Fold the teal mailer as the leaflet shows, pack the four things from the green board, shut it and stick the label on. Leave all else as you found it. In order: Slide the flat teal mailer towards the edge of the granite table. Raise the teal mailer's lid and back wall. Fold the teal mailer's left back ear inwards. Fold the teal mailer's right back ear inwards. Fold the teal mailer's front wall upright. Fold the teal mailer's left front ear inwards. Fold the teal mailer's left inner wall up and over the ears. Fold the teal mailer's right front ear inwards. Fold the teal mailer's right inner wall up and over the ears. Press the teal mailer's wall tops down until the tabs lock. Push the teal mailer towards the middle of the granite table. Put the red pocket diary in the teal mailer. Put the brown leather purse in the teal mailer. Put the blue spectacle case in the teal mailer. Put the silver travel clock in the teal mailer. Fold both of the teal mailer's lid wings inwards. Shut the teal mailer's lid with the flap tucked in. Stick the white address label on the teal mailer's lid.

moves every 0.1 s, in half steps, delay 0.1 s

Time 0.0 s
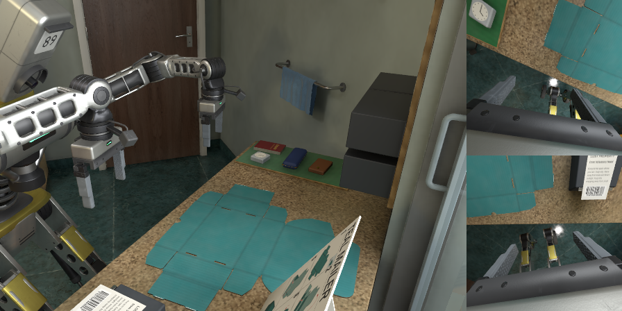C526 R434605421500600500474500404110e388563366 L487615517500600500474500403110e436571567

hold
B500500502
B500500507
B500500514
B500500522
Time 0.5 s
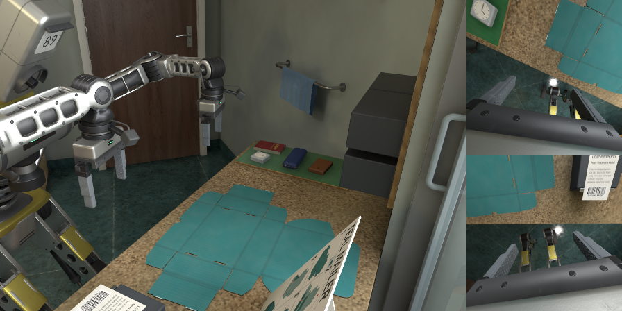C526 R435605422500600500476500403110e390563367 L486615520500600500476500403110e434571569

L501500502 B500500530
R501500502 B500500536
B500500543
B500500549
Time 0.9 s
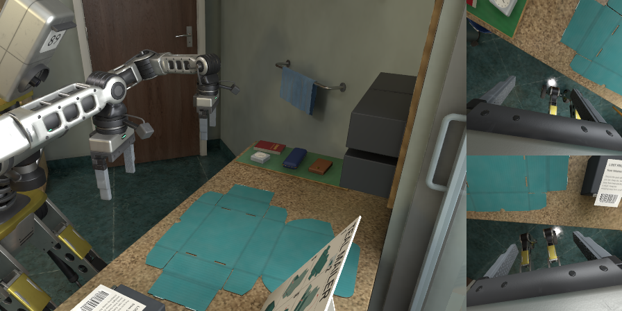C526 R439605430500600500484500401110e398563370 L482615532500600500484500401110e427571575

L499500502 B500500555
B500500560
B500500565
R501500502 B500500570
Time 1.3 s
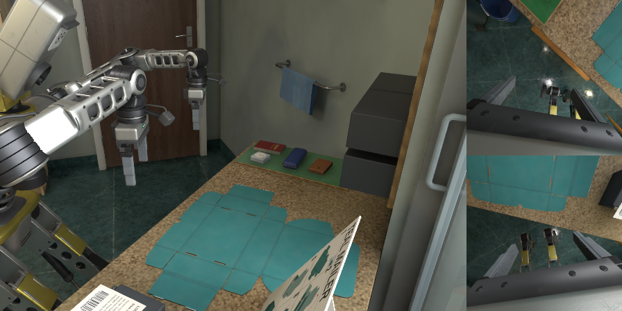C526 R446605446500600500501500400110e415563380 L470615554500600500502500400110e410571586

B500500574
B500500577
B500500580
B500500582
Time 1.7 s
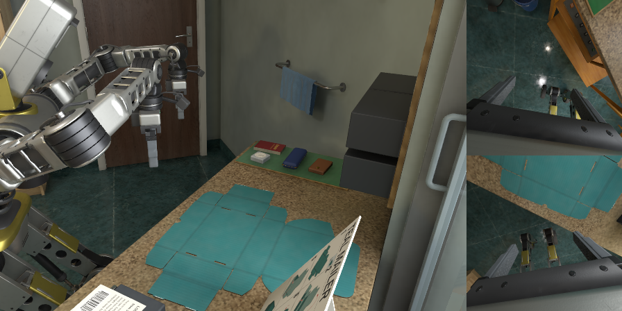C526 R451605469500600500524500403110e435563396 L450615579500600500524500403110e385571597

L498500501 B500500583
B500500584
B500500585
B500500584
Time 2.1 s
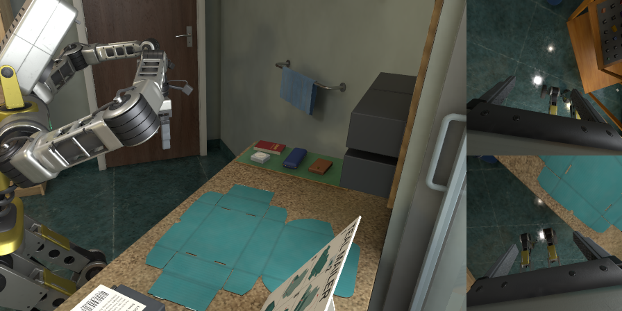C526 R449605497500600500550500413110e456563427 L417615603500600500550500414110e346571602

B500500583
B500500581
B500500579
B500500576
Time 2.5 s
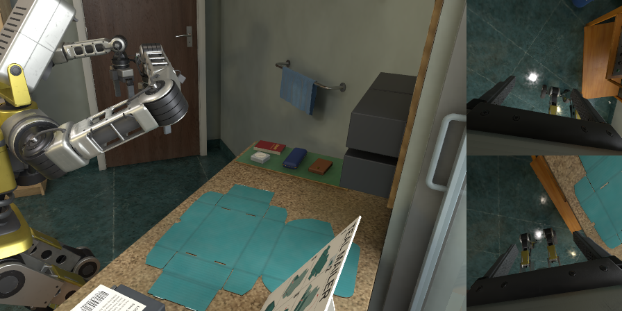C526 R443605518500600500567500426110e464563447 L389615614500600500568500426110e323571599

B500500572
B500500568
L502500499 B500500563
B500500558
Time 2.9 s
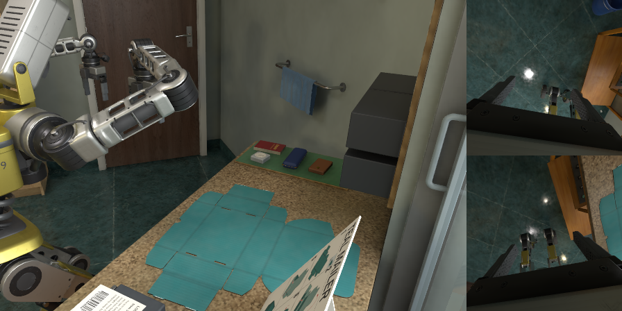C526 R432605537500600500582500442110e467563473 L359615619500600500582500442110e297571590

B500500553
R502500499 B500500547
B500500540
B500500533
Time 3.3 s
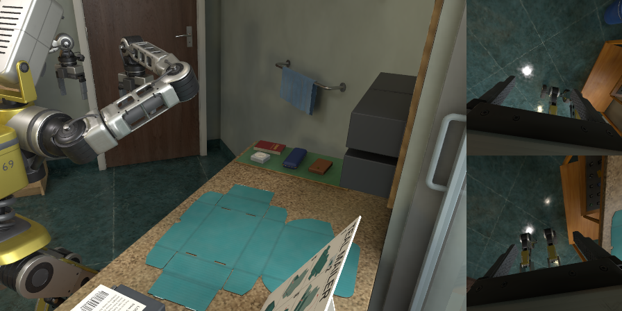C526 R421605550500600500590500457110e466563495 L335615619500600500590500457110e277571578

L502500501 B500500527
B500500520
R501500498 B500500512
L502500499
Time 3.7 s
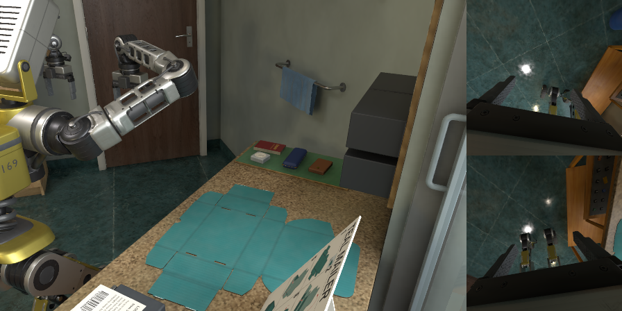C526 R416605554500600500593500462110e465563501 L327615618500600500593500462110e272571573

B508500500
B521500500
B536500500
B547500500
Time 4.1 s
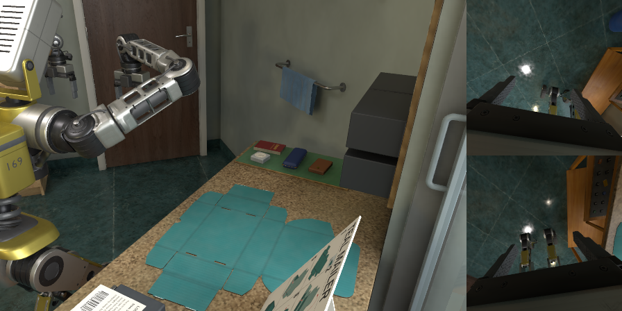C526 R418605559500600500593500463110e467563505 L329615623500600500593500463110e272571576

B556500500
B560500500
B559500500
B555500500
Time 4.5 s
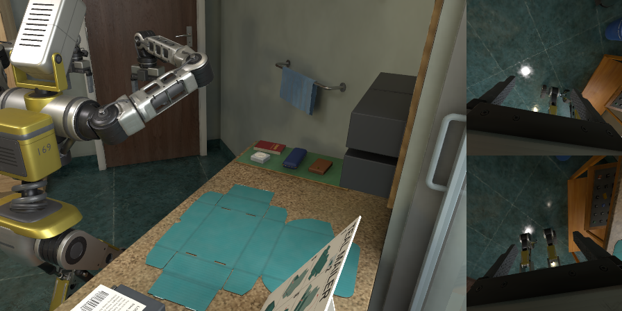C526 R429605585500600500593500462110e477563533 L339615648500600500593500463110e283571603

B547500500
B535500500
B521500500
B507500499
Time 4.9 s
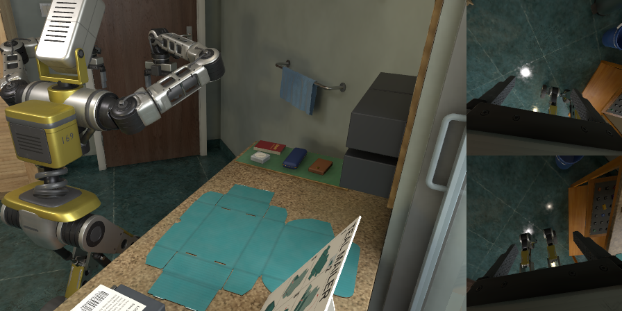C526 R435606599500600500593500462110e483563546 L345615663500600500593500463110e289571617

B500500495
B498500490
B499500483
B500500476
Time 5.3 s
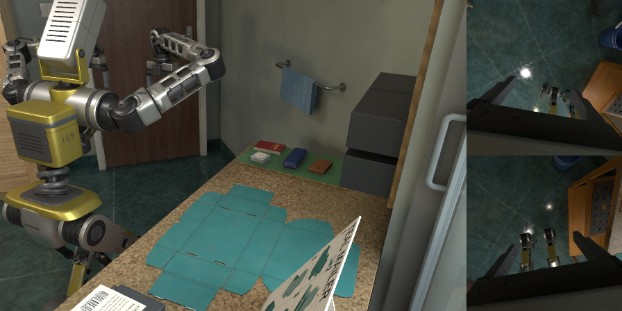C526 R436605598500600500592500461110e484563546 L348615663500600500592500461110e291571619

L502500499 B501500470
R502500499 B501500464
B501500458
B500500452
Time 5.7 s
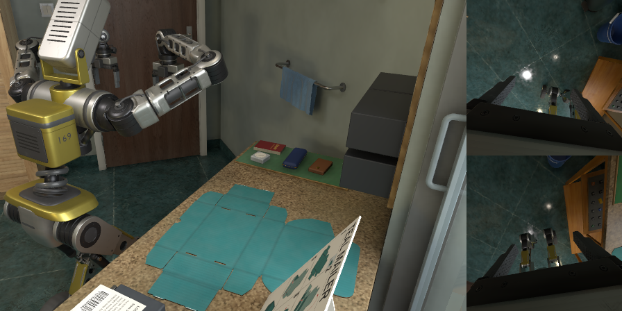C526 R443605591500600500588500452110e485563536 L362615665500600500588500452110e300571626

B500500446
B500500441
L502500499 B500500437
B500500433
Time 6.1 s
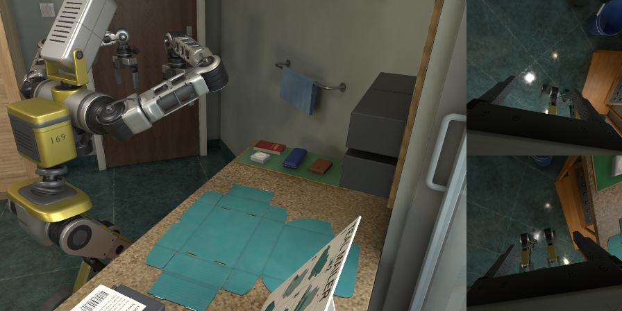C526 R454605578500600500578500438110e486563517 L385615664500600500579500438110e317571636

R499500498 B500500429
B500500425
B500500422
L502498499 B500500420
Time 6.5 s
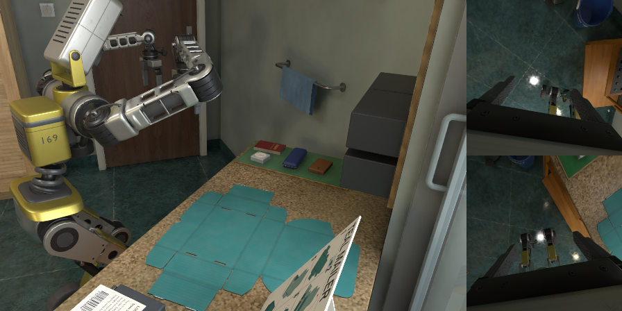C526 R463605558500600500563500422110e482563492 L416615657500600500563500423110e342571644

B500500418
B500500416
B500500415
B500500415
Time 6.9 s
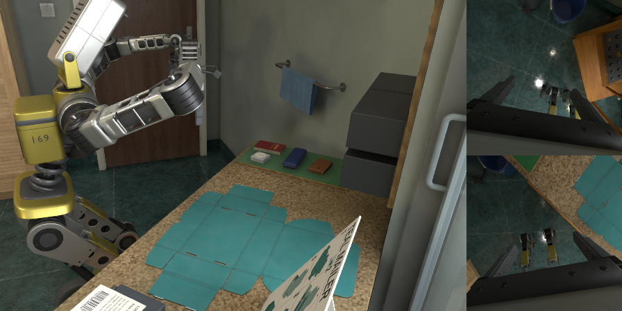C526 R469605533500600500542500409110e471563465 L448615641500600500542500409110e373571647

B500500415
B500500415
B500500416
B500500417
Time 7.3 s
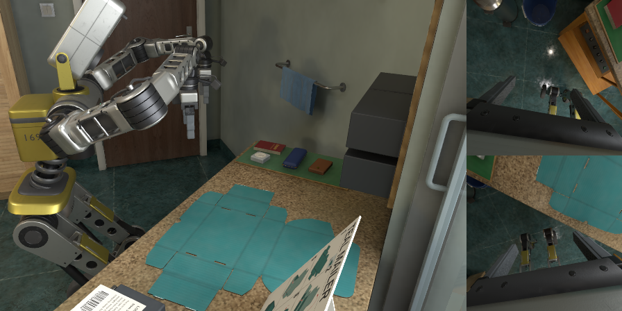C526 R468605507500600500517500402110e453563441 L475615617500600500518500402110e404571642

B500500420
B500500423
B500500426
B500500429
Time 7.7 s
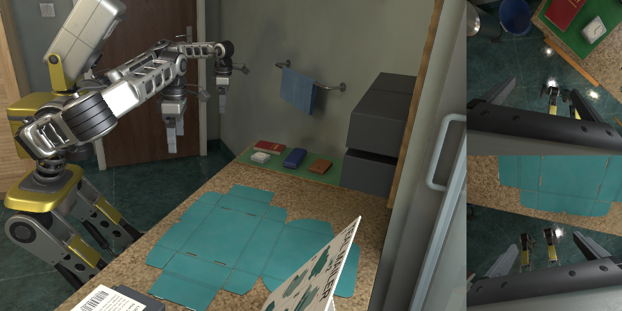C526 R462605484500600500494500400110e431563423 L495615589500600500494500400110e432571629

B500500432
B500500437
L499500502 B500500442
B500500447
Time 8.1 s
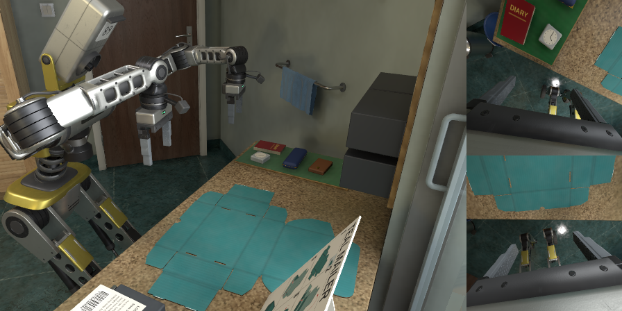C526 R452605466500600500474500403110e409563413 L505615563500600500474500403110e452571614

B500500452
B500500458
B500500465
B500500471
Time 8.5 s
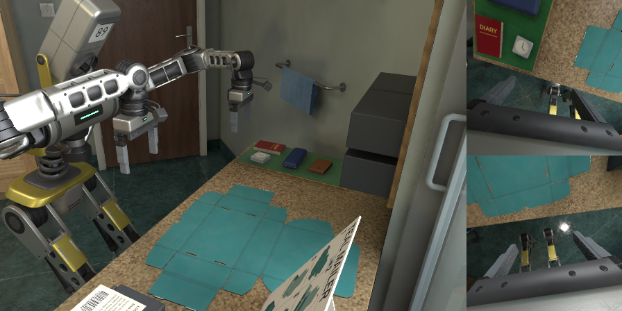C526 R443605455500600500461500408110e392563408 L509615544500600500461500408110e465571601

R502500501 L501500502 B500500477
B500500483
L501500502 B500500490
hold
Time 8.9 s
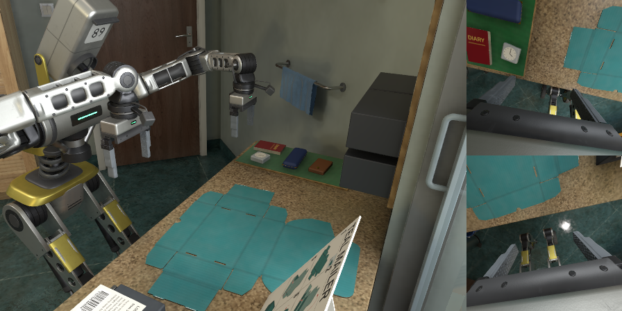C526 R439605451500600500455500411110e384563407 L510615535500600500455500411110e470571594

hold
hold
L499500498
L498502494498498501500
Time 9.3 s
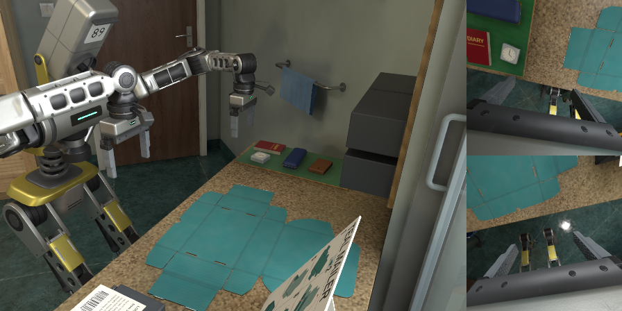C526 R439605451500600500455500411110e383563407 L510615535500600500455500411110e470571594

L498504484494494502500
L497506474488490503500
L494508462485488504500
L491510453481484507500
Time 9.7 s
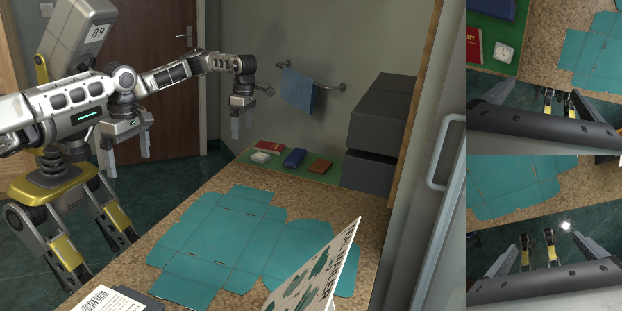C526 R439605451500600500455500411110e383563407 L510616530499600494460494409110e471572593

L488510441478480510500
L485510431474474511500
L483508424471470516500
L481504416466466522500
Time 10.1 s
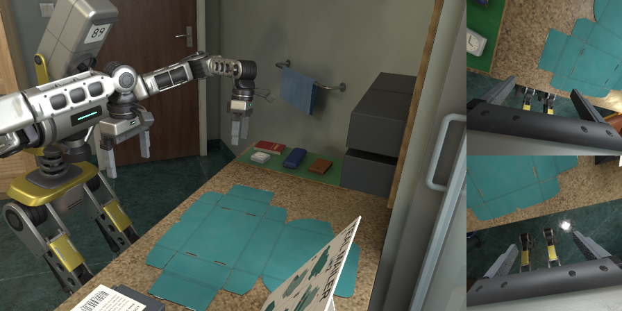C526 R439605451500600500455500411110e383563407 L507618517494597476477476406110e472574591

L480498410464462526500e508516490
L478492404463458533500e508516485
L477484401462454542500e510520483
L478478398459448548500
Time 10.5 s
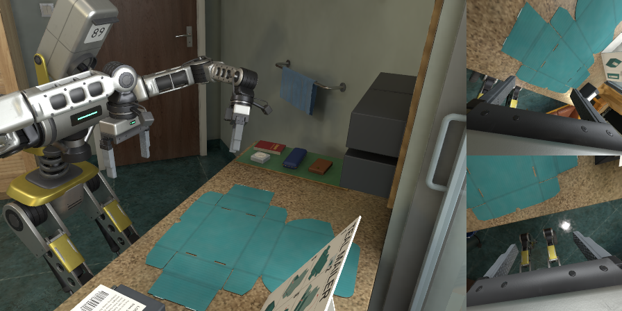C526 R439605451500600500455500411110e383563407 L502617497485585449512450414110e475578588

L483470399459446557500
L488462402460444567500
L498454407460442575500
L508450415461442585500
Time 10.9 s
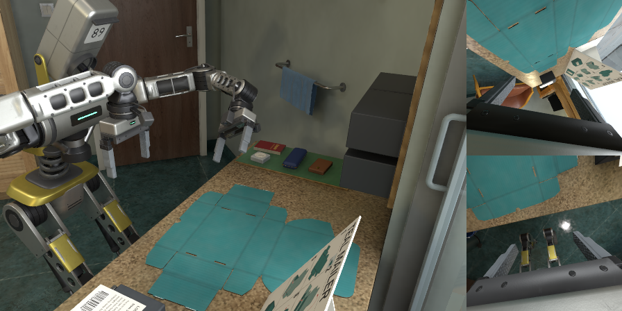C526 R439605451500600500455500411110e383563407 L499610476480557420566448446110e477584584

L519450424461444593500
L535454437461444602500
L548460448461444608500e506548484
L560470463463446616500e502550485
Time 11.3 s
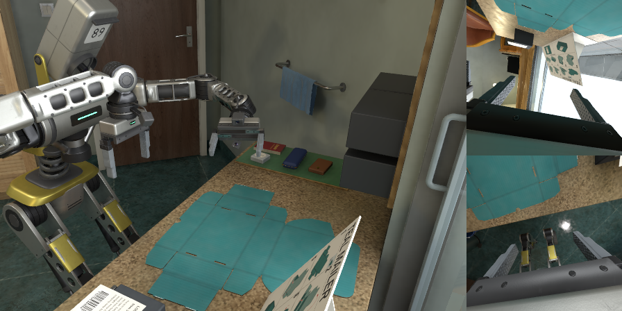C526 R439605451500600500455500411110e383563407 L504600460491520402600503491110e478592580

L570478477462450620500
L576480490461456623500
L572480499461462625500
L568476506461466625500
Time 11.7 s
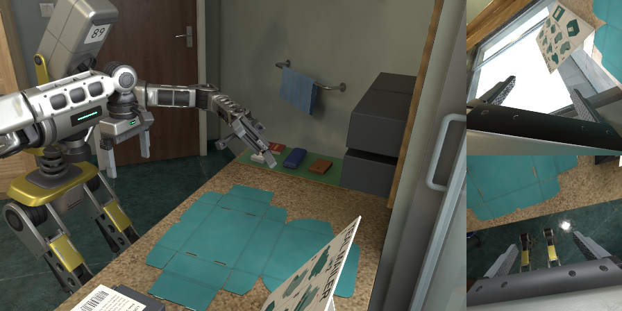C526 R439605451500600500455500411110e383563407 L519595456520496402558581509110e479600576

L565482511459470623500
L562496514458470621500
L556508516458470619500e503484487
L546518516457470617500e502480491
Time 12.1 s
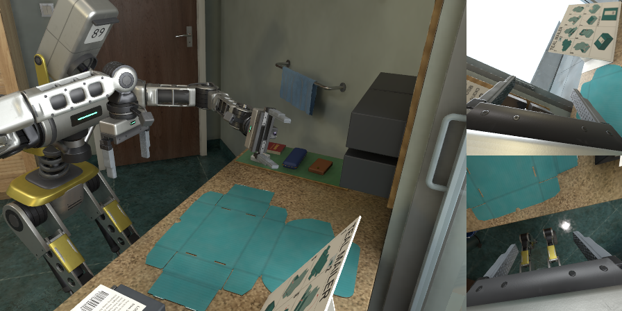C526 R439605451500600500455500411110e383563407 L533592459546499411471594483110e479598574

L538530519459470615500e502482491
Re501498502 L528540517462468612500e500482492
L515542517463466608500e499482490
L505550517468464602500e500484492
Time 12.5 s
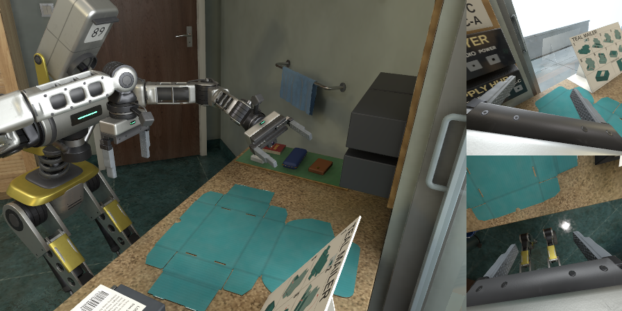C526 R439605451500600500455500411110e383563407 L540599462559519421421533449110e479594572

L503558526478458595500e501482487
L507568542498458575500e500486492
L513574555521464552500
L511568561533474537500
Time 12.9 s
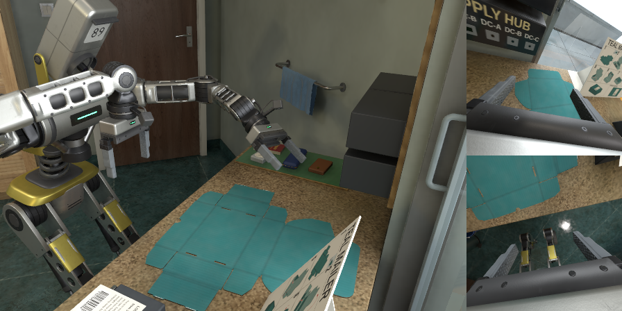C526 R439605451500600500455500411110e383563406 L542615471559554440440480422110e479590569

L502560562535480530500
L494552560533484528500
L486544556530488527500
L483536552528490526500
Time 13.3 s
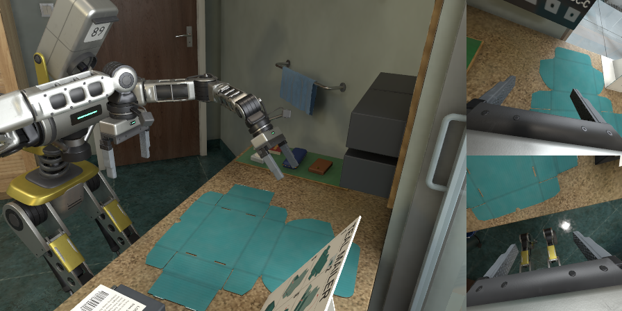C526 R439605451500600500455500411110e383563406 L542625483552576461453487413110e479589568

L482530546525492522500
L479524539522494521500
L480518534517494518500
L483514528515496517500
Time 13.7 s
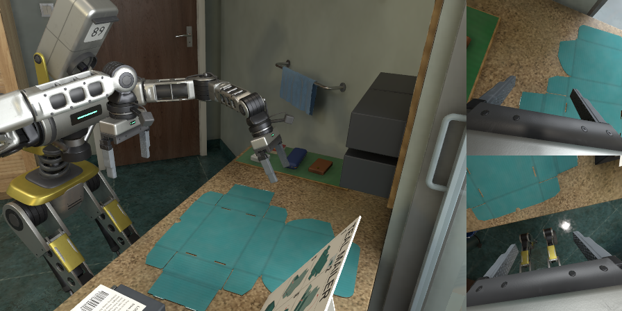C526 R439605451500600500455500411110e383563406 L537632493539590479460496408110e479588566

L484512523512496513500
L488508518509498510500
L491504513506498507500
L495502505503500503500
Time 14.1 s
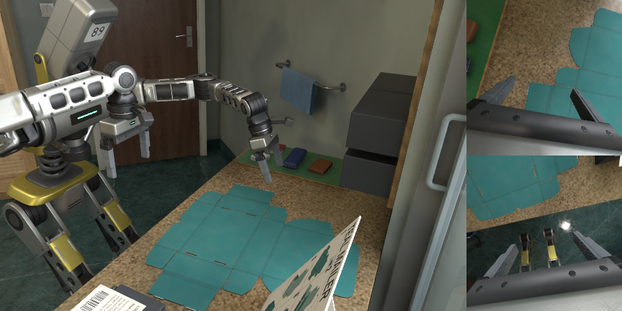C526 R439605451500600500455500411110e383563406 L534634497532594486462499407110e479587566

L498500501502500501500
hold
hold
R528520474499498496460 L506506498500500500460
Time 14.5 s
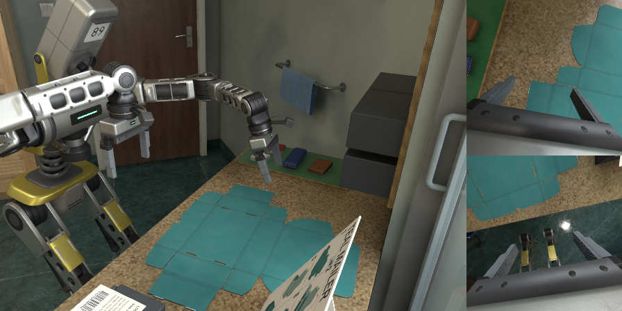C526 R439605451500600500455500411110e383563406 L534634497532594487462500407110e479587565

R558542447495498491460 L511510495500500500460
R571552435495498489460 L514514492500500500460
R570550437495498489460 L513514494500500500460
R568550438495498489460 L510516497500500500460
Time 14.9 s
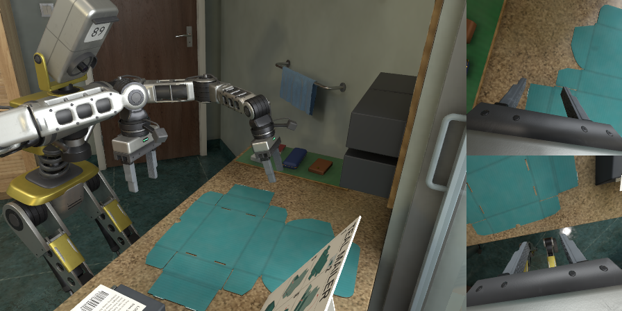C526 R451614440506600498456500410047e385568405 L536636496532594487462500407056e479588563

R570550437495496489468 L507518496500500500460
R570550437494496487500 L505518496500500500470
R569550435494498487500 L504518499
R569550435494498487500 L504518499
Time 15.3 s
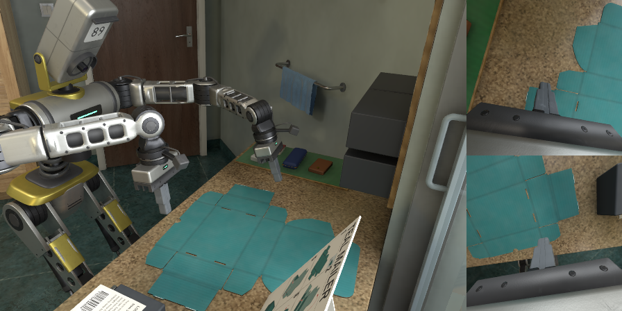C526 R465625427514599494458501409000e390574405 L538639495531594487462500407000e479590562

R570550437493498489500 L504520499
R570550437493496489500e534524518 L502520499
R572550437494496487500 L502520499
R572548437494498487500 L502518499
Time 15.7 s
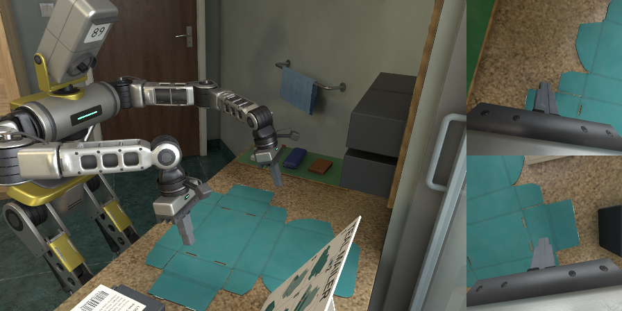C526 R480636413521597491460500408000e396581407 L538644495531594487462500407000e479593561

R570548437494498487500 L502518499
R569548440494498487500 L502518499
R565544443495498489500 L502518499
R544528463496498493500 L502512499
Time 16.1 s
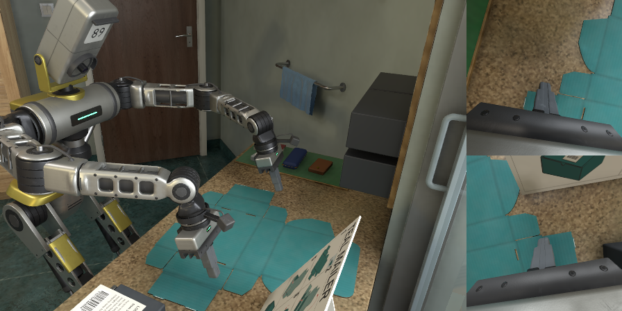C526 R496647398530595488462500408000e409591417 L539648495531594487462500407000e479595560

R517510487
hold
hold
R502514501 L498514501
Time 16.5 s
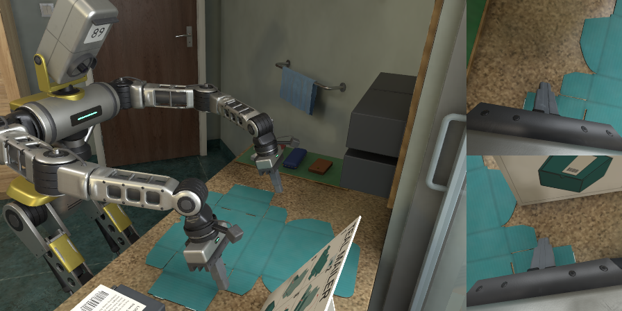C526 R498649396531594487462500407000e411593419 L539649495531594487462500407000e479596560

R501528502 L496528501
R499538502 L498538501
R500532500 L500534500
R500520500 L500520500
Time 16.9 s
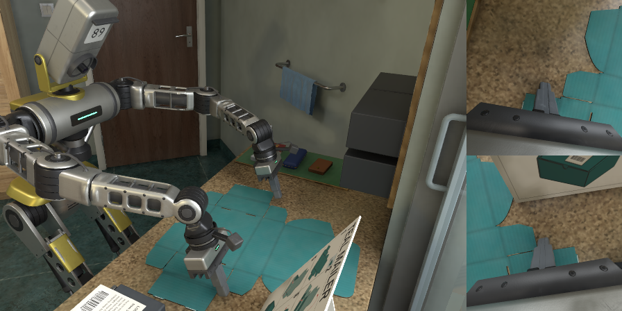C526 R498655397531594487462500407000e411596419 L539655495531594487462500407000e479599560

hold
hold
R496502509 L493504504
R487500522 L484500509500502500500
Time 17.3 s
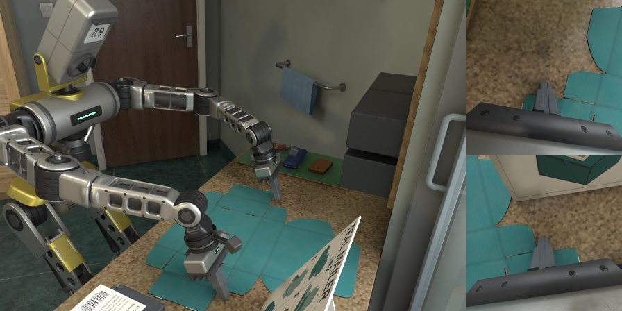C526 R498655397532594487462500407000e411596419 L539655495532594487462500407000e479599561

R472500541504502507500 L474500526500504500500e503492543
R458500551508508512500 L472500541501508502500e500492560
R455500554507510517500 L473500547499510502500e498492567
R455500554507510517500 L471500547500510500500e496496561
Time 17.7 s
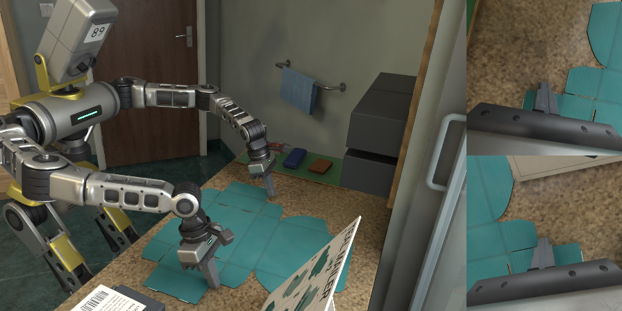C526 R491656407524596489458500409000e406593414 L533655502531594485458499409000e479598573

R453500556506506513500 L472500549502506499500
R453500556504504507500 L471500547501504502500
R453504556 L473502547
R457500553 L475502544
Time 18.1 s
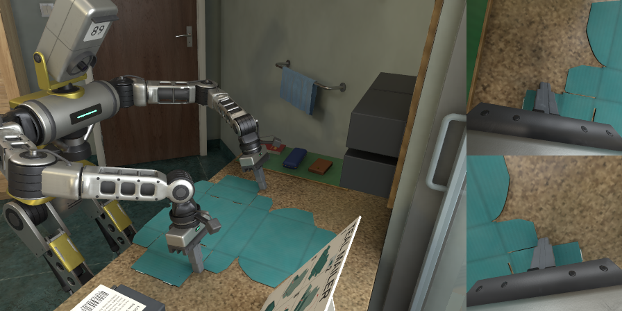C526 R482655417518598491455500411000e403590411 L527655511530594484454500411000e478597583

R467500540 L480500534
R483500521 L487500520
R494502508 L494500508
hold
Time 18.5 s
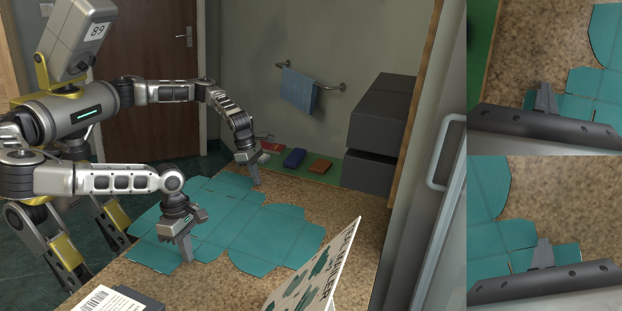C526 R476655425518598491455500411000e399589408 L524655518530594484454500411000e475597591

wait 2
L500500500
R499494502 L500498500
R496462509 L504484499
R489432522499500498500 L509468495498500501500
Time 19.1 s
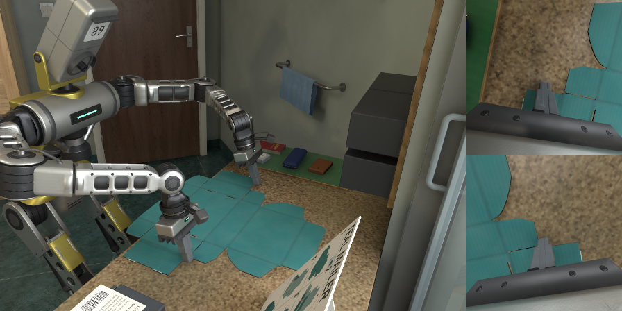C526 R476655425517598491455500411000e398587408 L524655518530594484454500411000e475597591

R475444552498500494500 L511460495488502501500
R461478579496500493540 L511460495477502506500
R455496593496500493540 L511462495467500509500
R454496598496500493540 L512464491461502511500
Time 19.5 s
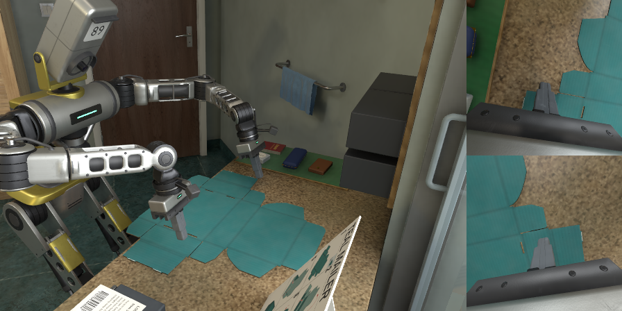C526 R471645435521597489455500411002e397583407 L525648517528593476454491412000e475596593

R454498598496500493540 L513468486458502512500
R455498595496500493538 L516470481458502512540
R455498595496500493500e533482530 L518474476458502512540
R455498595498500492500e540482541 L519478472457502510540
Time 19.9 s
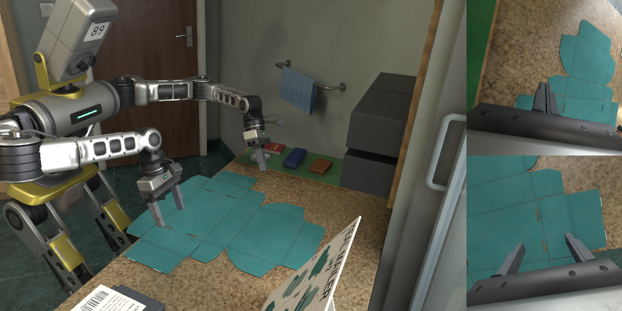C526 R461645456527595486455500411080e400580410 L528640514520584449455461420015e472598598

R454500598498500492500 L519486470457502510520
R459506594496500493500 L518490466458502512500
R478530585 L519492464458500512500
R496554569499500498500 L519494464458500512500
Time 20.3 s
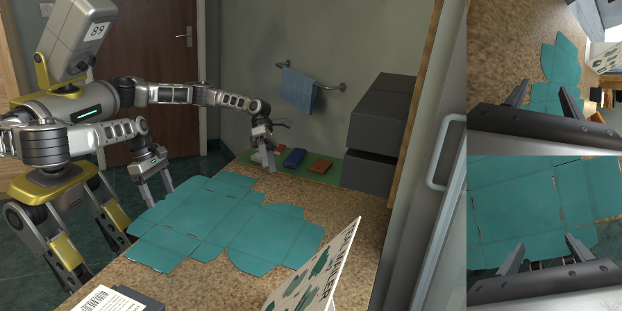C526 R451645477532593483455500411080e410577420 L532637507513565425458435437060e472605597

R502554539 L515500463458502512500
R503538512 L510504462461502509500e503544466
R502530499 L508508461474500505500e505530465
R502528499 L505510464488500503500e504516470
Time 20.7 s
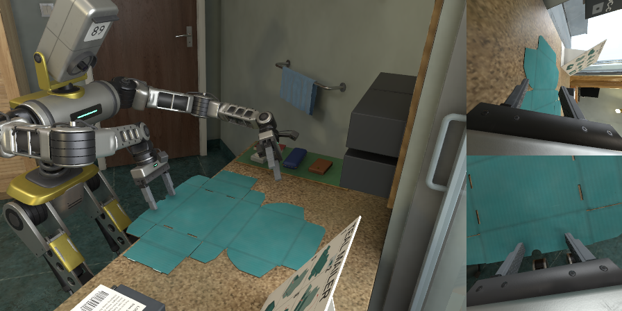C526 R451655486533593483455500411080e417583429 L536636499507539408464415461060e472614591

R502520499 L502508477
hold
hold
hold
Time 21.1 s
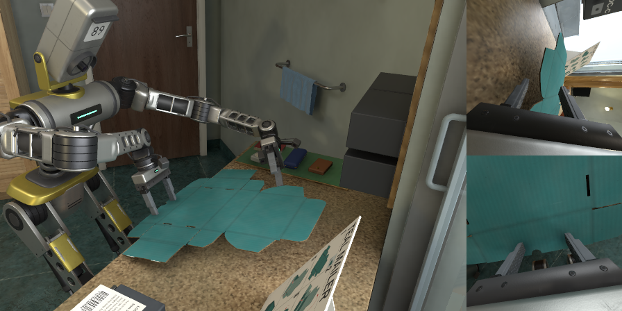C526 R451659486533593483455500411080e418585429 L536638494507535406465413465060e473616587

hold
L501502481
L502506460498500499500
L502514448
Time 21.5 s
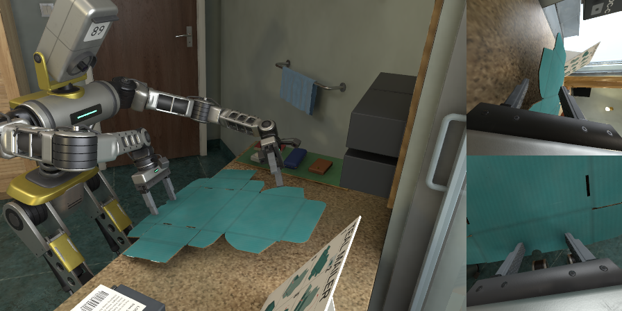C526 R451658486533593483455500411080e418585429 L536638493507535406465413465060e473616586

L503518451
L504514462
L503508472502500499474
L501500487
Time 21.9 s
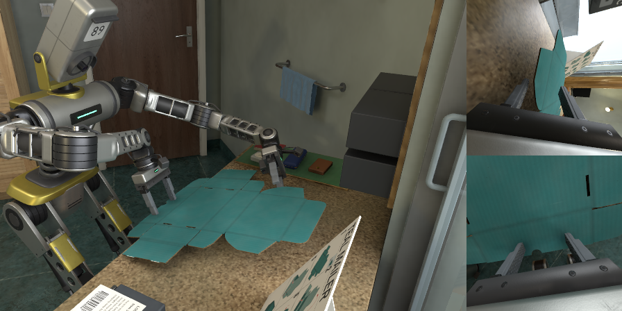C526 R451658486533593483455500411080e418585429 L537641483507534406464413466060e475618577

L497494497500500500460
L496492501
L495494497500500500497
hold
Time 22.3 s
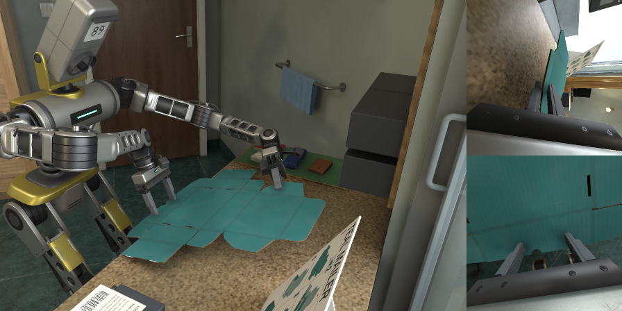C526 R451659486533593483455500411080e418585429 L537640481507534406464413466013e475618576

hold
L500500500
L500500500500500500494
L500500500500500500494
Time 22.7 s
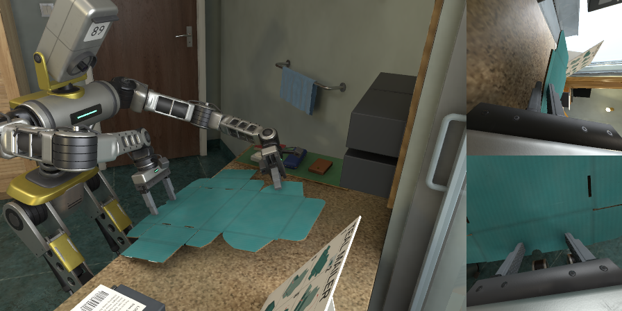C526 R451658486533593483455500411080e418585429 L536640481507534406464413466004e475618576

hold
hold
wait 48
R502460499498500494500
R506424498495500489500
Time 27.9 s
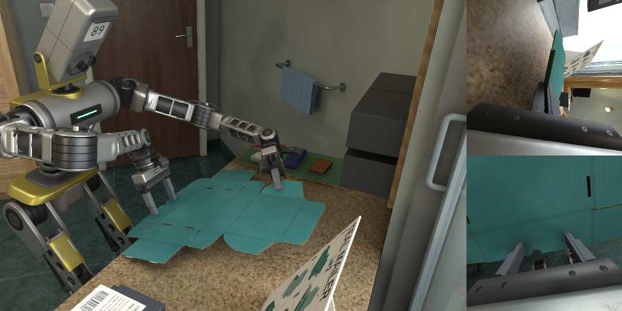C526 R451658486533593483455500411080e418585429 L536640481507534406464413466003e475618576

R527424486492500488500
R551446474492500488500
R571468464494502487500 L500502500499500496500
R580484459494502487500 L498504501495500491500
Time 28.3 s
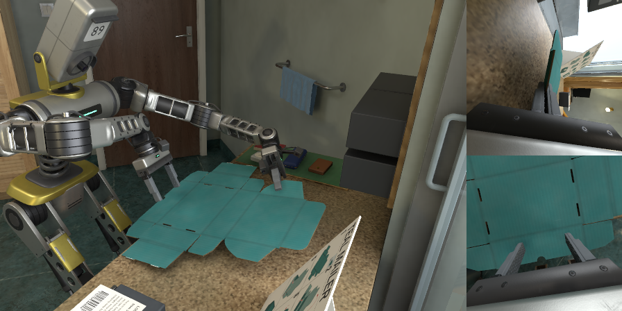C526 R457644483541589479455500411080e416577428 L536640481507534406465413466003e475618576

R583492456492500488500 L498506501495500489500
R580498459492498488500 L498504501495500491500
R562524469494500487500 L498504501495500491500
R542550478494500487500 L498506501495500489500
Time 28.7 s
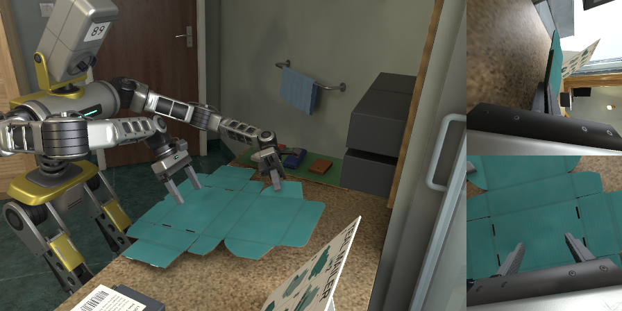C526 R474642475549584475454499411080e415577427 L536640481509530405459414469004e474620577

R520554490 L498506501495500489500
R506542498499500496500 L498506501495500489500
R500536500 L498504501495500489500
R498536501 L498504501495500491505
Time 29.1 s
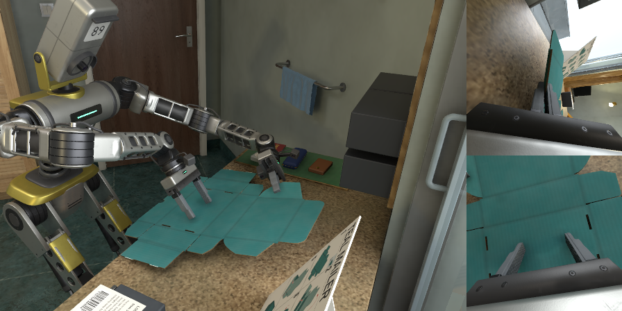C526 R480651472553580472454500411080e417583428 L536642481511526404453416472004e472623578

R496528501
L500494500499500496500
L494484502496504486500e499498511
L486468508491510475500e496502518
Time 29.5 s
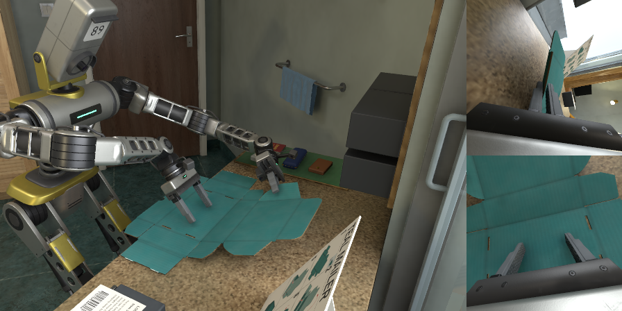C526 R481654471555579472454500411080e417585428 L535642482512524404449418474009e472625578

L475456513490518463500e494506522
L464450518489524453500e492508525
L451448524490530447500e491504527
L444452530494536441500
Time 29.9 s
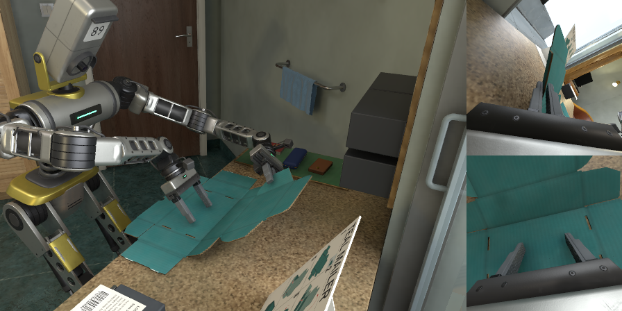C526 R481654471555579471454500411080e417585428 L530634484506515401427434486009e470626583

L436462532502538437500
L431472535504536432500
L427484536508532429500
L429496538510526429500e483484559
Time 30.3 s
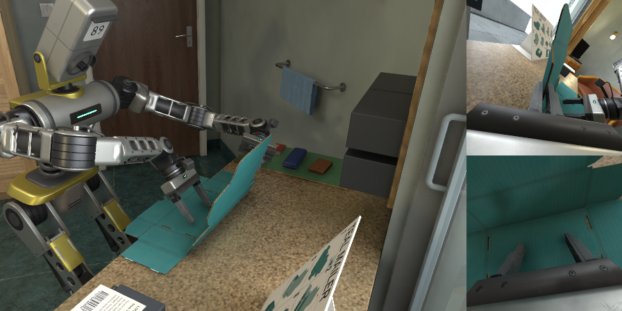C526 R481654471555579472454500411080e418585428 L517625492486516402404474509008e469624590

L431506537507518428500e473484569
L433516535503512429500e463486576
L440524531502504433500e456490574
L449528524501498442500e454488566
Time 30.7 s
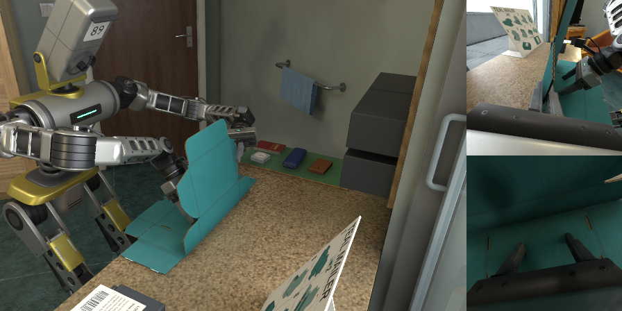C526 R481654471555579471454500411080e418585428 L502625500486530406406527522008e463621605

L458526520499496452500
L469524515498496463500
L483516507499498480500
L498504501499500498500
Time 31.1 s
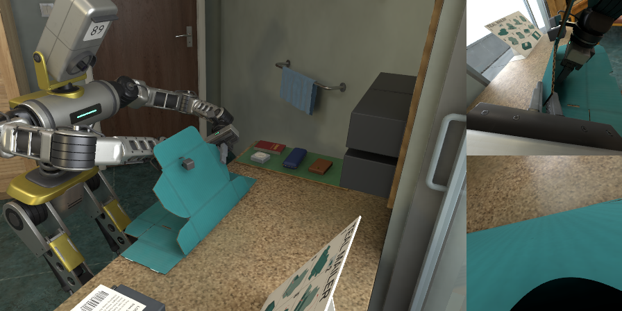C526 R481654471555579471454500411080e418585428 L492631505501532405422560520008e454618617

L522488488502504524497
L544474478502508551500
L561468467501506570500
L572474462499500581506
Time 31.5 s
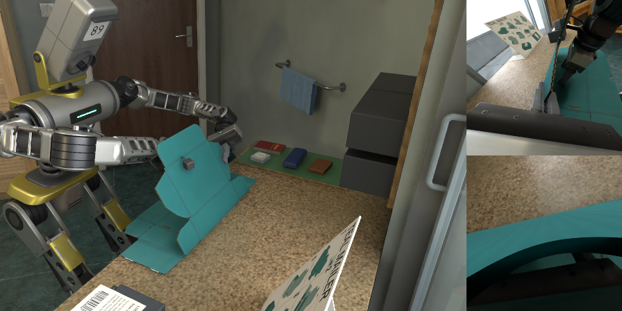C526 R481654471555579471454500411080e418585428 L496628503494532405415547522003e458620612

L578486460496490584500
L578494458493482581500e534506426
L574506461491474575500e522508442
L571518462492470569522e513510455
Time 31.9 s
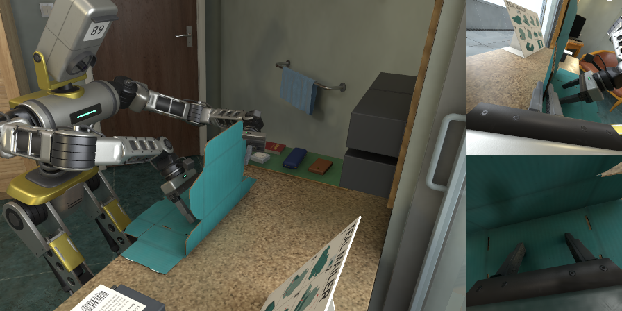C526 R481654471555579471454500411080e418585428 L513624493483520403402485514008e469624591

L560524469495470557500e506514467
L549522481498474544510e501510479
L535518505498480530500e496506501
L524514529499486519500
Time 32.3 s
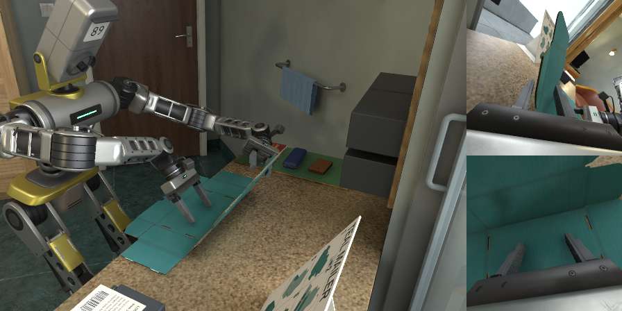C526 R481654471555579472454500411080e418585428 L524628488495512401413451499040e470626586

L516506560501492510500
L510500576500496506500
L505496563500496506500
L502498539502496514500
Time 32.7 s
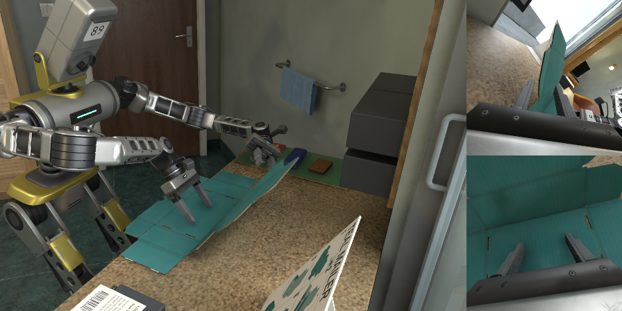C526 R481654471555579471454500411080e417585428 L528629501501511401419442493040e466625595

L501500527506490531500
L501506525509482547460
L500514523509478556500e489468544
L498522517509478558500e493470535
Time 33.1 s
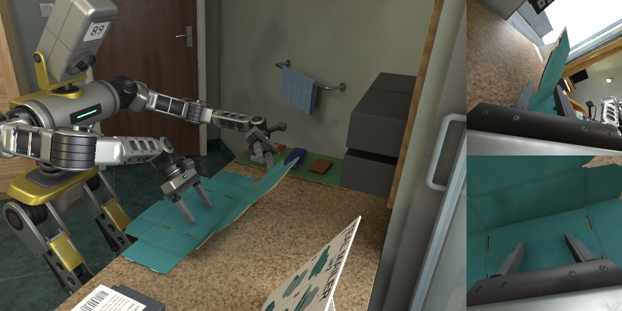C526 R481654471555579471454500411080e418585428 L527629506506516401434427485029e465623601

L497524513510478559500e495474526
L496526509510478559500e497474519
L496528507509478558500e500474515
L495528505509478558500e503476510
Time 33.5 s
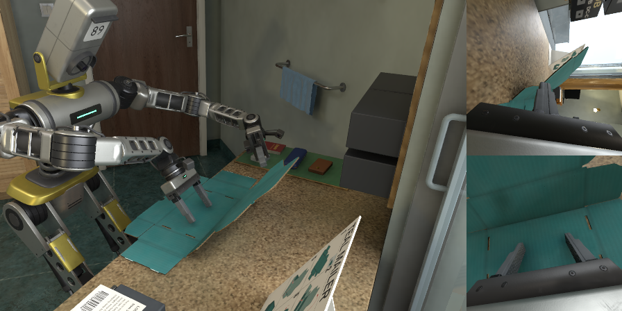C526 R481654471555579471454500411080e418585428 L527634509513527405475408471000e463616607

L497528505508478560500e505476505
L497528505508478560500
L497528505509478558500
L495528505509478558500
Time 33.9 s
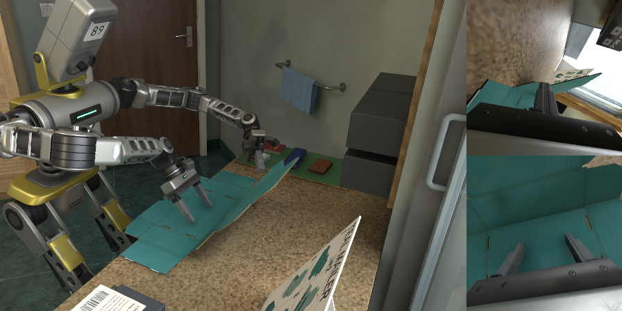C526 R481654471555579471454500411080e418585428 L525640511513540410526411464000e465610608

L498528507510478559500
L497528505509480556500
L499518502507486533500
hold
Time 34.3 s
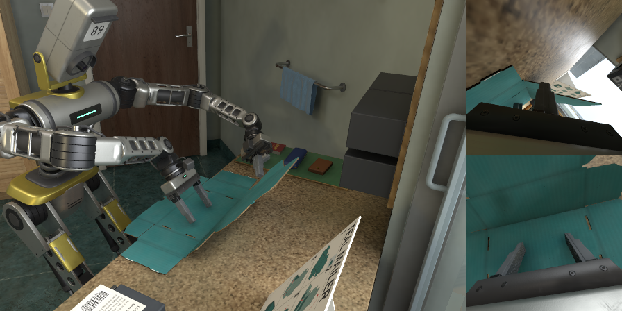C526 R481654471555579471454500411080e418585428 L525645512509550414562429465000e466609607

L502500499501500502500
hold
hold
hold
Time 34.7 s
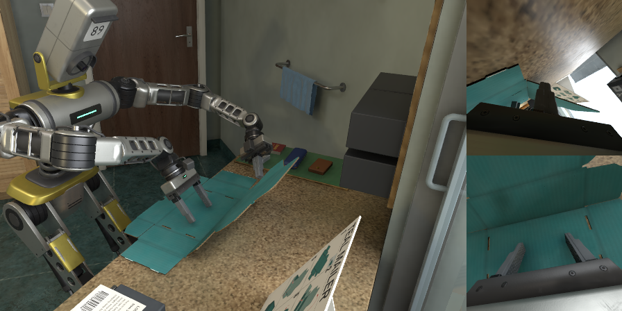C526 R481654471555579471454500411080e418585428 L524646512508552415566433466000e467608606

hold
L501504498
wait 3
L507516479
L509532458
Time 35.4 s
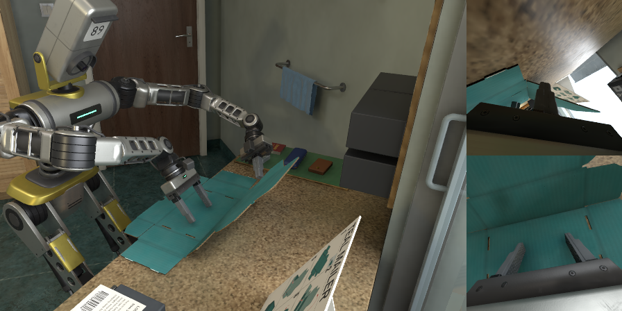C526 R481654471555579471454500411080e418585428 L525646512508552415566433466000e467609605

L507534450
L502524456500500500500
L492510471
L478496489
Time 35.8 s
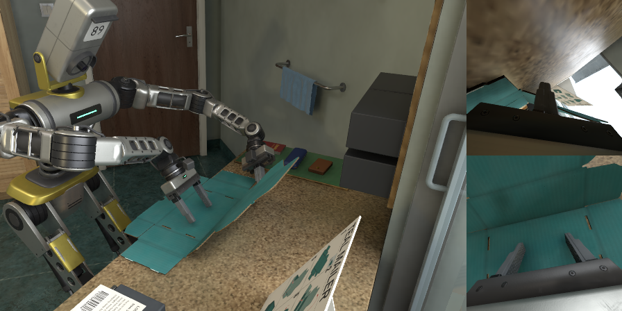C526 R481654471555579471454500411080e418585428 L526652503508552415566433465000e470612599

L460482505
L444476509e483470544
L432478502505500503500
L429484492510496506500
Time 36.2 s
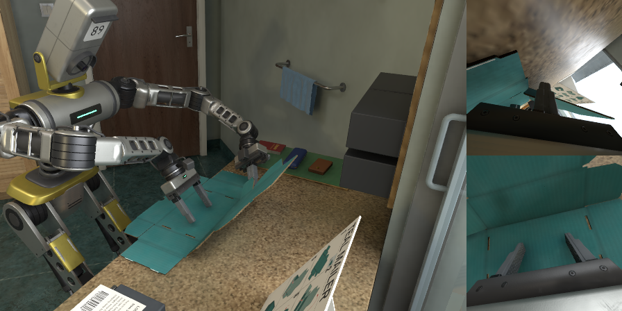C526 R481654471555579471454500411080e417585428 L518649503508552415566433466000e468609604

L437490476515494508500
L447496458517492510500
L465500441520492511500
L486506433520490511500
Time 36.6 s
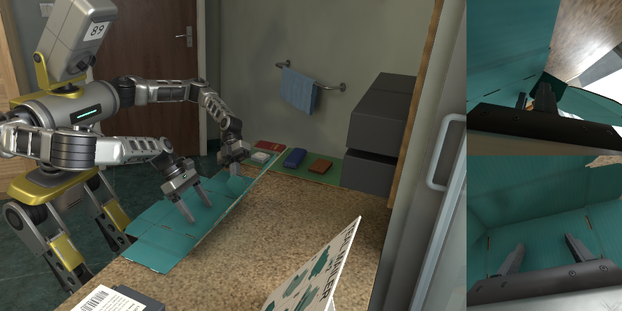C526 R481654471555579471454500411080e418585428 L504646498509560421570440462000e468601605

L507520434520490511500
R497514503 L516528444519492509500
R497494503 L510510475513502503500
R492468500505502503500 L494484502509516495500
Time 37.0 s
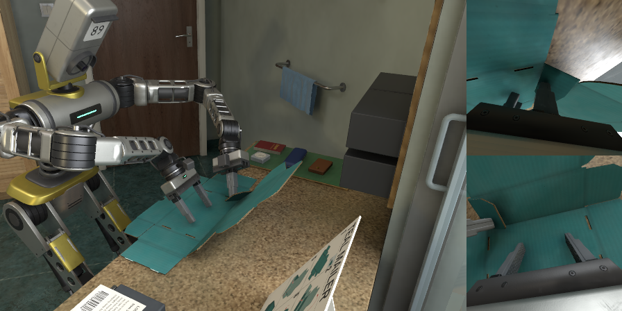C526 R481654471555579472454500411080e418585428 L504649485509572431577451459000e476598590

R472442489525512499500 L488470516510534485500
R449436472547522498460 L482468511512550476500
R444452447557528495460 L474476503514558474500e506482484
R449472427559530496460 L464486495516562475500
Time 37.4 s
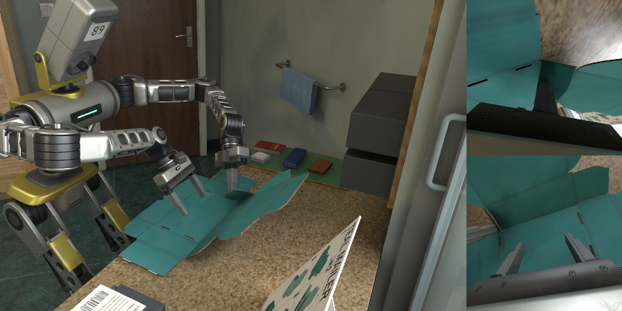C526 R475644469553583482447515417069e410581419 L502644486501577436560448439000e476596589

R454486415559530496460e368530405 L460496490516560475500
R459492412559530496500e361534422 L461504486515560473500
R461494411559530494500e360534443 L462510483515560473500
R465496408559528494500e365532462 L462514483515560473500
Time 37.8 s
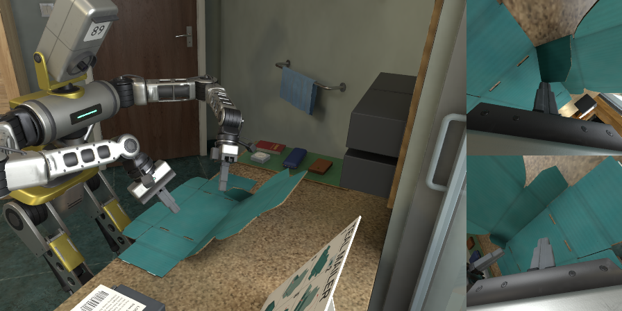C526 R465640452554584507432548445000e382586399 L494643484490585448516449415000e478593582

R475500409557528497500 L463516485515560473500
R495504412557530497500 L467522486516556475500
R531516423557530495500 L479530491512542482500
R564524437559530494500 L491536496506526490500
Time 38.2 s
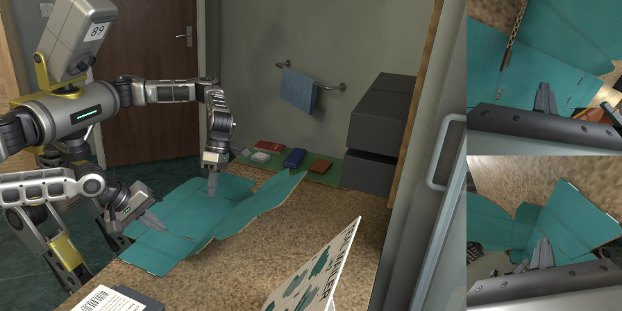C526 R460640433561574529426566486000e358593393 L486646481488592463468461414000e479592572

R580528451559528494500 L498536499503510495500
R578526458553528496500 L498530499
R547518475532518497500 L498528499500500500500e499508498
R516506491512506499500 L500526500e500504500
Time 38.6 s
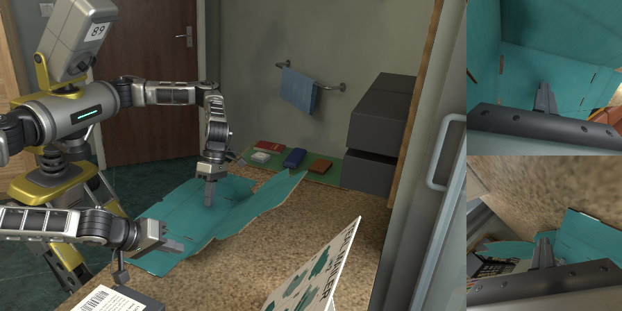C526 R475645420571556542431565530000e364603394 L484653480489594467456466417000e479595569

R502500501 L501518502
hold
hold
hold
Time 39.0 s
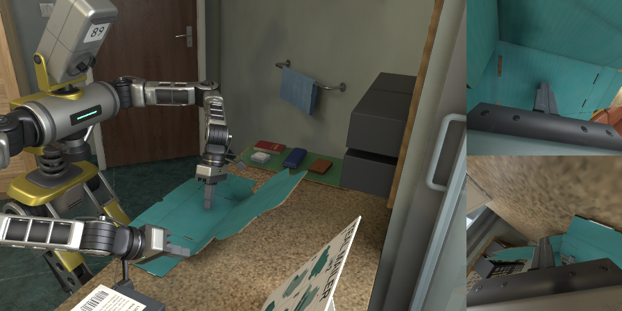C526 R477646419573553543432564536000e365605395 L484655480489594467456465417000e479595569

hold
hold
R514516496501502502500
R527532493
R536536503
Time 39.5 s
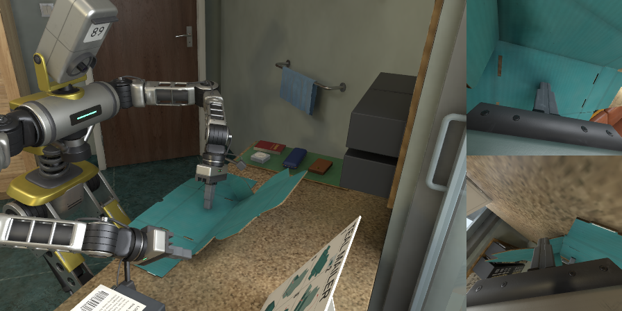C526 R479649419573554543432564536000e368606395 L484655480489594467456465417000e479595569

R534526518e538508510
R519510524e520494505
R498494523
R478484535
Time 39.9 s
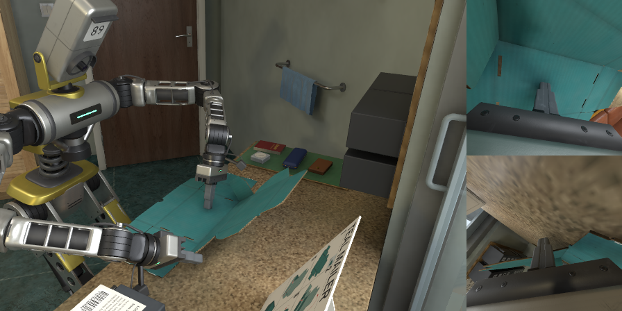C526 R483652422573554542432564536000e373607397 L484655480489594467456465417000e479594569

R466476549501500502500
R464474559499502504500
R472478564498504509500
R490486569498506515500
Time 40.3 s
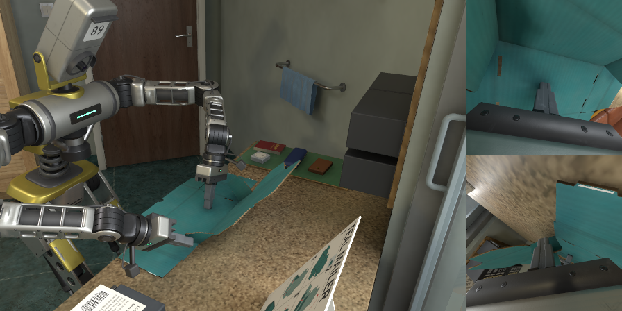C526 R476646432572555541431563537000e368601395 L484655480489594467456465417000e479594569

R508490568497506519500
R531498560497508519500
R546510548497510519500 L500516500
R555526533495510520500e584484535
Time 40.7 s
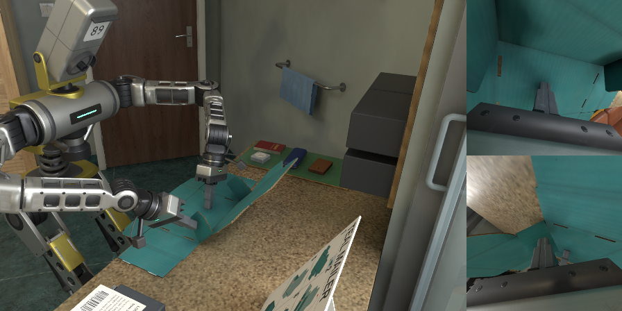C526 R480645446567565536426554539000e378590397 L484655480489594467456465417000e479594569

R546532523497508519500e572492534
R502500522501504510500e520486511
R453462532504498501540e467476486
R424454541507496496540e446474477
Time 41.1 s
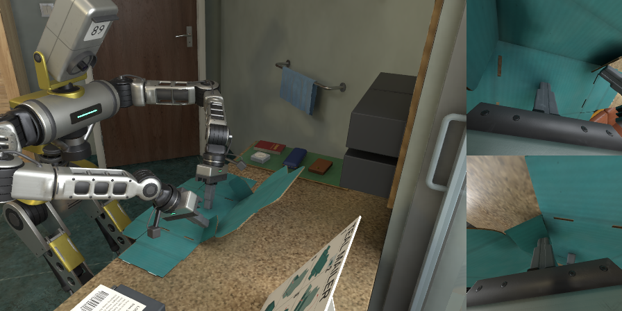C526 R482645453561572533422547542000e387585401 L484655480489594467456465417000e479594569

R419474551507496496540e449488479
R416490558509496495540e454502482
R415498561509496495535e458512484
R415504561508494498500
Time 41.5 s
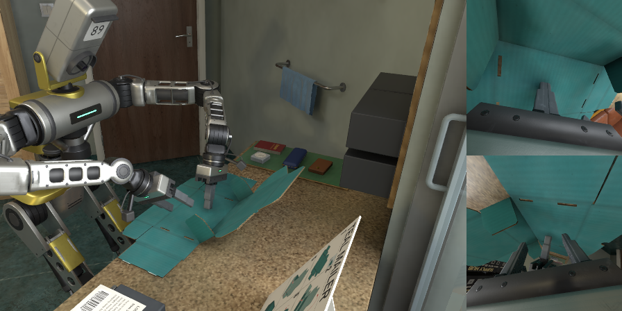C526 R466641463563568538423548542075e379584398 L484655480489594467456465417000e479594569

R416510558508494498500
R419530551508496498500
R431548544508496498500
R474556534
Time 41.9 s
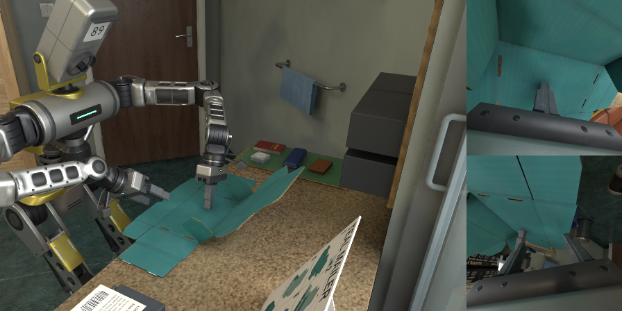C526 R446647476563564544422547542075e371595395 L484655480489594467456466417000e479594569

R518558526502498499500e536544511
R537548523e548534516
R534532518e542520516
R524506506
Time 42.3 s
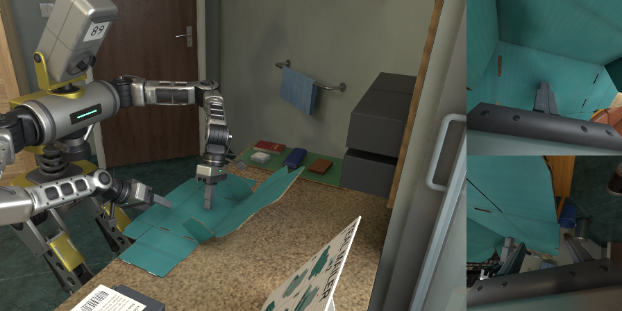C526 R450656481563564545422547542075e377602397 L484655480489594467456465417000e479594569

R518482497
R514462492496502501500
R514450492495504504500
R525444487491506505500
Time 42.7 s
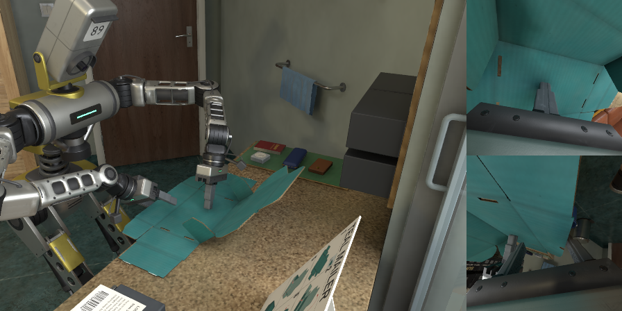C526 R453651481562565544422547542076e381599398 L484655480489594467456465417000e479594569

R538446481489506505494 L499516502
R549460474492508508500
R556480470495508514490e530452519
R556498470501506520500
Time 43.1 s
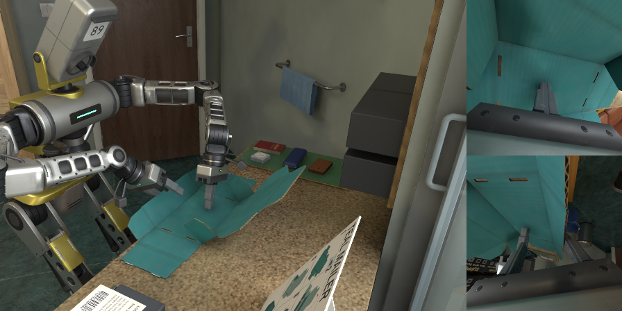C526 R460642477559571537421544542063e385588400 L485655480490594466456465417000e479594569

R550506472508502523493
R548518472512502522500
R543528476512502522496
R530532481509502516500
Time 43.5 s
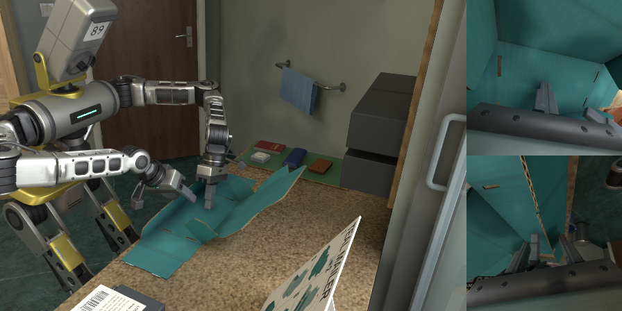C526 R470644472547578542415526546054e391584403 L485655480490594466456465417000e479594569

R521530486505500509500
R512520491501500504500
R507516494
R496504499
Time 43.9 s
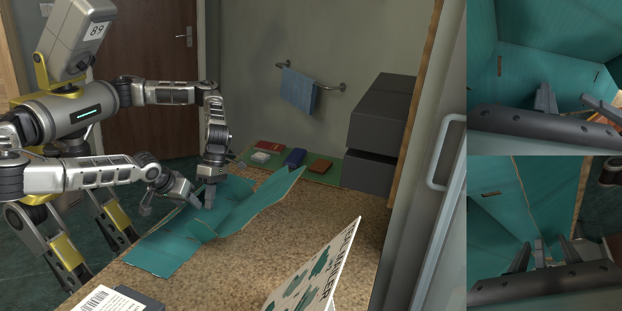C526 R473647471541579546413518546054e393588404 L485655480490594466456465417000e479594569

R485492506498502499497
R473484514496500495500e486472495
R461486523494500493486
R452500538494500493500
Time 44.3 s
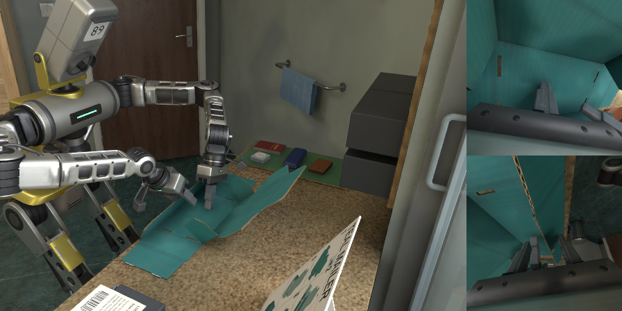C526 R467644474543579544414521546050e391583403 L485655480490594466456465417000e479594569

R450512553496500495476
R466512551
R486506539
R498502521
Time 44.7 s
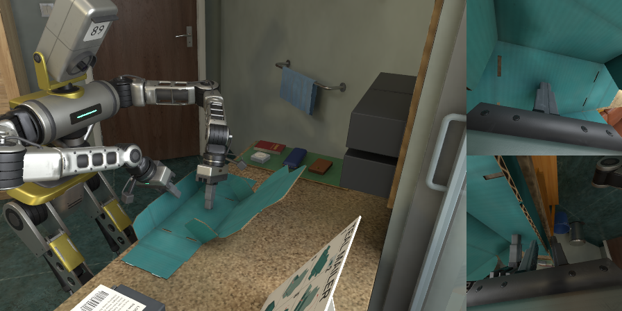C526 R460645483545579542415524546026e392582405 L485655480490594466456465417000e479594569

hold
hold
R500502500500500500475
hold
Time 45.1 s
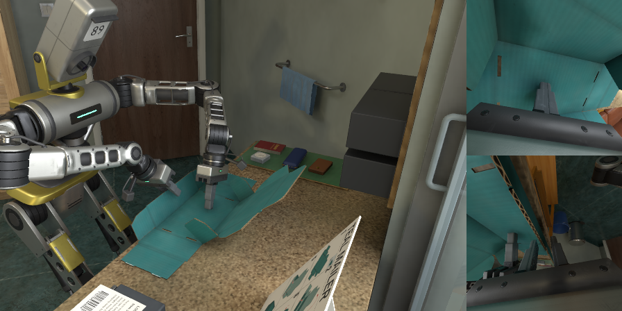C526 R459645485545579542414524546025e394582406 L485655480489594466456465417000e479594569

hold
hold
hold
hold
R499504498503498503500 L497478511
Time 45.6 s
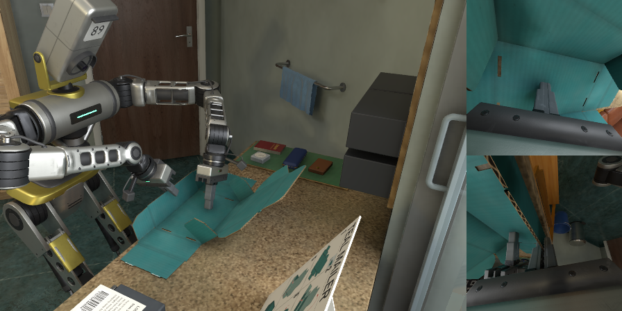C526 R460645485546578542415526545003e394582406 L485655480489594466456465417000e479594569

R502504493503496503500 L498446523502498501500
L510442545501490504500
R501506496 L523464570503482510500
L531480585502476514500
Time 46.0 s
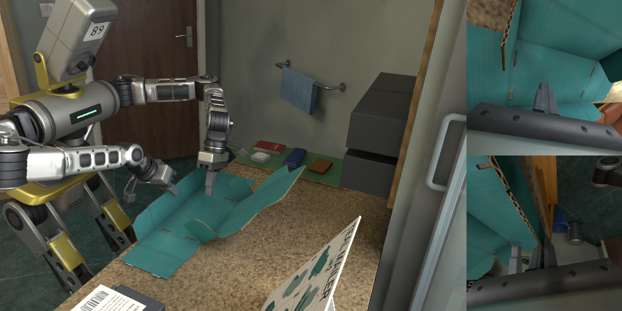C526 R460645484544578544414525544003e394582405 L487646490488594467463465414000e479591578

L533484584502472514500
L529488585504470515500
L524492587504468515500
L505496586504468515500e470494572
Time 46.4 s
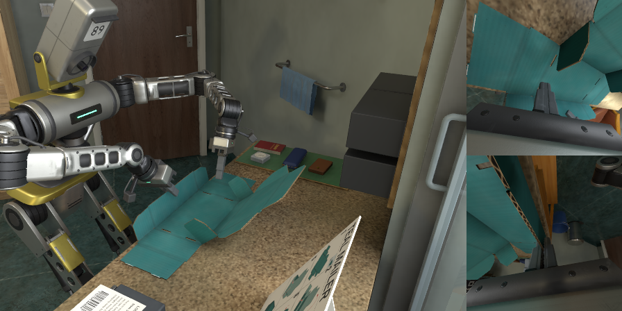C526 R460645484544578544414525544003e394582405 L492643506486593466484464408000e476591590

L482504586504468515500
L464508582504468515500
L453510577504470515500
L445512573504470515500
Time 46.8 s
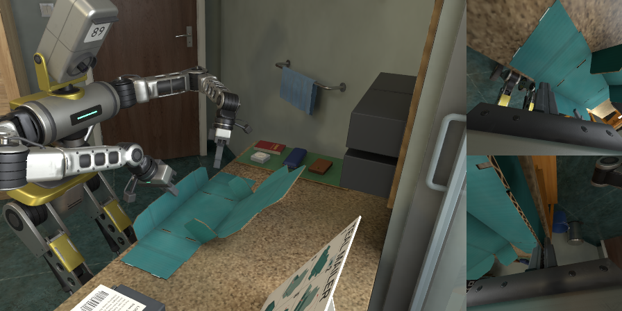C526 R460645484544578544414525544003e393582405 L486644526484592464513466407000e465591611

L441514564503470518500
L430514532503468518500
L425514491504470515500
L446512453503482510500
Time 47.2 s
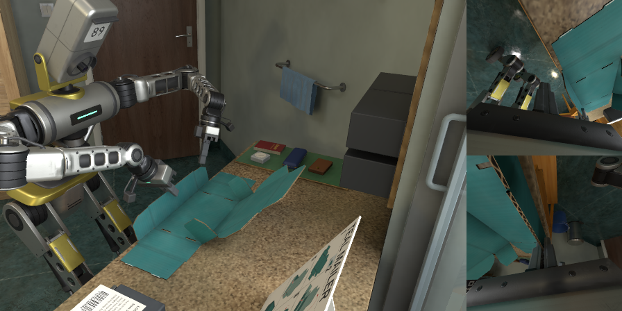C526 R460645484545578544414525544003e393582405 L474646534482591462536470411000e457593621

L479508429501492504500e546494450
L517502433501498502500e550488441
L549498451
L562496462
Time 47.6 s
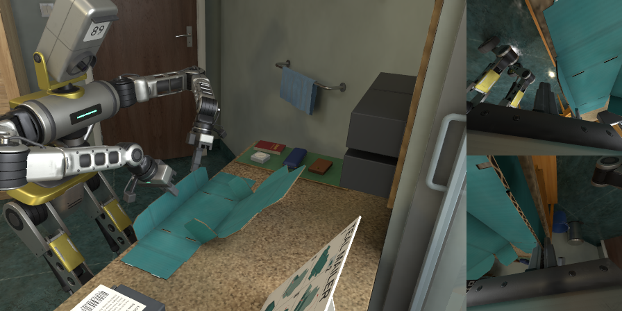C526 R460645484545578544414525544003e394582405 L472647521481591462542473413000e464592613

L562496462
L554498456
L542498449
L513498441
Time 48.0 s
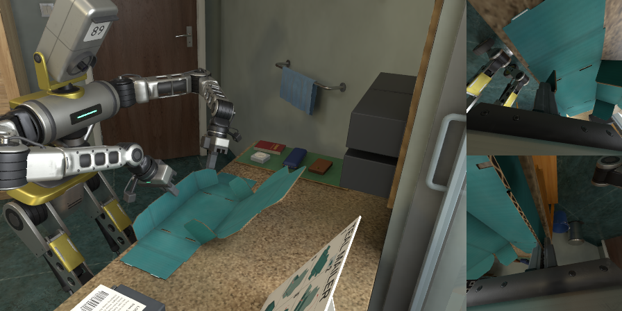C526 R461645484545578543414525545003e394582405 L484647512480591462542473413000e470592603

L485500436
L463502440e517494456
L461500457e511492470
L501496504493500496500e494500516
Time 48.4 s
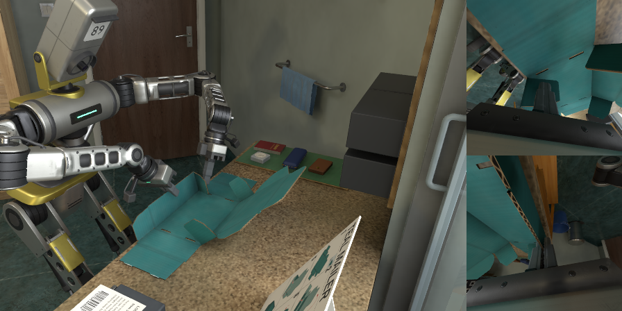C526 R461645484545578543414525544003e394582405 L480646500481591462542473413000e475592592

L542494555488502493500
L557496586485502492500
R500504500501498502500 L549500595483502492500
R499498498503498503500 L539502599483500492500
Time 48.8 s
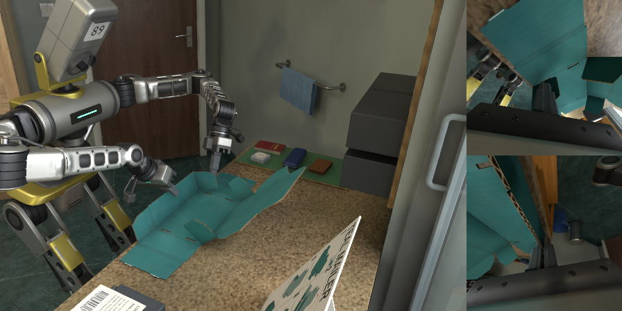C526 R460645484545578544414525544003e393582405 L487646512485588455539463416000e471593601

R501490496508498506500 L534504601486500494500
R503482495512500505500 L532504601488502493500
R503478495512500505500 L529508598487502491500
R501478498512500505500 L523530577485502492500
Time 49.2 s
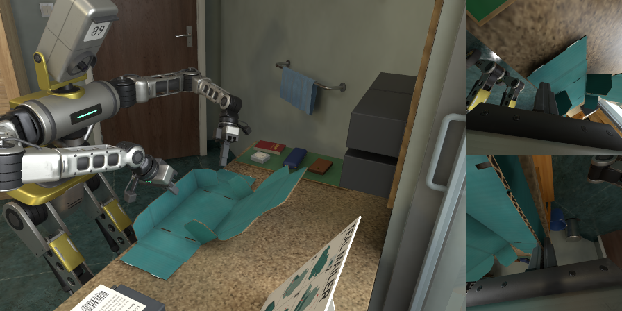C526 R461643483541577548413519545003e392582404 L495646533489583445536452420000e458595619

R501480498511500503500e488500493 L513548548486502494500
R501488498509500502500 L496540499493500496500
L483514459
L486494458
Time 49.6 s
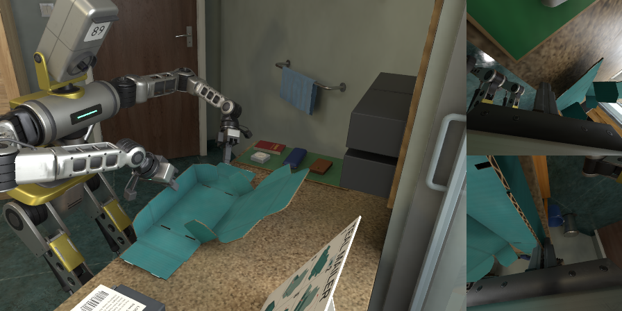C526 R461639482539575553412514546003e390582403 L496653539493579439534444424000e451596625

R500504500 L498482476499502498500
R499514504495500495500 L507460471500512492500e521488484
R498524507488500493500 L508438452500524485500e533484470
R499528511485498492500 L505432436500528484500
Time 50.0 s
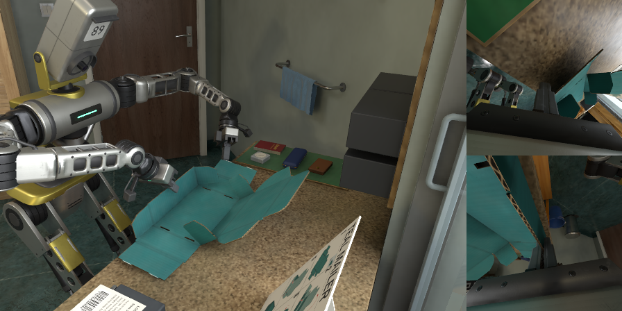C526 R461641482541576550413517546003e390582403 L496647532492579439527443422000e455596623

R497530511486498494500 L502438431500528484500
R496520507 L496442426499528482500
R495510504496496501500 L493448429499526482500
L494468456501516489500
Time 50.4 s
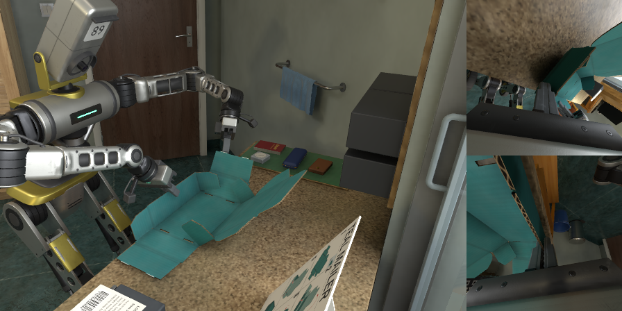C526 R461645483546577544415525546003e393581405 L495634518490580441502441419000e463593613

L500488484499506496500
hold
hold
R498506501501496512500 L504500482497506490540
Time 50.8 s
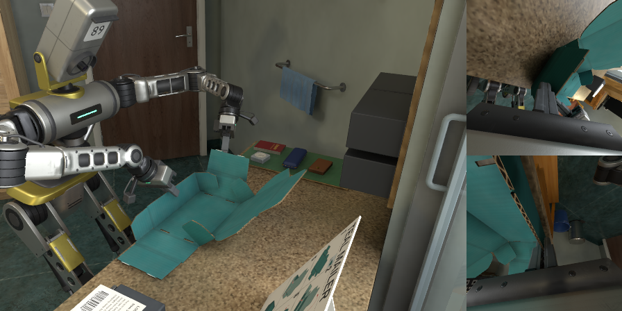C526 R461645483546577544415525545003e393581405 L495631514490580442496441419000e466592609

R502506499505496519500 L508500467495514481500
R504506499508496523500 L507500459494518479500
R504506499508496523500 L508502462492518479540
R504506499510496522500 L507514473486524479500e505508495
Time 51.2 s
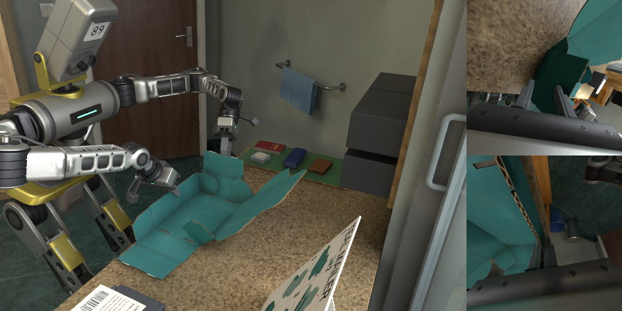C526 R462645483537579548412513546003e394581405 L496631507493579440481440423054e468592606

R502506499510496520500 L504528484480528481521
R501506502506496513500 L495538481478518494500
L486536471477506506488
L480528466484502509500
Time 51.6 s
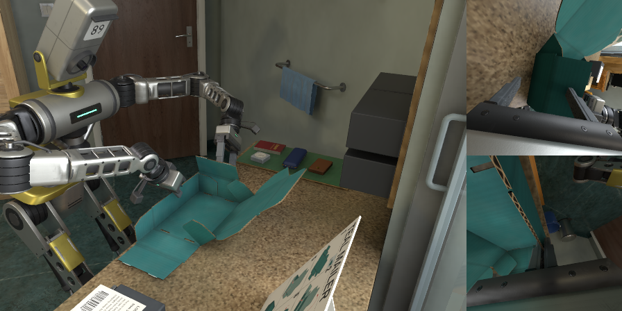C526 R463645482528580553411501546003e395584406 L496637502491570429465431437091e469596606

L478520466493500506472
L481512468502500499500
L485512477509500495487
L489504482515500494500
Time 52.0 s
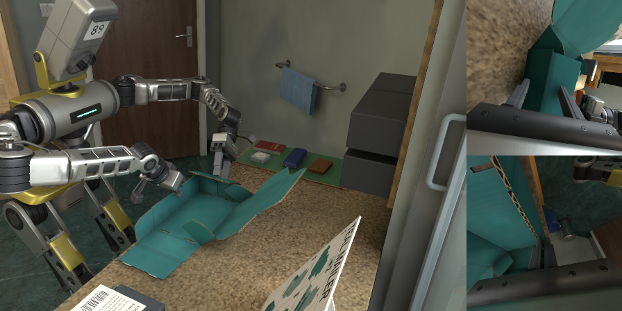C526 R463645482529580553411501546003e395584406 L493639496489566426466427440047e470599603

L494508491521500492500
L494508493
R497506503 L495508495508500498500
hold
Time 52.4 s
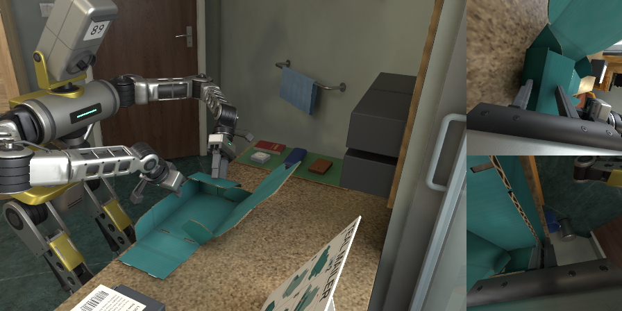C526 R463645482529580553411501546003e395584406 L492640494493573432463435434046e472597600

hold
R497506503501496502527
hold
R501504502501498502500
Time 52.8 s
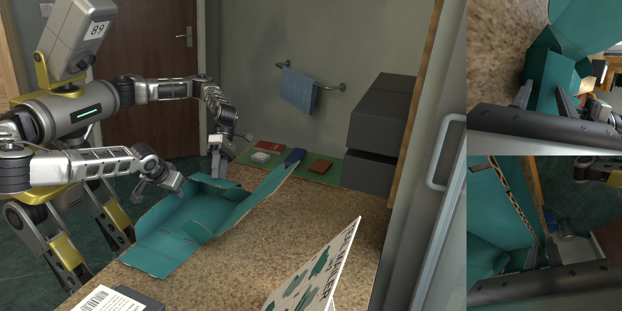C526 R462645482528580553411501546028e395584406 L492640494493573432463435434046e472597599

hold
R499496498
R493482489 L498506501
R490466478500498500500
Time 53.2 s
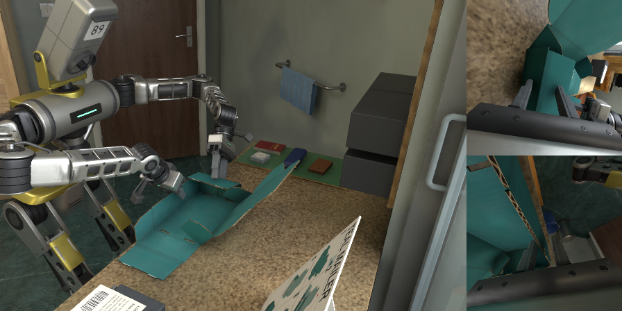C526 R462644482527580553411500545030e395584405 L492640494493573432463435434046e472597599

R488460470496492499500
R491460467489482497500
R498466463479466493500
R505472459472452489500
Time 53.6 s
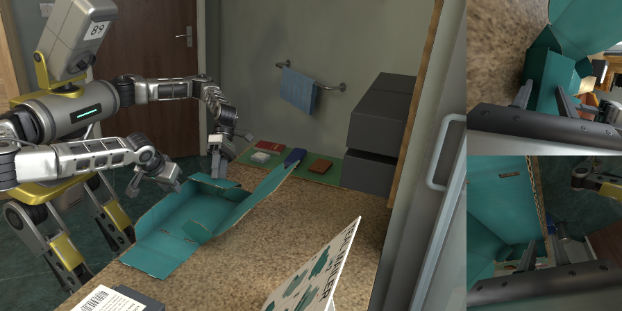C526 R460636476524583551407504536030e391582403 L492640494493573432463435434046e472597599

R511476458470446488500
R517482456470444488500
R519486455468444488500e522478521
R521488455468444488500 Le503494495
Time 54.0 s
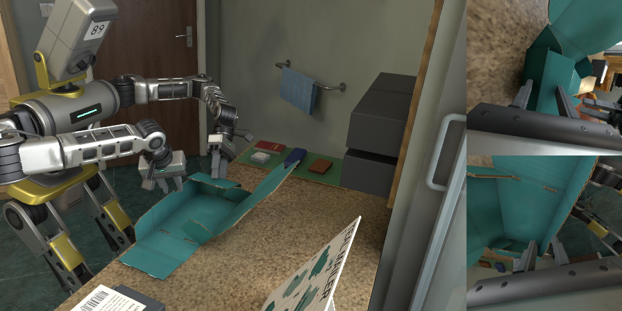C526 R463631465513592536402518489030e395578407 L492640494493573432463435434046e472597599

R521486455467446486500
R523486454469446486500
R522486452468444488500
R520488453468444488500
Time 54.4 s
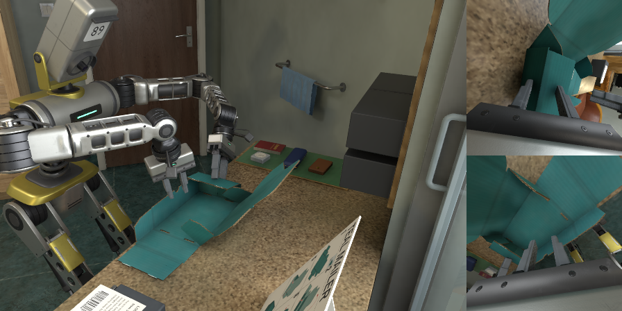C526 R467628457511597521415520452030e398575410 L492640494493573432463435434046e472596599

R521488455467446486500
R523488454469446486500
R525496456470450489500
R526506458475456490500
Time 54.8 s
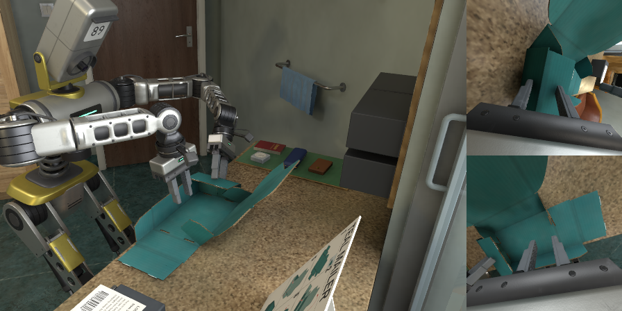C526 R473626445516599501447509416030e400573412 L492640494493573432463435434046e472596599

R526520468484474494500
R529532476
R529540484
R525544487e517520508
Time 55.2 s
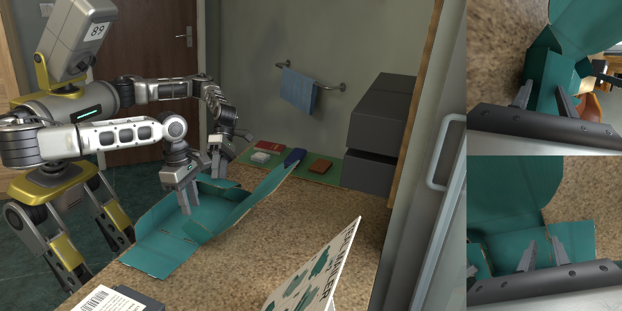C526 R478631440519598496457504410030e401575413 L492640494493573432463435434046e472596599

R519550493e514520506
R514550496e509520504
R508532498
R502512499500500500470
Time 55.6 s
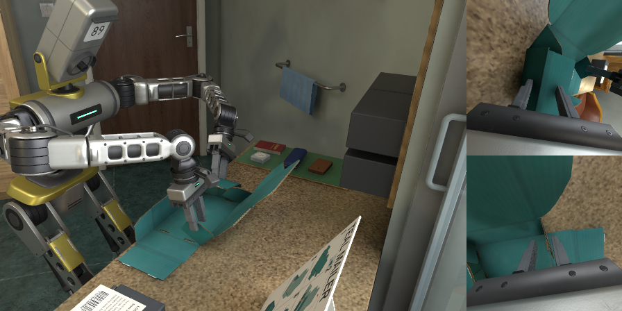C526 R481641439518598496457504410030e405579414 L492640494493573432463435434046e472596599

hold
R500500500
hold
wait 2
R493500506494500485500
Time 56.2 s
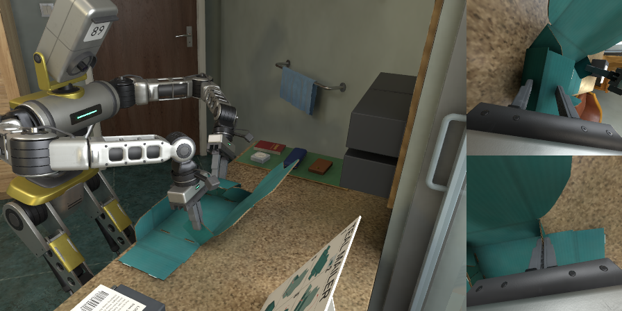C526 R481641438518598495457504410002e405580414 L492640494493573432463435434046e472596599

R488502509484502471500
R484504511481502468500
R484504511483502469500
R484506511483502467500
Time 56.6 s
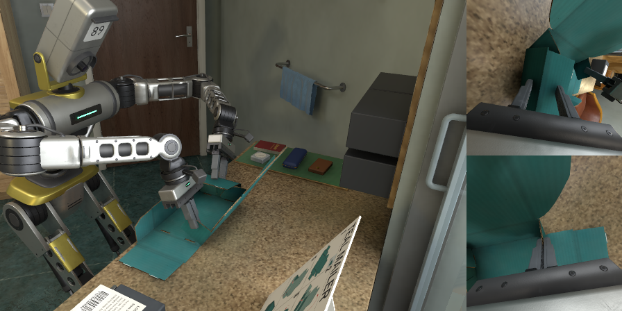C526 R479642440534593485456502410002e400578411 L492640494492573432463435434046e472596599

R482508511481502468500
R484508511481502470500
R486510510483502469500
R488512509483504467500 L500504500
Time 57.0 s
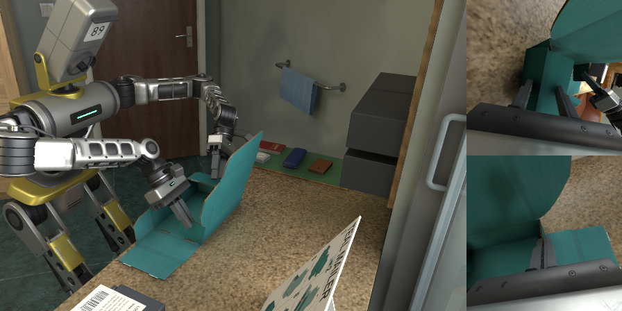C526 R476643442555579472454500411002e397577409 L491640494492573433463435434046e472596599

R488512509483504469500 L500506500504500499496
R494508508490500480500 L500512500518498489500
L499516498532496479500
R501500502500498500500 L503518495538494473500
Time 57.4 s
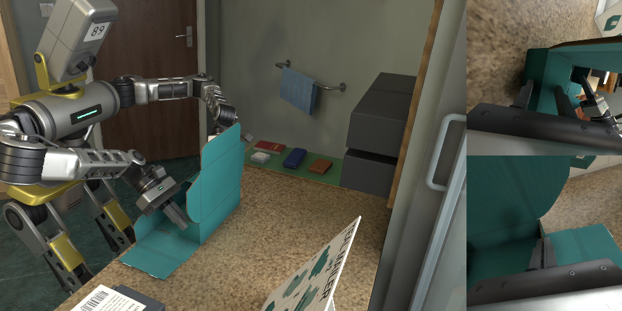C526 R473645444570561462452500412002e399582409 L492641494497579439460443428042e474593596

L507522494539492469500
L512522492536492463500e518464435
L514522492535494461500
L518524491533494460500
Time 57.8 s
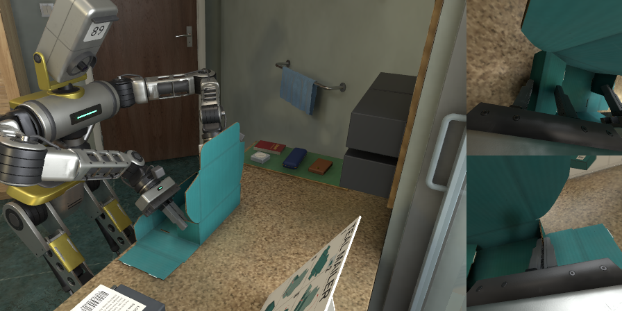C526 R473645444570561462452500412002e399582409 L493645493520590461453474415043e477586583

L520526490528496459497
L520522490513498465500
L520520490497498474500
L519518493491500482500
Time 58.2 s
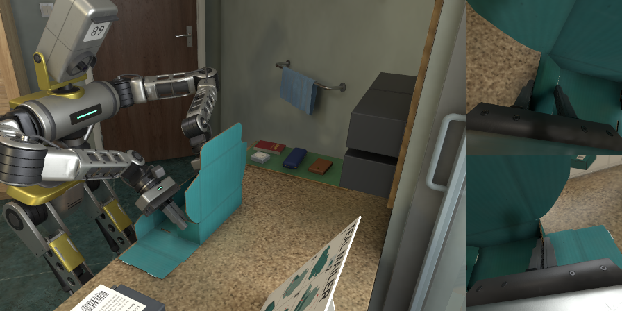C526 R473645444569561462452500412002e399582409 L496648491543587476452500412041e479585574

L515516494491500488490
L510510499494498493487
L507506504497498497490
L506504509499500498490
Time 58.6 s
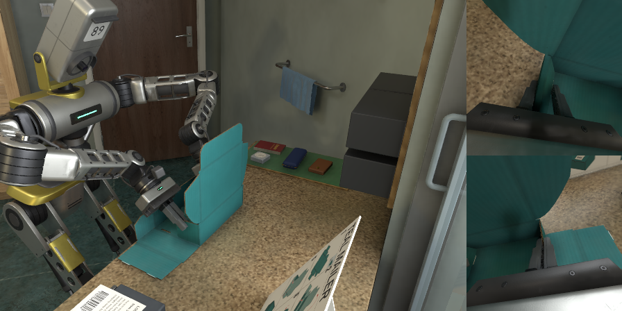C526 R473645443569561462451500413002e399582409 L499651490551581472452500412030e479587575

L508504512502498499490
L508504512502498499490
L507504511502498499490
L506506509504496499490
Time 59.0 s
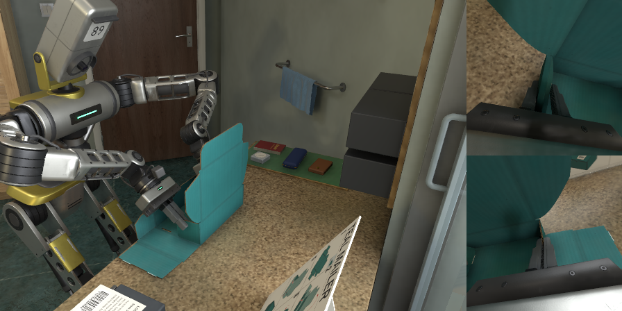C526 R473645444570561463453500412002e399582409 L500651492551581470451498413024e478588578

L506506507504496499490e500492494
L506506507504496499490
L505506505506496498490
hold
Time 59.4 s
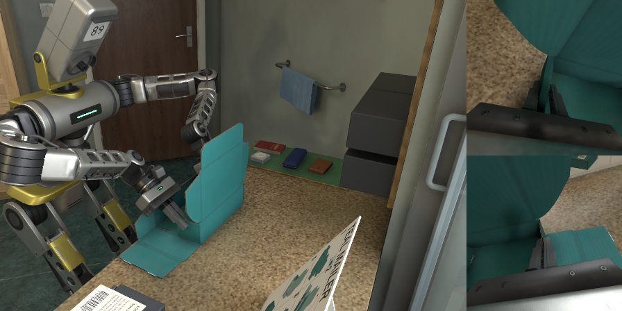C526 R473645444570561463453500412002e399582409 L500650492551580469451498413020e478587578

hold
L502502499504498501510
L496498493505498503521
L485494492509498510500
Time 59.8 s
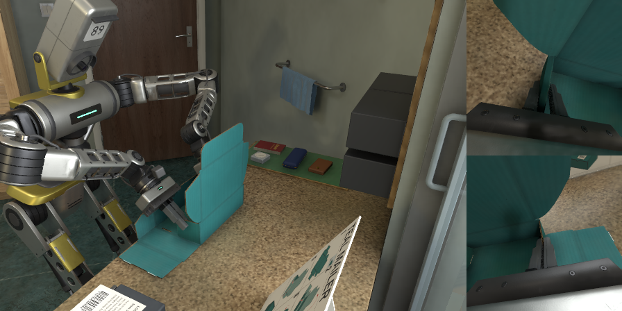C526 R473645444570561463453500412002e399582409 L500650492551581470451498413024e478587578

L478490496512498515500
L489496497506498507500
L502504493498500494500
L509512494495500489497
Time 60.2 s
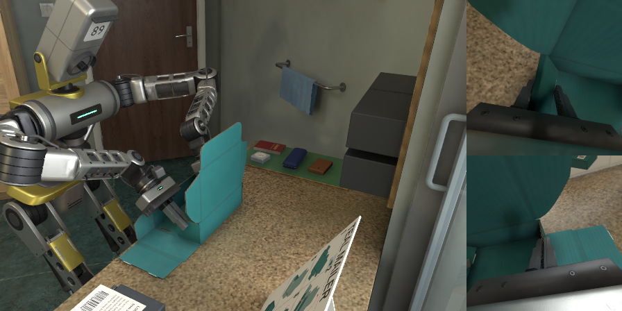C526 R473645444570561463453500412002e399582409 L497649491546585475452500412041e479585574

L511510495493500489490
L509508502496500493487
L507506504499500496490
L506504509500500500490
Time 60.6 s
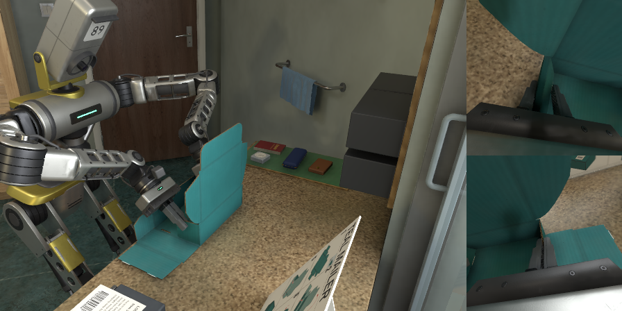C526 R473645443569561462452500413002e399582409 L500651491552581472452500412025e479587575

L507502511500498500490
L507502511500498500490
L506502509502498499490
L504504505502498499491
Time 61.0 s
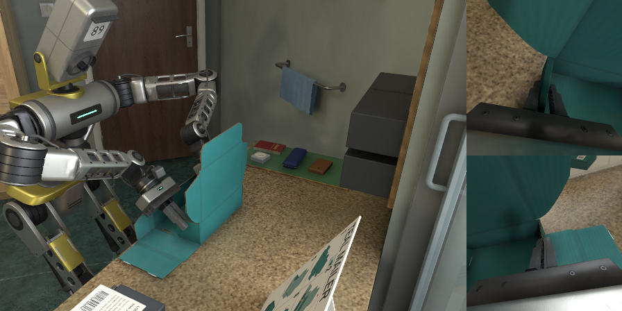C526 R474645444570561463453500412002e399582409 L500651492551581471452499412018e478587577

L503504503502498499492
L501504502502498499493
L500504500502498499494
L500504500502500499495
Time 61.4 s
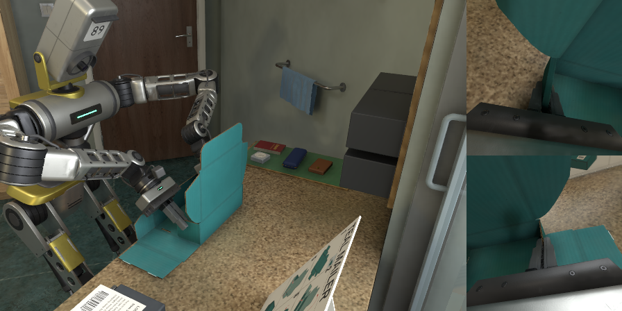C526 R473645444569561462452500412002e399582409 L501651493552581471452499412009e478587578

L499504498502500499495
L499504498500498500495
hold
hold
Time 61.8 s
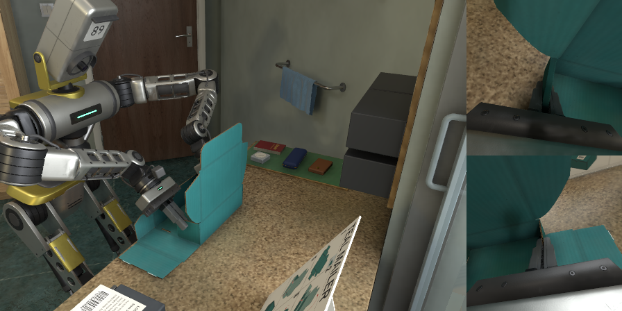C526 R473645444569561462452500412002e399582409 L501651493552581471452500412009e478587578

R501502502500500500528
hold
hold
R501500498
R498496501
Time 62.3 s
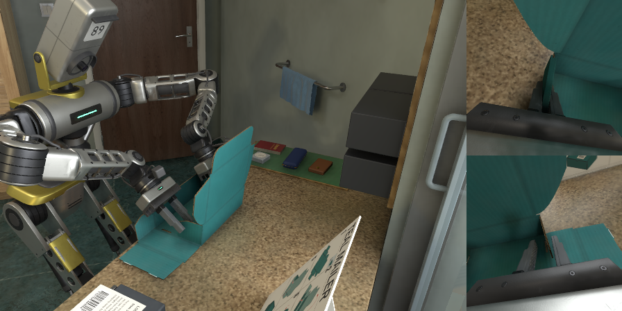C526 R473645444569561462452500412030e400582409 L501651493552581471452500412009e478587578

R478478510
R454460523
R445454527507502502500
R443456528515508508500
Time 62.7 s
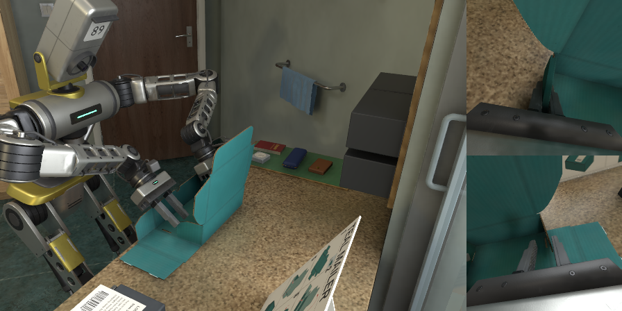C526 R469641446570561463453500412030e398579409 L501651493552581472452500412009e478587578

R436466524533520516500
R429478519552528523470
R425488512559532527500
R422494511561534527500e431504467
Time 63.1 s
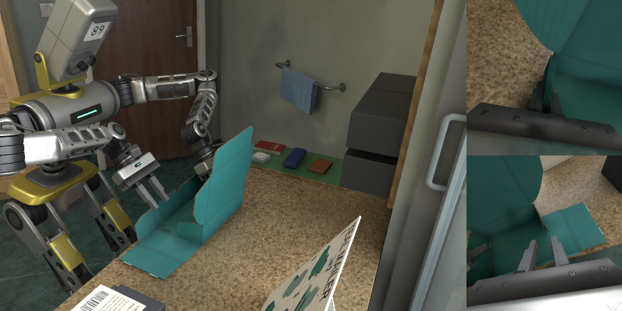C526 R455633452558576471441514420013e391575405 L501651493552581472452500412009e478587578

R422498511561534527500
R424502510561534527500
R439524511562534529500
R458548507562534529500
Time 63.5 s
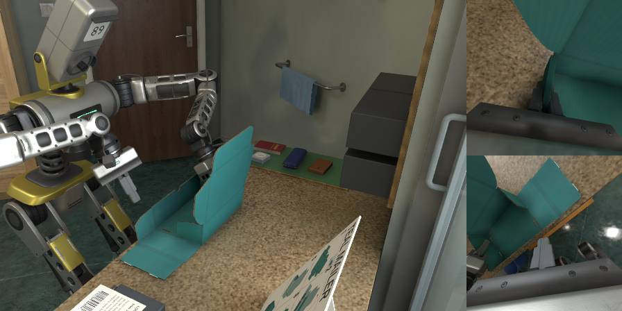C526 R438632454538593497420531448000e375578398 L501651493552581471452500412009e478587578

R480568503561534527500
R499570498556530524500
R529544486535518515500
R555514473514508505500e524504504
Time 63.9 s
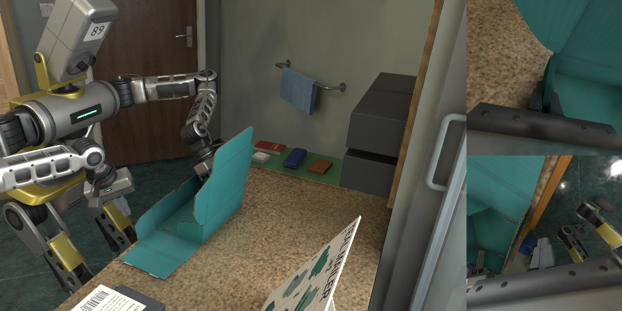C526 R433646454521591535405528486000e364591394 L501651493552581472452500412009e478587578

R566500468 Le499492498
R566498468
R567498480
R567498496
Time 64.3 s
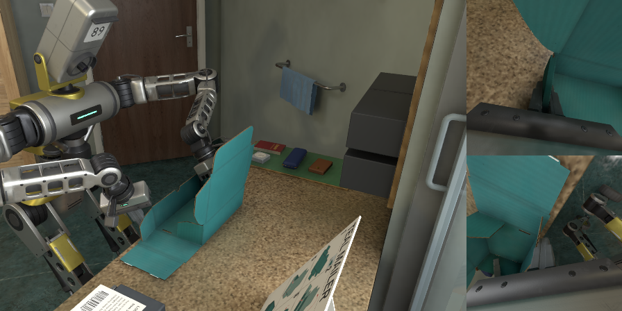C526 R445646449521590537405527488000e370590395 L501651493552581472453500412009e478586577

R558498523
R546500548
R529500562
R515500564500500500500
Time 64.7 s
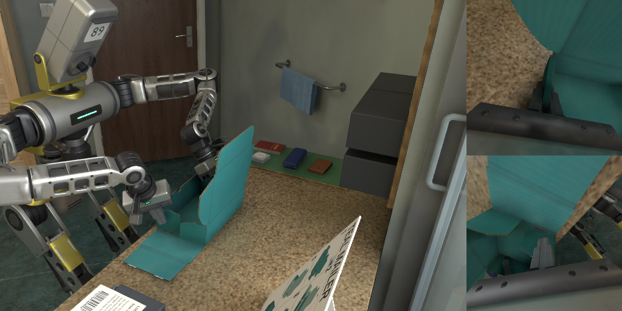C526 R457646453521591537404527488000e383590399 L501651493553581473454500411009e478586577

R505500542
R500500508499500498500 L500504500501500502500
R489498461500500492500
R478494425503498487500
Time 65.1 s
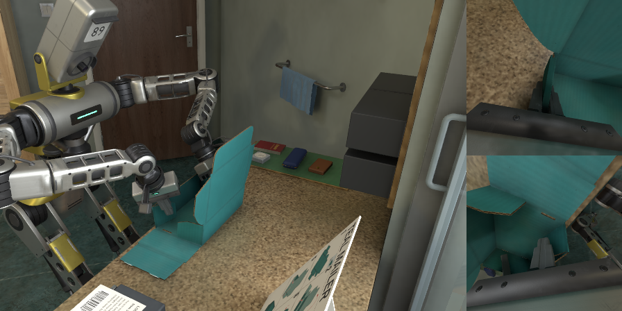C526 R460646461521591536405527488000e388590401 L501651493552581472452500412009e478586577

R466496412502498485500
R458498414502498483500e401508473
R449502419502498483500e393506479
R442504423502498483500
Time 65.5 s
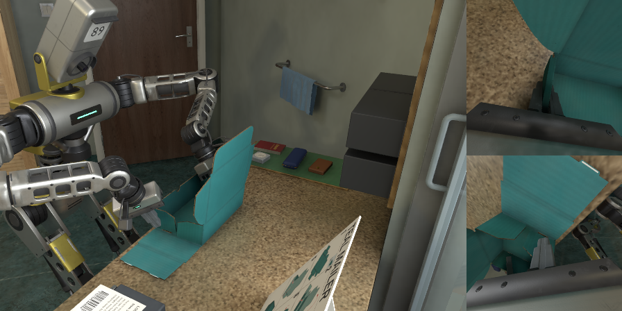C526 R453645444531587537408538487000e370592395 L501651493552581472452500412009e478586577

R438504426502500485500
R440502425502500485500
R440504425500498484500
R444504430500498485500
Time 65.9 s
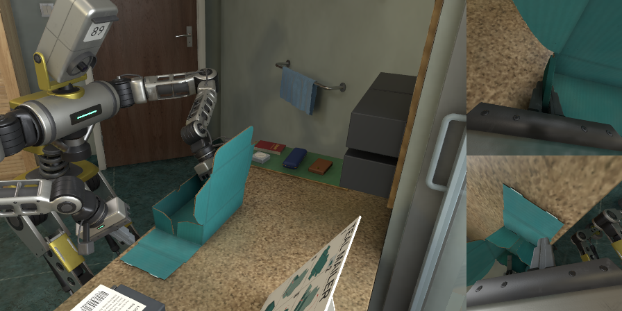C526 R440646428542582539414550487000e346594394 L501651493552581472452500412009e478586577

R465504456500498492500
hold
R500500500500500500500
hold
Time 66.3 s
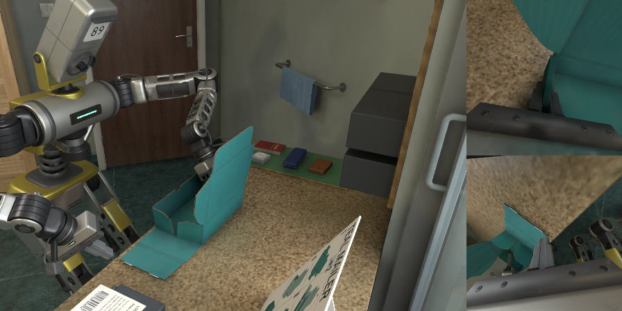C526 R432646418547579539418556486000e334595396 L501651493552581472452500412009e478586577

hold
R509526502500498500500 L500502500495500504500
R513548503500496500500 L501500502489500507500
R509540502 L501500502486500510500
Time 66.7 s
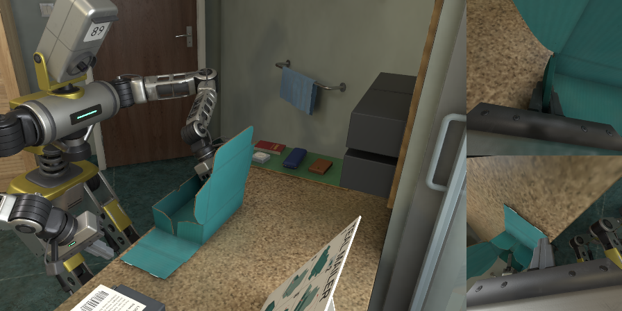C526 R432648418547579540418556486000e335595396 L501651493552581471452498412009e478586578

R504514505 L501498502486500510500
R518502526
R531500545 L500500500496500501500
R526494534
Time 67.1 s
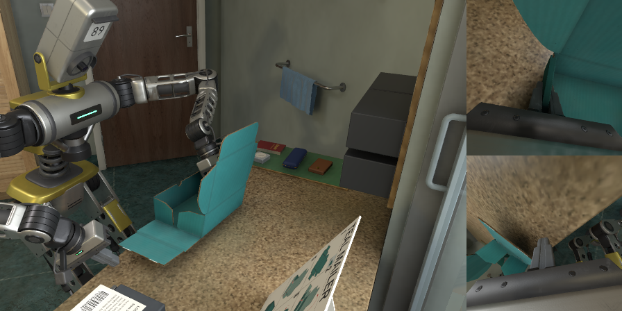C526 R435653421547579540418556485000e339597395 L501651493547581464453488413009e477588583

R518482514500498500500 L500500500500500500500
R528458511495488495500e529486494 L500500500506500498500
R543440519487478491500 L499502498511500495500
R554434529485472490500 L499502496514500492500
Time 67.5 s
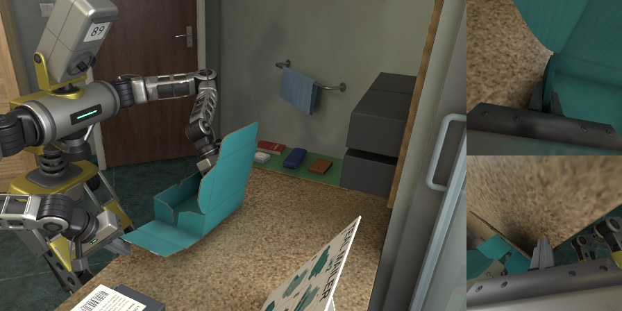C526 R441649426546579541420556481000e344596394 L501651493547581465453490413009e478588582

R557438534485472492500 L497504497514500492500
R559442542485472490500 L498504499509502494500
R553448543487474489500
R533468528492484494500
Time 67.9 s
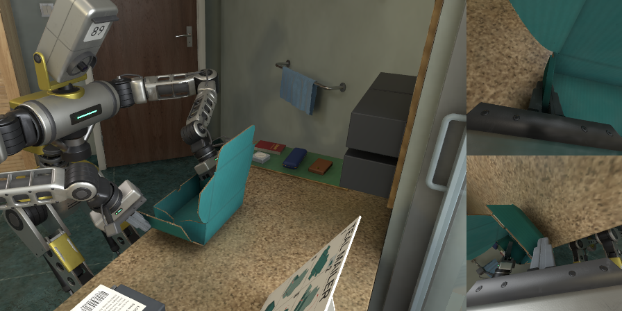C526 R452635433543580541430559459000e359592393 L501651493552580472454499411009e478587577

hold
hold
hold
R514500506494494491540
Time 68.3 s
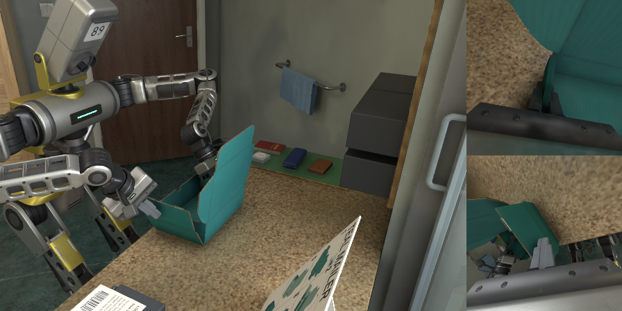C526 R456631437542581541435559452000e364591394 L501651493552580472453499412009e478587577

R528500511488488485500
R535498513485484483500
R532502512485484481540
R523516508489476476500
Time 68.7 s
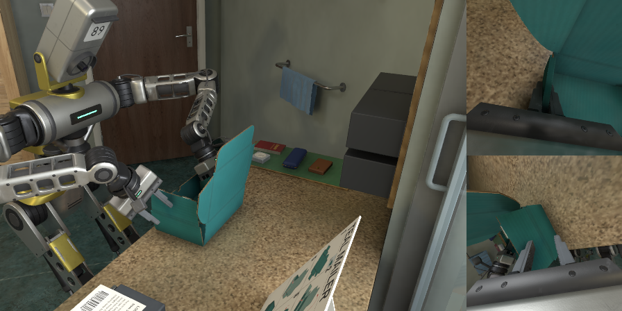C526 R462631439547580538446560441054e369591395 L501651493552580472453500412009e478587577

R514528506497472474521
R514536515509482479500e491528498
R516536529519494485488e498528501
R518530535516498491500e511522503
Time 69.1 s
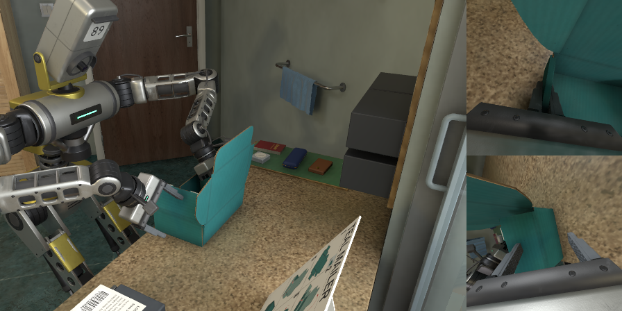C526 R465635441553572545465567434090e368595394 L501651493552580472453500412009e478586577

R518520535508500498468
R515510533499500502500
R511508526493500504487
R509506518486500508500
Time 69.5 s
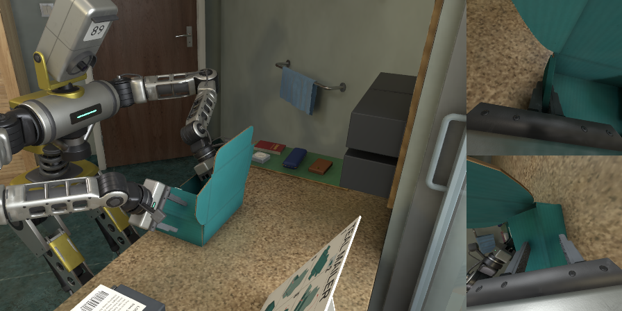C526 R469639449555567550468572438047e372598395 L501651493552580472453500412009e478586577

R505508511482500511500 L499502498
R505504509488500508500
hold
hold
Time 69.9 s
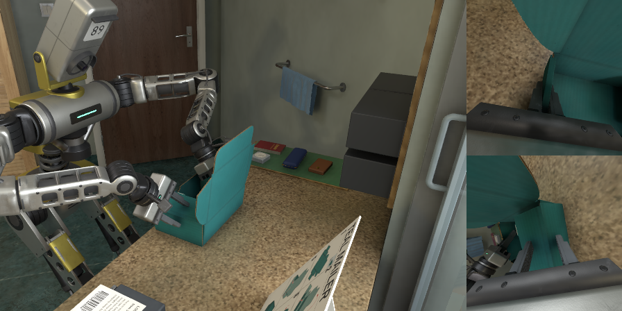C526 R470640450552574543465564432046e376595396 L501651493552580472453500412009e478586577

R500510506484502509496
R498518507465506516500
R503520503457508516500
R509522502454506513500
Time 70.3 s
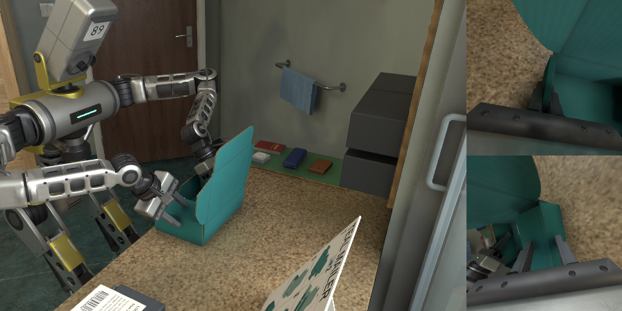C526 R470641450548583528459549423043e383589399 L501651493552580472453500412009e478586577

R514530498451506511500
R517536493449506510500e572468545
R520540490448506506500
R522534490451504501497
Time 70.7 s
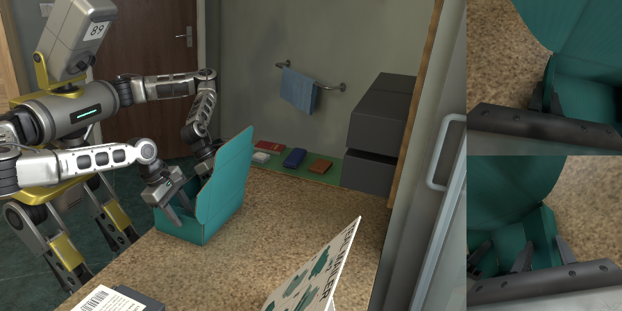C526 R472644450543591499454521413043e393584405 L501651493553580472453500412009e478586577

R522522488464504491505
R519518486481502484507
R516516489489500482500 L496502495
R514516490492502486490 L497502497
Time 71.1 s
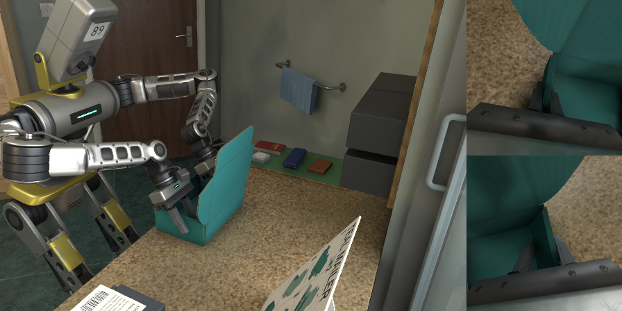C526 R476649447546585475453500412041e402582411 L501651493553580473454500411009e478586577

R506508492496502493490
R500506494499500498490
R497502488499502498490
R495500489500502500490
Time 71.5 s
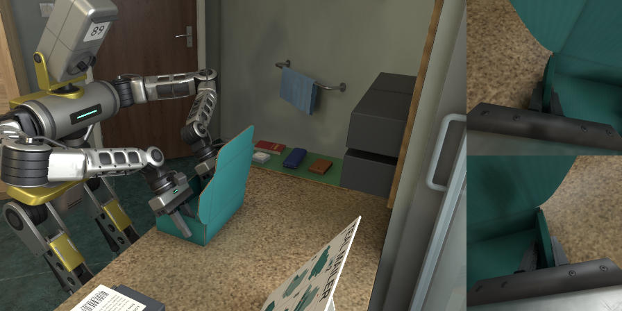C526 R477651445552581473453500412024e401584410 L502651493553580473454501411009e478586577

R495498489498502501490
R497498490498502501490
R498498494498502501491 L497502497
R501500498498500501494
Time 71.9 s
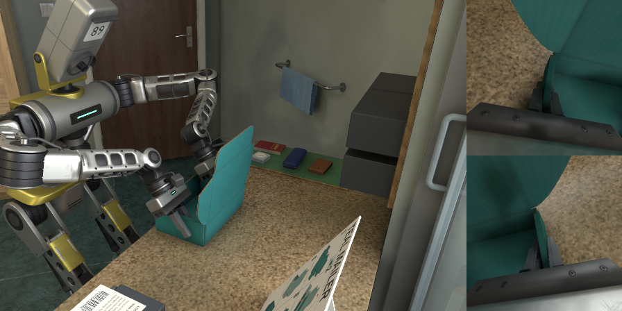C526 R476650443552581473453500412013e400584409 L501651493553580473454500411009e478586577

R502500501500500500495
R502500501500502500495
R502500501500502500495
hold
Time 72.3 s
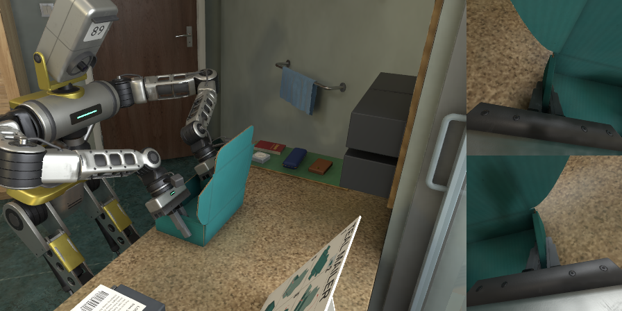C526 R476650443552581472453500412009e399584409 L501651493553580473454500411009e478586577

R504500499500502500506 L499504496501502502506
R502508499496502501500 L505510496502504501500
R501516498493502504500 L512516497506504498500
R499524498491502506500 L510522499510502497500
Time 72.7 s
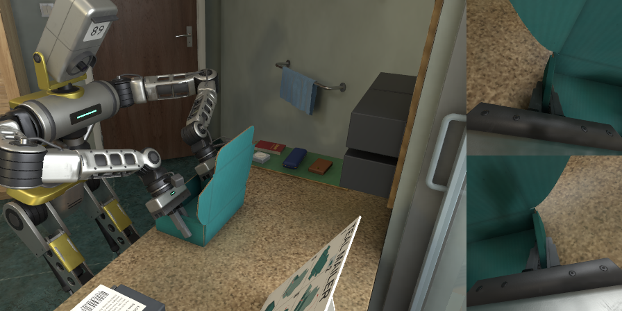C526 R476650443552580471453499412009e400584409 L502651493553581473453501412010e478586577

R499530496489502507506 L508528500511500495506
R499530496489502507506 L507528502511500495500
R499530496489502507506 L505532503512498497506
R499532496 L505534503512498497500
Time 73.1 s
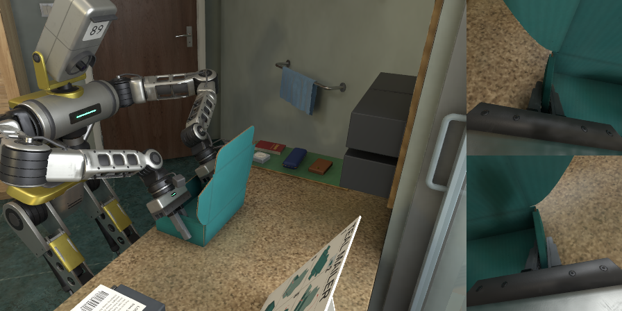C526 R476652443550580468454493411012e402584411 L502652493554580476451507413012e479587574

R499534496493504506506 L505536503508498498506
R499534496 L505536503
L507536502506496498506
hold
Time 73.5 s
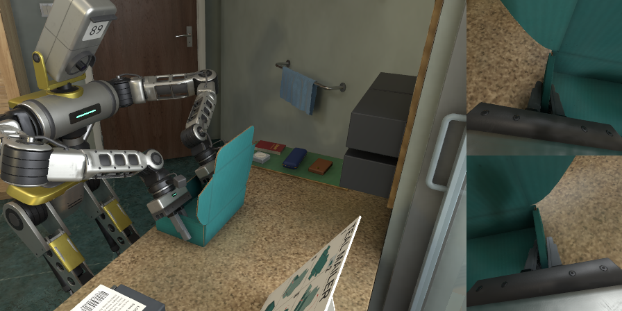C526 R475652443549581468454493411012e402584411 L502653493554581477451507413012e479587574

R501532496493504504510 L506534500505498496510
R501532496493504504505 L506532500505498496505
hold
L506530500
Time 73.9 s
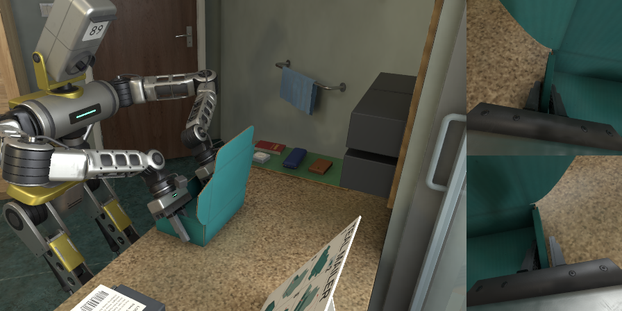C526 R475653442548582467454491412017e403584411 L502653493553582478451509413017e479587574

hold
hold
hold
R503526497
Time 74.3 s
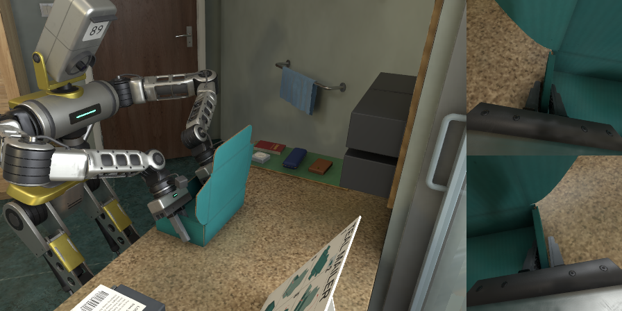C526 R475653442547582467454491412017e403584412 L502653493553582478451509413017e479587573

hold
hold
R510506499506504490505 L511508493490496501505
R518488499515504486500 L515490488481496505500
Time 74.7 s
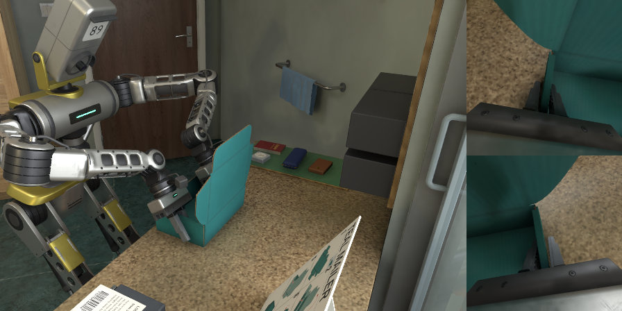C526 R475653443547582467454491412017e403584412 L502653493553582478451508413017e479587573

R530484490509502489500 L531486483484498500500
R536486480502502493500 L536488480e500494494
R535492476 L536492474
R531498471499504498500 L539496467499502498500
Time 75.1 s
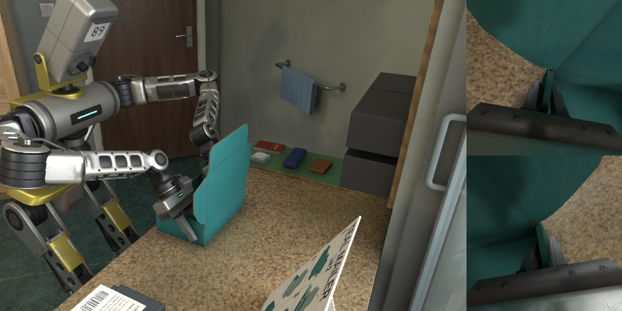C526 R481650440551581472453500412022e401584410 L508651489551581472452500412022e479587575

R532502464500506500500 L543500459499506498500
R536502459500506500500 L548502454500506500500
R538502456500506500500 L549502451500506500500
R538500456499508498500 L548500449499506498500e498506449
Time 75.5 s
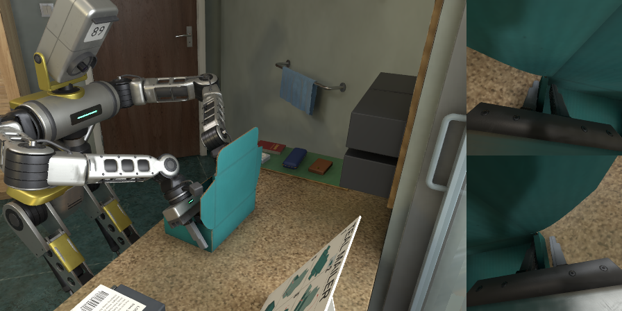C526 R490650431550581470449500414022e403586411 L519651479550581470448500414022e479589564

R538500456498508499500 L548500449499508498500e496504447
R535500459500506500500 L545500452500508500500
R527502470500504500500 L536500463
R519500478 L524500475498502501500
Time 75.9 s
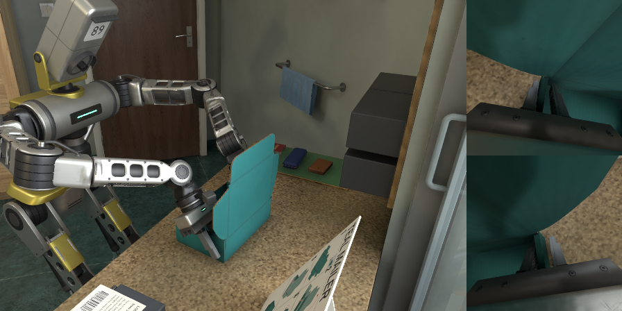C526 R496650423549581468445500417022e405587413 L527651470548581468444500417022e478590556

R509500489 L511500489498502499500
hold
R500500500500502500500
hold
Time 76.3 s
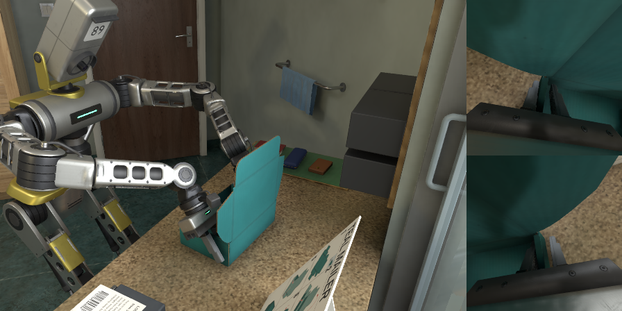C526 R498650421549581467444500417022e406588414 L530651467548581466443500418022e478591552

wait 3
R500502500
L500500500
hold
hold
R488480508 L488480508
R476458517 L476458517
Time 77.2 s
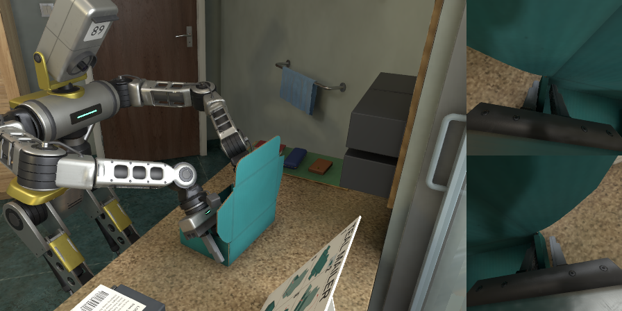C526 R498650421548581467444500417022e406588414 L530650468549581466444500417022e478591552

R463436525 L463436525
R455428531 L458428534
R445426534 L459426557e498450567
R437430534504506501500e465452487 L468434579
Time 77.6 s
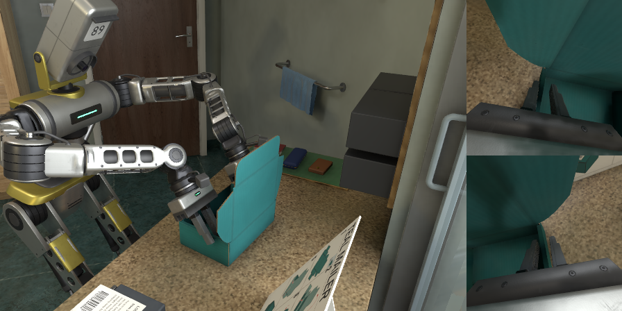C526 R491638426549581467444500417022e401580411 L522638473549581466444500417022e479584561

R427440535514518505500 L483456604503498503500
R418452535522530511500 L497478619504496505500
R414460536526534512500 L499496627504494507500
R412460536528536511500 L493504626505492509500
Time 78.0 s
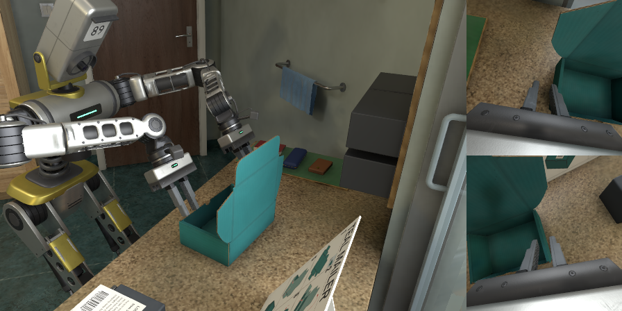C526 R476625434543585469434505425022e394572408 L518628493548581468445500417022e476578582

R412458534528538511500 L487508626505492511500e461508602
R412458534528538513500 L485510626505492511540
R412460536528536513500 L485512628505490511540
R412460536526536512500e461476492 L485512628507490511540
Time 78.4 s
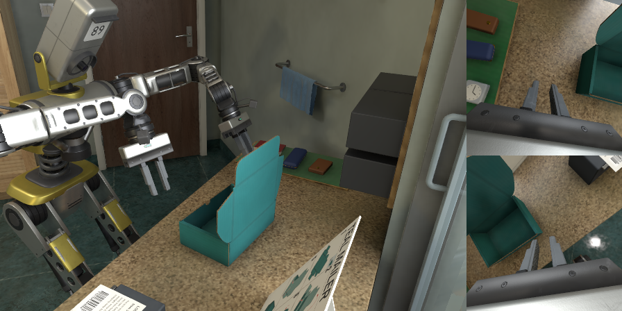C526 R457616441529593477416513447022e387567406 L516629520544585473450498414036e468581604

R412458534526536512500 L485512626508492512540
R418460533526534512500 L483512627506492513534
R448476521517522508500 L483510627505490511500
L485510626507490511500
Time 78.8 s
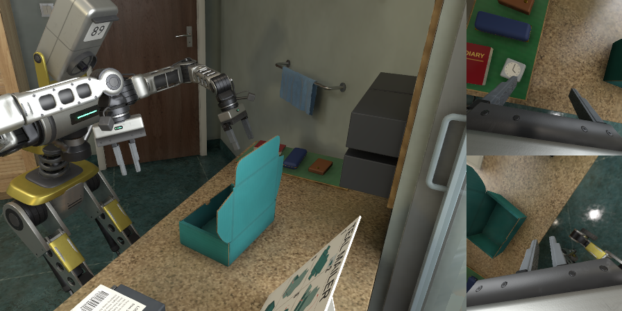C526 R439607449518598490405514472022e378563404 L512631548539590479456498410104e455587622

R499500502502502501500 L487512626507490511500
L485512626505490511500
L483512627505490511500
L485510626505492511500e440532525
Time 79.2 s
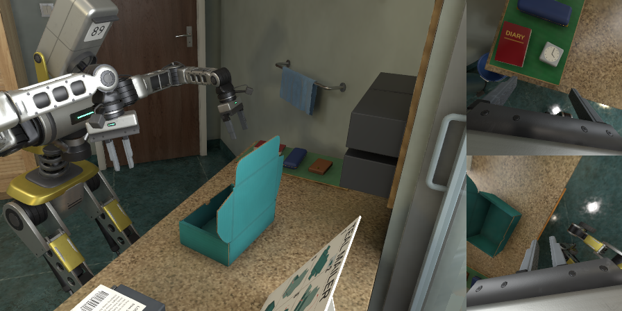C526 R436606450516598492404514476022e377563403 L509633575533593485462498407104e440594633

L484510625505492511500e449534518
L484510625506490509500
L484510625506492507500
L486510616504494505500
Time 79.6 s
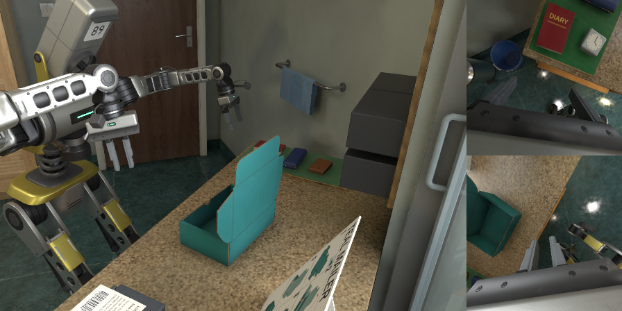C526 R436606450516598492404514476022e377563403 L505635602527596490469499405104e427601638

L491506573
L497502526
L501500502502500501500
hold
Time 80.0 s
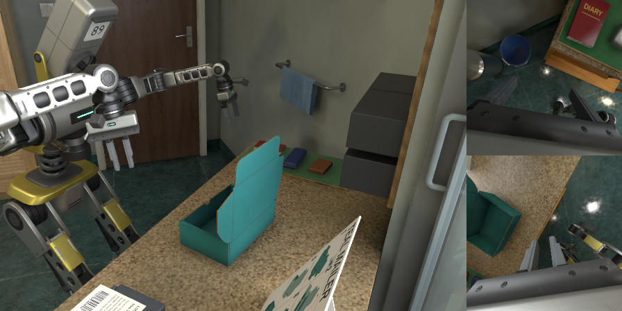C526 R436606450516598492404514476022e377563403 L503637618525596492471499404104e422603639

hold
B501500499
B510500492
B525500482
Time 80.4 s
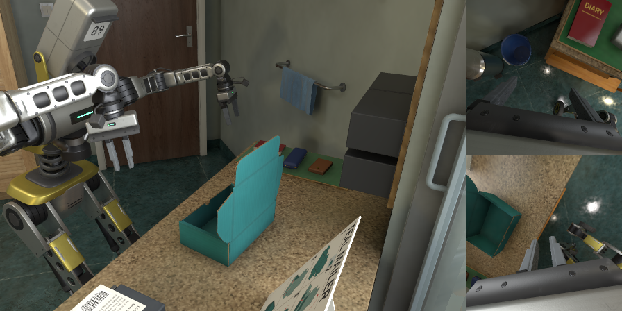C526 R436606449516598492404514477022e377563403 L503637618525597492471500404104e422603639

B540499471
L505502496 B548498466
R499502498 B547498466
B537499473
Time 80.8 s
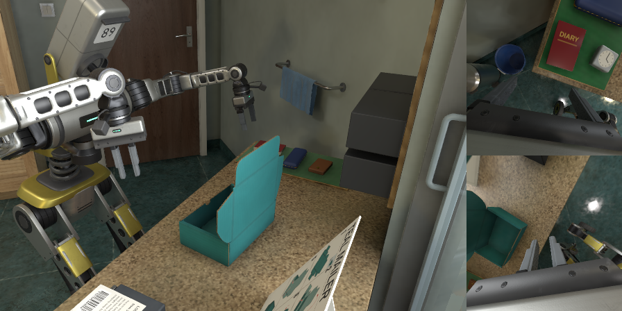C526 R445606435515598491402514485022e382563393 L527637597524597490462500407104e451603623

B521500484
L497498503
hold
hold
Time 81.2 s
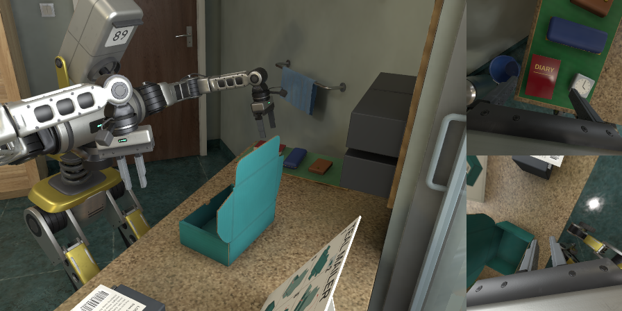C526 R448606428514598490401513489022e384563390 L537637586523597490459500409104e459602618

R502500499 L500500500
hold
hold
hold
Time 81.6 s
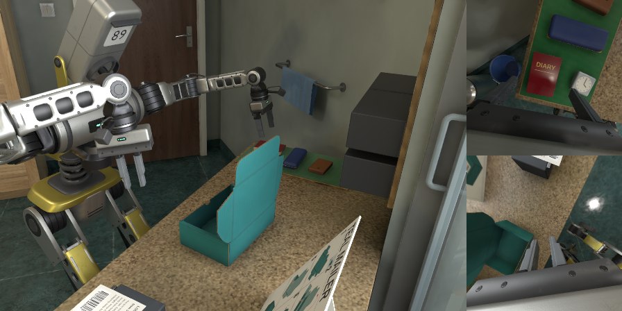C526 R448606429515598490402514489022e383563391 L536637587523597489459500409104e458603618

L504526499
L510554497500502500500
L514566496
L515560494
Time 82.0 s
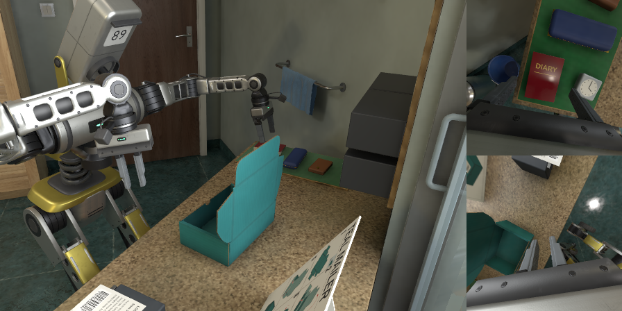C526 R448606429515598490402514489022e383563391 L538644587523597489458500409104e458602618

L511546495
L508532498
L502516499
hold
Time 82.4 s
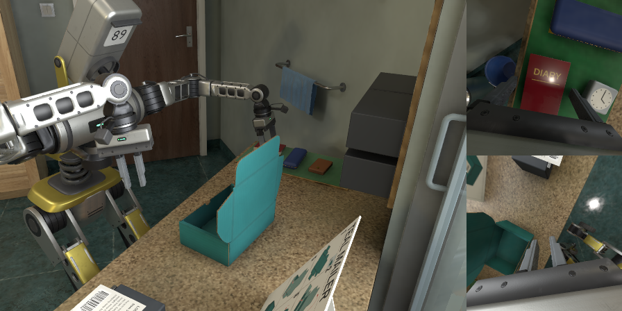C526 R448606429515598490402514489022e383563390 L540653586523597489458500409104e460601618

hold
L500500500500500500460
L500500500500500500460
L500500500500500500460
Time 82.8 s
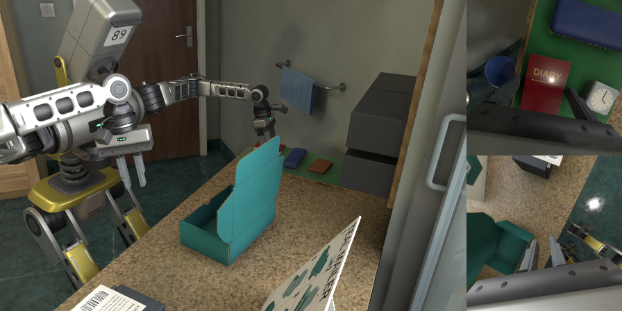C526 R448606429515598490402514489022e383563390 L540653586523597489458500409078e460601618

L500500500500500500490
L500500500500500500490
L500500500500500500490
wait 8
L501488502
L500468500
L499428498e507506496
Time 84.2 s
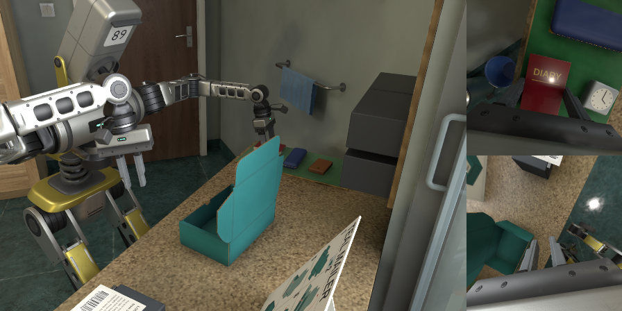C526 R448606429515598490402514489022e383563390 L540651586523597489458500409074e460601618

L493398489500502500500
L472406460500504500500
L451436426500506500500
L436468403500506500500
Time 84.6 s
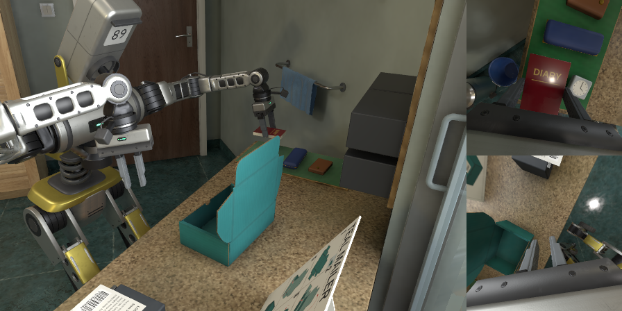C526 R448606429515598490402514489022e383563390 L537635582523597489457500410074e461601617

L430488395501506502500e508500498
L427496393501506502500e517498493
L427498391498506501500
L425500392498506501500
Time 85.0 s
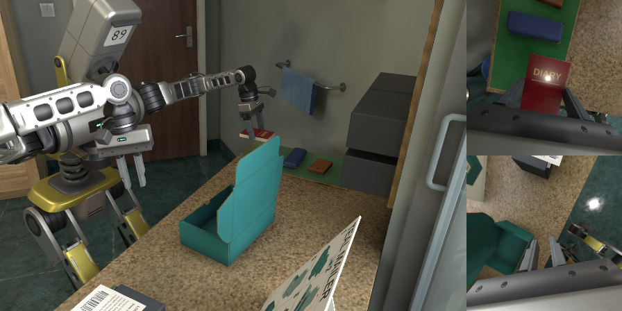C526 R448606429515598490402513489022e383563390 L523630561523597489453501412074e463601617

L427500391499508502500
L434498387499508502500
L446498384498506501500
L473500379498506501500
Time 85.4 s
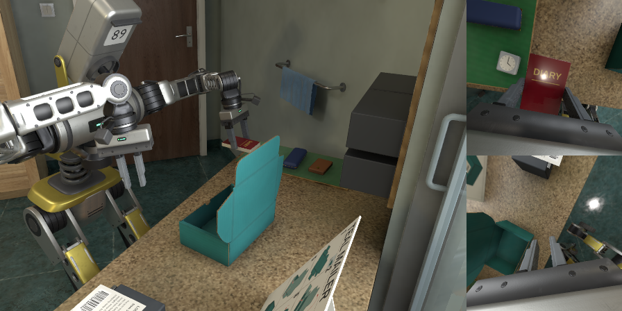C526 R448606429515598490402514489022e383563390 L508630538523597487449501414074e473594611

L503500373499506502500
L521500372499506502500e585446388
L527500372498506501500e570454384
L530500374e556462379
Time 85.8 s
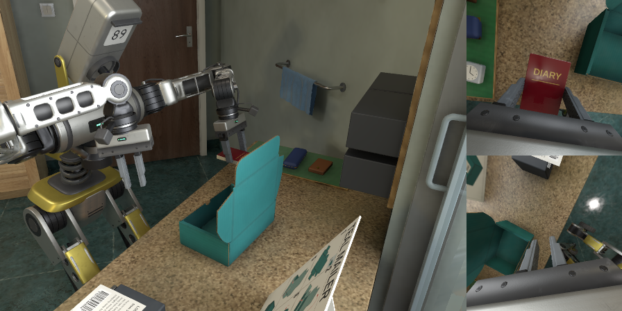C526 R448606429515598490402513489022e383563390 L507630512521597487445500416074e493583591

L527502372e545470376
L516502369e534476373
L500504371e522482374
L484518380
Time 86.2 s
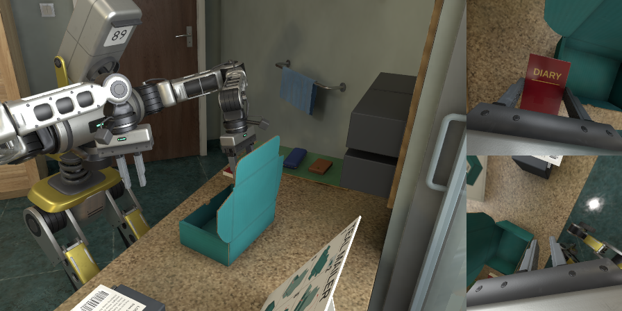C526 R448606429515598490402514489022e383563391 L512630485521597486444500417074e503576565

L474540395
L481578437
L494606477
L499592498e506536490
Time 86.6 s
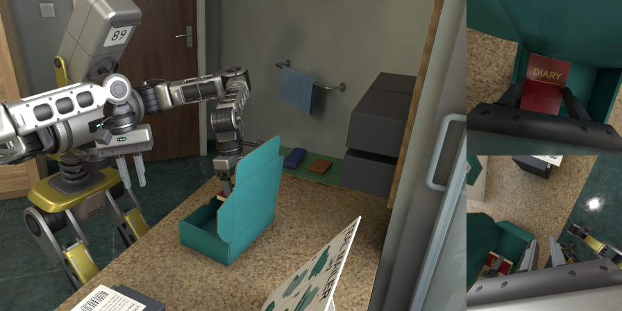C526 R448606428515598490402514489022e383563391 L508639464521597486444500417074e505578543

L498558501e503520495
L498532499500502500500
L500522500
hold
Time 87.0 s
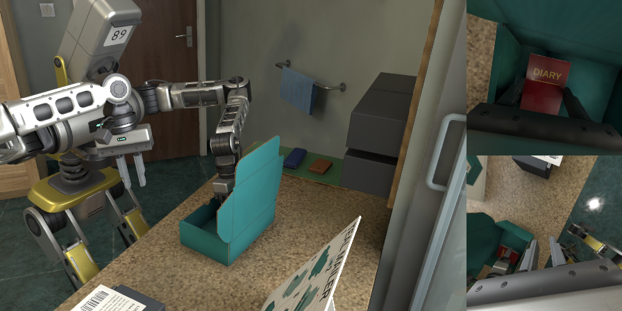C526 R448606429515598490402514489022e383563390 L508653464521597485444500417074e506585542

L500502500
hold
hold
L500500500500500500513
hold
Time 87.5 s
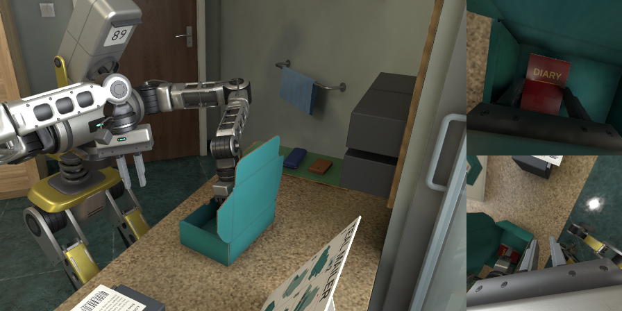C526 R448606429515598490402514489022e383563390 L508654464521597485444500417074e506585542

hold
hold
L500474500
L500426500
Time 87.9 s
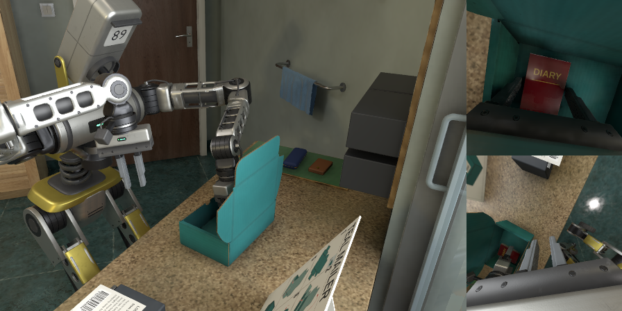C526 R448606429515598490402514489022e383563390 L508654464521597486444500417087e506585542

L505398511
L515400531
L530426558500486500500e493464558
L544460583501464498500
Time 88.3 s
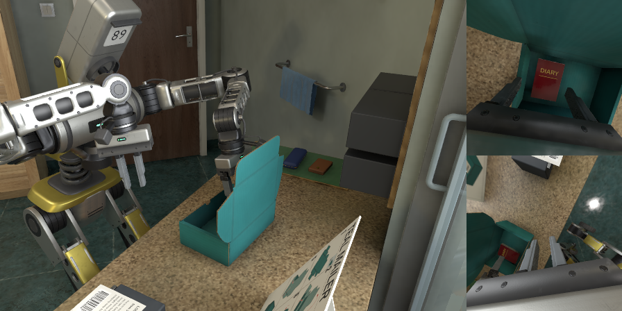C526 R448606429515598490402514489022e383563390 L510634468521597485444500417087e505578547

L552484600503450495500
L556496605503444495500
L556498605501442496500
L555498603501442496500e485504566
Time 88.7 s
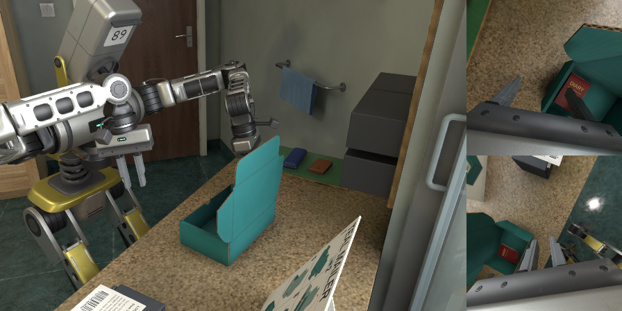C526 R448606429515598490402514489022e383563390 L521630490528596496479502402087e503576562

L562500599503444495500e485502552
L571502593503444495500e488508541
L581506584503444495500e493512527
L587510576503442495500e499512511
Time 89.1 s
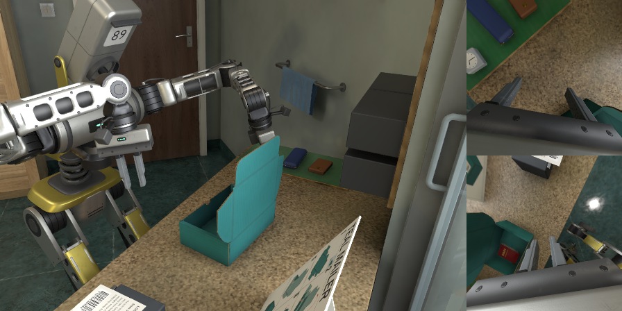C526 R448606429515598490402514489022e383563390 L535630511530595509521502402087e500577575

L594514570502442493500e503510497
L596514565500444494500e508506483
L598514562500444494500e511508472
L598514562503444495500e515510456
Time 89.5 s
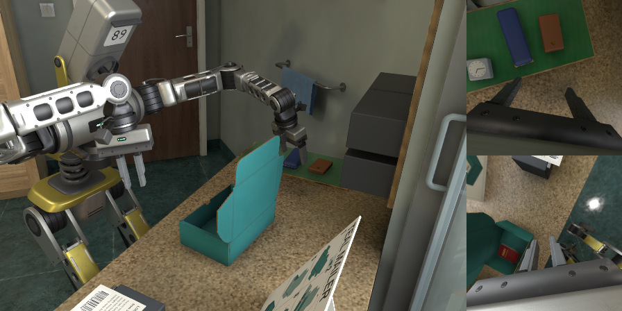C526 R448606429515598490402514489022e383563390 L556633526527594522560502420087e501579574

L595514559503452495500e515510448
L590512556501464496500e514512444
L575510548501478496500
L542506526501490498500
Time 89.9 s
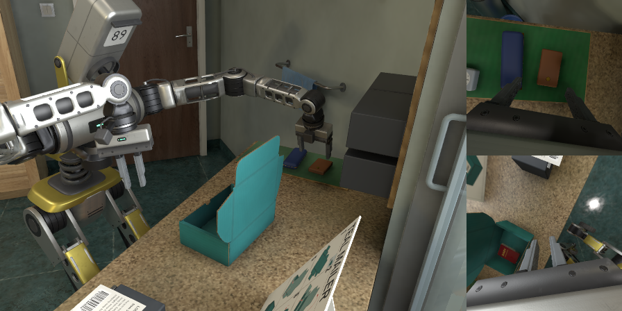C526 R448606429515598490402514489022e383563391 L575636539520593531583501444087e504582564

L514502505499498498500
hold
hold
L501500498
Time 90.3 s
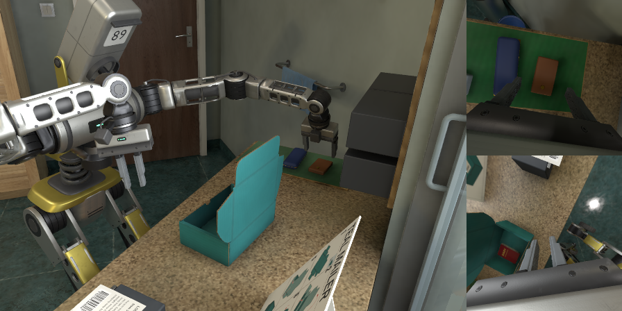C526 R448606429515598490402514489022e383563391 L579637541520593531584500446087e505583560

L501500498500500500497
L505518503500500500497
L508546508500502500500
L511562516
L512562520
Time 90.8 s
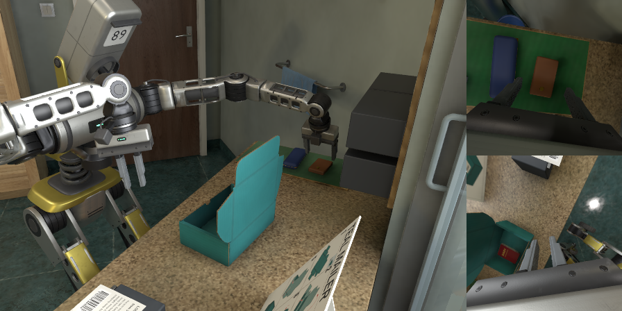C526 R448606429515598490402514489022e383563391 L580643542520593531584500446084e506587559

L511548516
L507534511
L504520507
hold
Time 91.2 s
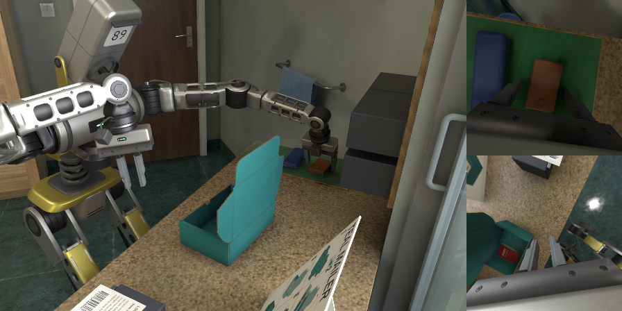C526 R448606429515598490402514489022e383563391 L582652545520593531584500446084e506591558

hold
L499498498500500500460
L500500500500500500460
L500500500500500500460
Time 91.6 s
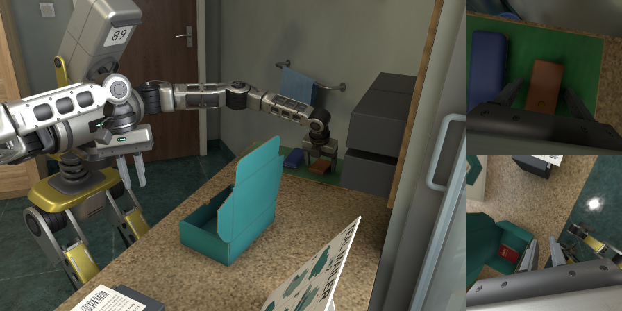C526 R448606429515598490402514489022e383563391 L582653546520593531584500446077e506592558

L500500500500500500490
L500500500500500500490
L500500500500500500490
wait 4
L500488500
L500470500
L498428499500508500500e497462513
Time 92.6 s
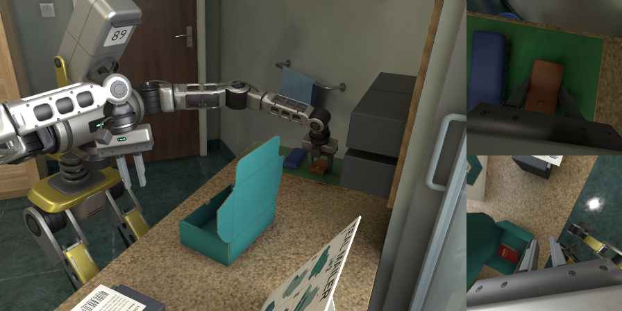C526 R448606429515598490402514489022e383563391 L582652546520593531584500446057e506591559

L492398492500520500500e491448529
L467410478500532500500e484450554
L444444461500538500500
L426470448500544500500
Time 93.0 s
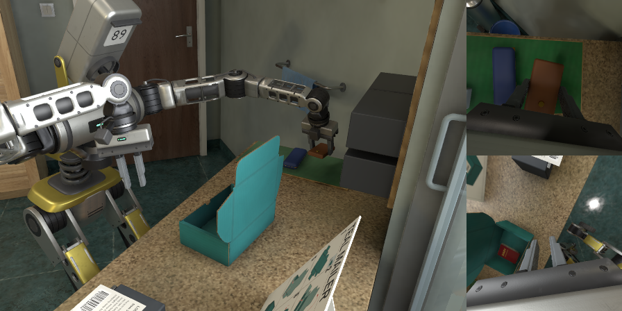C526 R448606429515598490402514489022e383563390 L579635543525593528576500435057e504582565

L410484435501550502500
L398494428501554502500
L395498425501556502500e483498538
L394500423501556502500e488494524
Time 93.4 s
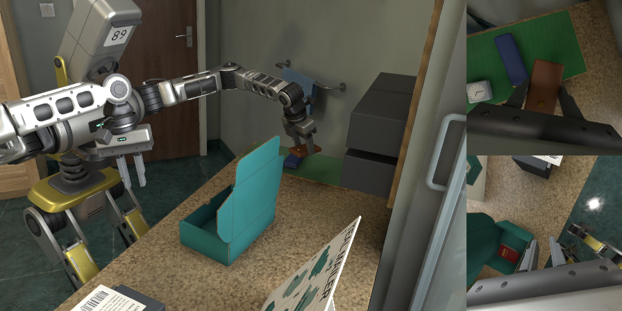C526 R448606429515598490402514489022e383563391 L560630530533593518547500412057e499580578

L394500423501556502500e493494512
L397500420499558502500e498494501
L404500414499558502500e506494484
L412500404501556502500e513486465
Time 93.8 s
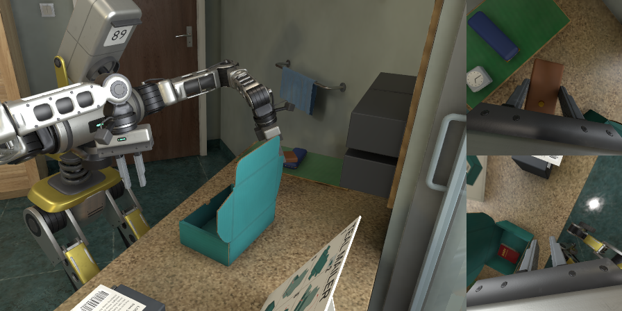C526 R448606429515598490402514489022e383563390 L538630514538593503507500400057e497579582

L420502395500556500500e519484447
L427500391498556501500e519484439
L431500390499556502500e518486431
L433500390501548502500e517486417
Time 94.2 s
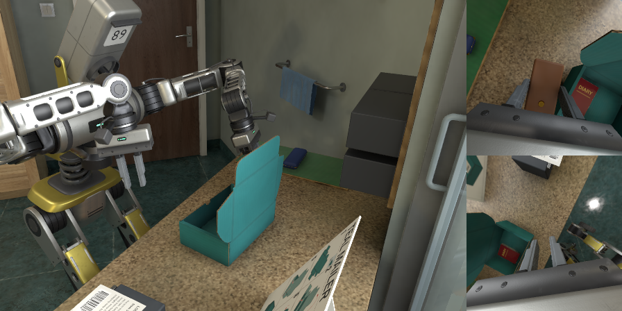C526 R448606429515598490402514489022e383563390 L520630492536593487466500406057e501576571

L438500386500530500500e512482401
L440500386498514501500e504482385
L441500383
L442508387
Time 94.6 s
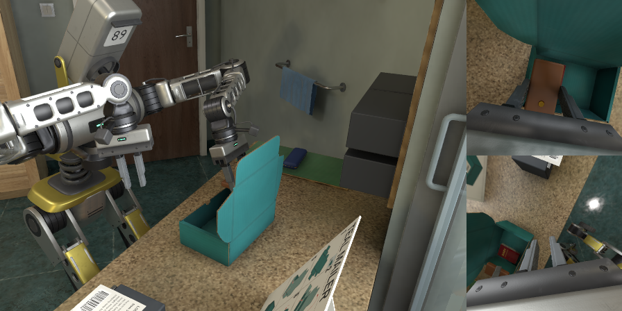C526 R448606429515598490402513489022e383563391 L507630468531593480444500417057e503572550

L446522394
L459552418
L481592460e494540446
L497604490
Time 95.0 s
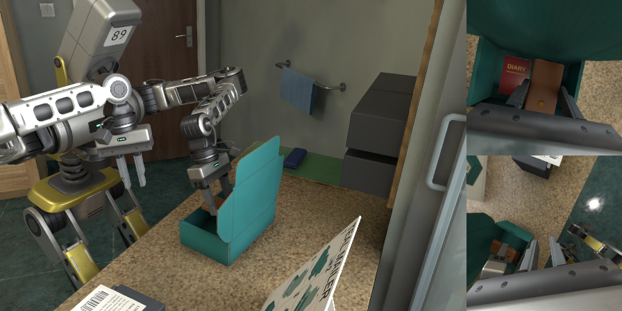C526 R448606429515598490402514489022e383563391 L495635446531593479443500418057e500574526

L503576503
L501544504
L501526502
L501516502
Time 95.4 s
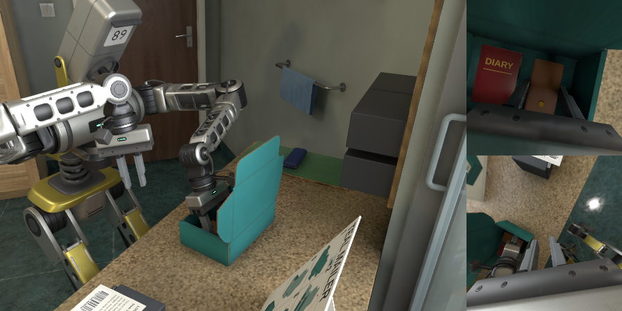C526 R448606429515598490402514489022e383563391 L495652445531593479444500417057e501582523

hold
L500502500
hold
L500500500
L500500500500500500513
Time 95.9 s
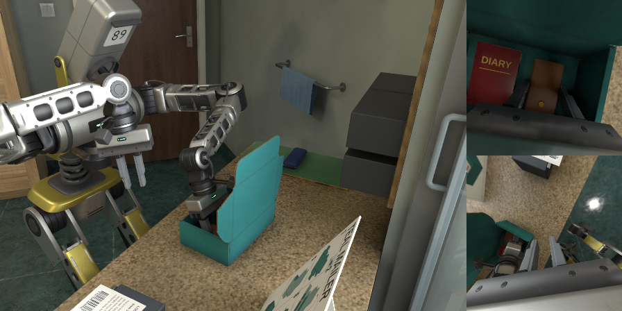C526 R448606429515598490402514489022e383563390 L495654445531593479444500417057e501583522

hold
hold
hold
L500476500
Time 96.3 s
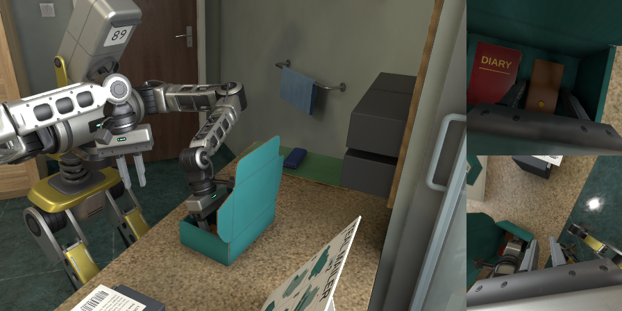C526 R448606429515598490402514489022e383563390 L495654445531593479444500417070e501583522

L500426500e497460511
L508392512e497442528
L524398541e505446555
L540428570502506499500
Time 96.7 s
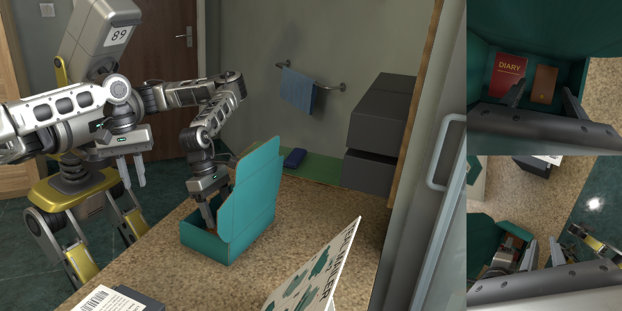C526 R448606429515598490402514489022e383563390 L496638447531593478443500418070e500576525

L555464595507520502500
L562488607511534503500
L564498613513542503500
L564498611513544503507e495516618
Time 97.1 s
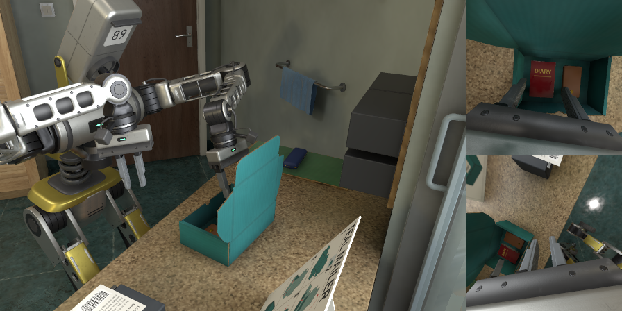C526 R448606429515598490402514489022e383563390 L508630468526594478430503429070e504573547

L564498611514546505500e486516608
L564498611514546505500e481520596
L564500613515546502500e478524585
L564500611515546502500e476520571
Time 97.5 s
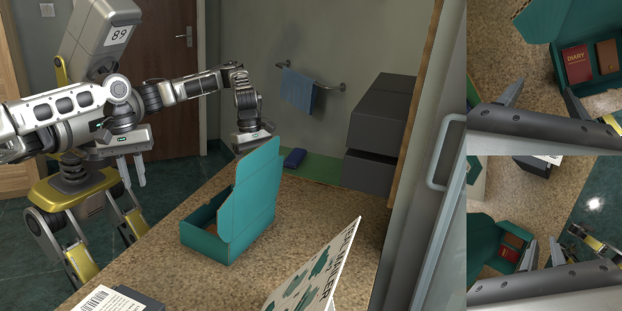C526 R448606429515598490402514489022e383563390 L522630492516597480410506457077e501578572

L564502611513546503500e475518561
L564504611513546503500
L565508611515546502500
L565512611515546502500
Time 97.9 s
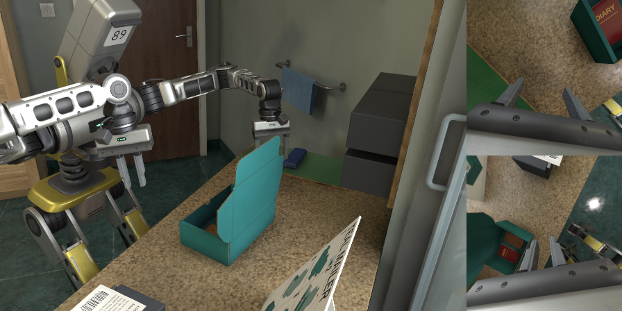C526 R448606429515598490402514489022e383563390 L535631516508599485401506490077e496582586

L565514611515546502500
L565514611515546502500
L567514608515546502500e500500500
L567514608513540503500e504496493
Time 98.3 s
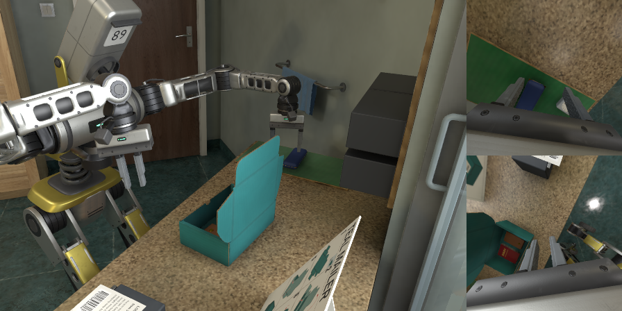C526 R448606429515598490402514489022e383563390 L549633540502600494403503524077e494585590

L567514608509530502500e506500490
L553512589506520500500
L529506546
hold
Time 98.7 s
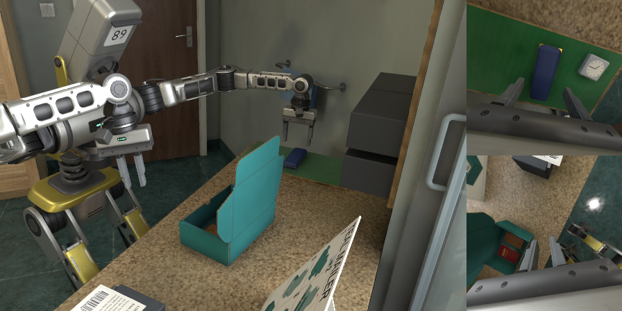C526 R448606429515598490402514489022e383563390 L561636561499600499410500543077e495585588

hold
hold
hold
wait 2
L501500498
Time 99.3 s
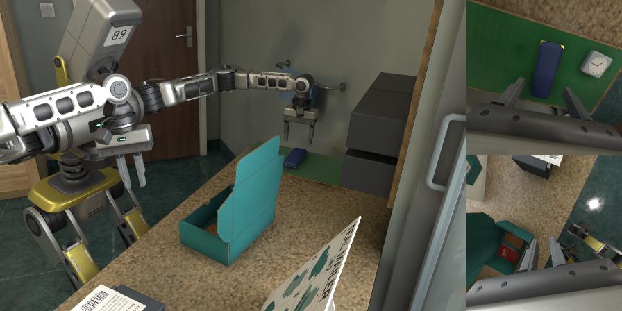C526 R448606429515598490402514489022e383563390 L562636561500600500410500543077e495585588

hold
hold
hold
L495530495500502500503
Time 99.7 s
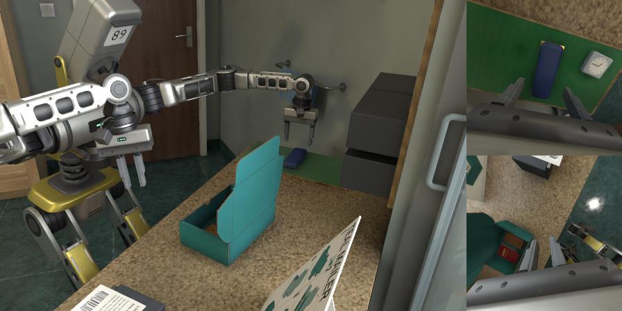C526 R448606429515598490402514489022e383563390 L562636560500600500410500543077e495585588

L491558490
L494570493
L499562498
L500548500
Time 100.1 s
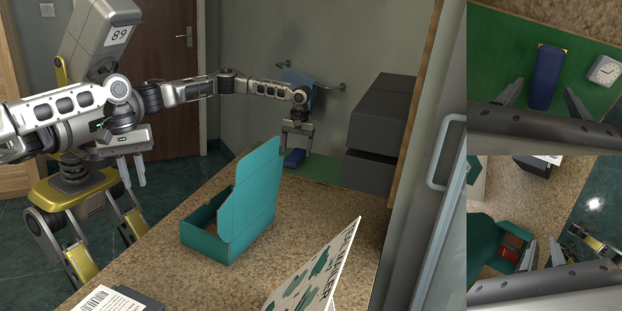C526 R448606429515598490402514489022e383563390 L561648559500600500410500544080e495588588

L500532500
L500516500
L500506500
hold
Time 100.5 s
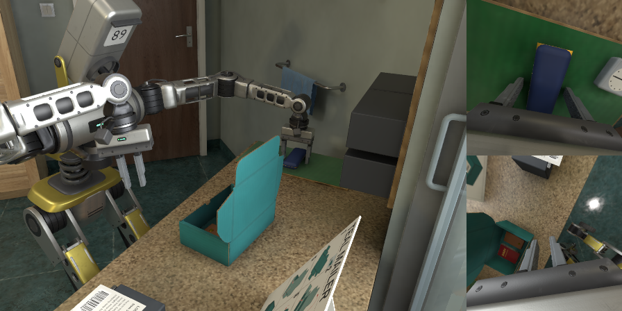C526 R448606429515598490402514489022e383563390 L561654559500600500410500544080e495591588

hold
L500500500500500500460
L500500500500500500460
L500500500500500500460
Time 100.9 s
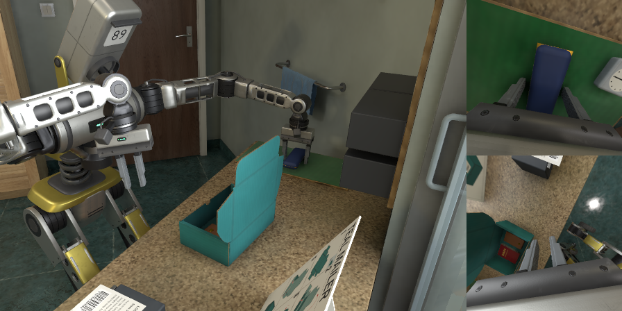C526 R448606429515598490402514489022e383563390 L561654559500600500410500544053e495591588

L500500500500500500490
L500500500500500500490
L500500500500500500490
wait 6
L501500502
hold
hold
hold
L500488500
L500470500
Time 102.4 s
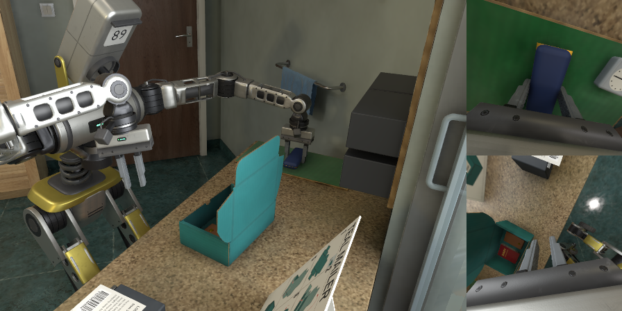C526 R448606429515598490402514489022e383563390 L561654559500600500410500544053e495591588

L498430499e497478503
L494396491500502500500e496466501
L475402463500504500500
L454430432502506499500
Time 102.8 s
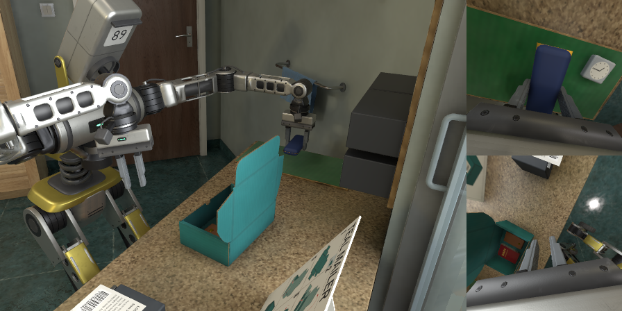C526 R448606429515598490402514489022e383563391 L560637558500600499410501545053e495586589

L440464411502506501500
L433486400501506502500
L428498397499506502500e506488486
L428498395498506501500
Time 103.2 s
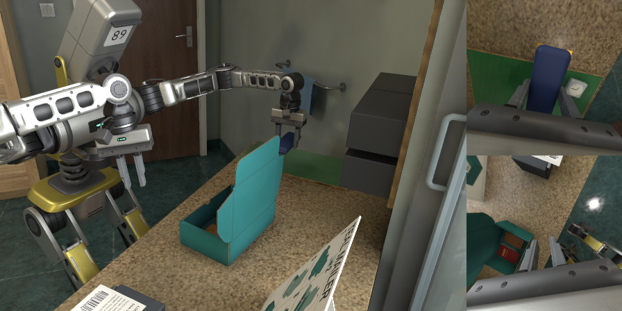C526 R448606429515598490402513489022e383563390 L547630538500600501413500549053e495584588

L428496395498506501500
L429498393
L434500394501504502500
L435500391501506502500e523478434
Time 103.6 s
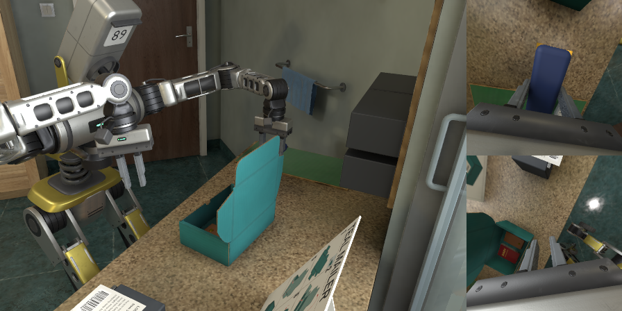C526 R448606429515598490402514489022e383563391 L530630513500600501415500552053e500580578

L439500390498506501500e521476426
L443498389498506501500e519480416
L443500389498506501500e516486407
L441498390e510486406
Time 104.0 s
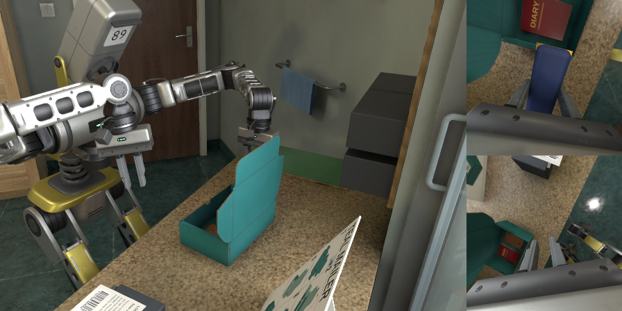C526 R448606429515598490402513489022e383563391 L519630492500600500417500555053e503577565

L438498393e504488399
L434500396e496488402
L431508399
L435522406
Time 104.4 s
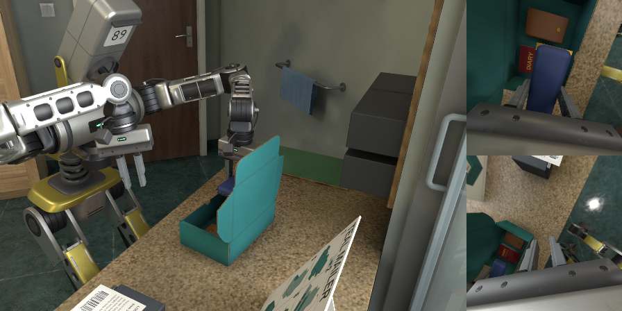C526 R448606429515598490402514489022e383563391 L505630469500600500417500556053e504574544

L458562439
L482596474
L498586494e505538486
L500554500e502520493
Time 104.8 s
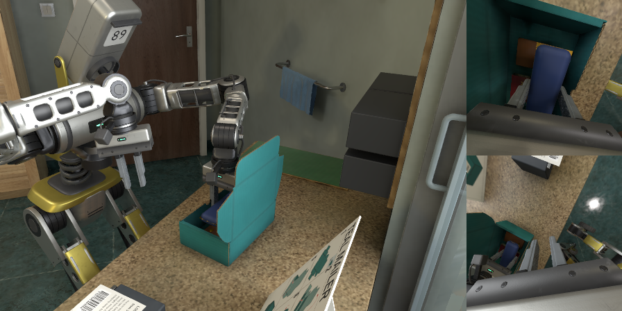C526 R448606429515598490402514489022e383563390 L497645458500600500417500556053e503580529

L501530502e501510498
L501518502
L501508502
L500504500
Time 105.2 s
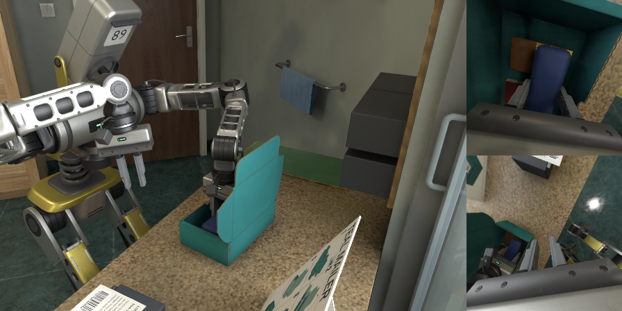C526 R448606429515598490402514489022e383563390 L497651458500600499417500556053e503583529

hold
hold
L501504502502500499513
hold
hold
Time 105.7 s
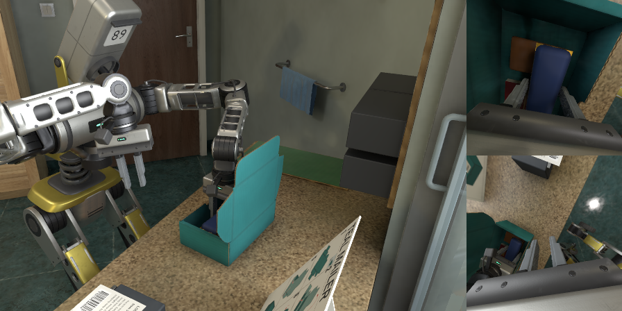C526 R448606429515598490402514489022e383563390 L497651458500600500417500556066e503583529

hold
L500470500
L499422498
L511400516
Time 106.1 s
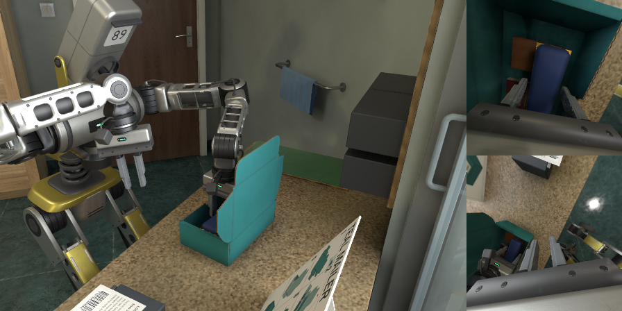C526 R448606429515598490402514489022e383563390 L497647458500600500417500556066e503582529

L532414547e504462551
L552446577498488501500e508472583
L563476593494466500500
L565492601491452498500
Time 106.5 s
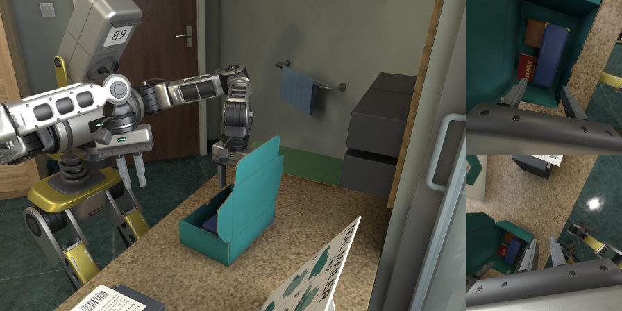C526 R448606429515598490402514489022e383563390 L507631472500600497411502546066e504574546

L567498602491446498500
L568498604491444498515e488510607
L568498604491446498500e480508601
L562498605491446498500
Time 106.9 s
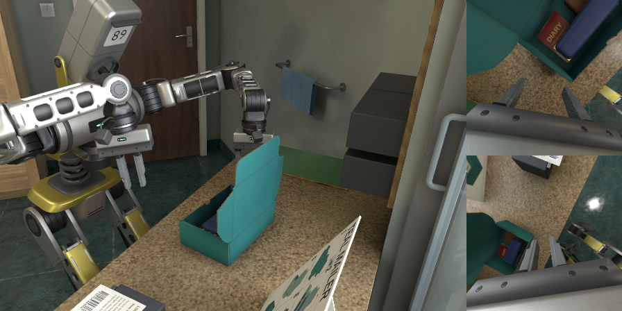C526 R448606429515598490402514489022e383563390 L521630494504599491400505507081e502577570

L552502608491446498500
L537504614491446498500
L520508619491446498500
L504510621491446498500
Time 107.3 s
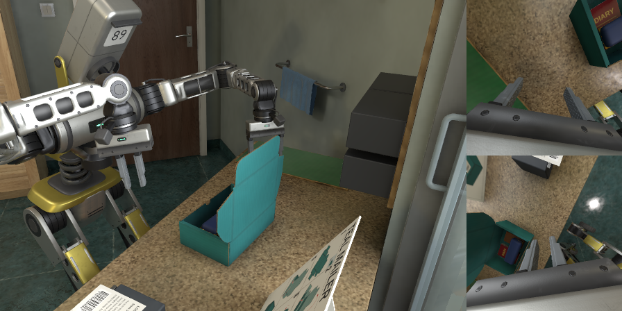C526 R448606429515598490402514489022e383563390 L530631519510599486406505466081e493584591

L491512621491446498500
L485514620491446498500
L483514621491446498500
L483514621491452498500
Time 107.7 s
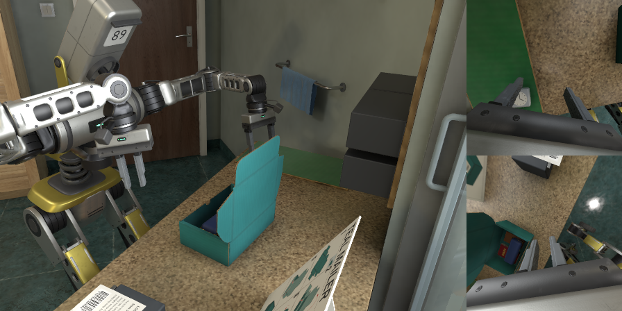C526 R448606429515598490402514489022e383563390 L527634545518597485427502431081e475594610

L483516621494462500500e406554551
L487512595496476501500e431546529
L494506545e466520513
Le493500504
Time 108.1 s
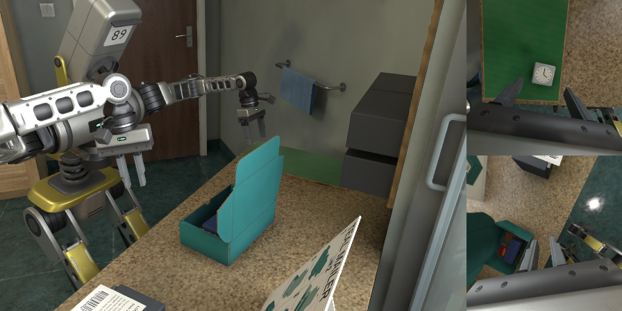C526 R448606429515598490402514489022e383563390 L524636564521596484442499419081e461602617

hold
hold
hold
L508528492
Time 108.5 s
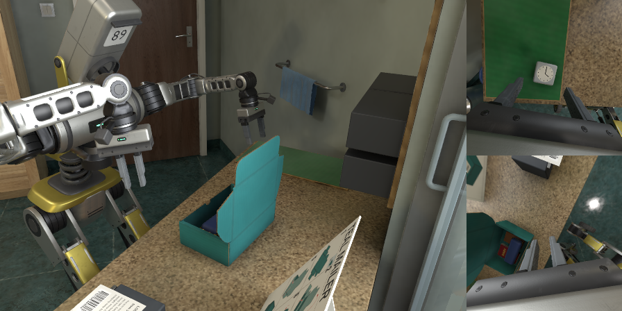C526 R448606429515598490402514489022e383563390 L524636564521597485441500419081e460602618

L517556485
L517566485
L513560488
L510546491
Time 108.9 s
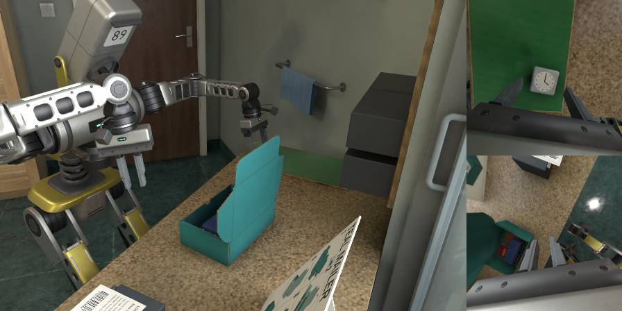C526 R448606429515598490402514489022e383563391 L528649561521597485441500419081e462600617

L507532496
L504516499
hold
hold
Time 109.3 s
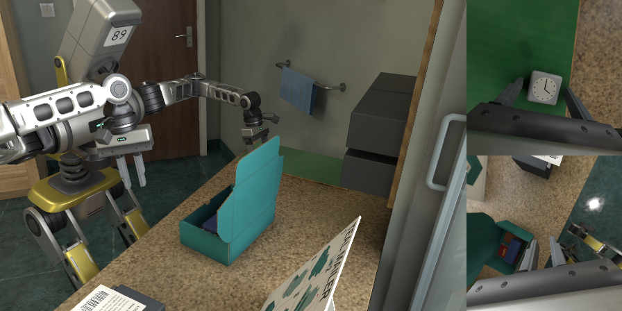C526 R448606429515598490402514489022e383563391 L529653561521597485441500419081e463600617

L499500498500500500460
L499500498500500500460
L500500500500502500460
L500500500500500500490
L500500500500500500490
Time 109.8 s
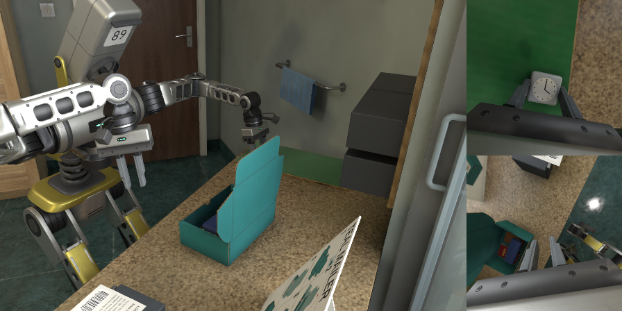C526 R448606429515598490402514489022e383563391 L529653560521597485441500419055e463600617

L500500500500500500490
hold
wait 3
L500488500e498508501
L500470500
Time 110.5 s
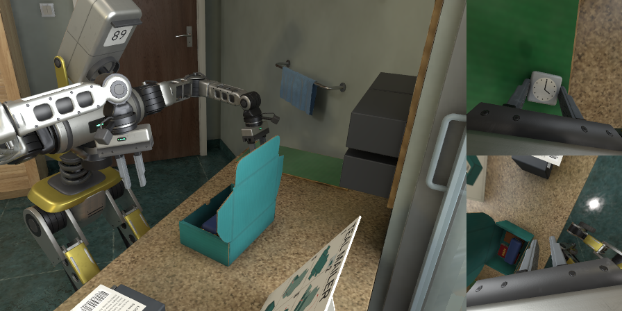C526 R448606429515598490402514489022e383563391 L529653560521597485441500419055e463600617

L499430498
L493398489
L472406460
L452436430500498500500
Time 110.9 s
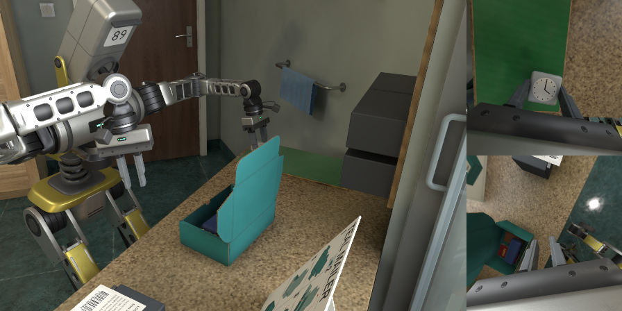C526 R448606429515598490402514489022e383563391 L528639560521597484441500419055e464600616

L440466409
L433486398
L434496394
L443498389500498500500
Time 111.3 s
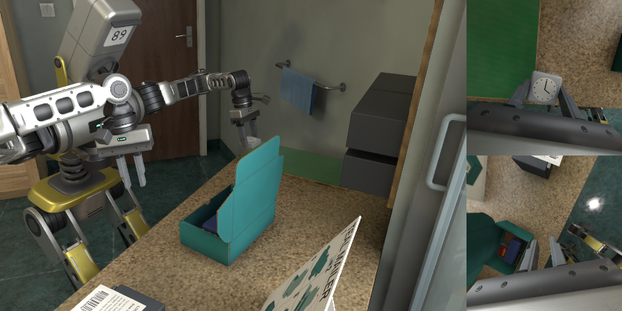C526 R448606429515598490402514489022e383563391 L516630542521597485442500418055e472595612

L466498383e583444424
L491498376e584436406
L511498375498498501500
L520500374
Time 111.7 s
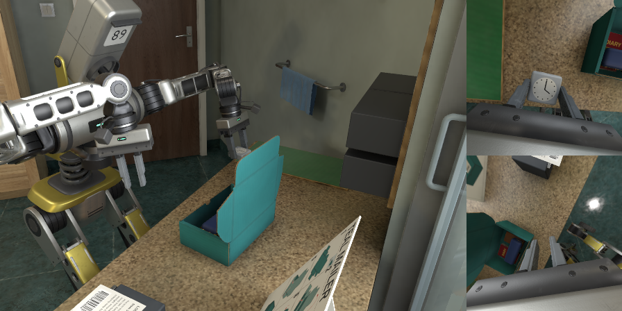C526 R448606429515598490402514489022e383563391 L509630514522597486443501418055e493581590

L522500376
L522500376
L519500372e530476374
L517500373e518480375
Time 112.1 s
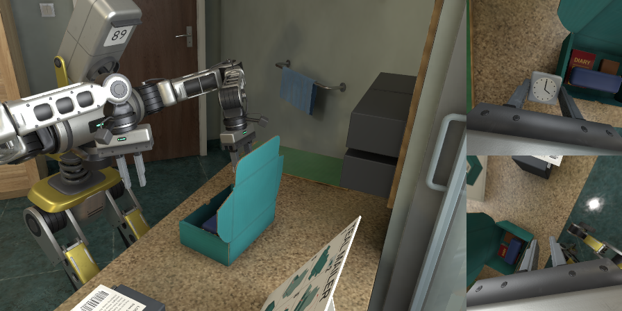C526 R448606429515598490402514489022e383563391 L512630490521597486444501417055e501576570

L513506374e508490378
L510520383
L508560421
L506594463
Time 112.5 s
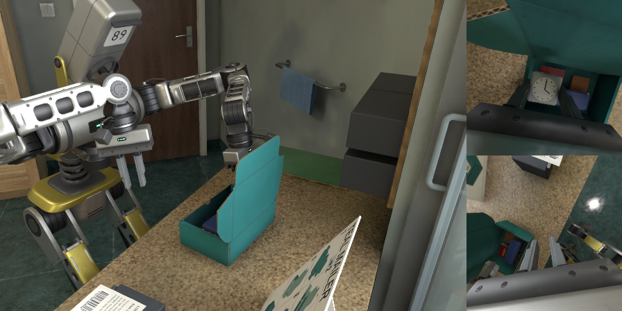C526 R448606429515598490402514489022e383563391 L515633461521597486444500417055e504576540

L506586490
L504556499
L501538504e501510498
L501532504502500499500
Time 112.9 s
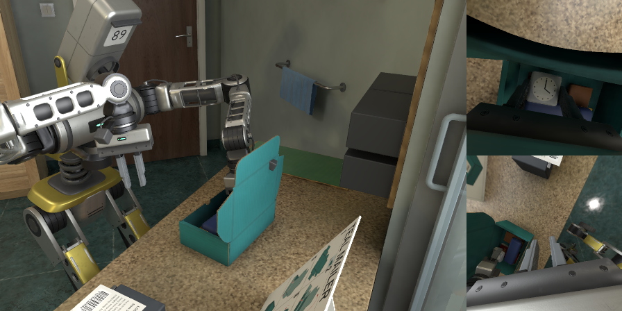C526 R448606429515598490402514489022e383563391 L515646459521596485444499417055e505582538

L502508499
hold
hold
R548494487507520502500 L501506502501500502513
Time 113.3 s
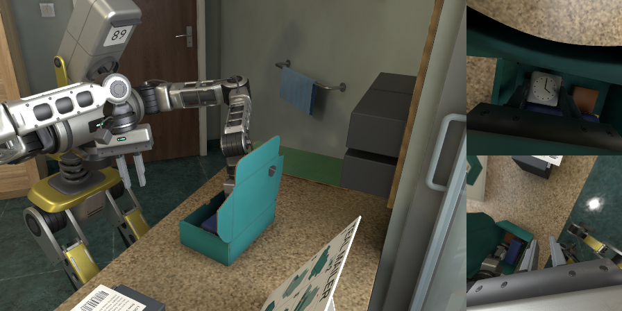C526 R448606429515598490402514489022e383563390 L515650459522596485444500417055e505582538

R595488476512540505514 L501500502
R617488472514550506500 L502464501501500502500
R615486473514550505500 L502422501
R610486470514548505500 L502406508
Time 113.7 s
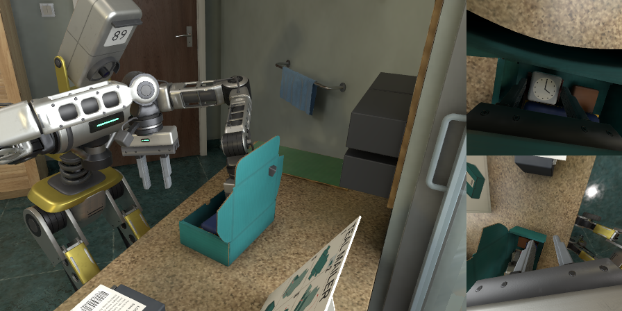C526 R464604425509599494401510514036e396562395 L515648459521597485444500417068e505581538

R608488471514546505500 L507412517500502500500
R593496468511542503500 L510432530502516501500e495470536
R578500466509536502500 L511450539502534501500e498480546
R567504463507532502500 L512460542502544499468
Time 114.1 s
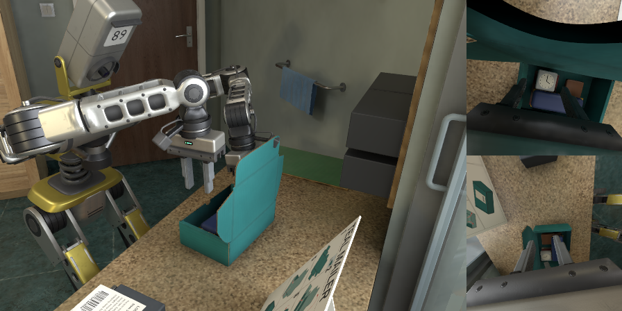C526 R486602418505600502411503546036e414564406 L516630463521597485440500420068e504574544

R547504475504520501500 L517456553502556499500
R520502490502508499500 L520450567502568501500
L520444573504576501500
L522444573504580501500
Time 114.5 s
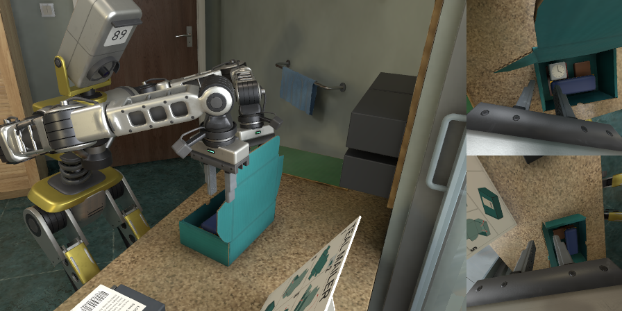C526 R496602413504600506419499559036e424566415 L520620475513597479413501451036e503574557

L536444550504580501500e495494520
L553444519504580501500e499484475
L559454482504572501500
L562468452502558499500
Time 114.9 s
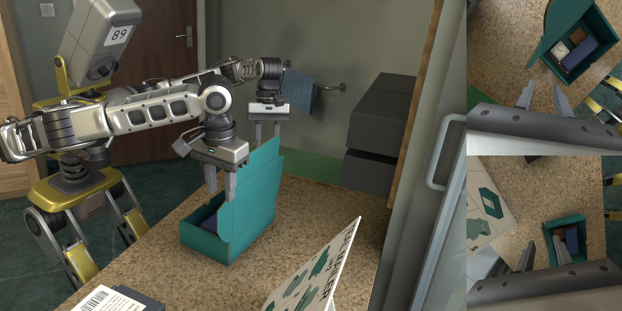C526 R496602413504600506420500559036e424566414 L529606485497598478401500514036e503572558

L546482454502538499500
L520494476501518498500
hold
hold
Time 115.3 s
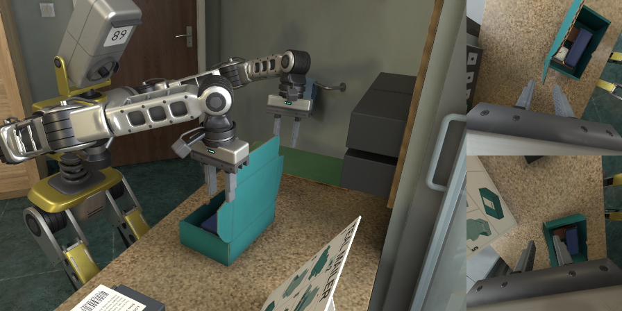C526 R496602413504600506420500559036e424566414 L537602478492598480407500537036e503571546

hold
hold
R500508500500502500500 L499508498
R498518501500504500500 L499518496501498502500
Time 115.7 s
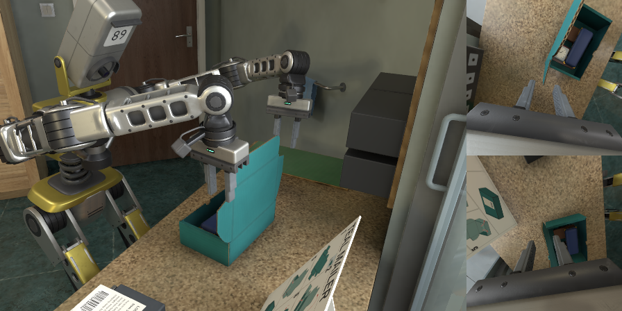C526 R496602413504600506420500560036e424566414 L537603478493598480407501537036e503571546

R500538500 L498536492
R502550501 L495548489
R503548503 L495546491
R501536502 L496534493
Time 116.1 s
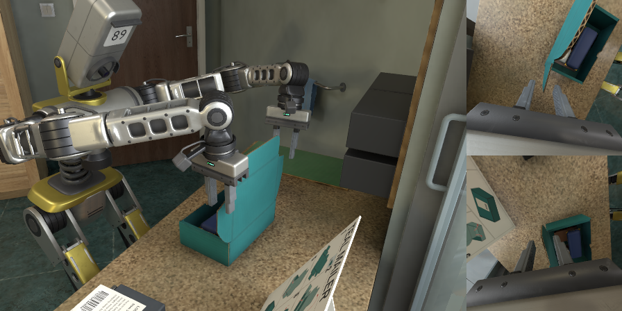C526 R496611414504600506421500561036e423569411 L536611476492598481407500537036e504574546

R500518500 L499518496
R500506500
hold
R500500500500500500464 L500500500500500500464
R500500500
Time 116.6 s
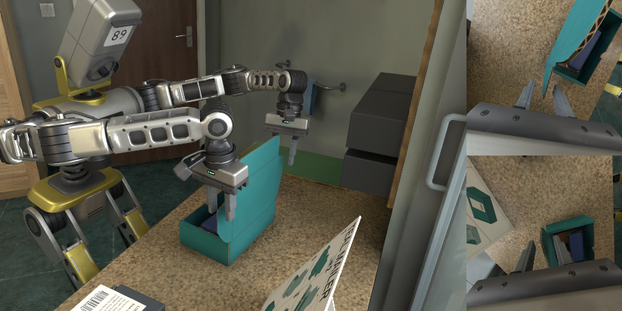C526 R496614414504600506421500561036e423571410 L536614475492598481407500536036e505577547

hold
hold
hold
hold
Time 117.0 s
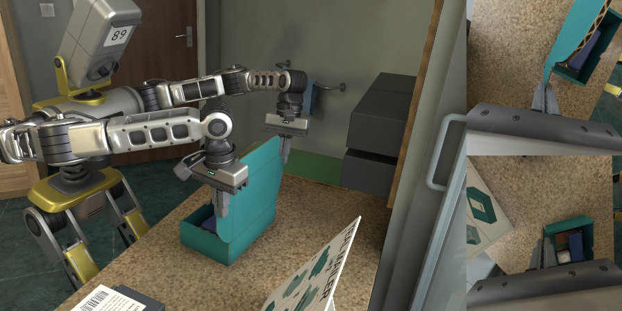C526 R496614414504600506421500561002e423571410 L536614475492598481407500537002e505577547

R492500508500536500500e488486493 L488500503500468500500e498488521
R482500519500572500500 L477500506502434499500
R483500528498588501500 L472500504499422498500
R487500528500588500500 L473500499502422499500
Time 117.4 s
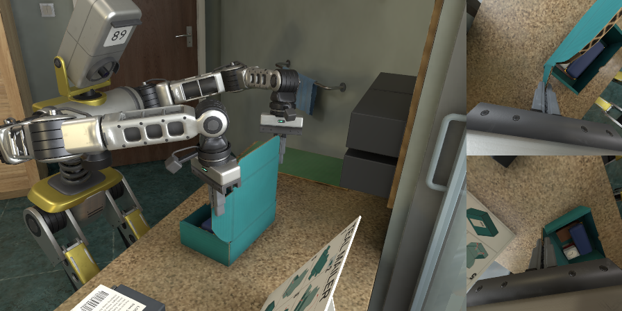C526 R494614416506600504445500584002e420569408 L532614476499598479400500507002e504575551

R492500531500588500500 L473500493501420502500
R496500532501588502500 L473500491501420502500e495478497
R501500533501588502500 L474500486501422502500e494474487
R505500532500588500500 L477500484501422502500e494476477
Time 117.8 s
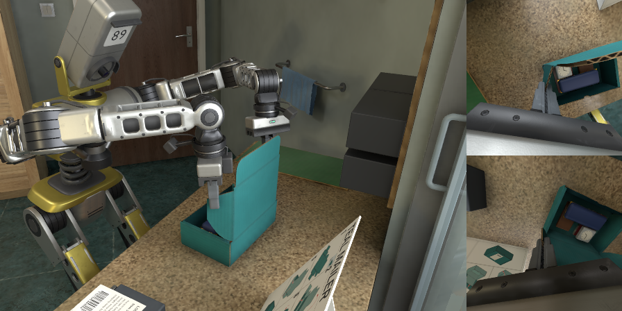C526 R492614423507600500508500600002e418565408 L527614475510598482413500450002e503572554

R510500530500588500500 L480500479500420500500
R512502528498582499500 L482502480499426498500
R498508523489552484500 L478510496488454487500
R481518522479518468500 L473518514478484471500
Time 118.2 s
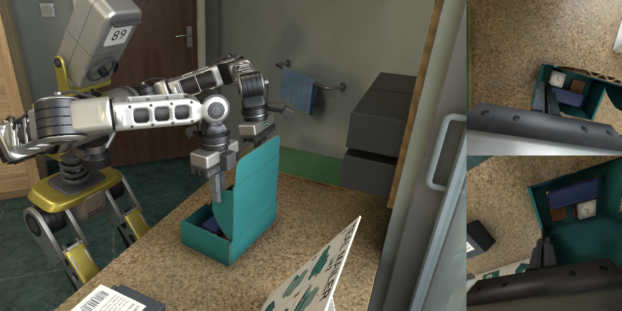C526 R494615429507600494563500577002e421562413 L522614471521597489452500412002e502568548

R470524521472502460500 L469526523472498460500
R466532522469502457500e450454491 L469532523471498456500
R466538520468502453500 L468540521468498453500
R468544519466500453500 L470546521468500453500
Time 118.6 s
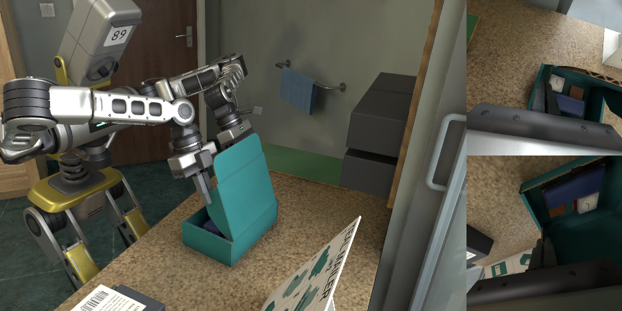C526 R488620434538589473565495576002e411553410 L516620475550581470454496411002e501569561

R476538517475500461513 L478538516474500464500e504528515
R488520509488500480500 L488520508487500483500
L496506501497500497500
R500500500
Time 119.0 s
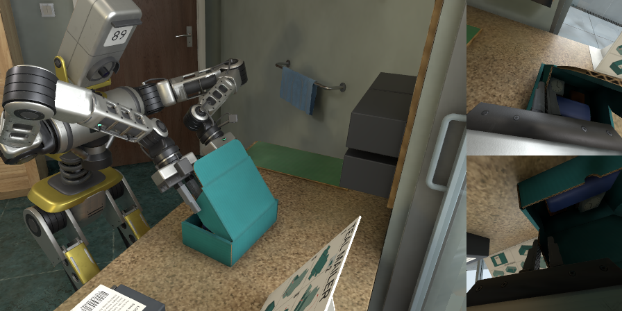C526 R484626436556573461563492577016e410549413 L512626478566563459452492412002e502575566

R491490506
R474466519
R465456518
R471470500
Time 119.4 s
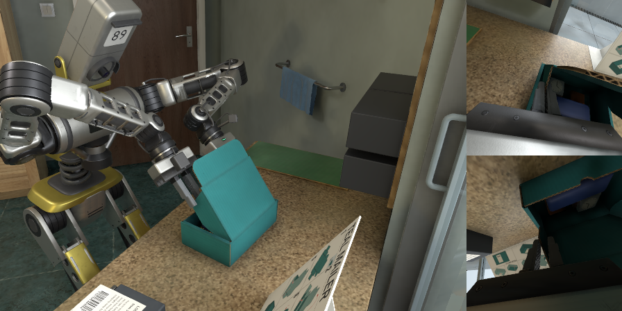C526 R480622439556573461563492577016e408547413 L512626478566562458452492413002e502575566

R478488479515500500500
R478496473545500504500
R478496473574498505500e396558402
R482492474590496504500
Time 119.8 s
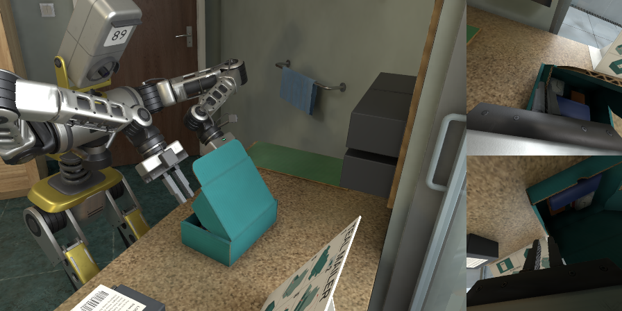C526 R475619435555581478563477574015e397548405 L512626478566563458452492413002e502575566

R487486476596494503519
R494480479598496502500
R504474484599496504500
R510470491599494504500
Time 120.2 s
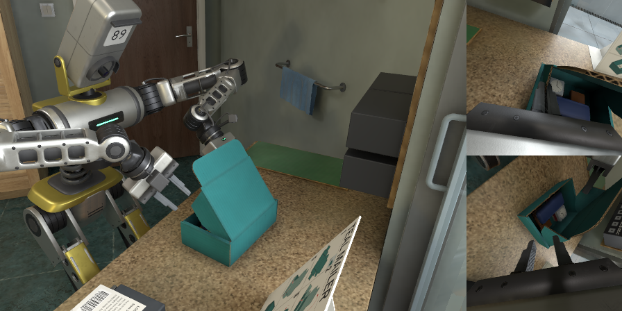C526 R473615430552572545563431537034e375574385 L512626478566563458452492413002e502575566

R514470496598494502500
R515470500598494502500
R516472506599494504500
R518476514599494504500
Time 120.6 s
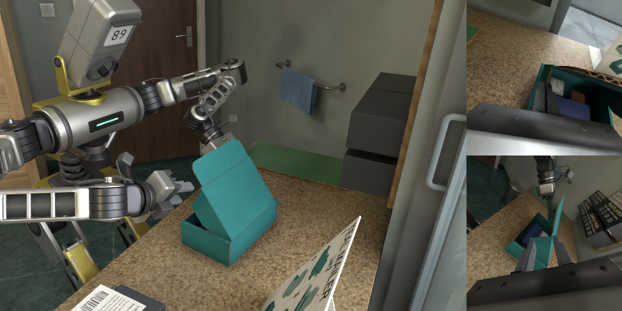C526 R476608429549524584564425484034e377593383 L512626478566563458452492413002e502575566

R520482519584494504500
R518488526554496502500
R519492538527498501500
R524492549
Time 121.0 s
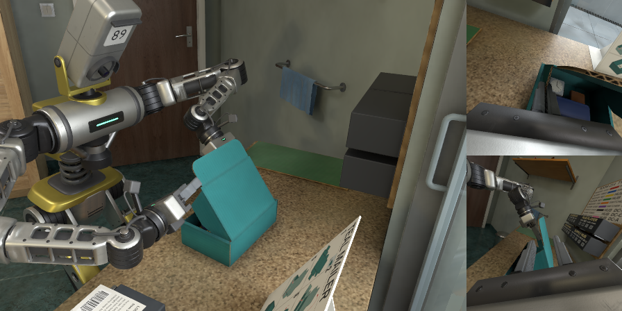C526 R480606432547488587566439456034e382604385 L512626478566563458452492413002e502575566

R523492548
R515494533
R509498518500500500466
R504500507
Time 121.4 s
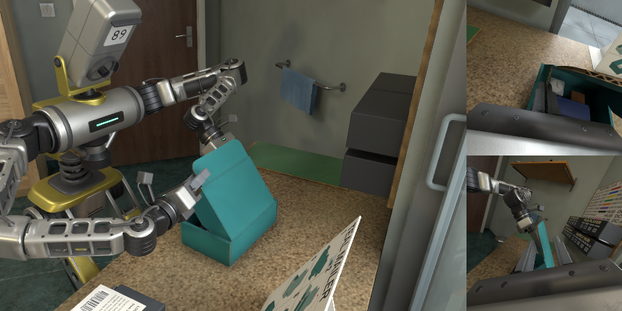C526 R484604441547486587566440455030e387606386 L512626478566563458452492413002e502575566

hold
hold
hold
hold
L500502500501500502513
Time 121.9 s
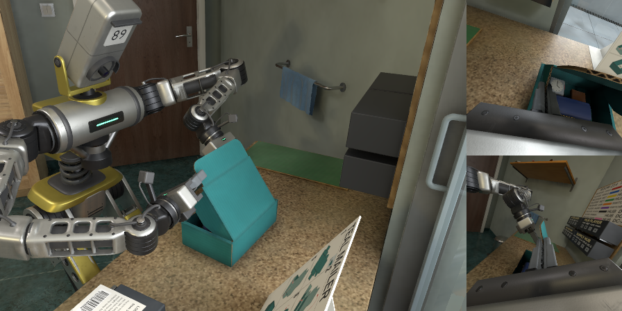C526 R484604441547486587566440455002e387606386 L512626478566563458452493413002e502574565

hold
hold
hold
L491490505
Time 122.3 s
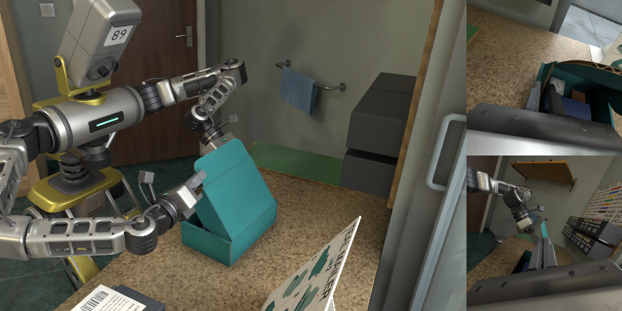C526 R484604441547486587566440455002e387606386 L512626478565563459452492413015e502575566

L470470519
L467462530
L489474536
R499504502494498491500 L514488538500502500500
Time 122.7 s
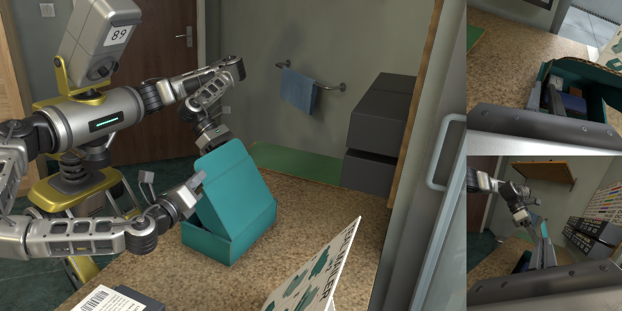C526 R484604441547486587566440455002e387606386 L507621482565563458452492413015e501573568

R495510505482496472500e509500502 L525494539502508499500
R490516509471494456500 L529498531511522501500
R488522509468496451500 L536504517521544502500
R486524510467498449500 L542508501528560503485
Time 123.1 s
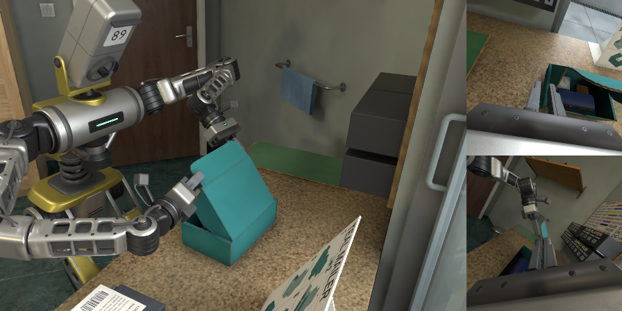C526 R482606442542489590551421467002e388606386 L512620489560566454442497419015e496577583

R486526510467500449500 L541512489530566502500e488502518
R488524508465500449500 L538514479530568502500e502488493
R489526507465500449500 L535514476529570500500
R491526505467500449500 L535516478529568500500
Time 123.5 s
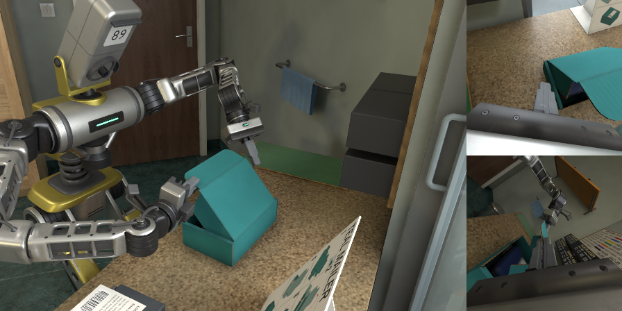C526 R480611444539496592518402489002e387609386 L521622487533578447411509456000e494578588

R491528505467500449500 L533516476532568502500
R493528504467500449500 L531518475532568502500
R497526503468500451500 L526522472530570502500
R498526501468500451500 L519528470530570502500
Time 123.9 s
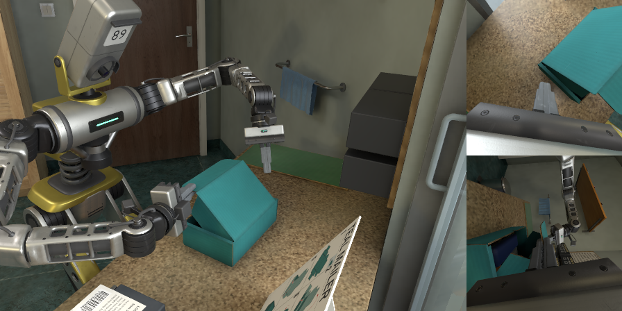C526 R478617446539504592481403512002e385613387 L528626482507590456401511507000e499576576

R500526500467502449500 L508530469530568502500e522498399
R500528500467502449500 L500532469523556502500e513500411
R501524498467500449500 L496532472513532501500
R503524497468500451500e490508501 L496532478506512498500
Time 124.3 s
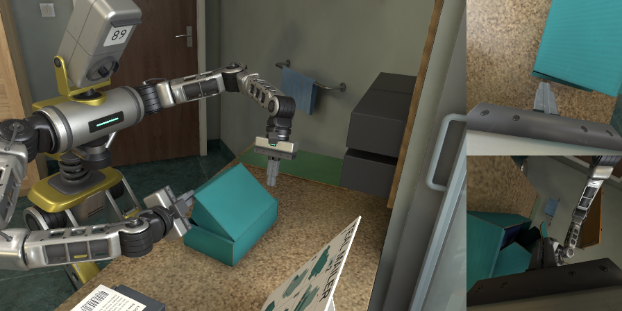C526 R477623446542512590444426536002e383616388 L529634474488596475415503552000e505577553

R503522497468500451500 L499528488
R503518497474500459500 L501524498
R503510497486500479500 L501520502
R500500500496500493526 L500514500
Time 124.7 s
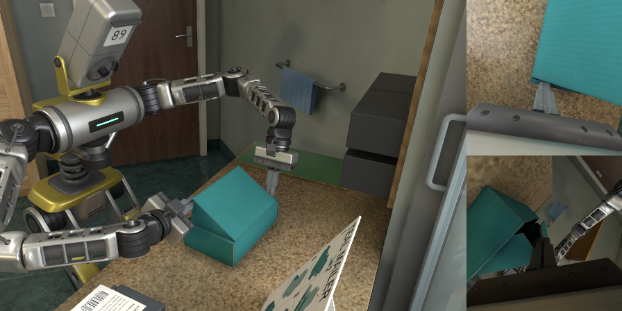C526 R478627445546515588427450547002e381618388 L529638473489597477416503553000e505578551

R493496504
R487492506500502500538
R481490507
R475486490 L500510500
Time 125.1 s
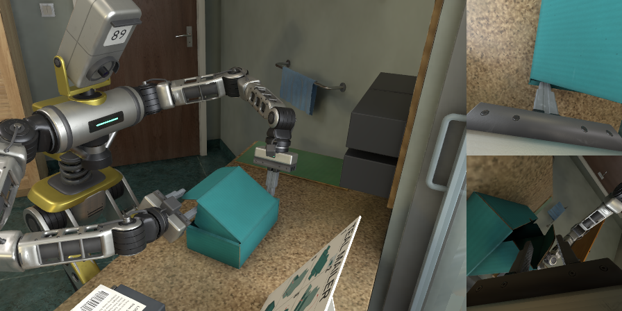C526 R476625446547516587427452548047e380618387 L529639473489596476415504553000e505579551

R467486461
R466474443496498501500
R474452449488498501500
R492434465469498502500
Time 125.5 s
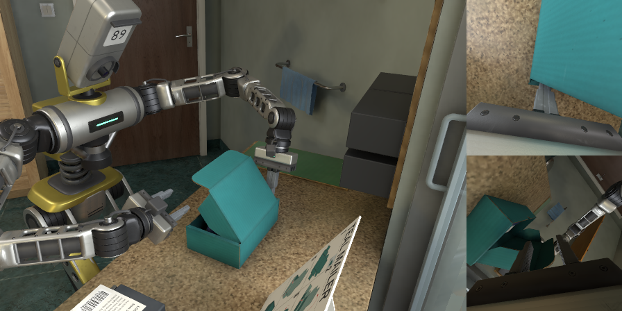C526 R469621438546518587427453549047e372615386 L529639473489596476415504553000e505579551

R512428476445498505500
R533430483429498507500
R546434487423498506500
R555442497421498507500e593386520
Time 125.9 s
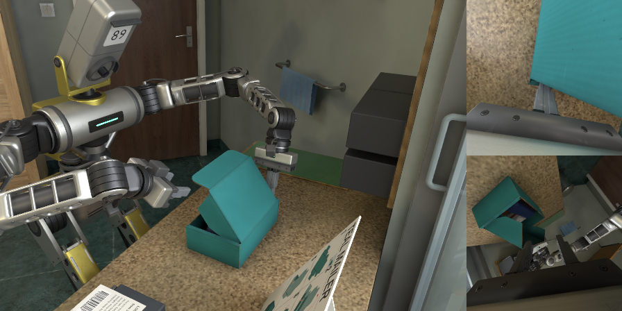C526 R473606433544553572427474563047e378599383 L529639473489596476415504553000e505579551

R559450511421498507500
R558462530422498505500
R555484549422498505500
R550500563421498505500
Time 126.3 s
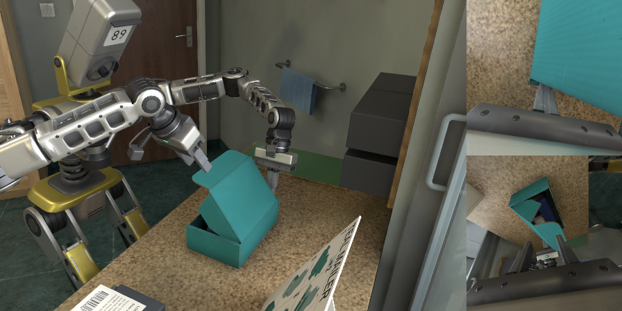C526 R485596437540586531426510567047e398576391 L529639473489596476415504553000e505579551

R548506568421496507500
R546508570433498506500
R544510571455498502500
R536510556475498501500
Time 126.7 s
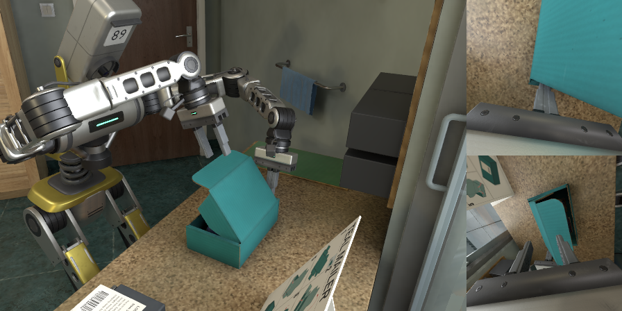C526 R496597453536591481424540551047e421557418 L529639473489596476415504553000e505579551

R518506528490500501500
R506502507498500501500
hold
hold
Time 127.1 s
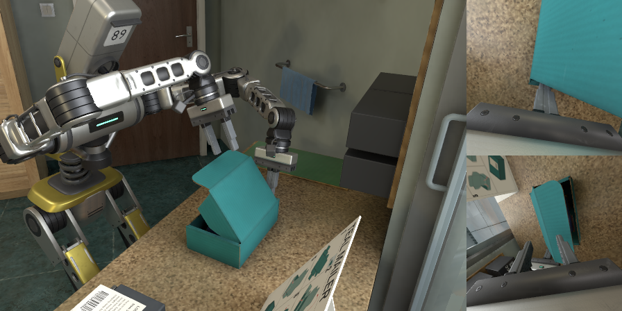C526 R498597457535591477424542549047e424556423 L529639473489596476415504553000e505579551

R503530510500492500500
R503556518500486500500
R500554516
R494536510
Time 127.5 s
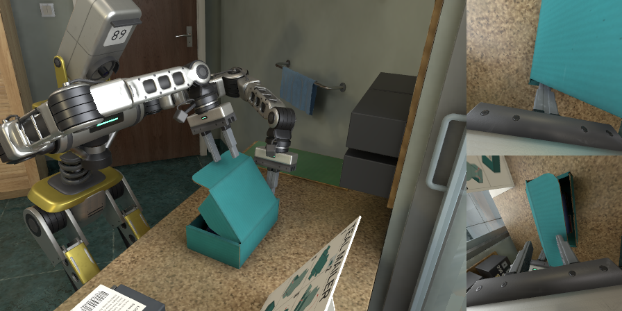C526 R498606460537590479421543544047e426560422 L529639473489596476415504553000e505579551

R488530508
R484534509
R484544509
R486554508
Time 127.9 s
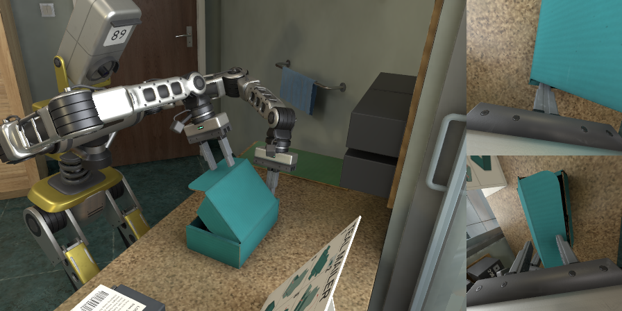C526 R495612461537590479421543544047e426561420 L529639473489596476415504553000e505579551

R491556505e505516495
R502552499500498500500e505514496
R511544493
R518536489
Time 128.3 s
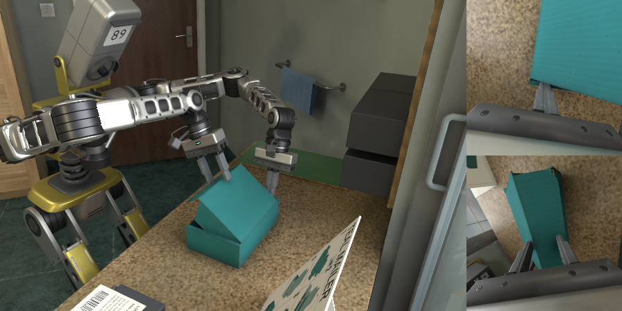C526 R494623462537591480421542544048e427565419 L529639473489596476415504553000e505579551

R525528485
R529522484
R524518487
R514518492
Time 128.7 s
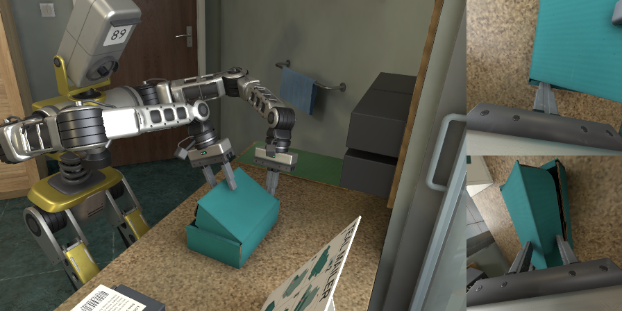C526 R498628460537591480420542544048e428568419 L529639473489596476415504553000e505579551

R505520496
R499522498500500500497
R498522499500500500508
R498520501500500500524
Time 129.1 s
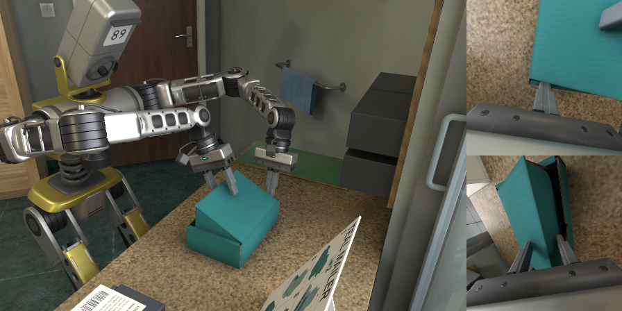C526 R498631460537591480421542544048e429570419 L529639473489596476415504553000e505579551

R496518501
R493516504
R487514506
R486516508
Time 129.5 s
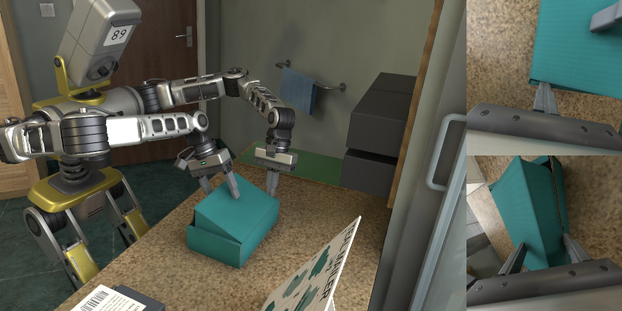C526 R497634460538590480421543544073e429571419 L529639473489596476415504553000e505579551

R486524508
R488530508
R491530505
R493526504
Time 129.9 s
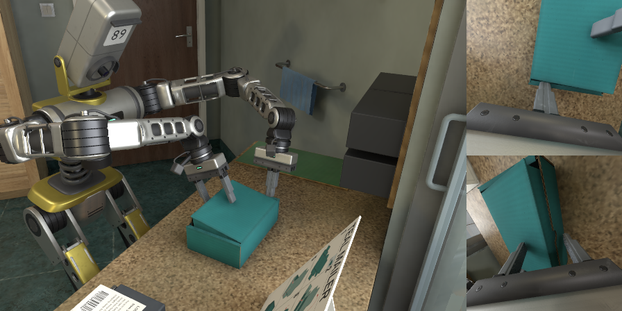C526 R494639462538590479421543544073e430573418 L529639473489596476415504553000e505579551

R493522504
R495516504
hold
R500504500
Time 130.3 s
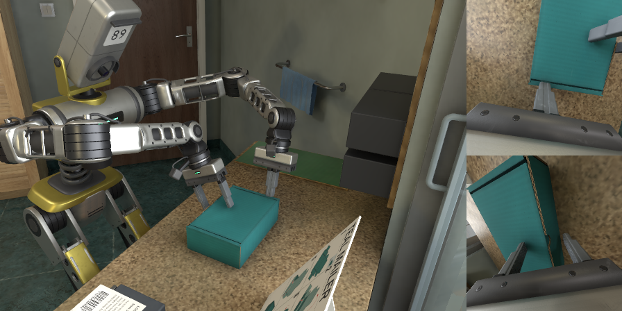C526 R493643462538590479421543544073e430575418 L529639473489596476415504553000e505579551

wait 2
R486468508 L500488500
R468434511 L498466499
R452428490502502499500 L494450491498500501500
R441448466506504500500 L487454483499498502500
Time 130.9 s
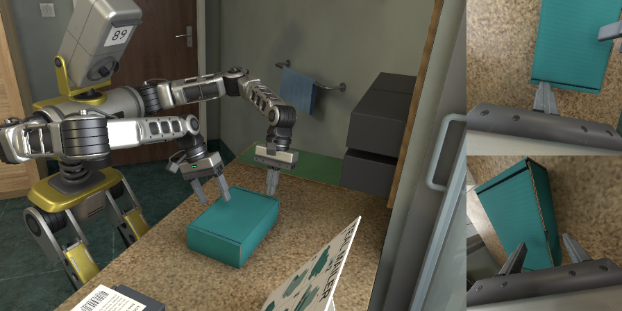C526 R490636464537591480421542544072e428571417 L529636473489597477415503553000e505578551

R438472447527516499500 L481466470497496505500e495480481
R437486436548528495460 L475474463495496505500
R437494428559536494460e373542392 L472480460495496505500
R437496428559536496464e361550407 L472484460495496505500
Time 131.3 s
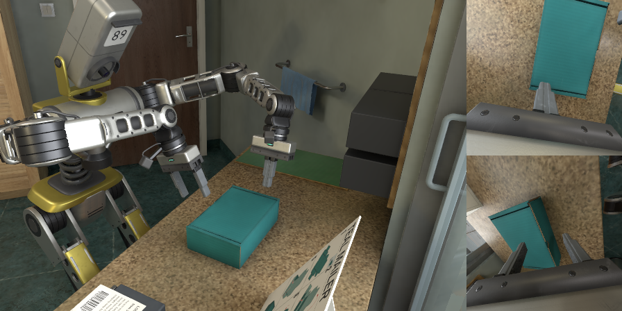C526 R477628454538592493427534560065e412570401 L525628467487596474414502551000e504574548

R437496430559534496500e349556425 L472484460495496505500
R437498430561534494500 L473484462495496505500
R437496430561536494500 L483490476
R437496430559536494500
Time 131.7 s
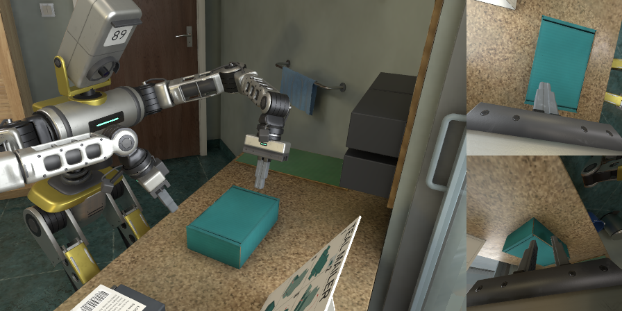C526 R461627437545585527451499587029e371585383 L518624458483594470413500549000e503573542

R438496432559534494500
R437496430559534494500
R437496428561536494500
R437494430561536494500
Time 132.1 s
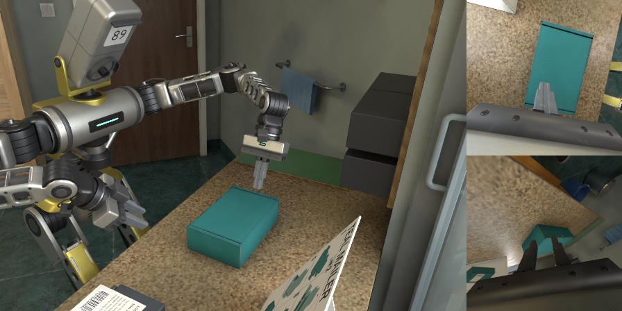C526 R449626424556569545470466589029e348592386 L518624458483594470413500548000e503573542

R438496432559534496500
R438496432559534496500
R443500428561534494500
R448506425561534494500e457504532 Le500500500
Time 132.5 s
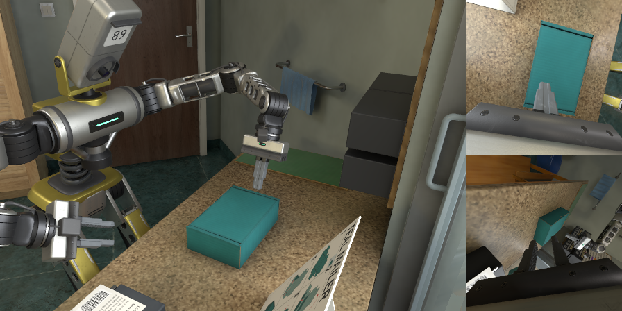C526 R434625406574540553492426567029e324593398 L518624458483594470413500549000e503573542

R458516420561534494500
R465522418560536492500
R471528417559536494500
R477530415557534495500
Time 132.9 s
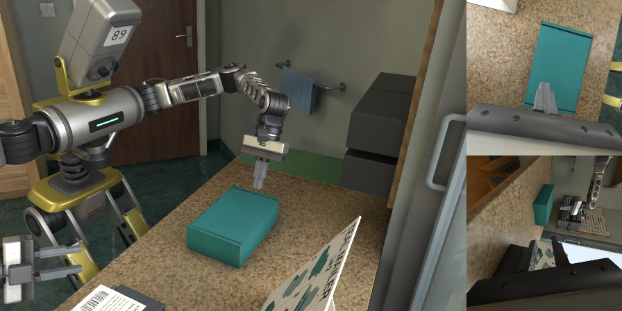C526 R426628391587516546500406534029e320594401 L518624458483594470413500549000e503573542

R489536420545526496500
R500540432528516496500
R505526459512508499500
hold
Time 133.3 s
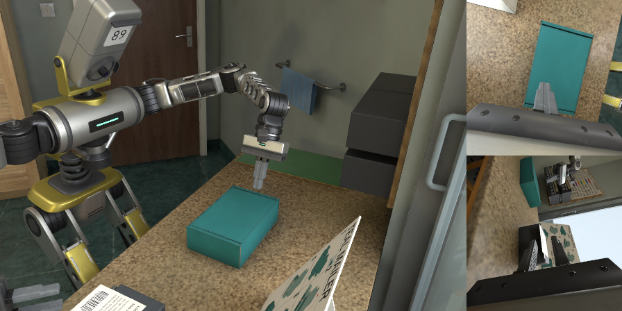C526 R423636374595501531500400502029e326595397 L518624458483594470413500549000e503573542

hold
R501500502
R505502503
R527500509
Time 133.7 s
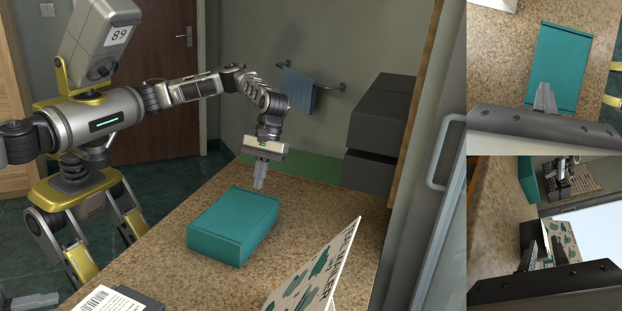C526 R423637373595500530500400500029e327596396 L518624458483594470413500549000e503573542

R552500517
R557500518
R548500516
R530500511
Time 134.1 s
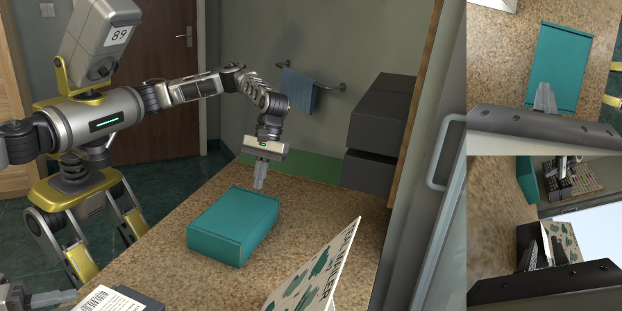C526 R432637375595500530500400500029e331596393 L518624458483594470413500549000e503573542

R516500506
hold
hold
R500500500500500500472
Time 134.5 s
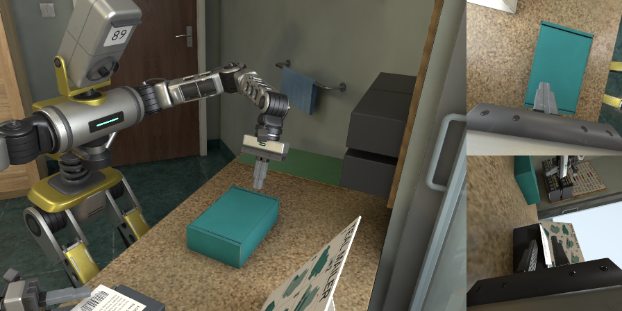C526 R436637377595500530500400500029e333597392 L518624458483594470413500549000e503573542

hold
hold
hold
hold
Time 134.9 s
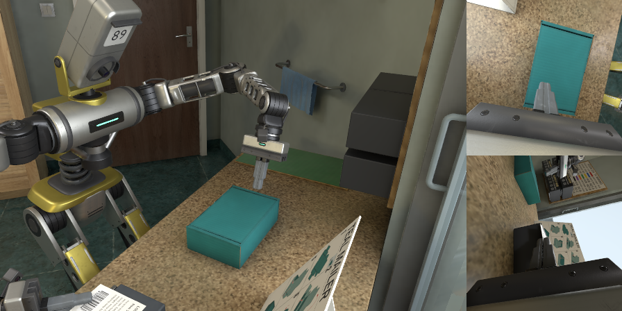C526 R436637377595500530500400500000e333597392 L518624458483594470413500549000e503573542

hold
R498494501
R495486504
R488474508
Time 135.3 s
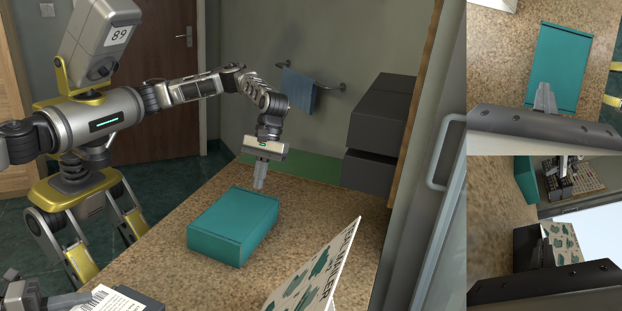C526 R436636377595500530500400500000e332596393 L518624458483594470413500549000e503573542

R484460511
R493440521502500501500
R509428535503500503500
R536448556501500504500
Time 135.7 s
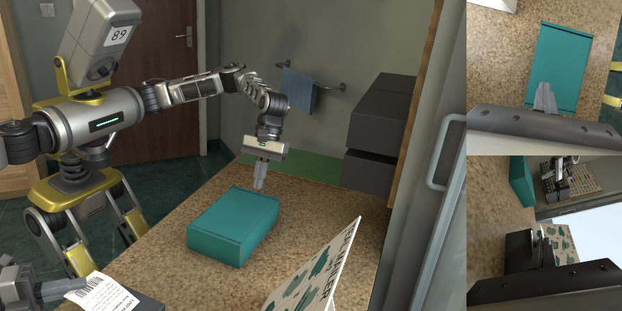C526 R434628380596501530501400500000e327595396 L518624458483594470413500549000e503573542

R561480572501500504500
R572498580503500503500
R572502580503500503500
R572502580504502505500
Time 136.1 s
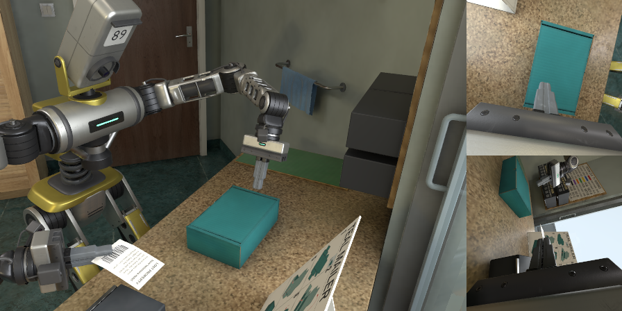C526 R446621394595503530504400498000e328595396 L518624458483594470413500549000e503573542

R571502578
R560504569501500504500
R551504559501500504500e553508475
R545502552501502504500e549518482
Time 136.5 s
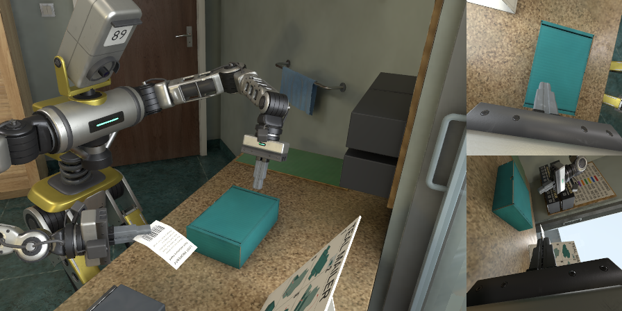C526 R460622410596505529507400496000e339597389 L518624458483594470413500549000e503573542

R539502543
R530504535502500501500
R527500532502500501500
R529500531
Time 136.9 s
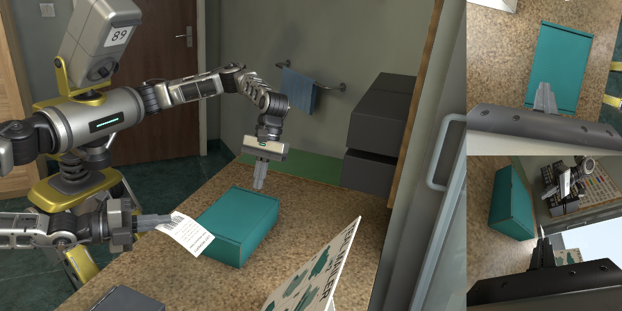C526 R469622420596507529509401495000e349601386 L518624458483594470413500549000e503573542

R532500533501502502500
R544500546501502504500
R560502567501502504500
R571506576502502506500
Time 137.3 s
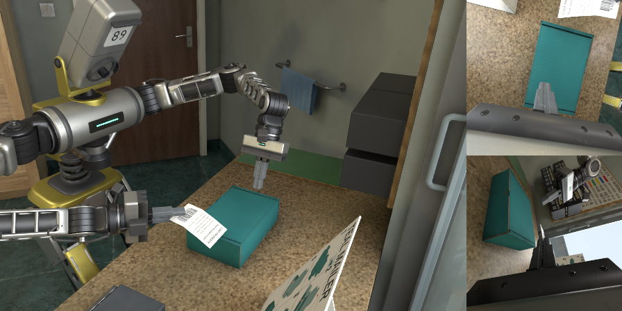C526 R476622429595508529510401494000e361599383 L518624458484594470413500549000e503573542

R573506578502502506500e634460511 Le500498500
R572504580502502506500e633456524
R569502579e626466538
R546502554503500503500
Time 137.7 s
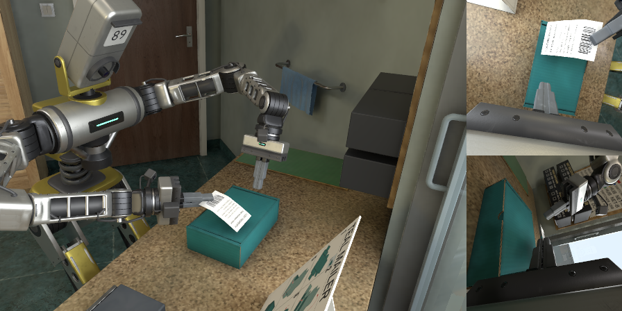C526 R492623446595511528514401493000e389591385 L518624457484594470413500549000e503572542

R518500520
hold
hold
R490520503 L486506473
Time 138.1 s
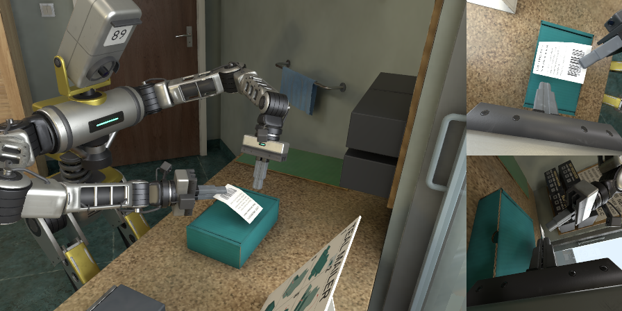C526 R498623452595512528515402491000e399589389 L518624458483594470413500549000e503573542

R481540507 L471514448
R479544508 L464520435
R483536507 L467522441
R489528507 L478538456e493510458
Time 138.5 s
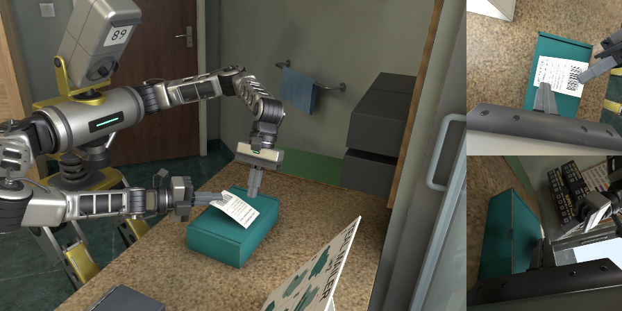C526 R495631454595512528515402491000e399595389 L512627447483594470413500549000e502574532

R495520504 L486552473500502500500
L495548489
L497534497
L498524501
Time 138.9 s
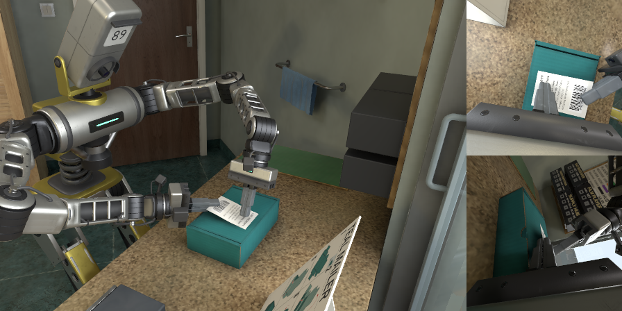C526 R494634454595512528515402491000e399597389 L510635442483594471413500549000e502577528

R500500500500500500510 L500518500
R498500501500500500509 L502516501
hold
hold
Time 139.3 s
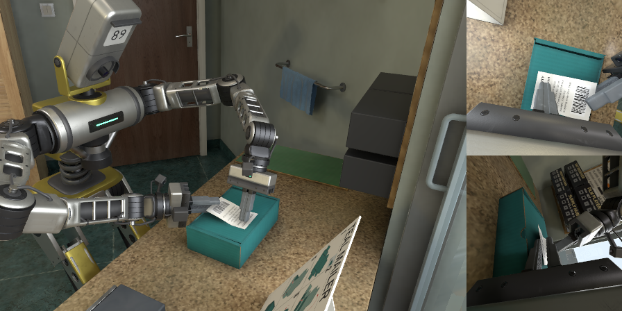C526 R493634455595512528515402491009e399597389 L509638442483594470413500549000e502579528

R499500498
R490498494
R475496490
R452492478
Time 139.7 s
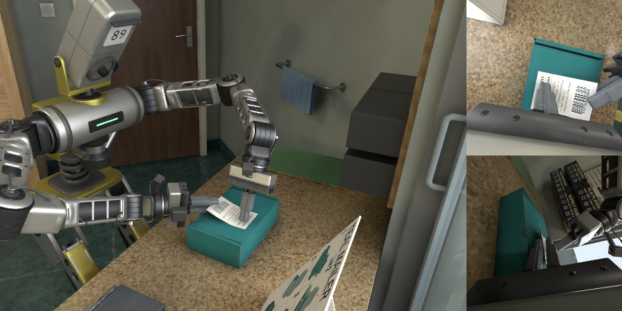C526 R491634454595512528515402491009e396596388 L510638442483594470413500549000e502579528

R439488467 L501510502
R444488455 L493494506
R457488448 L482478511
R462484446 L464476520
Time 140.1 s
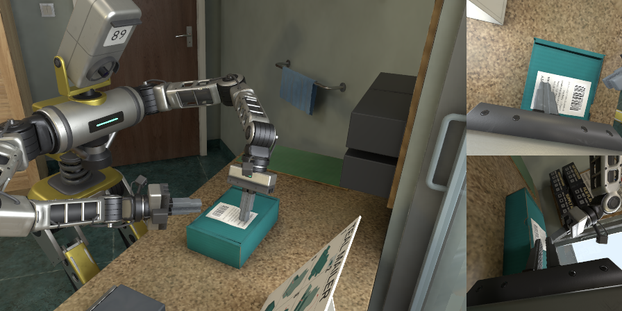C526 R481632447595512528515402491009e384595384 L509638442483594470413500549000e502579529

R464480445 L453490525e503478532
R469476446 L466518520e504494522
R473470447500500500540 L486532508e504508507
R476466449500500500540 L497528503e502510501
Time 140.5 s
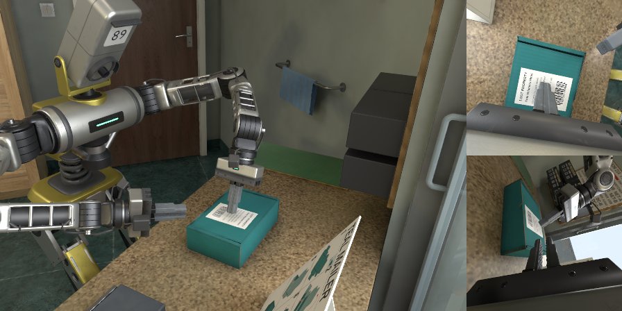C526 R473627436595512528515402491009e365594383 L501636446484594470413500549000e503575534

R476464451500500500527 L499508502
R478462450 L491490506
R481462453 L480474512
R486476471 L467472517
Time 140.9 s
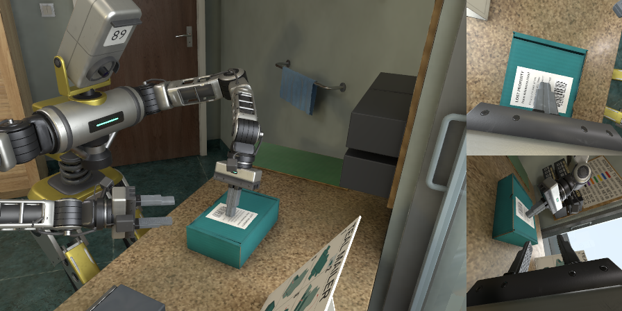C526 R468620425595512528515402491050e350593385 L500638447483594470413500549000e503576535

L459494524
L470520519
L486536508e503508503
L496528501e501506498
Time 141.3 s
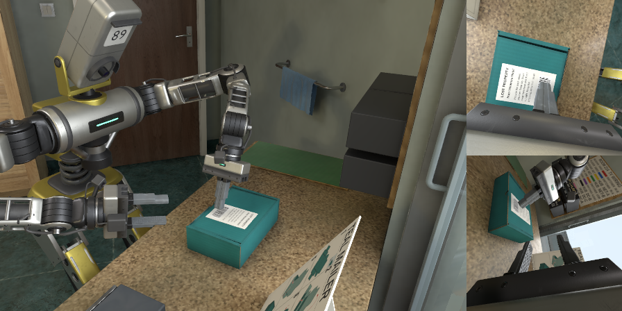C526 R466616421595512528515402491050e346594387 L493637452483594470413500549000e503574539

Le499500498
L500510500
hold
hold
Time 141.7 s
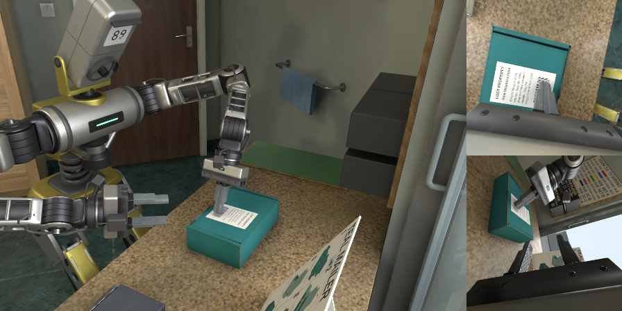C526 R466616421595512528515402491050e346594387 L493638452483594470413500549000e503574539

L500498500
L500486500
L499474498
L500470500
L500470500
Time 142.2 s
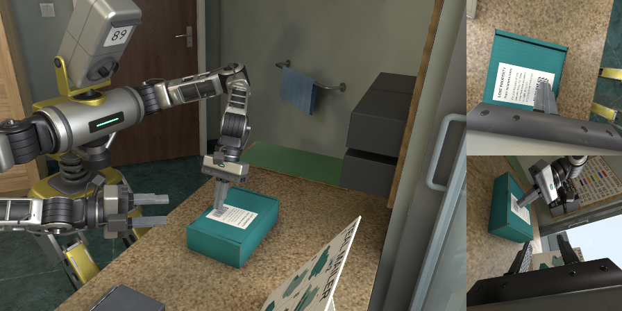C526 R466616421595512528515402491050e346594387 L493635451483594470413500549000e503573539

L501470502
L501472504
L502474506
L501476510
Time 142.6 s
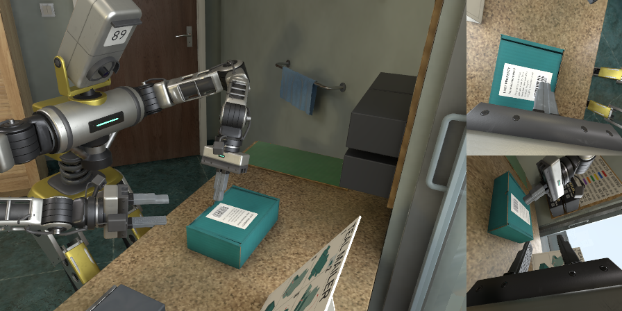C526 R466616421595512528515402491050e346594387 L493628452483594470413500549000e502570541

L502478516500498500500e496484518
L504482522501492502500
L502484524501484502540
L503490526503476503540
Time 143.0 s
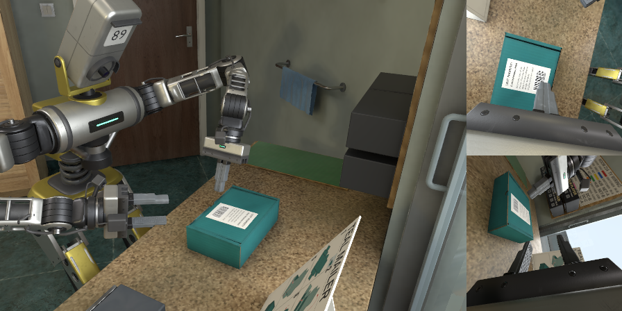C526 R466617421595512528515402491050e346594387 L493624457484594469410499544015e502567545

L503492526503468503540
L503494526503464503520
L504494528501464504500
L504494528502464506500e492484531
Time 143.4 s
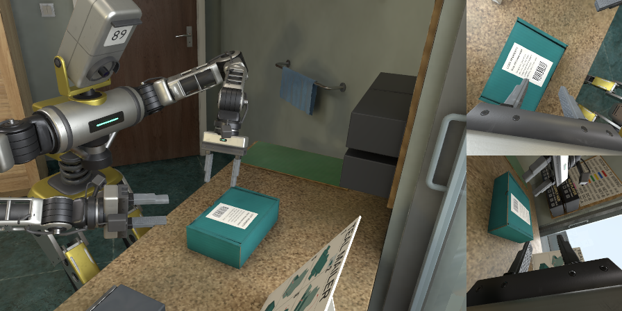C526 R466616421595512528515402491050e346594387 L494622462489594468403497523060e501565550

L504494528504464505500e489480530
L503494526503464503500
L503496526503464503500
L504496528502464506500
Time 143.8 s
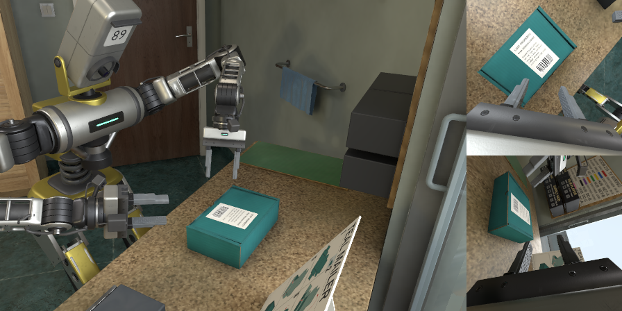C526 R466617421595512528515402491050e346594387 L495621468495594467400493496060e499562557

L504494528502464506500
L504494528503466503500
L504494528503466503500e487484520
L503494526504464505500
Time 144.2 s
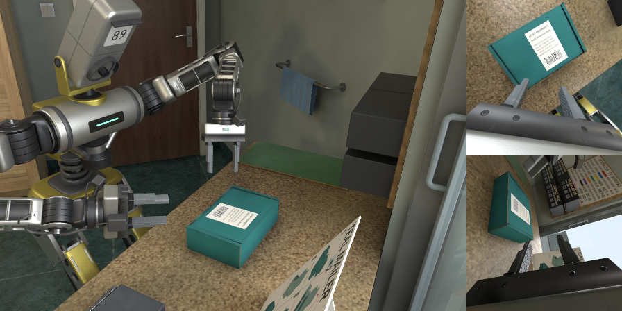C526 R466616421595512528515402491050e346594387 L495620474501595468405490470060e497560562

L504494528504464505500
L504494528503464503500
L504494528501464504500
L503494526501464504500
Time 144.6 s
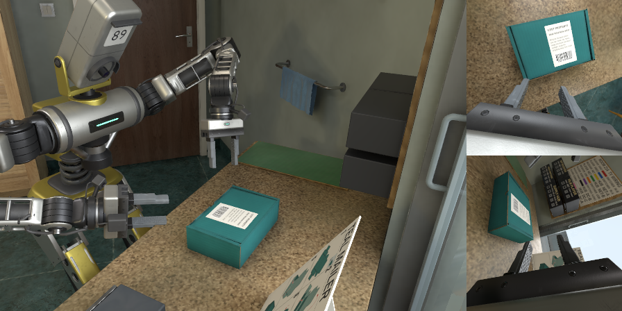C526 R466616421595512528515402491050e346594387 L496619480506595470417488445060e495557567

L504496528504464505500e488488516
L504494528504464505500e487486514
L503494526503464503500e488490516
L504494528503466503500e490492515
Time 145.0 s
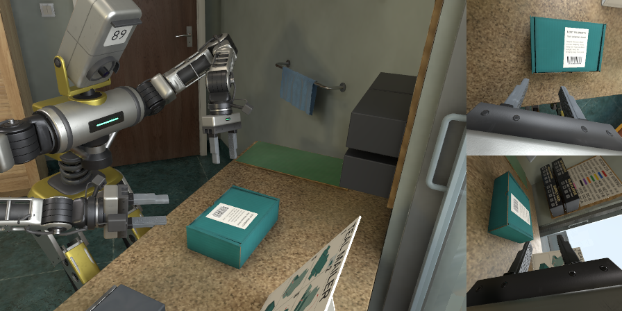C526 R466616421595512528515402491050e346594387 L497617486510596474436486425060e492555571

L504494528504466505500
L504494528502464506500e494502516
L503496526501464504500e500512516
L503494526503464503500
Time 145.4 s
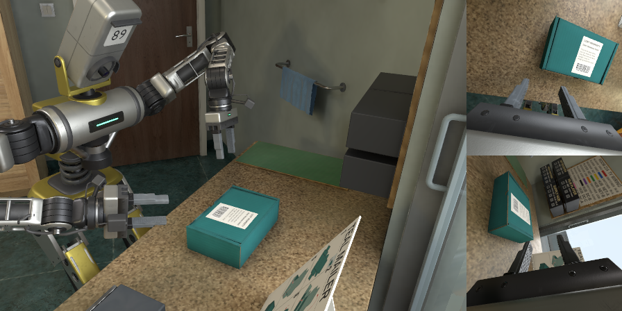C526 R466617421595512528515402491050e346594387 L498616492514597479462486409060e491556576

L504494528504464505500
L504494528504464505500e498508515
L504494528503464503500e502516514
L504496528503464503500e499510513
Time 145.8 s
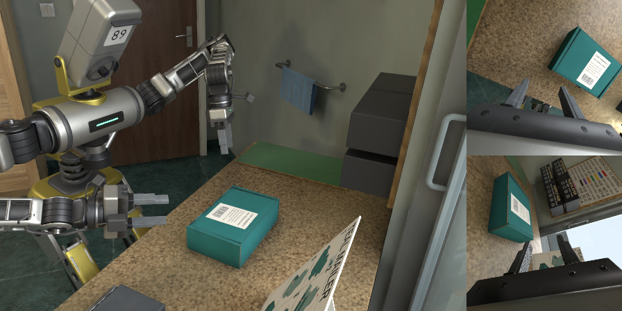C526 R466617421595512528515402491050e346594387 L498615498515598485485487402060e490556578

L503494526501466504500e494502514
L503494526501466504500
L503496526504466505500
L502498516503478503500e502506506
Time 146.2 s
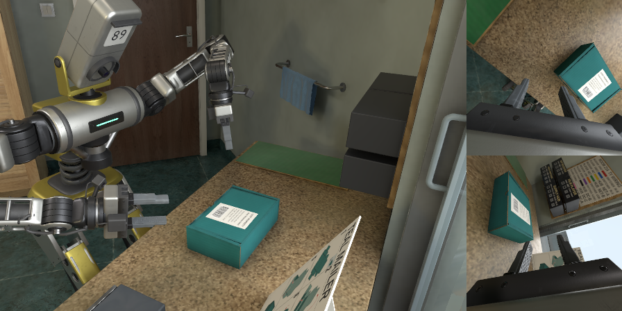C526 R466617421595512528515402491050e346594387 L499614504515598491514488402060e489558581

hold
L500500500
hold
hold
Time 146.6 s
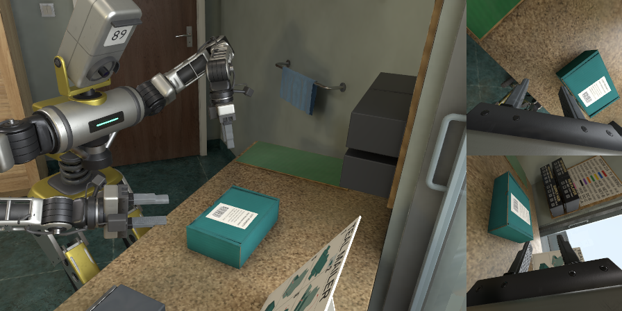C526 R466616421595512528515402491050e346594387 L499614505515598492518489402060e489559581

L500500500
hold
hold
hold
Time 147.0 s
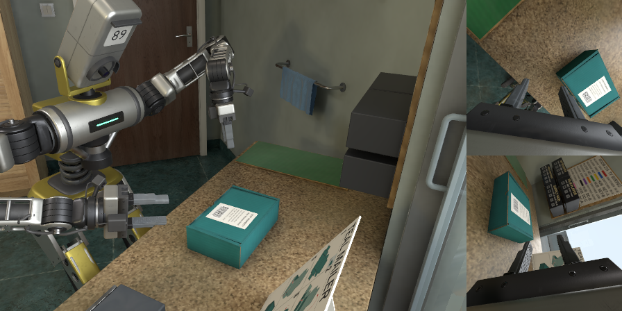C526 R466617421595512528515402491050e346594387 L499614505515598492518489402060e489558581

hold
hold
hold
hold
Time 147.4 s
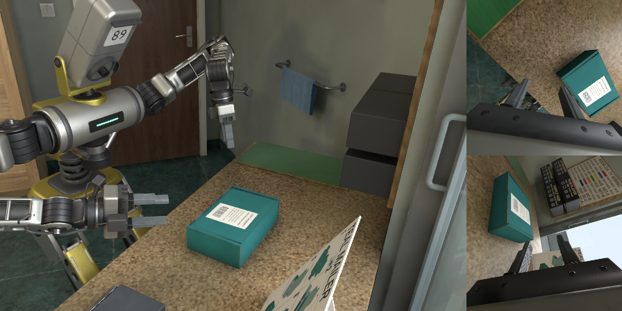C526 R466617421595512528515402491050e346594387 L499614505515598492518489402060e489558581

done
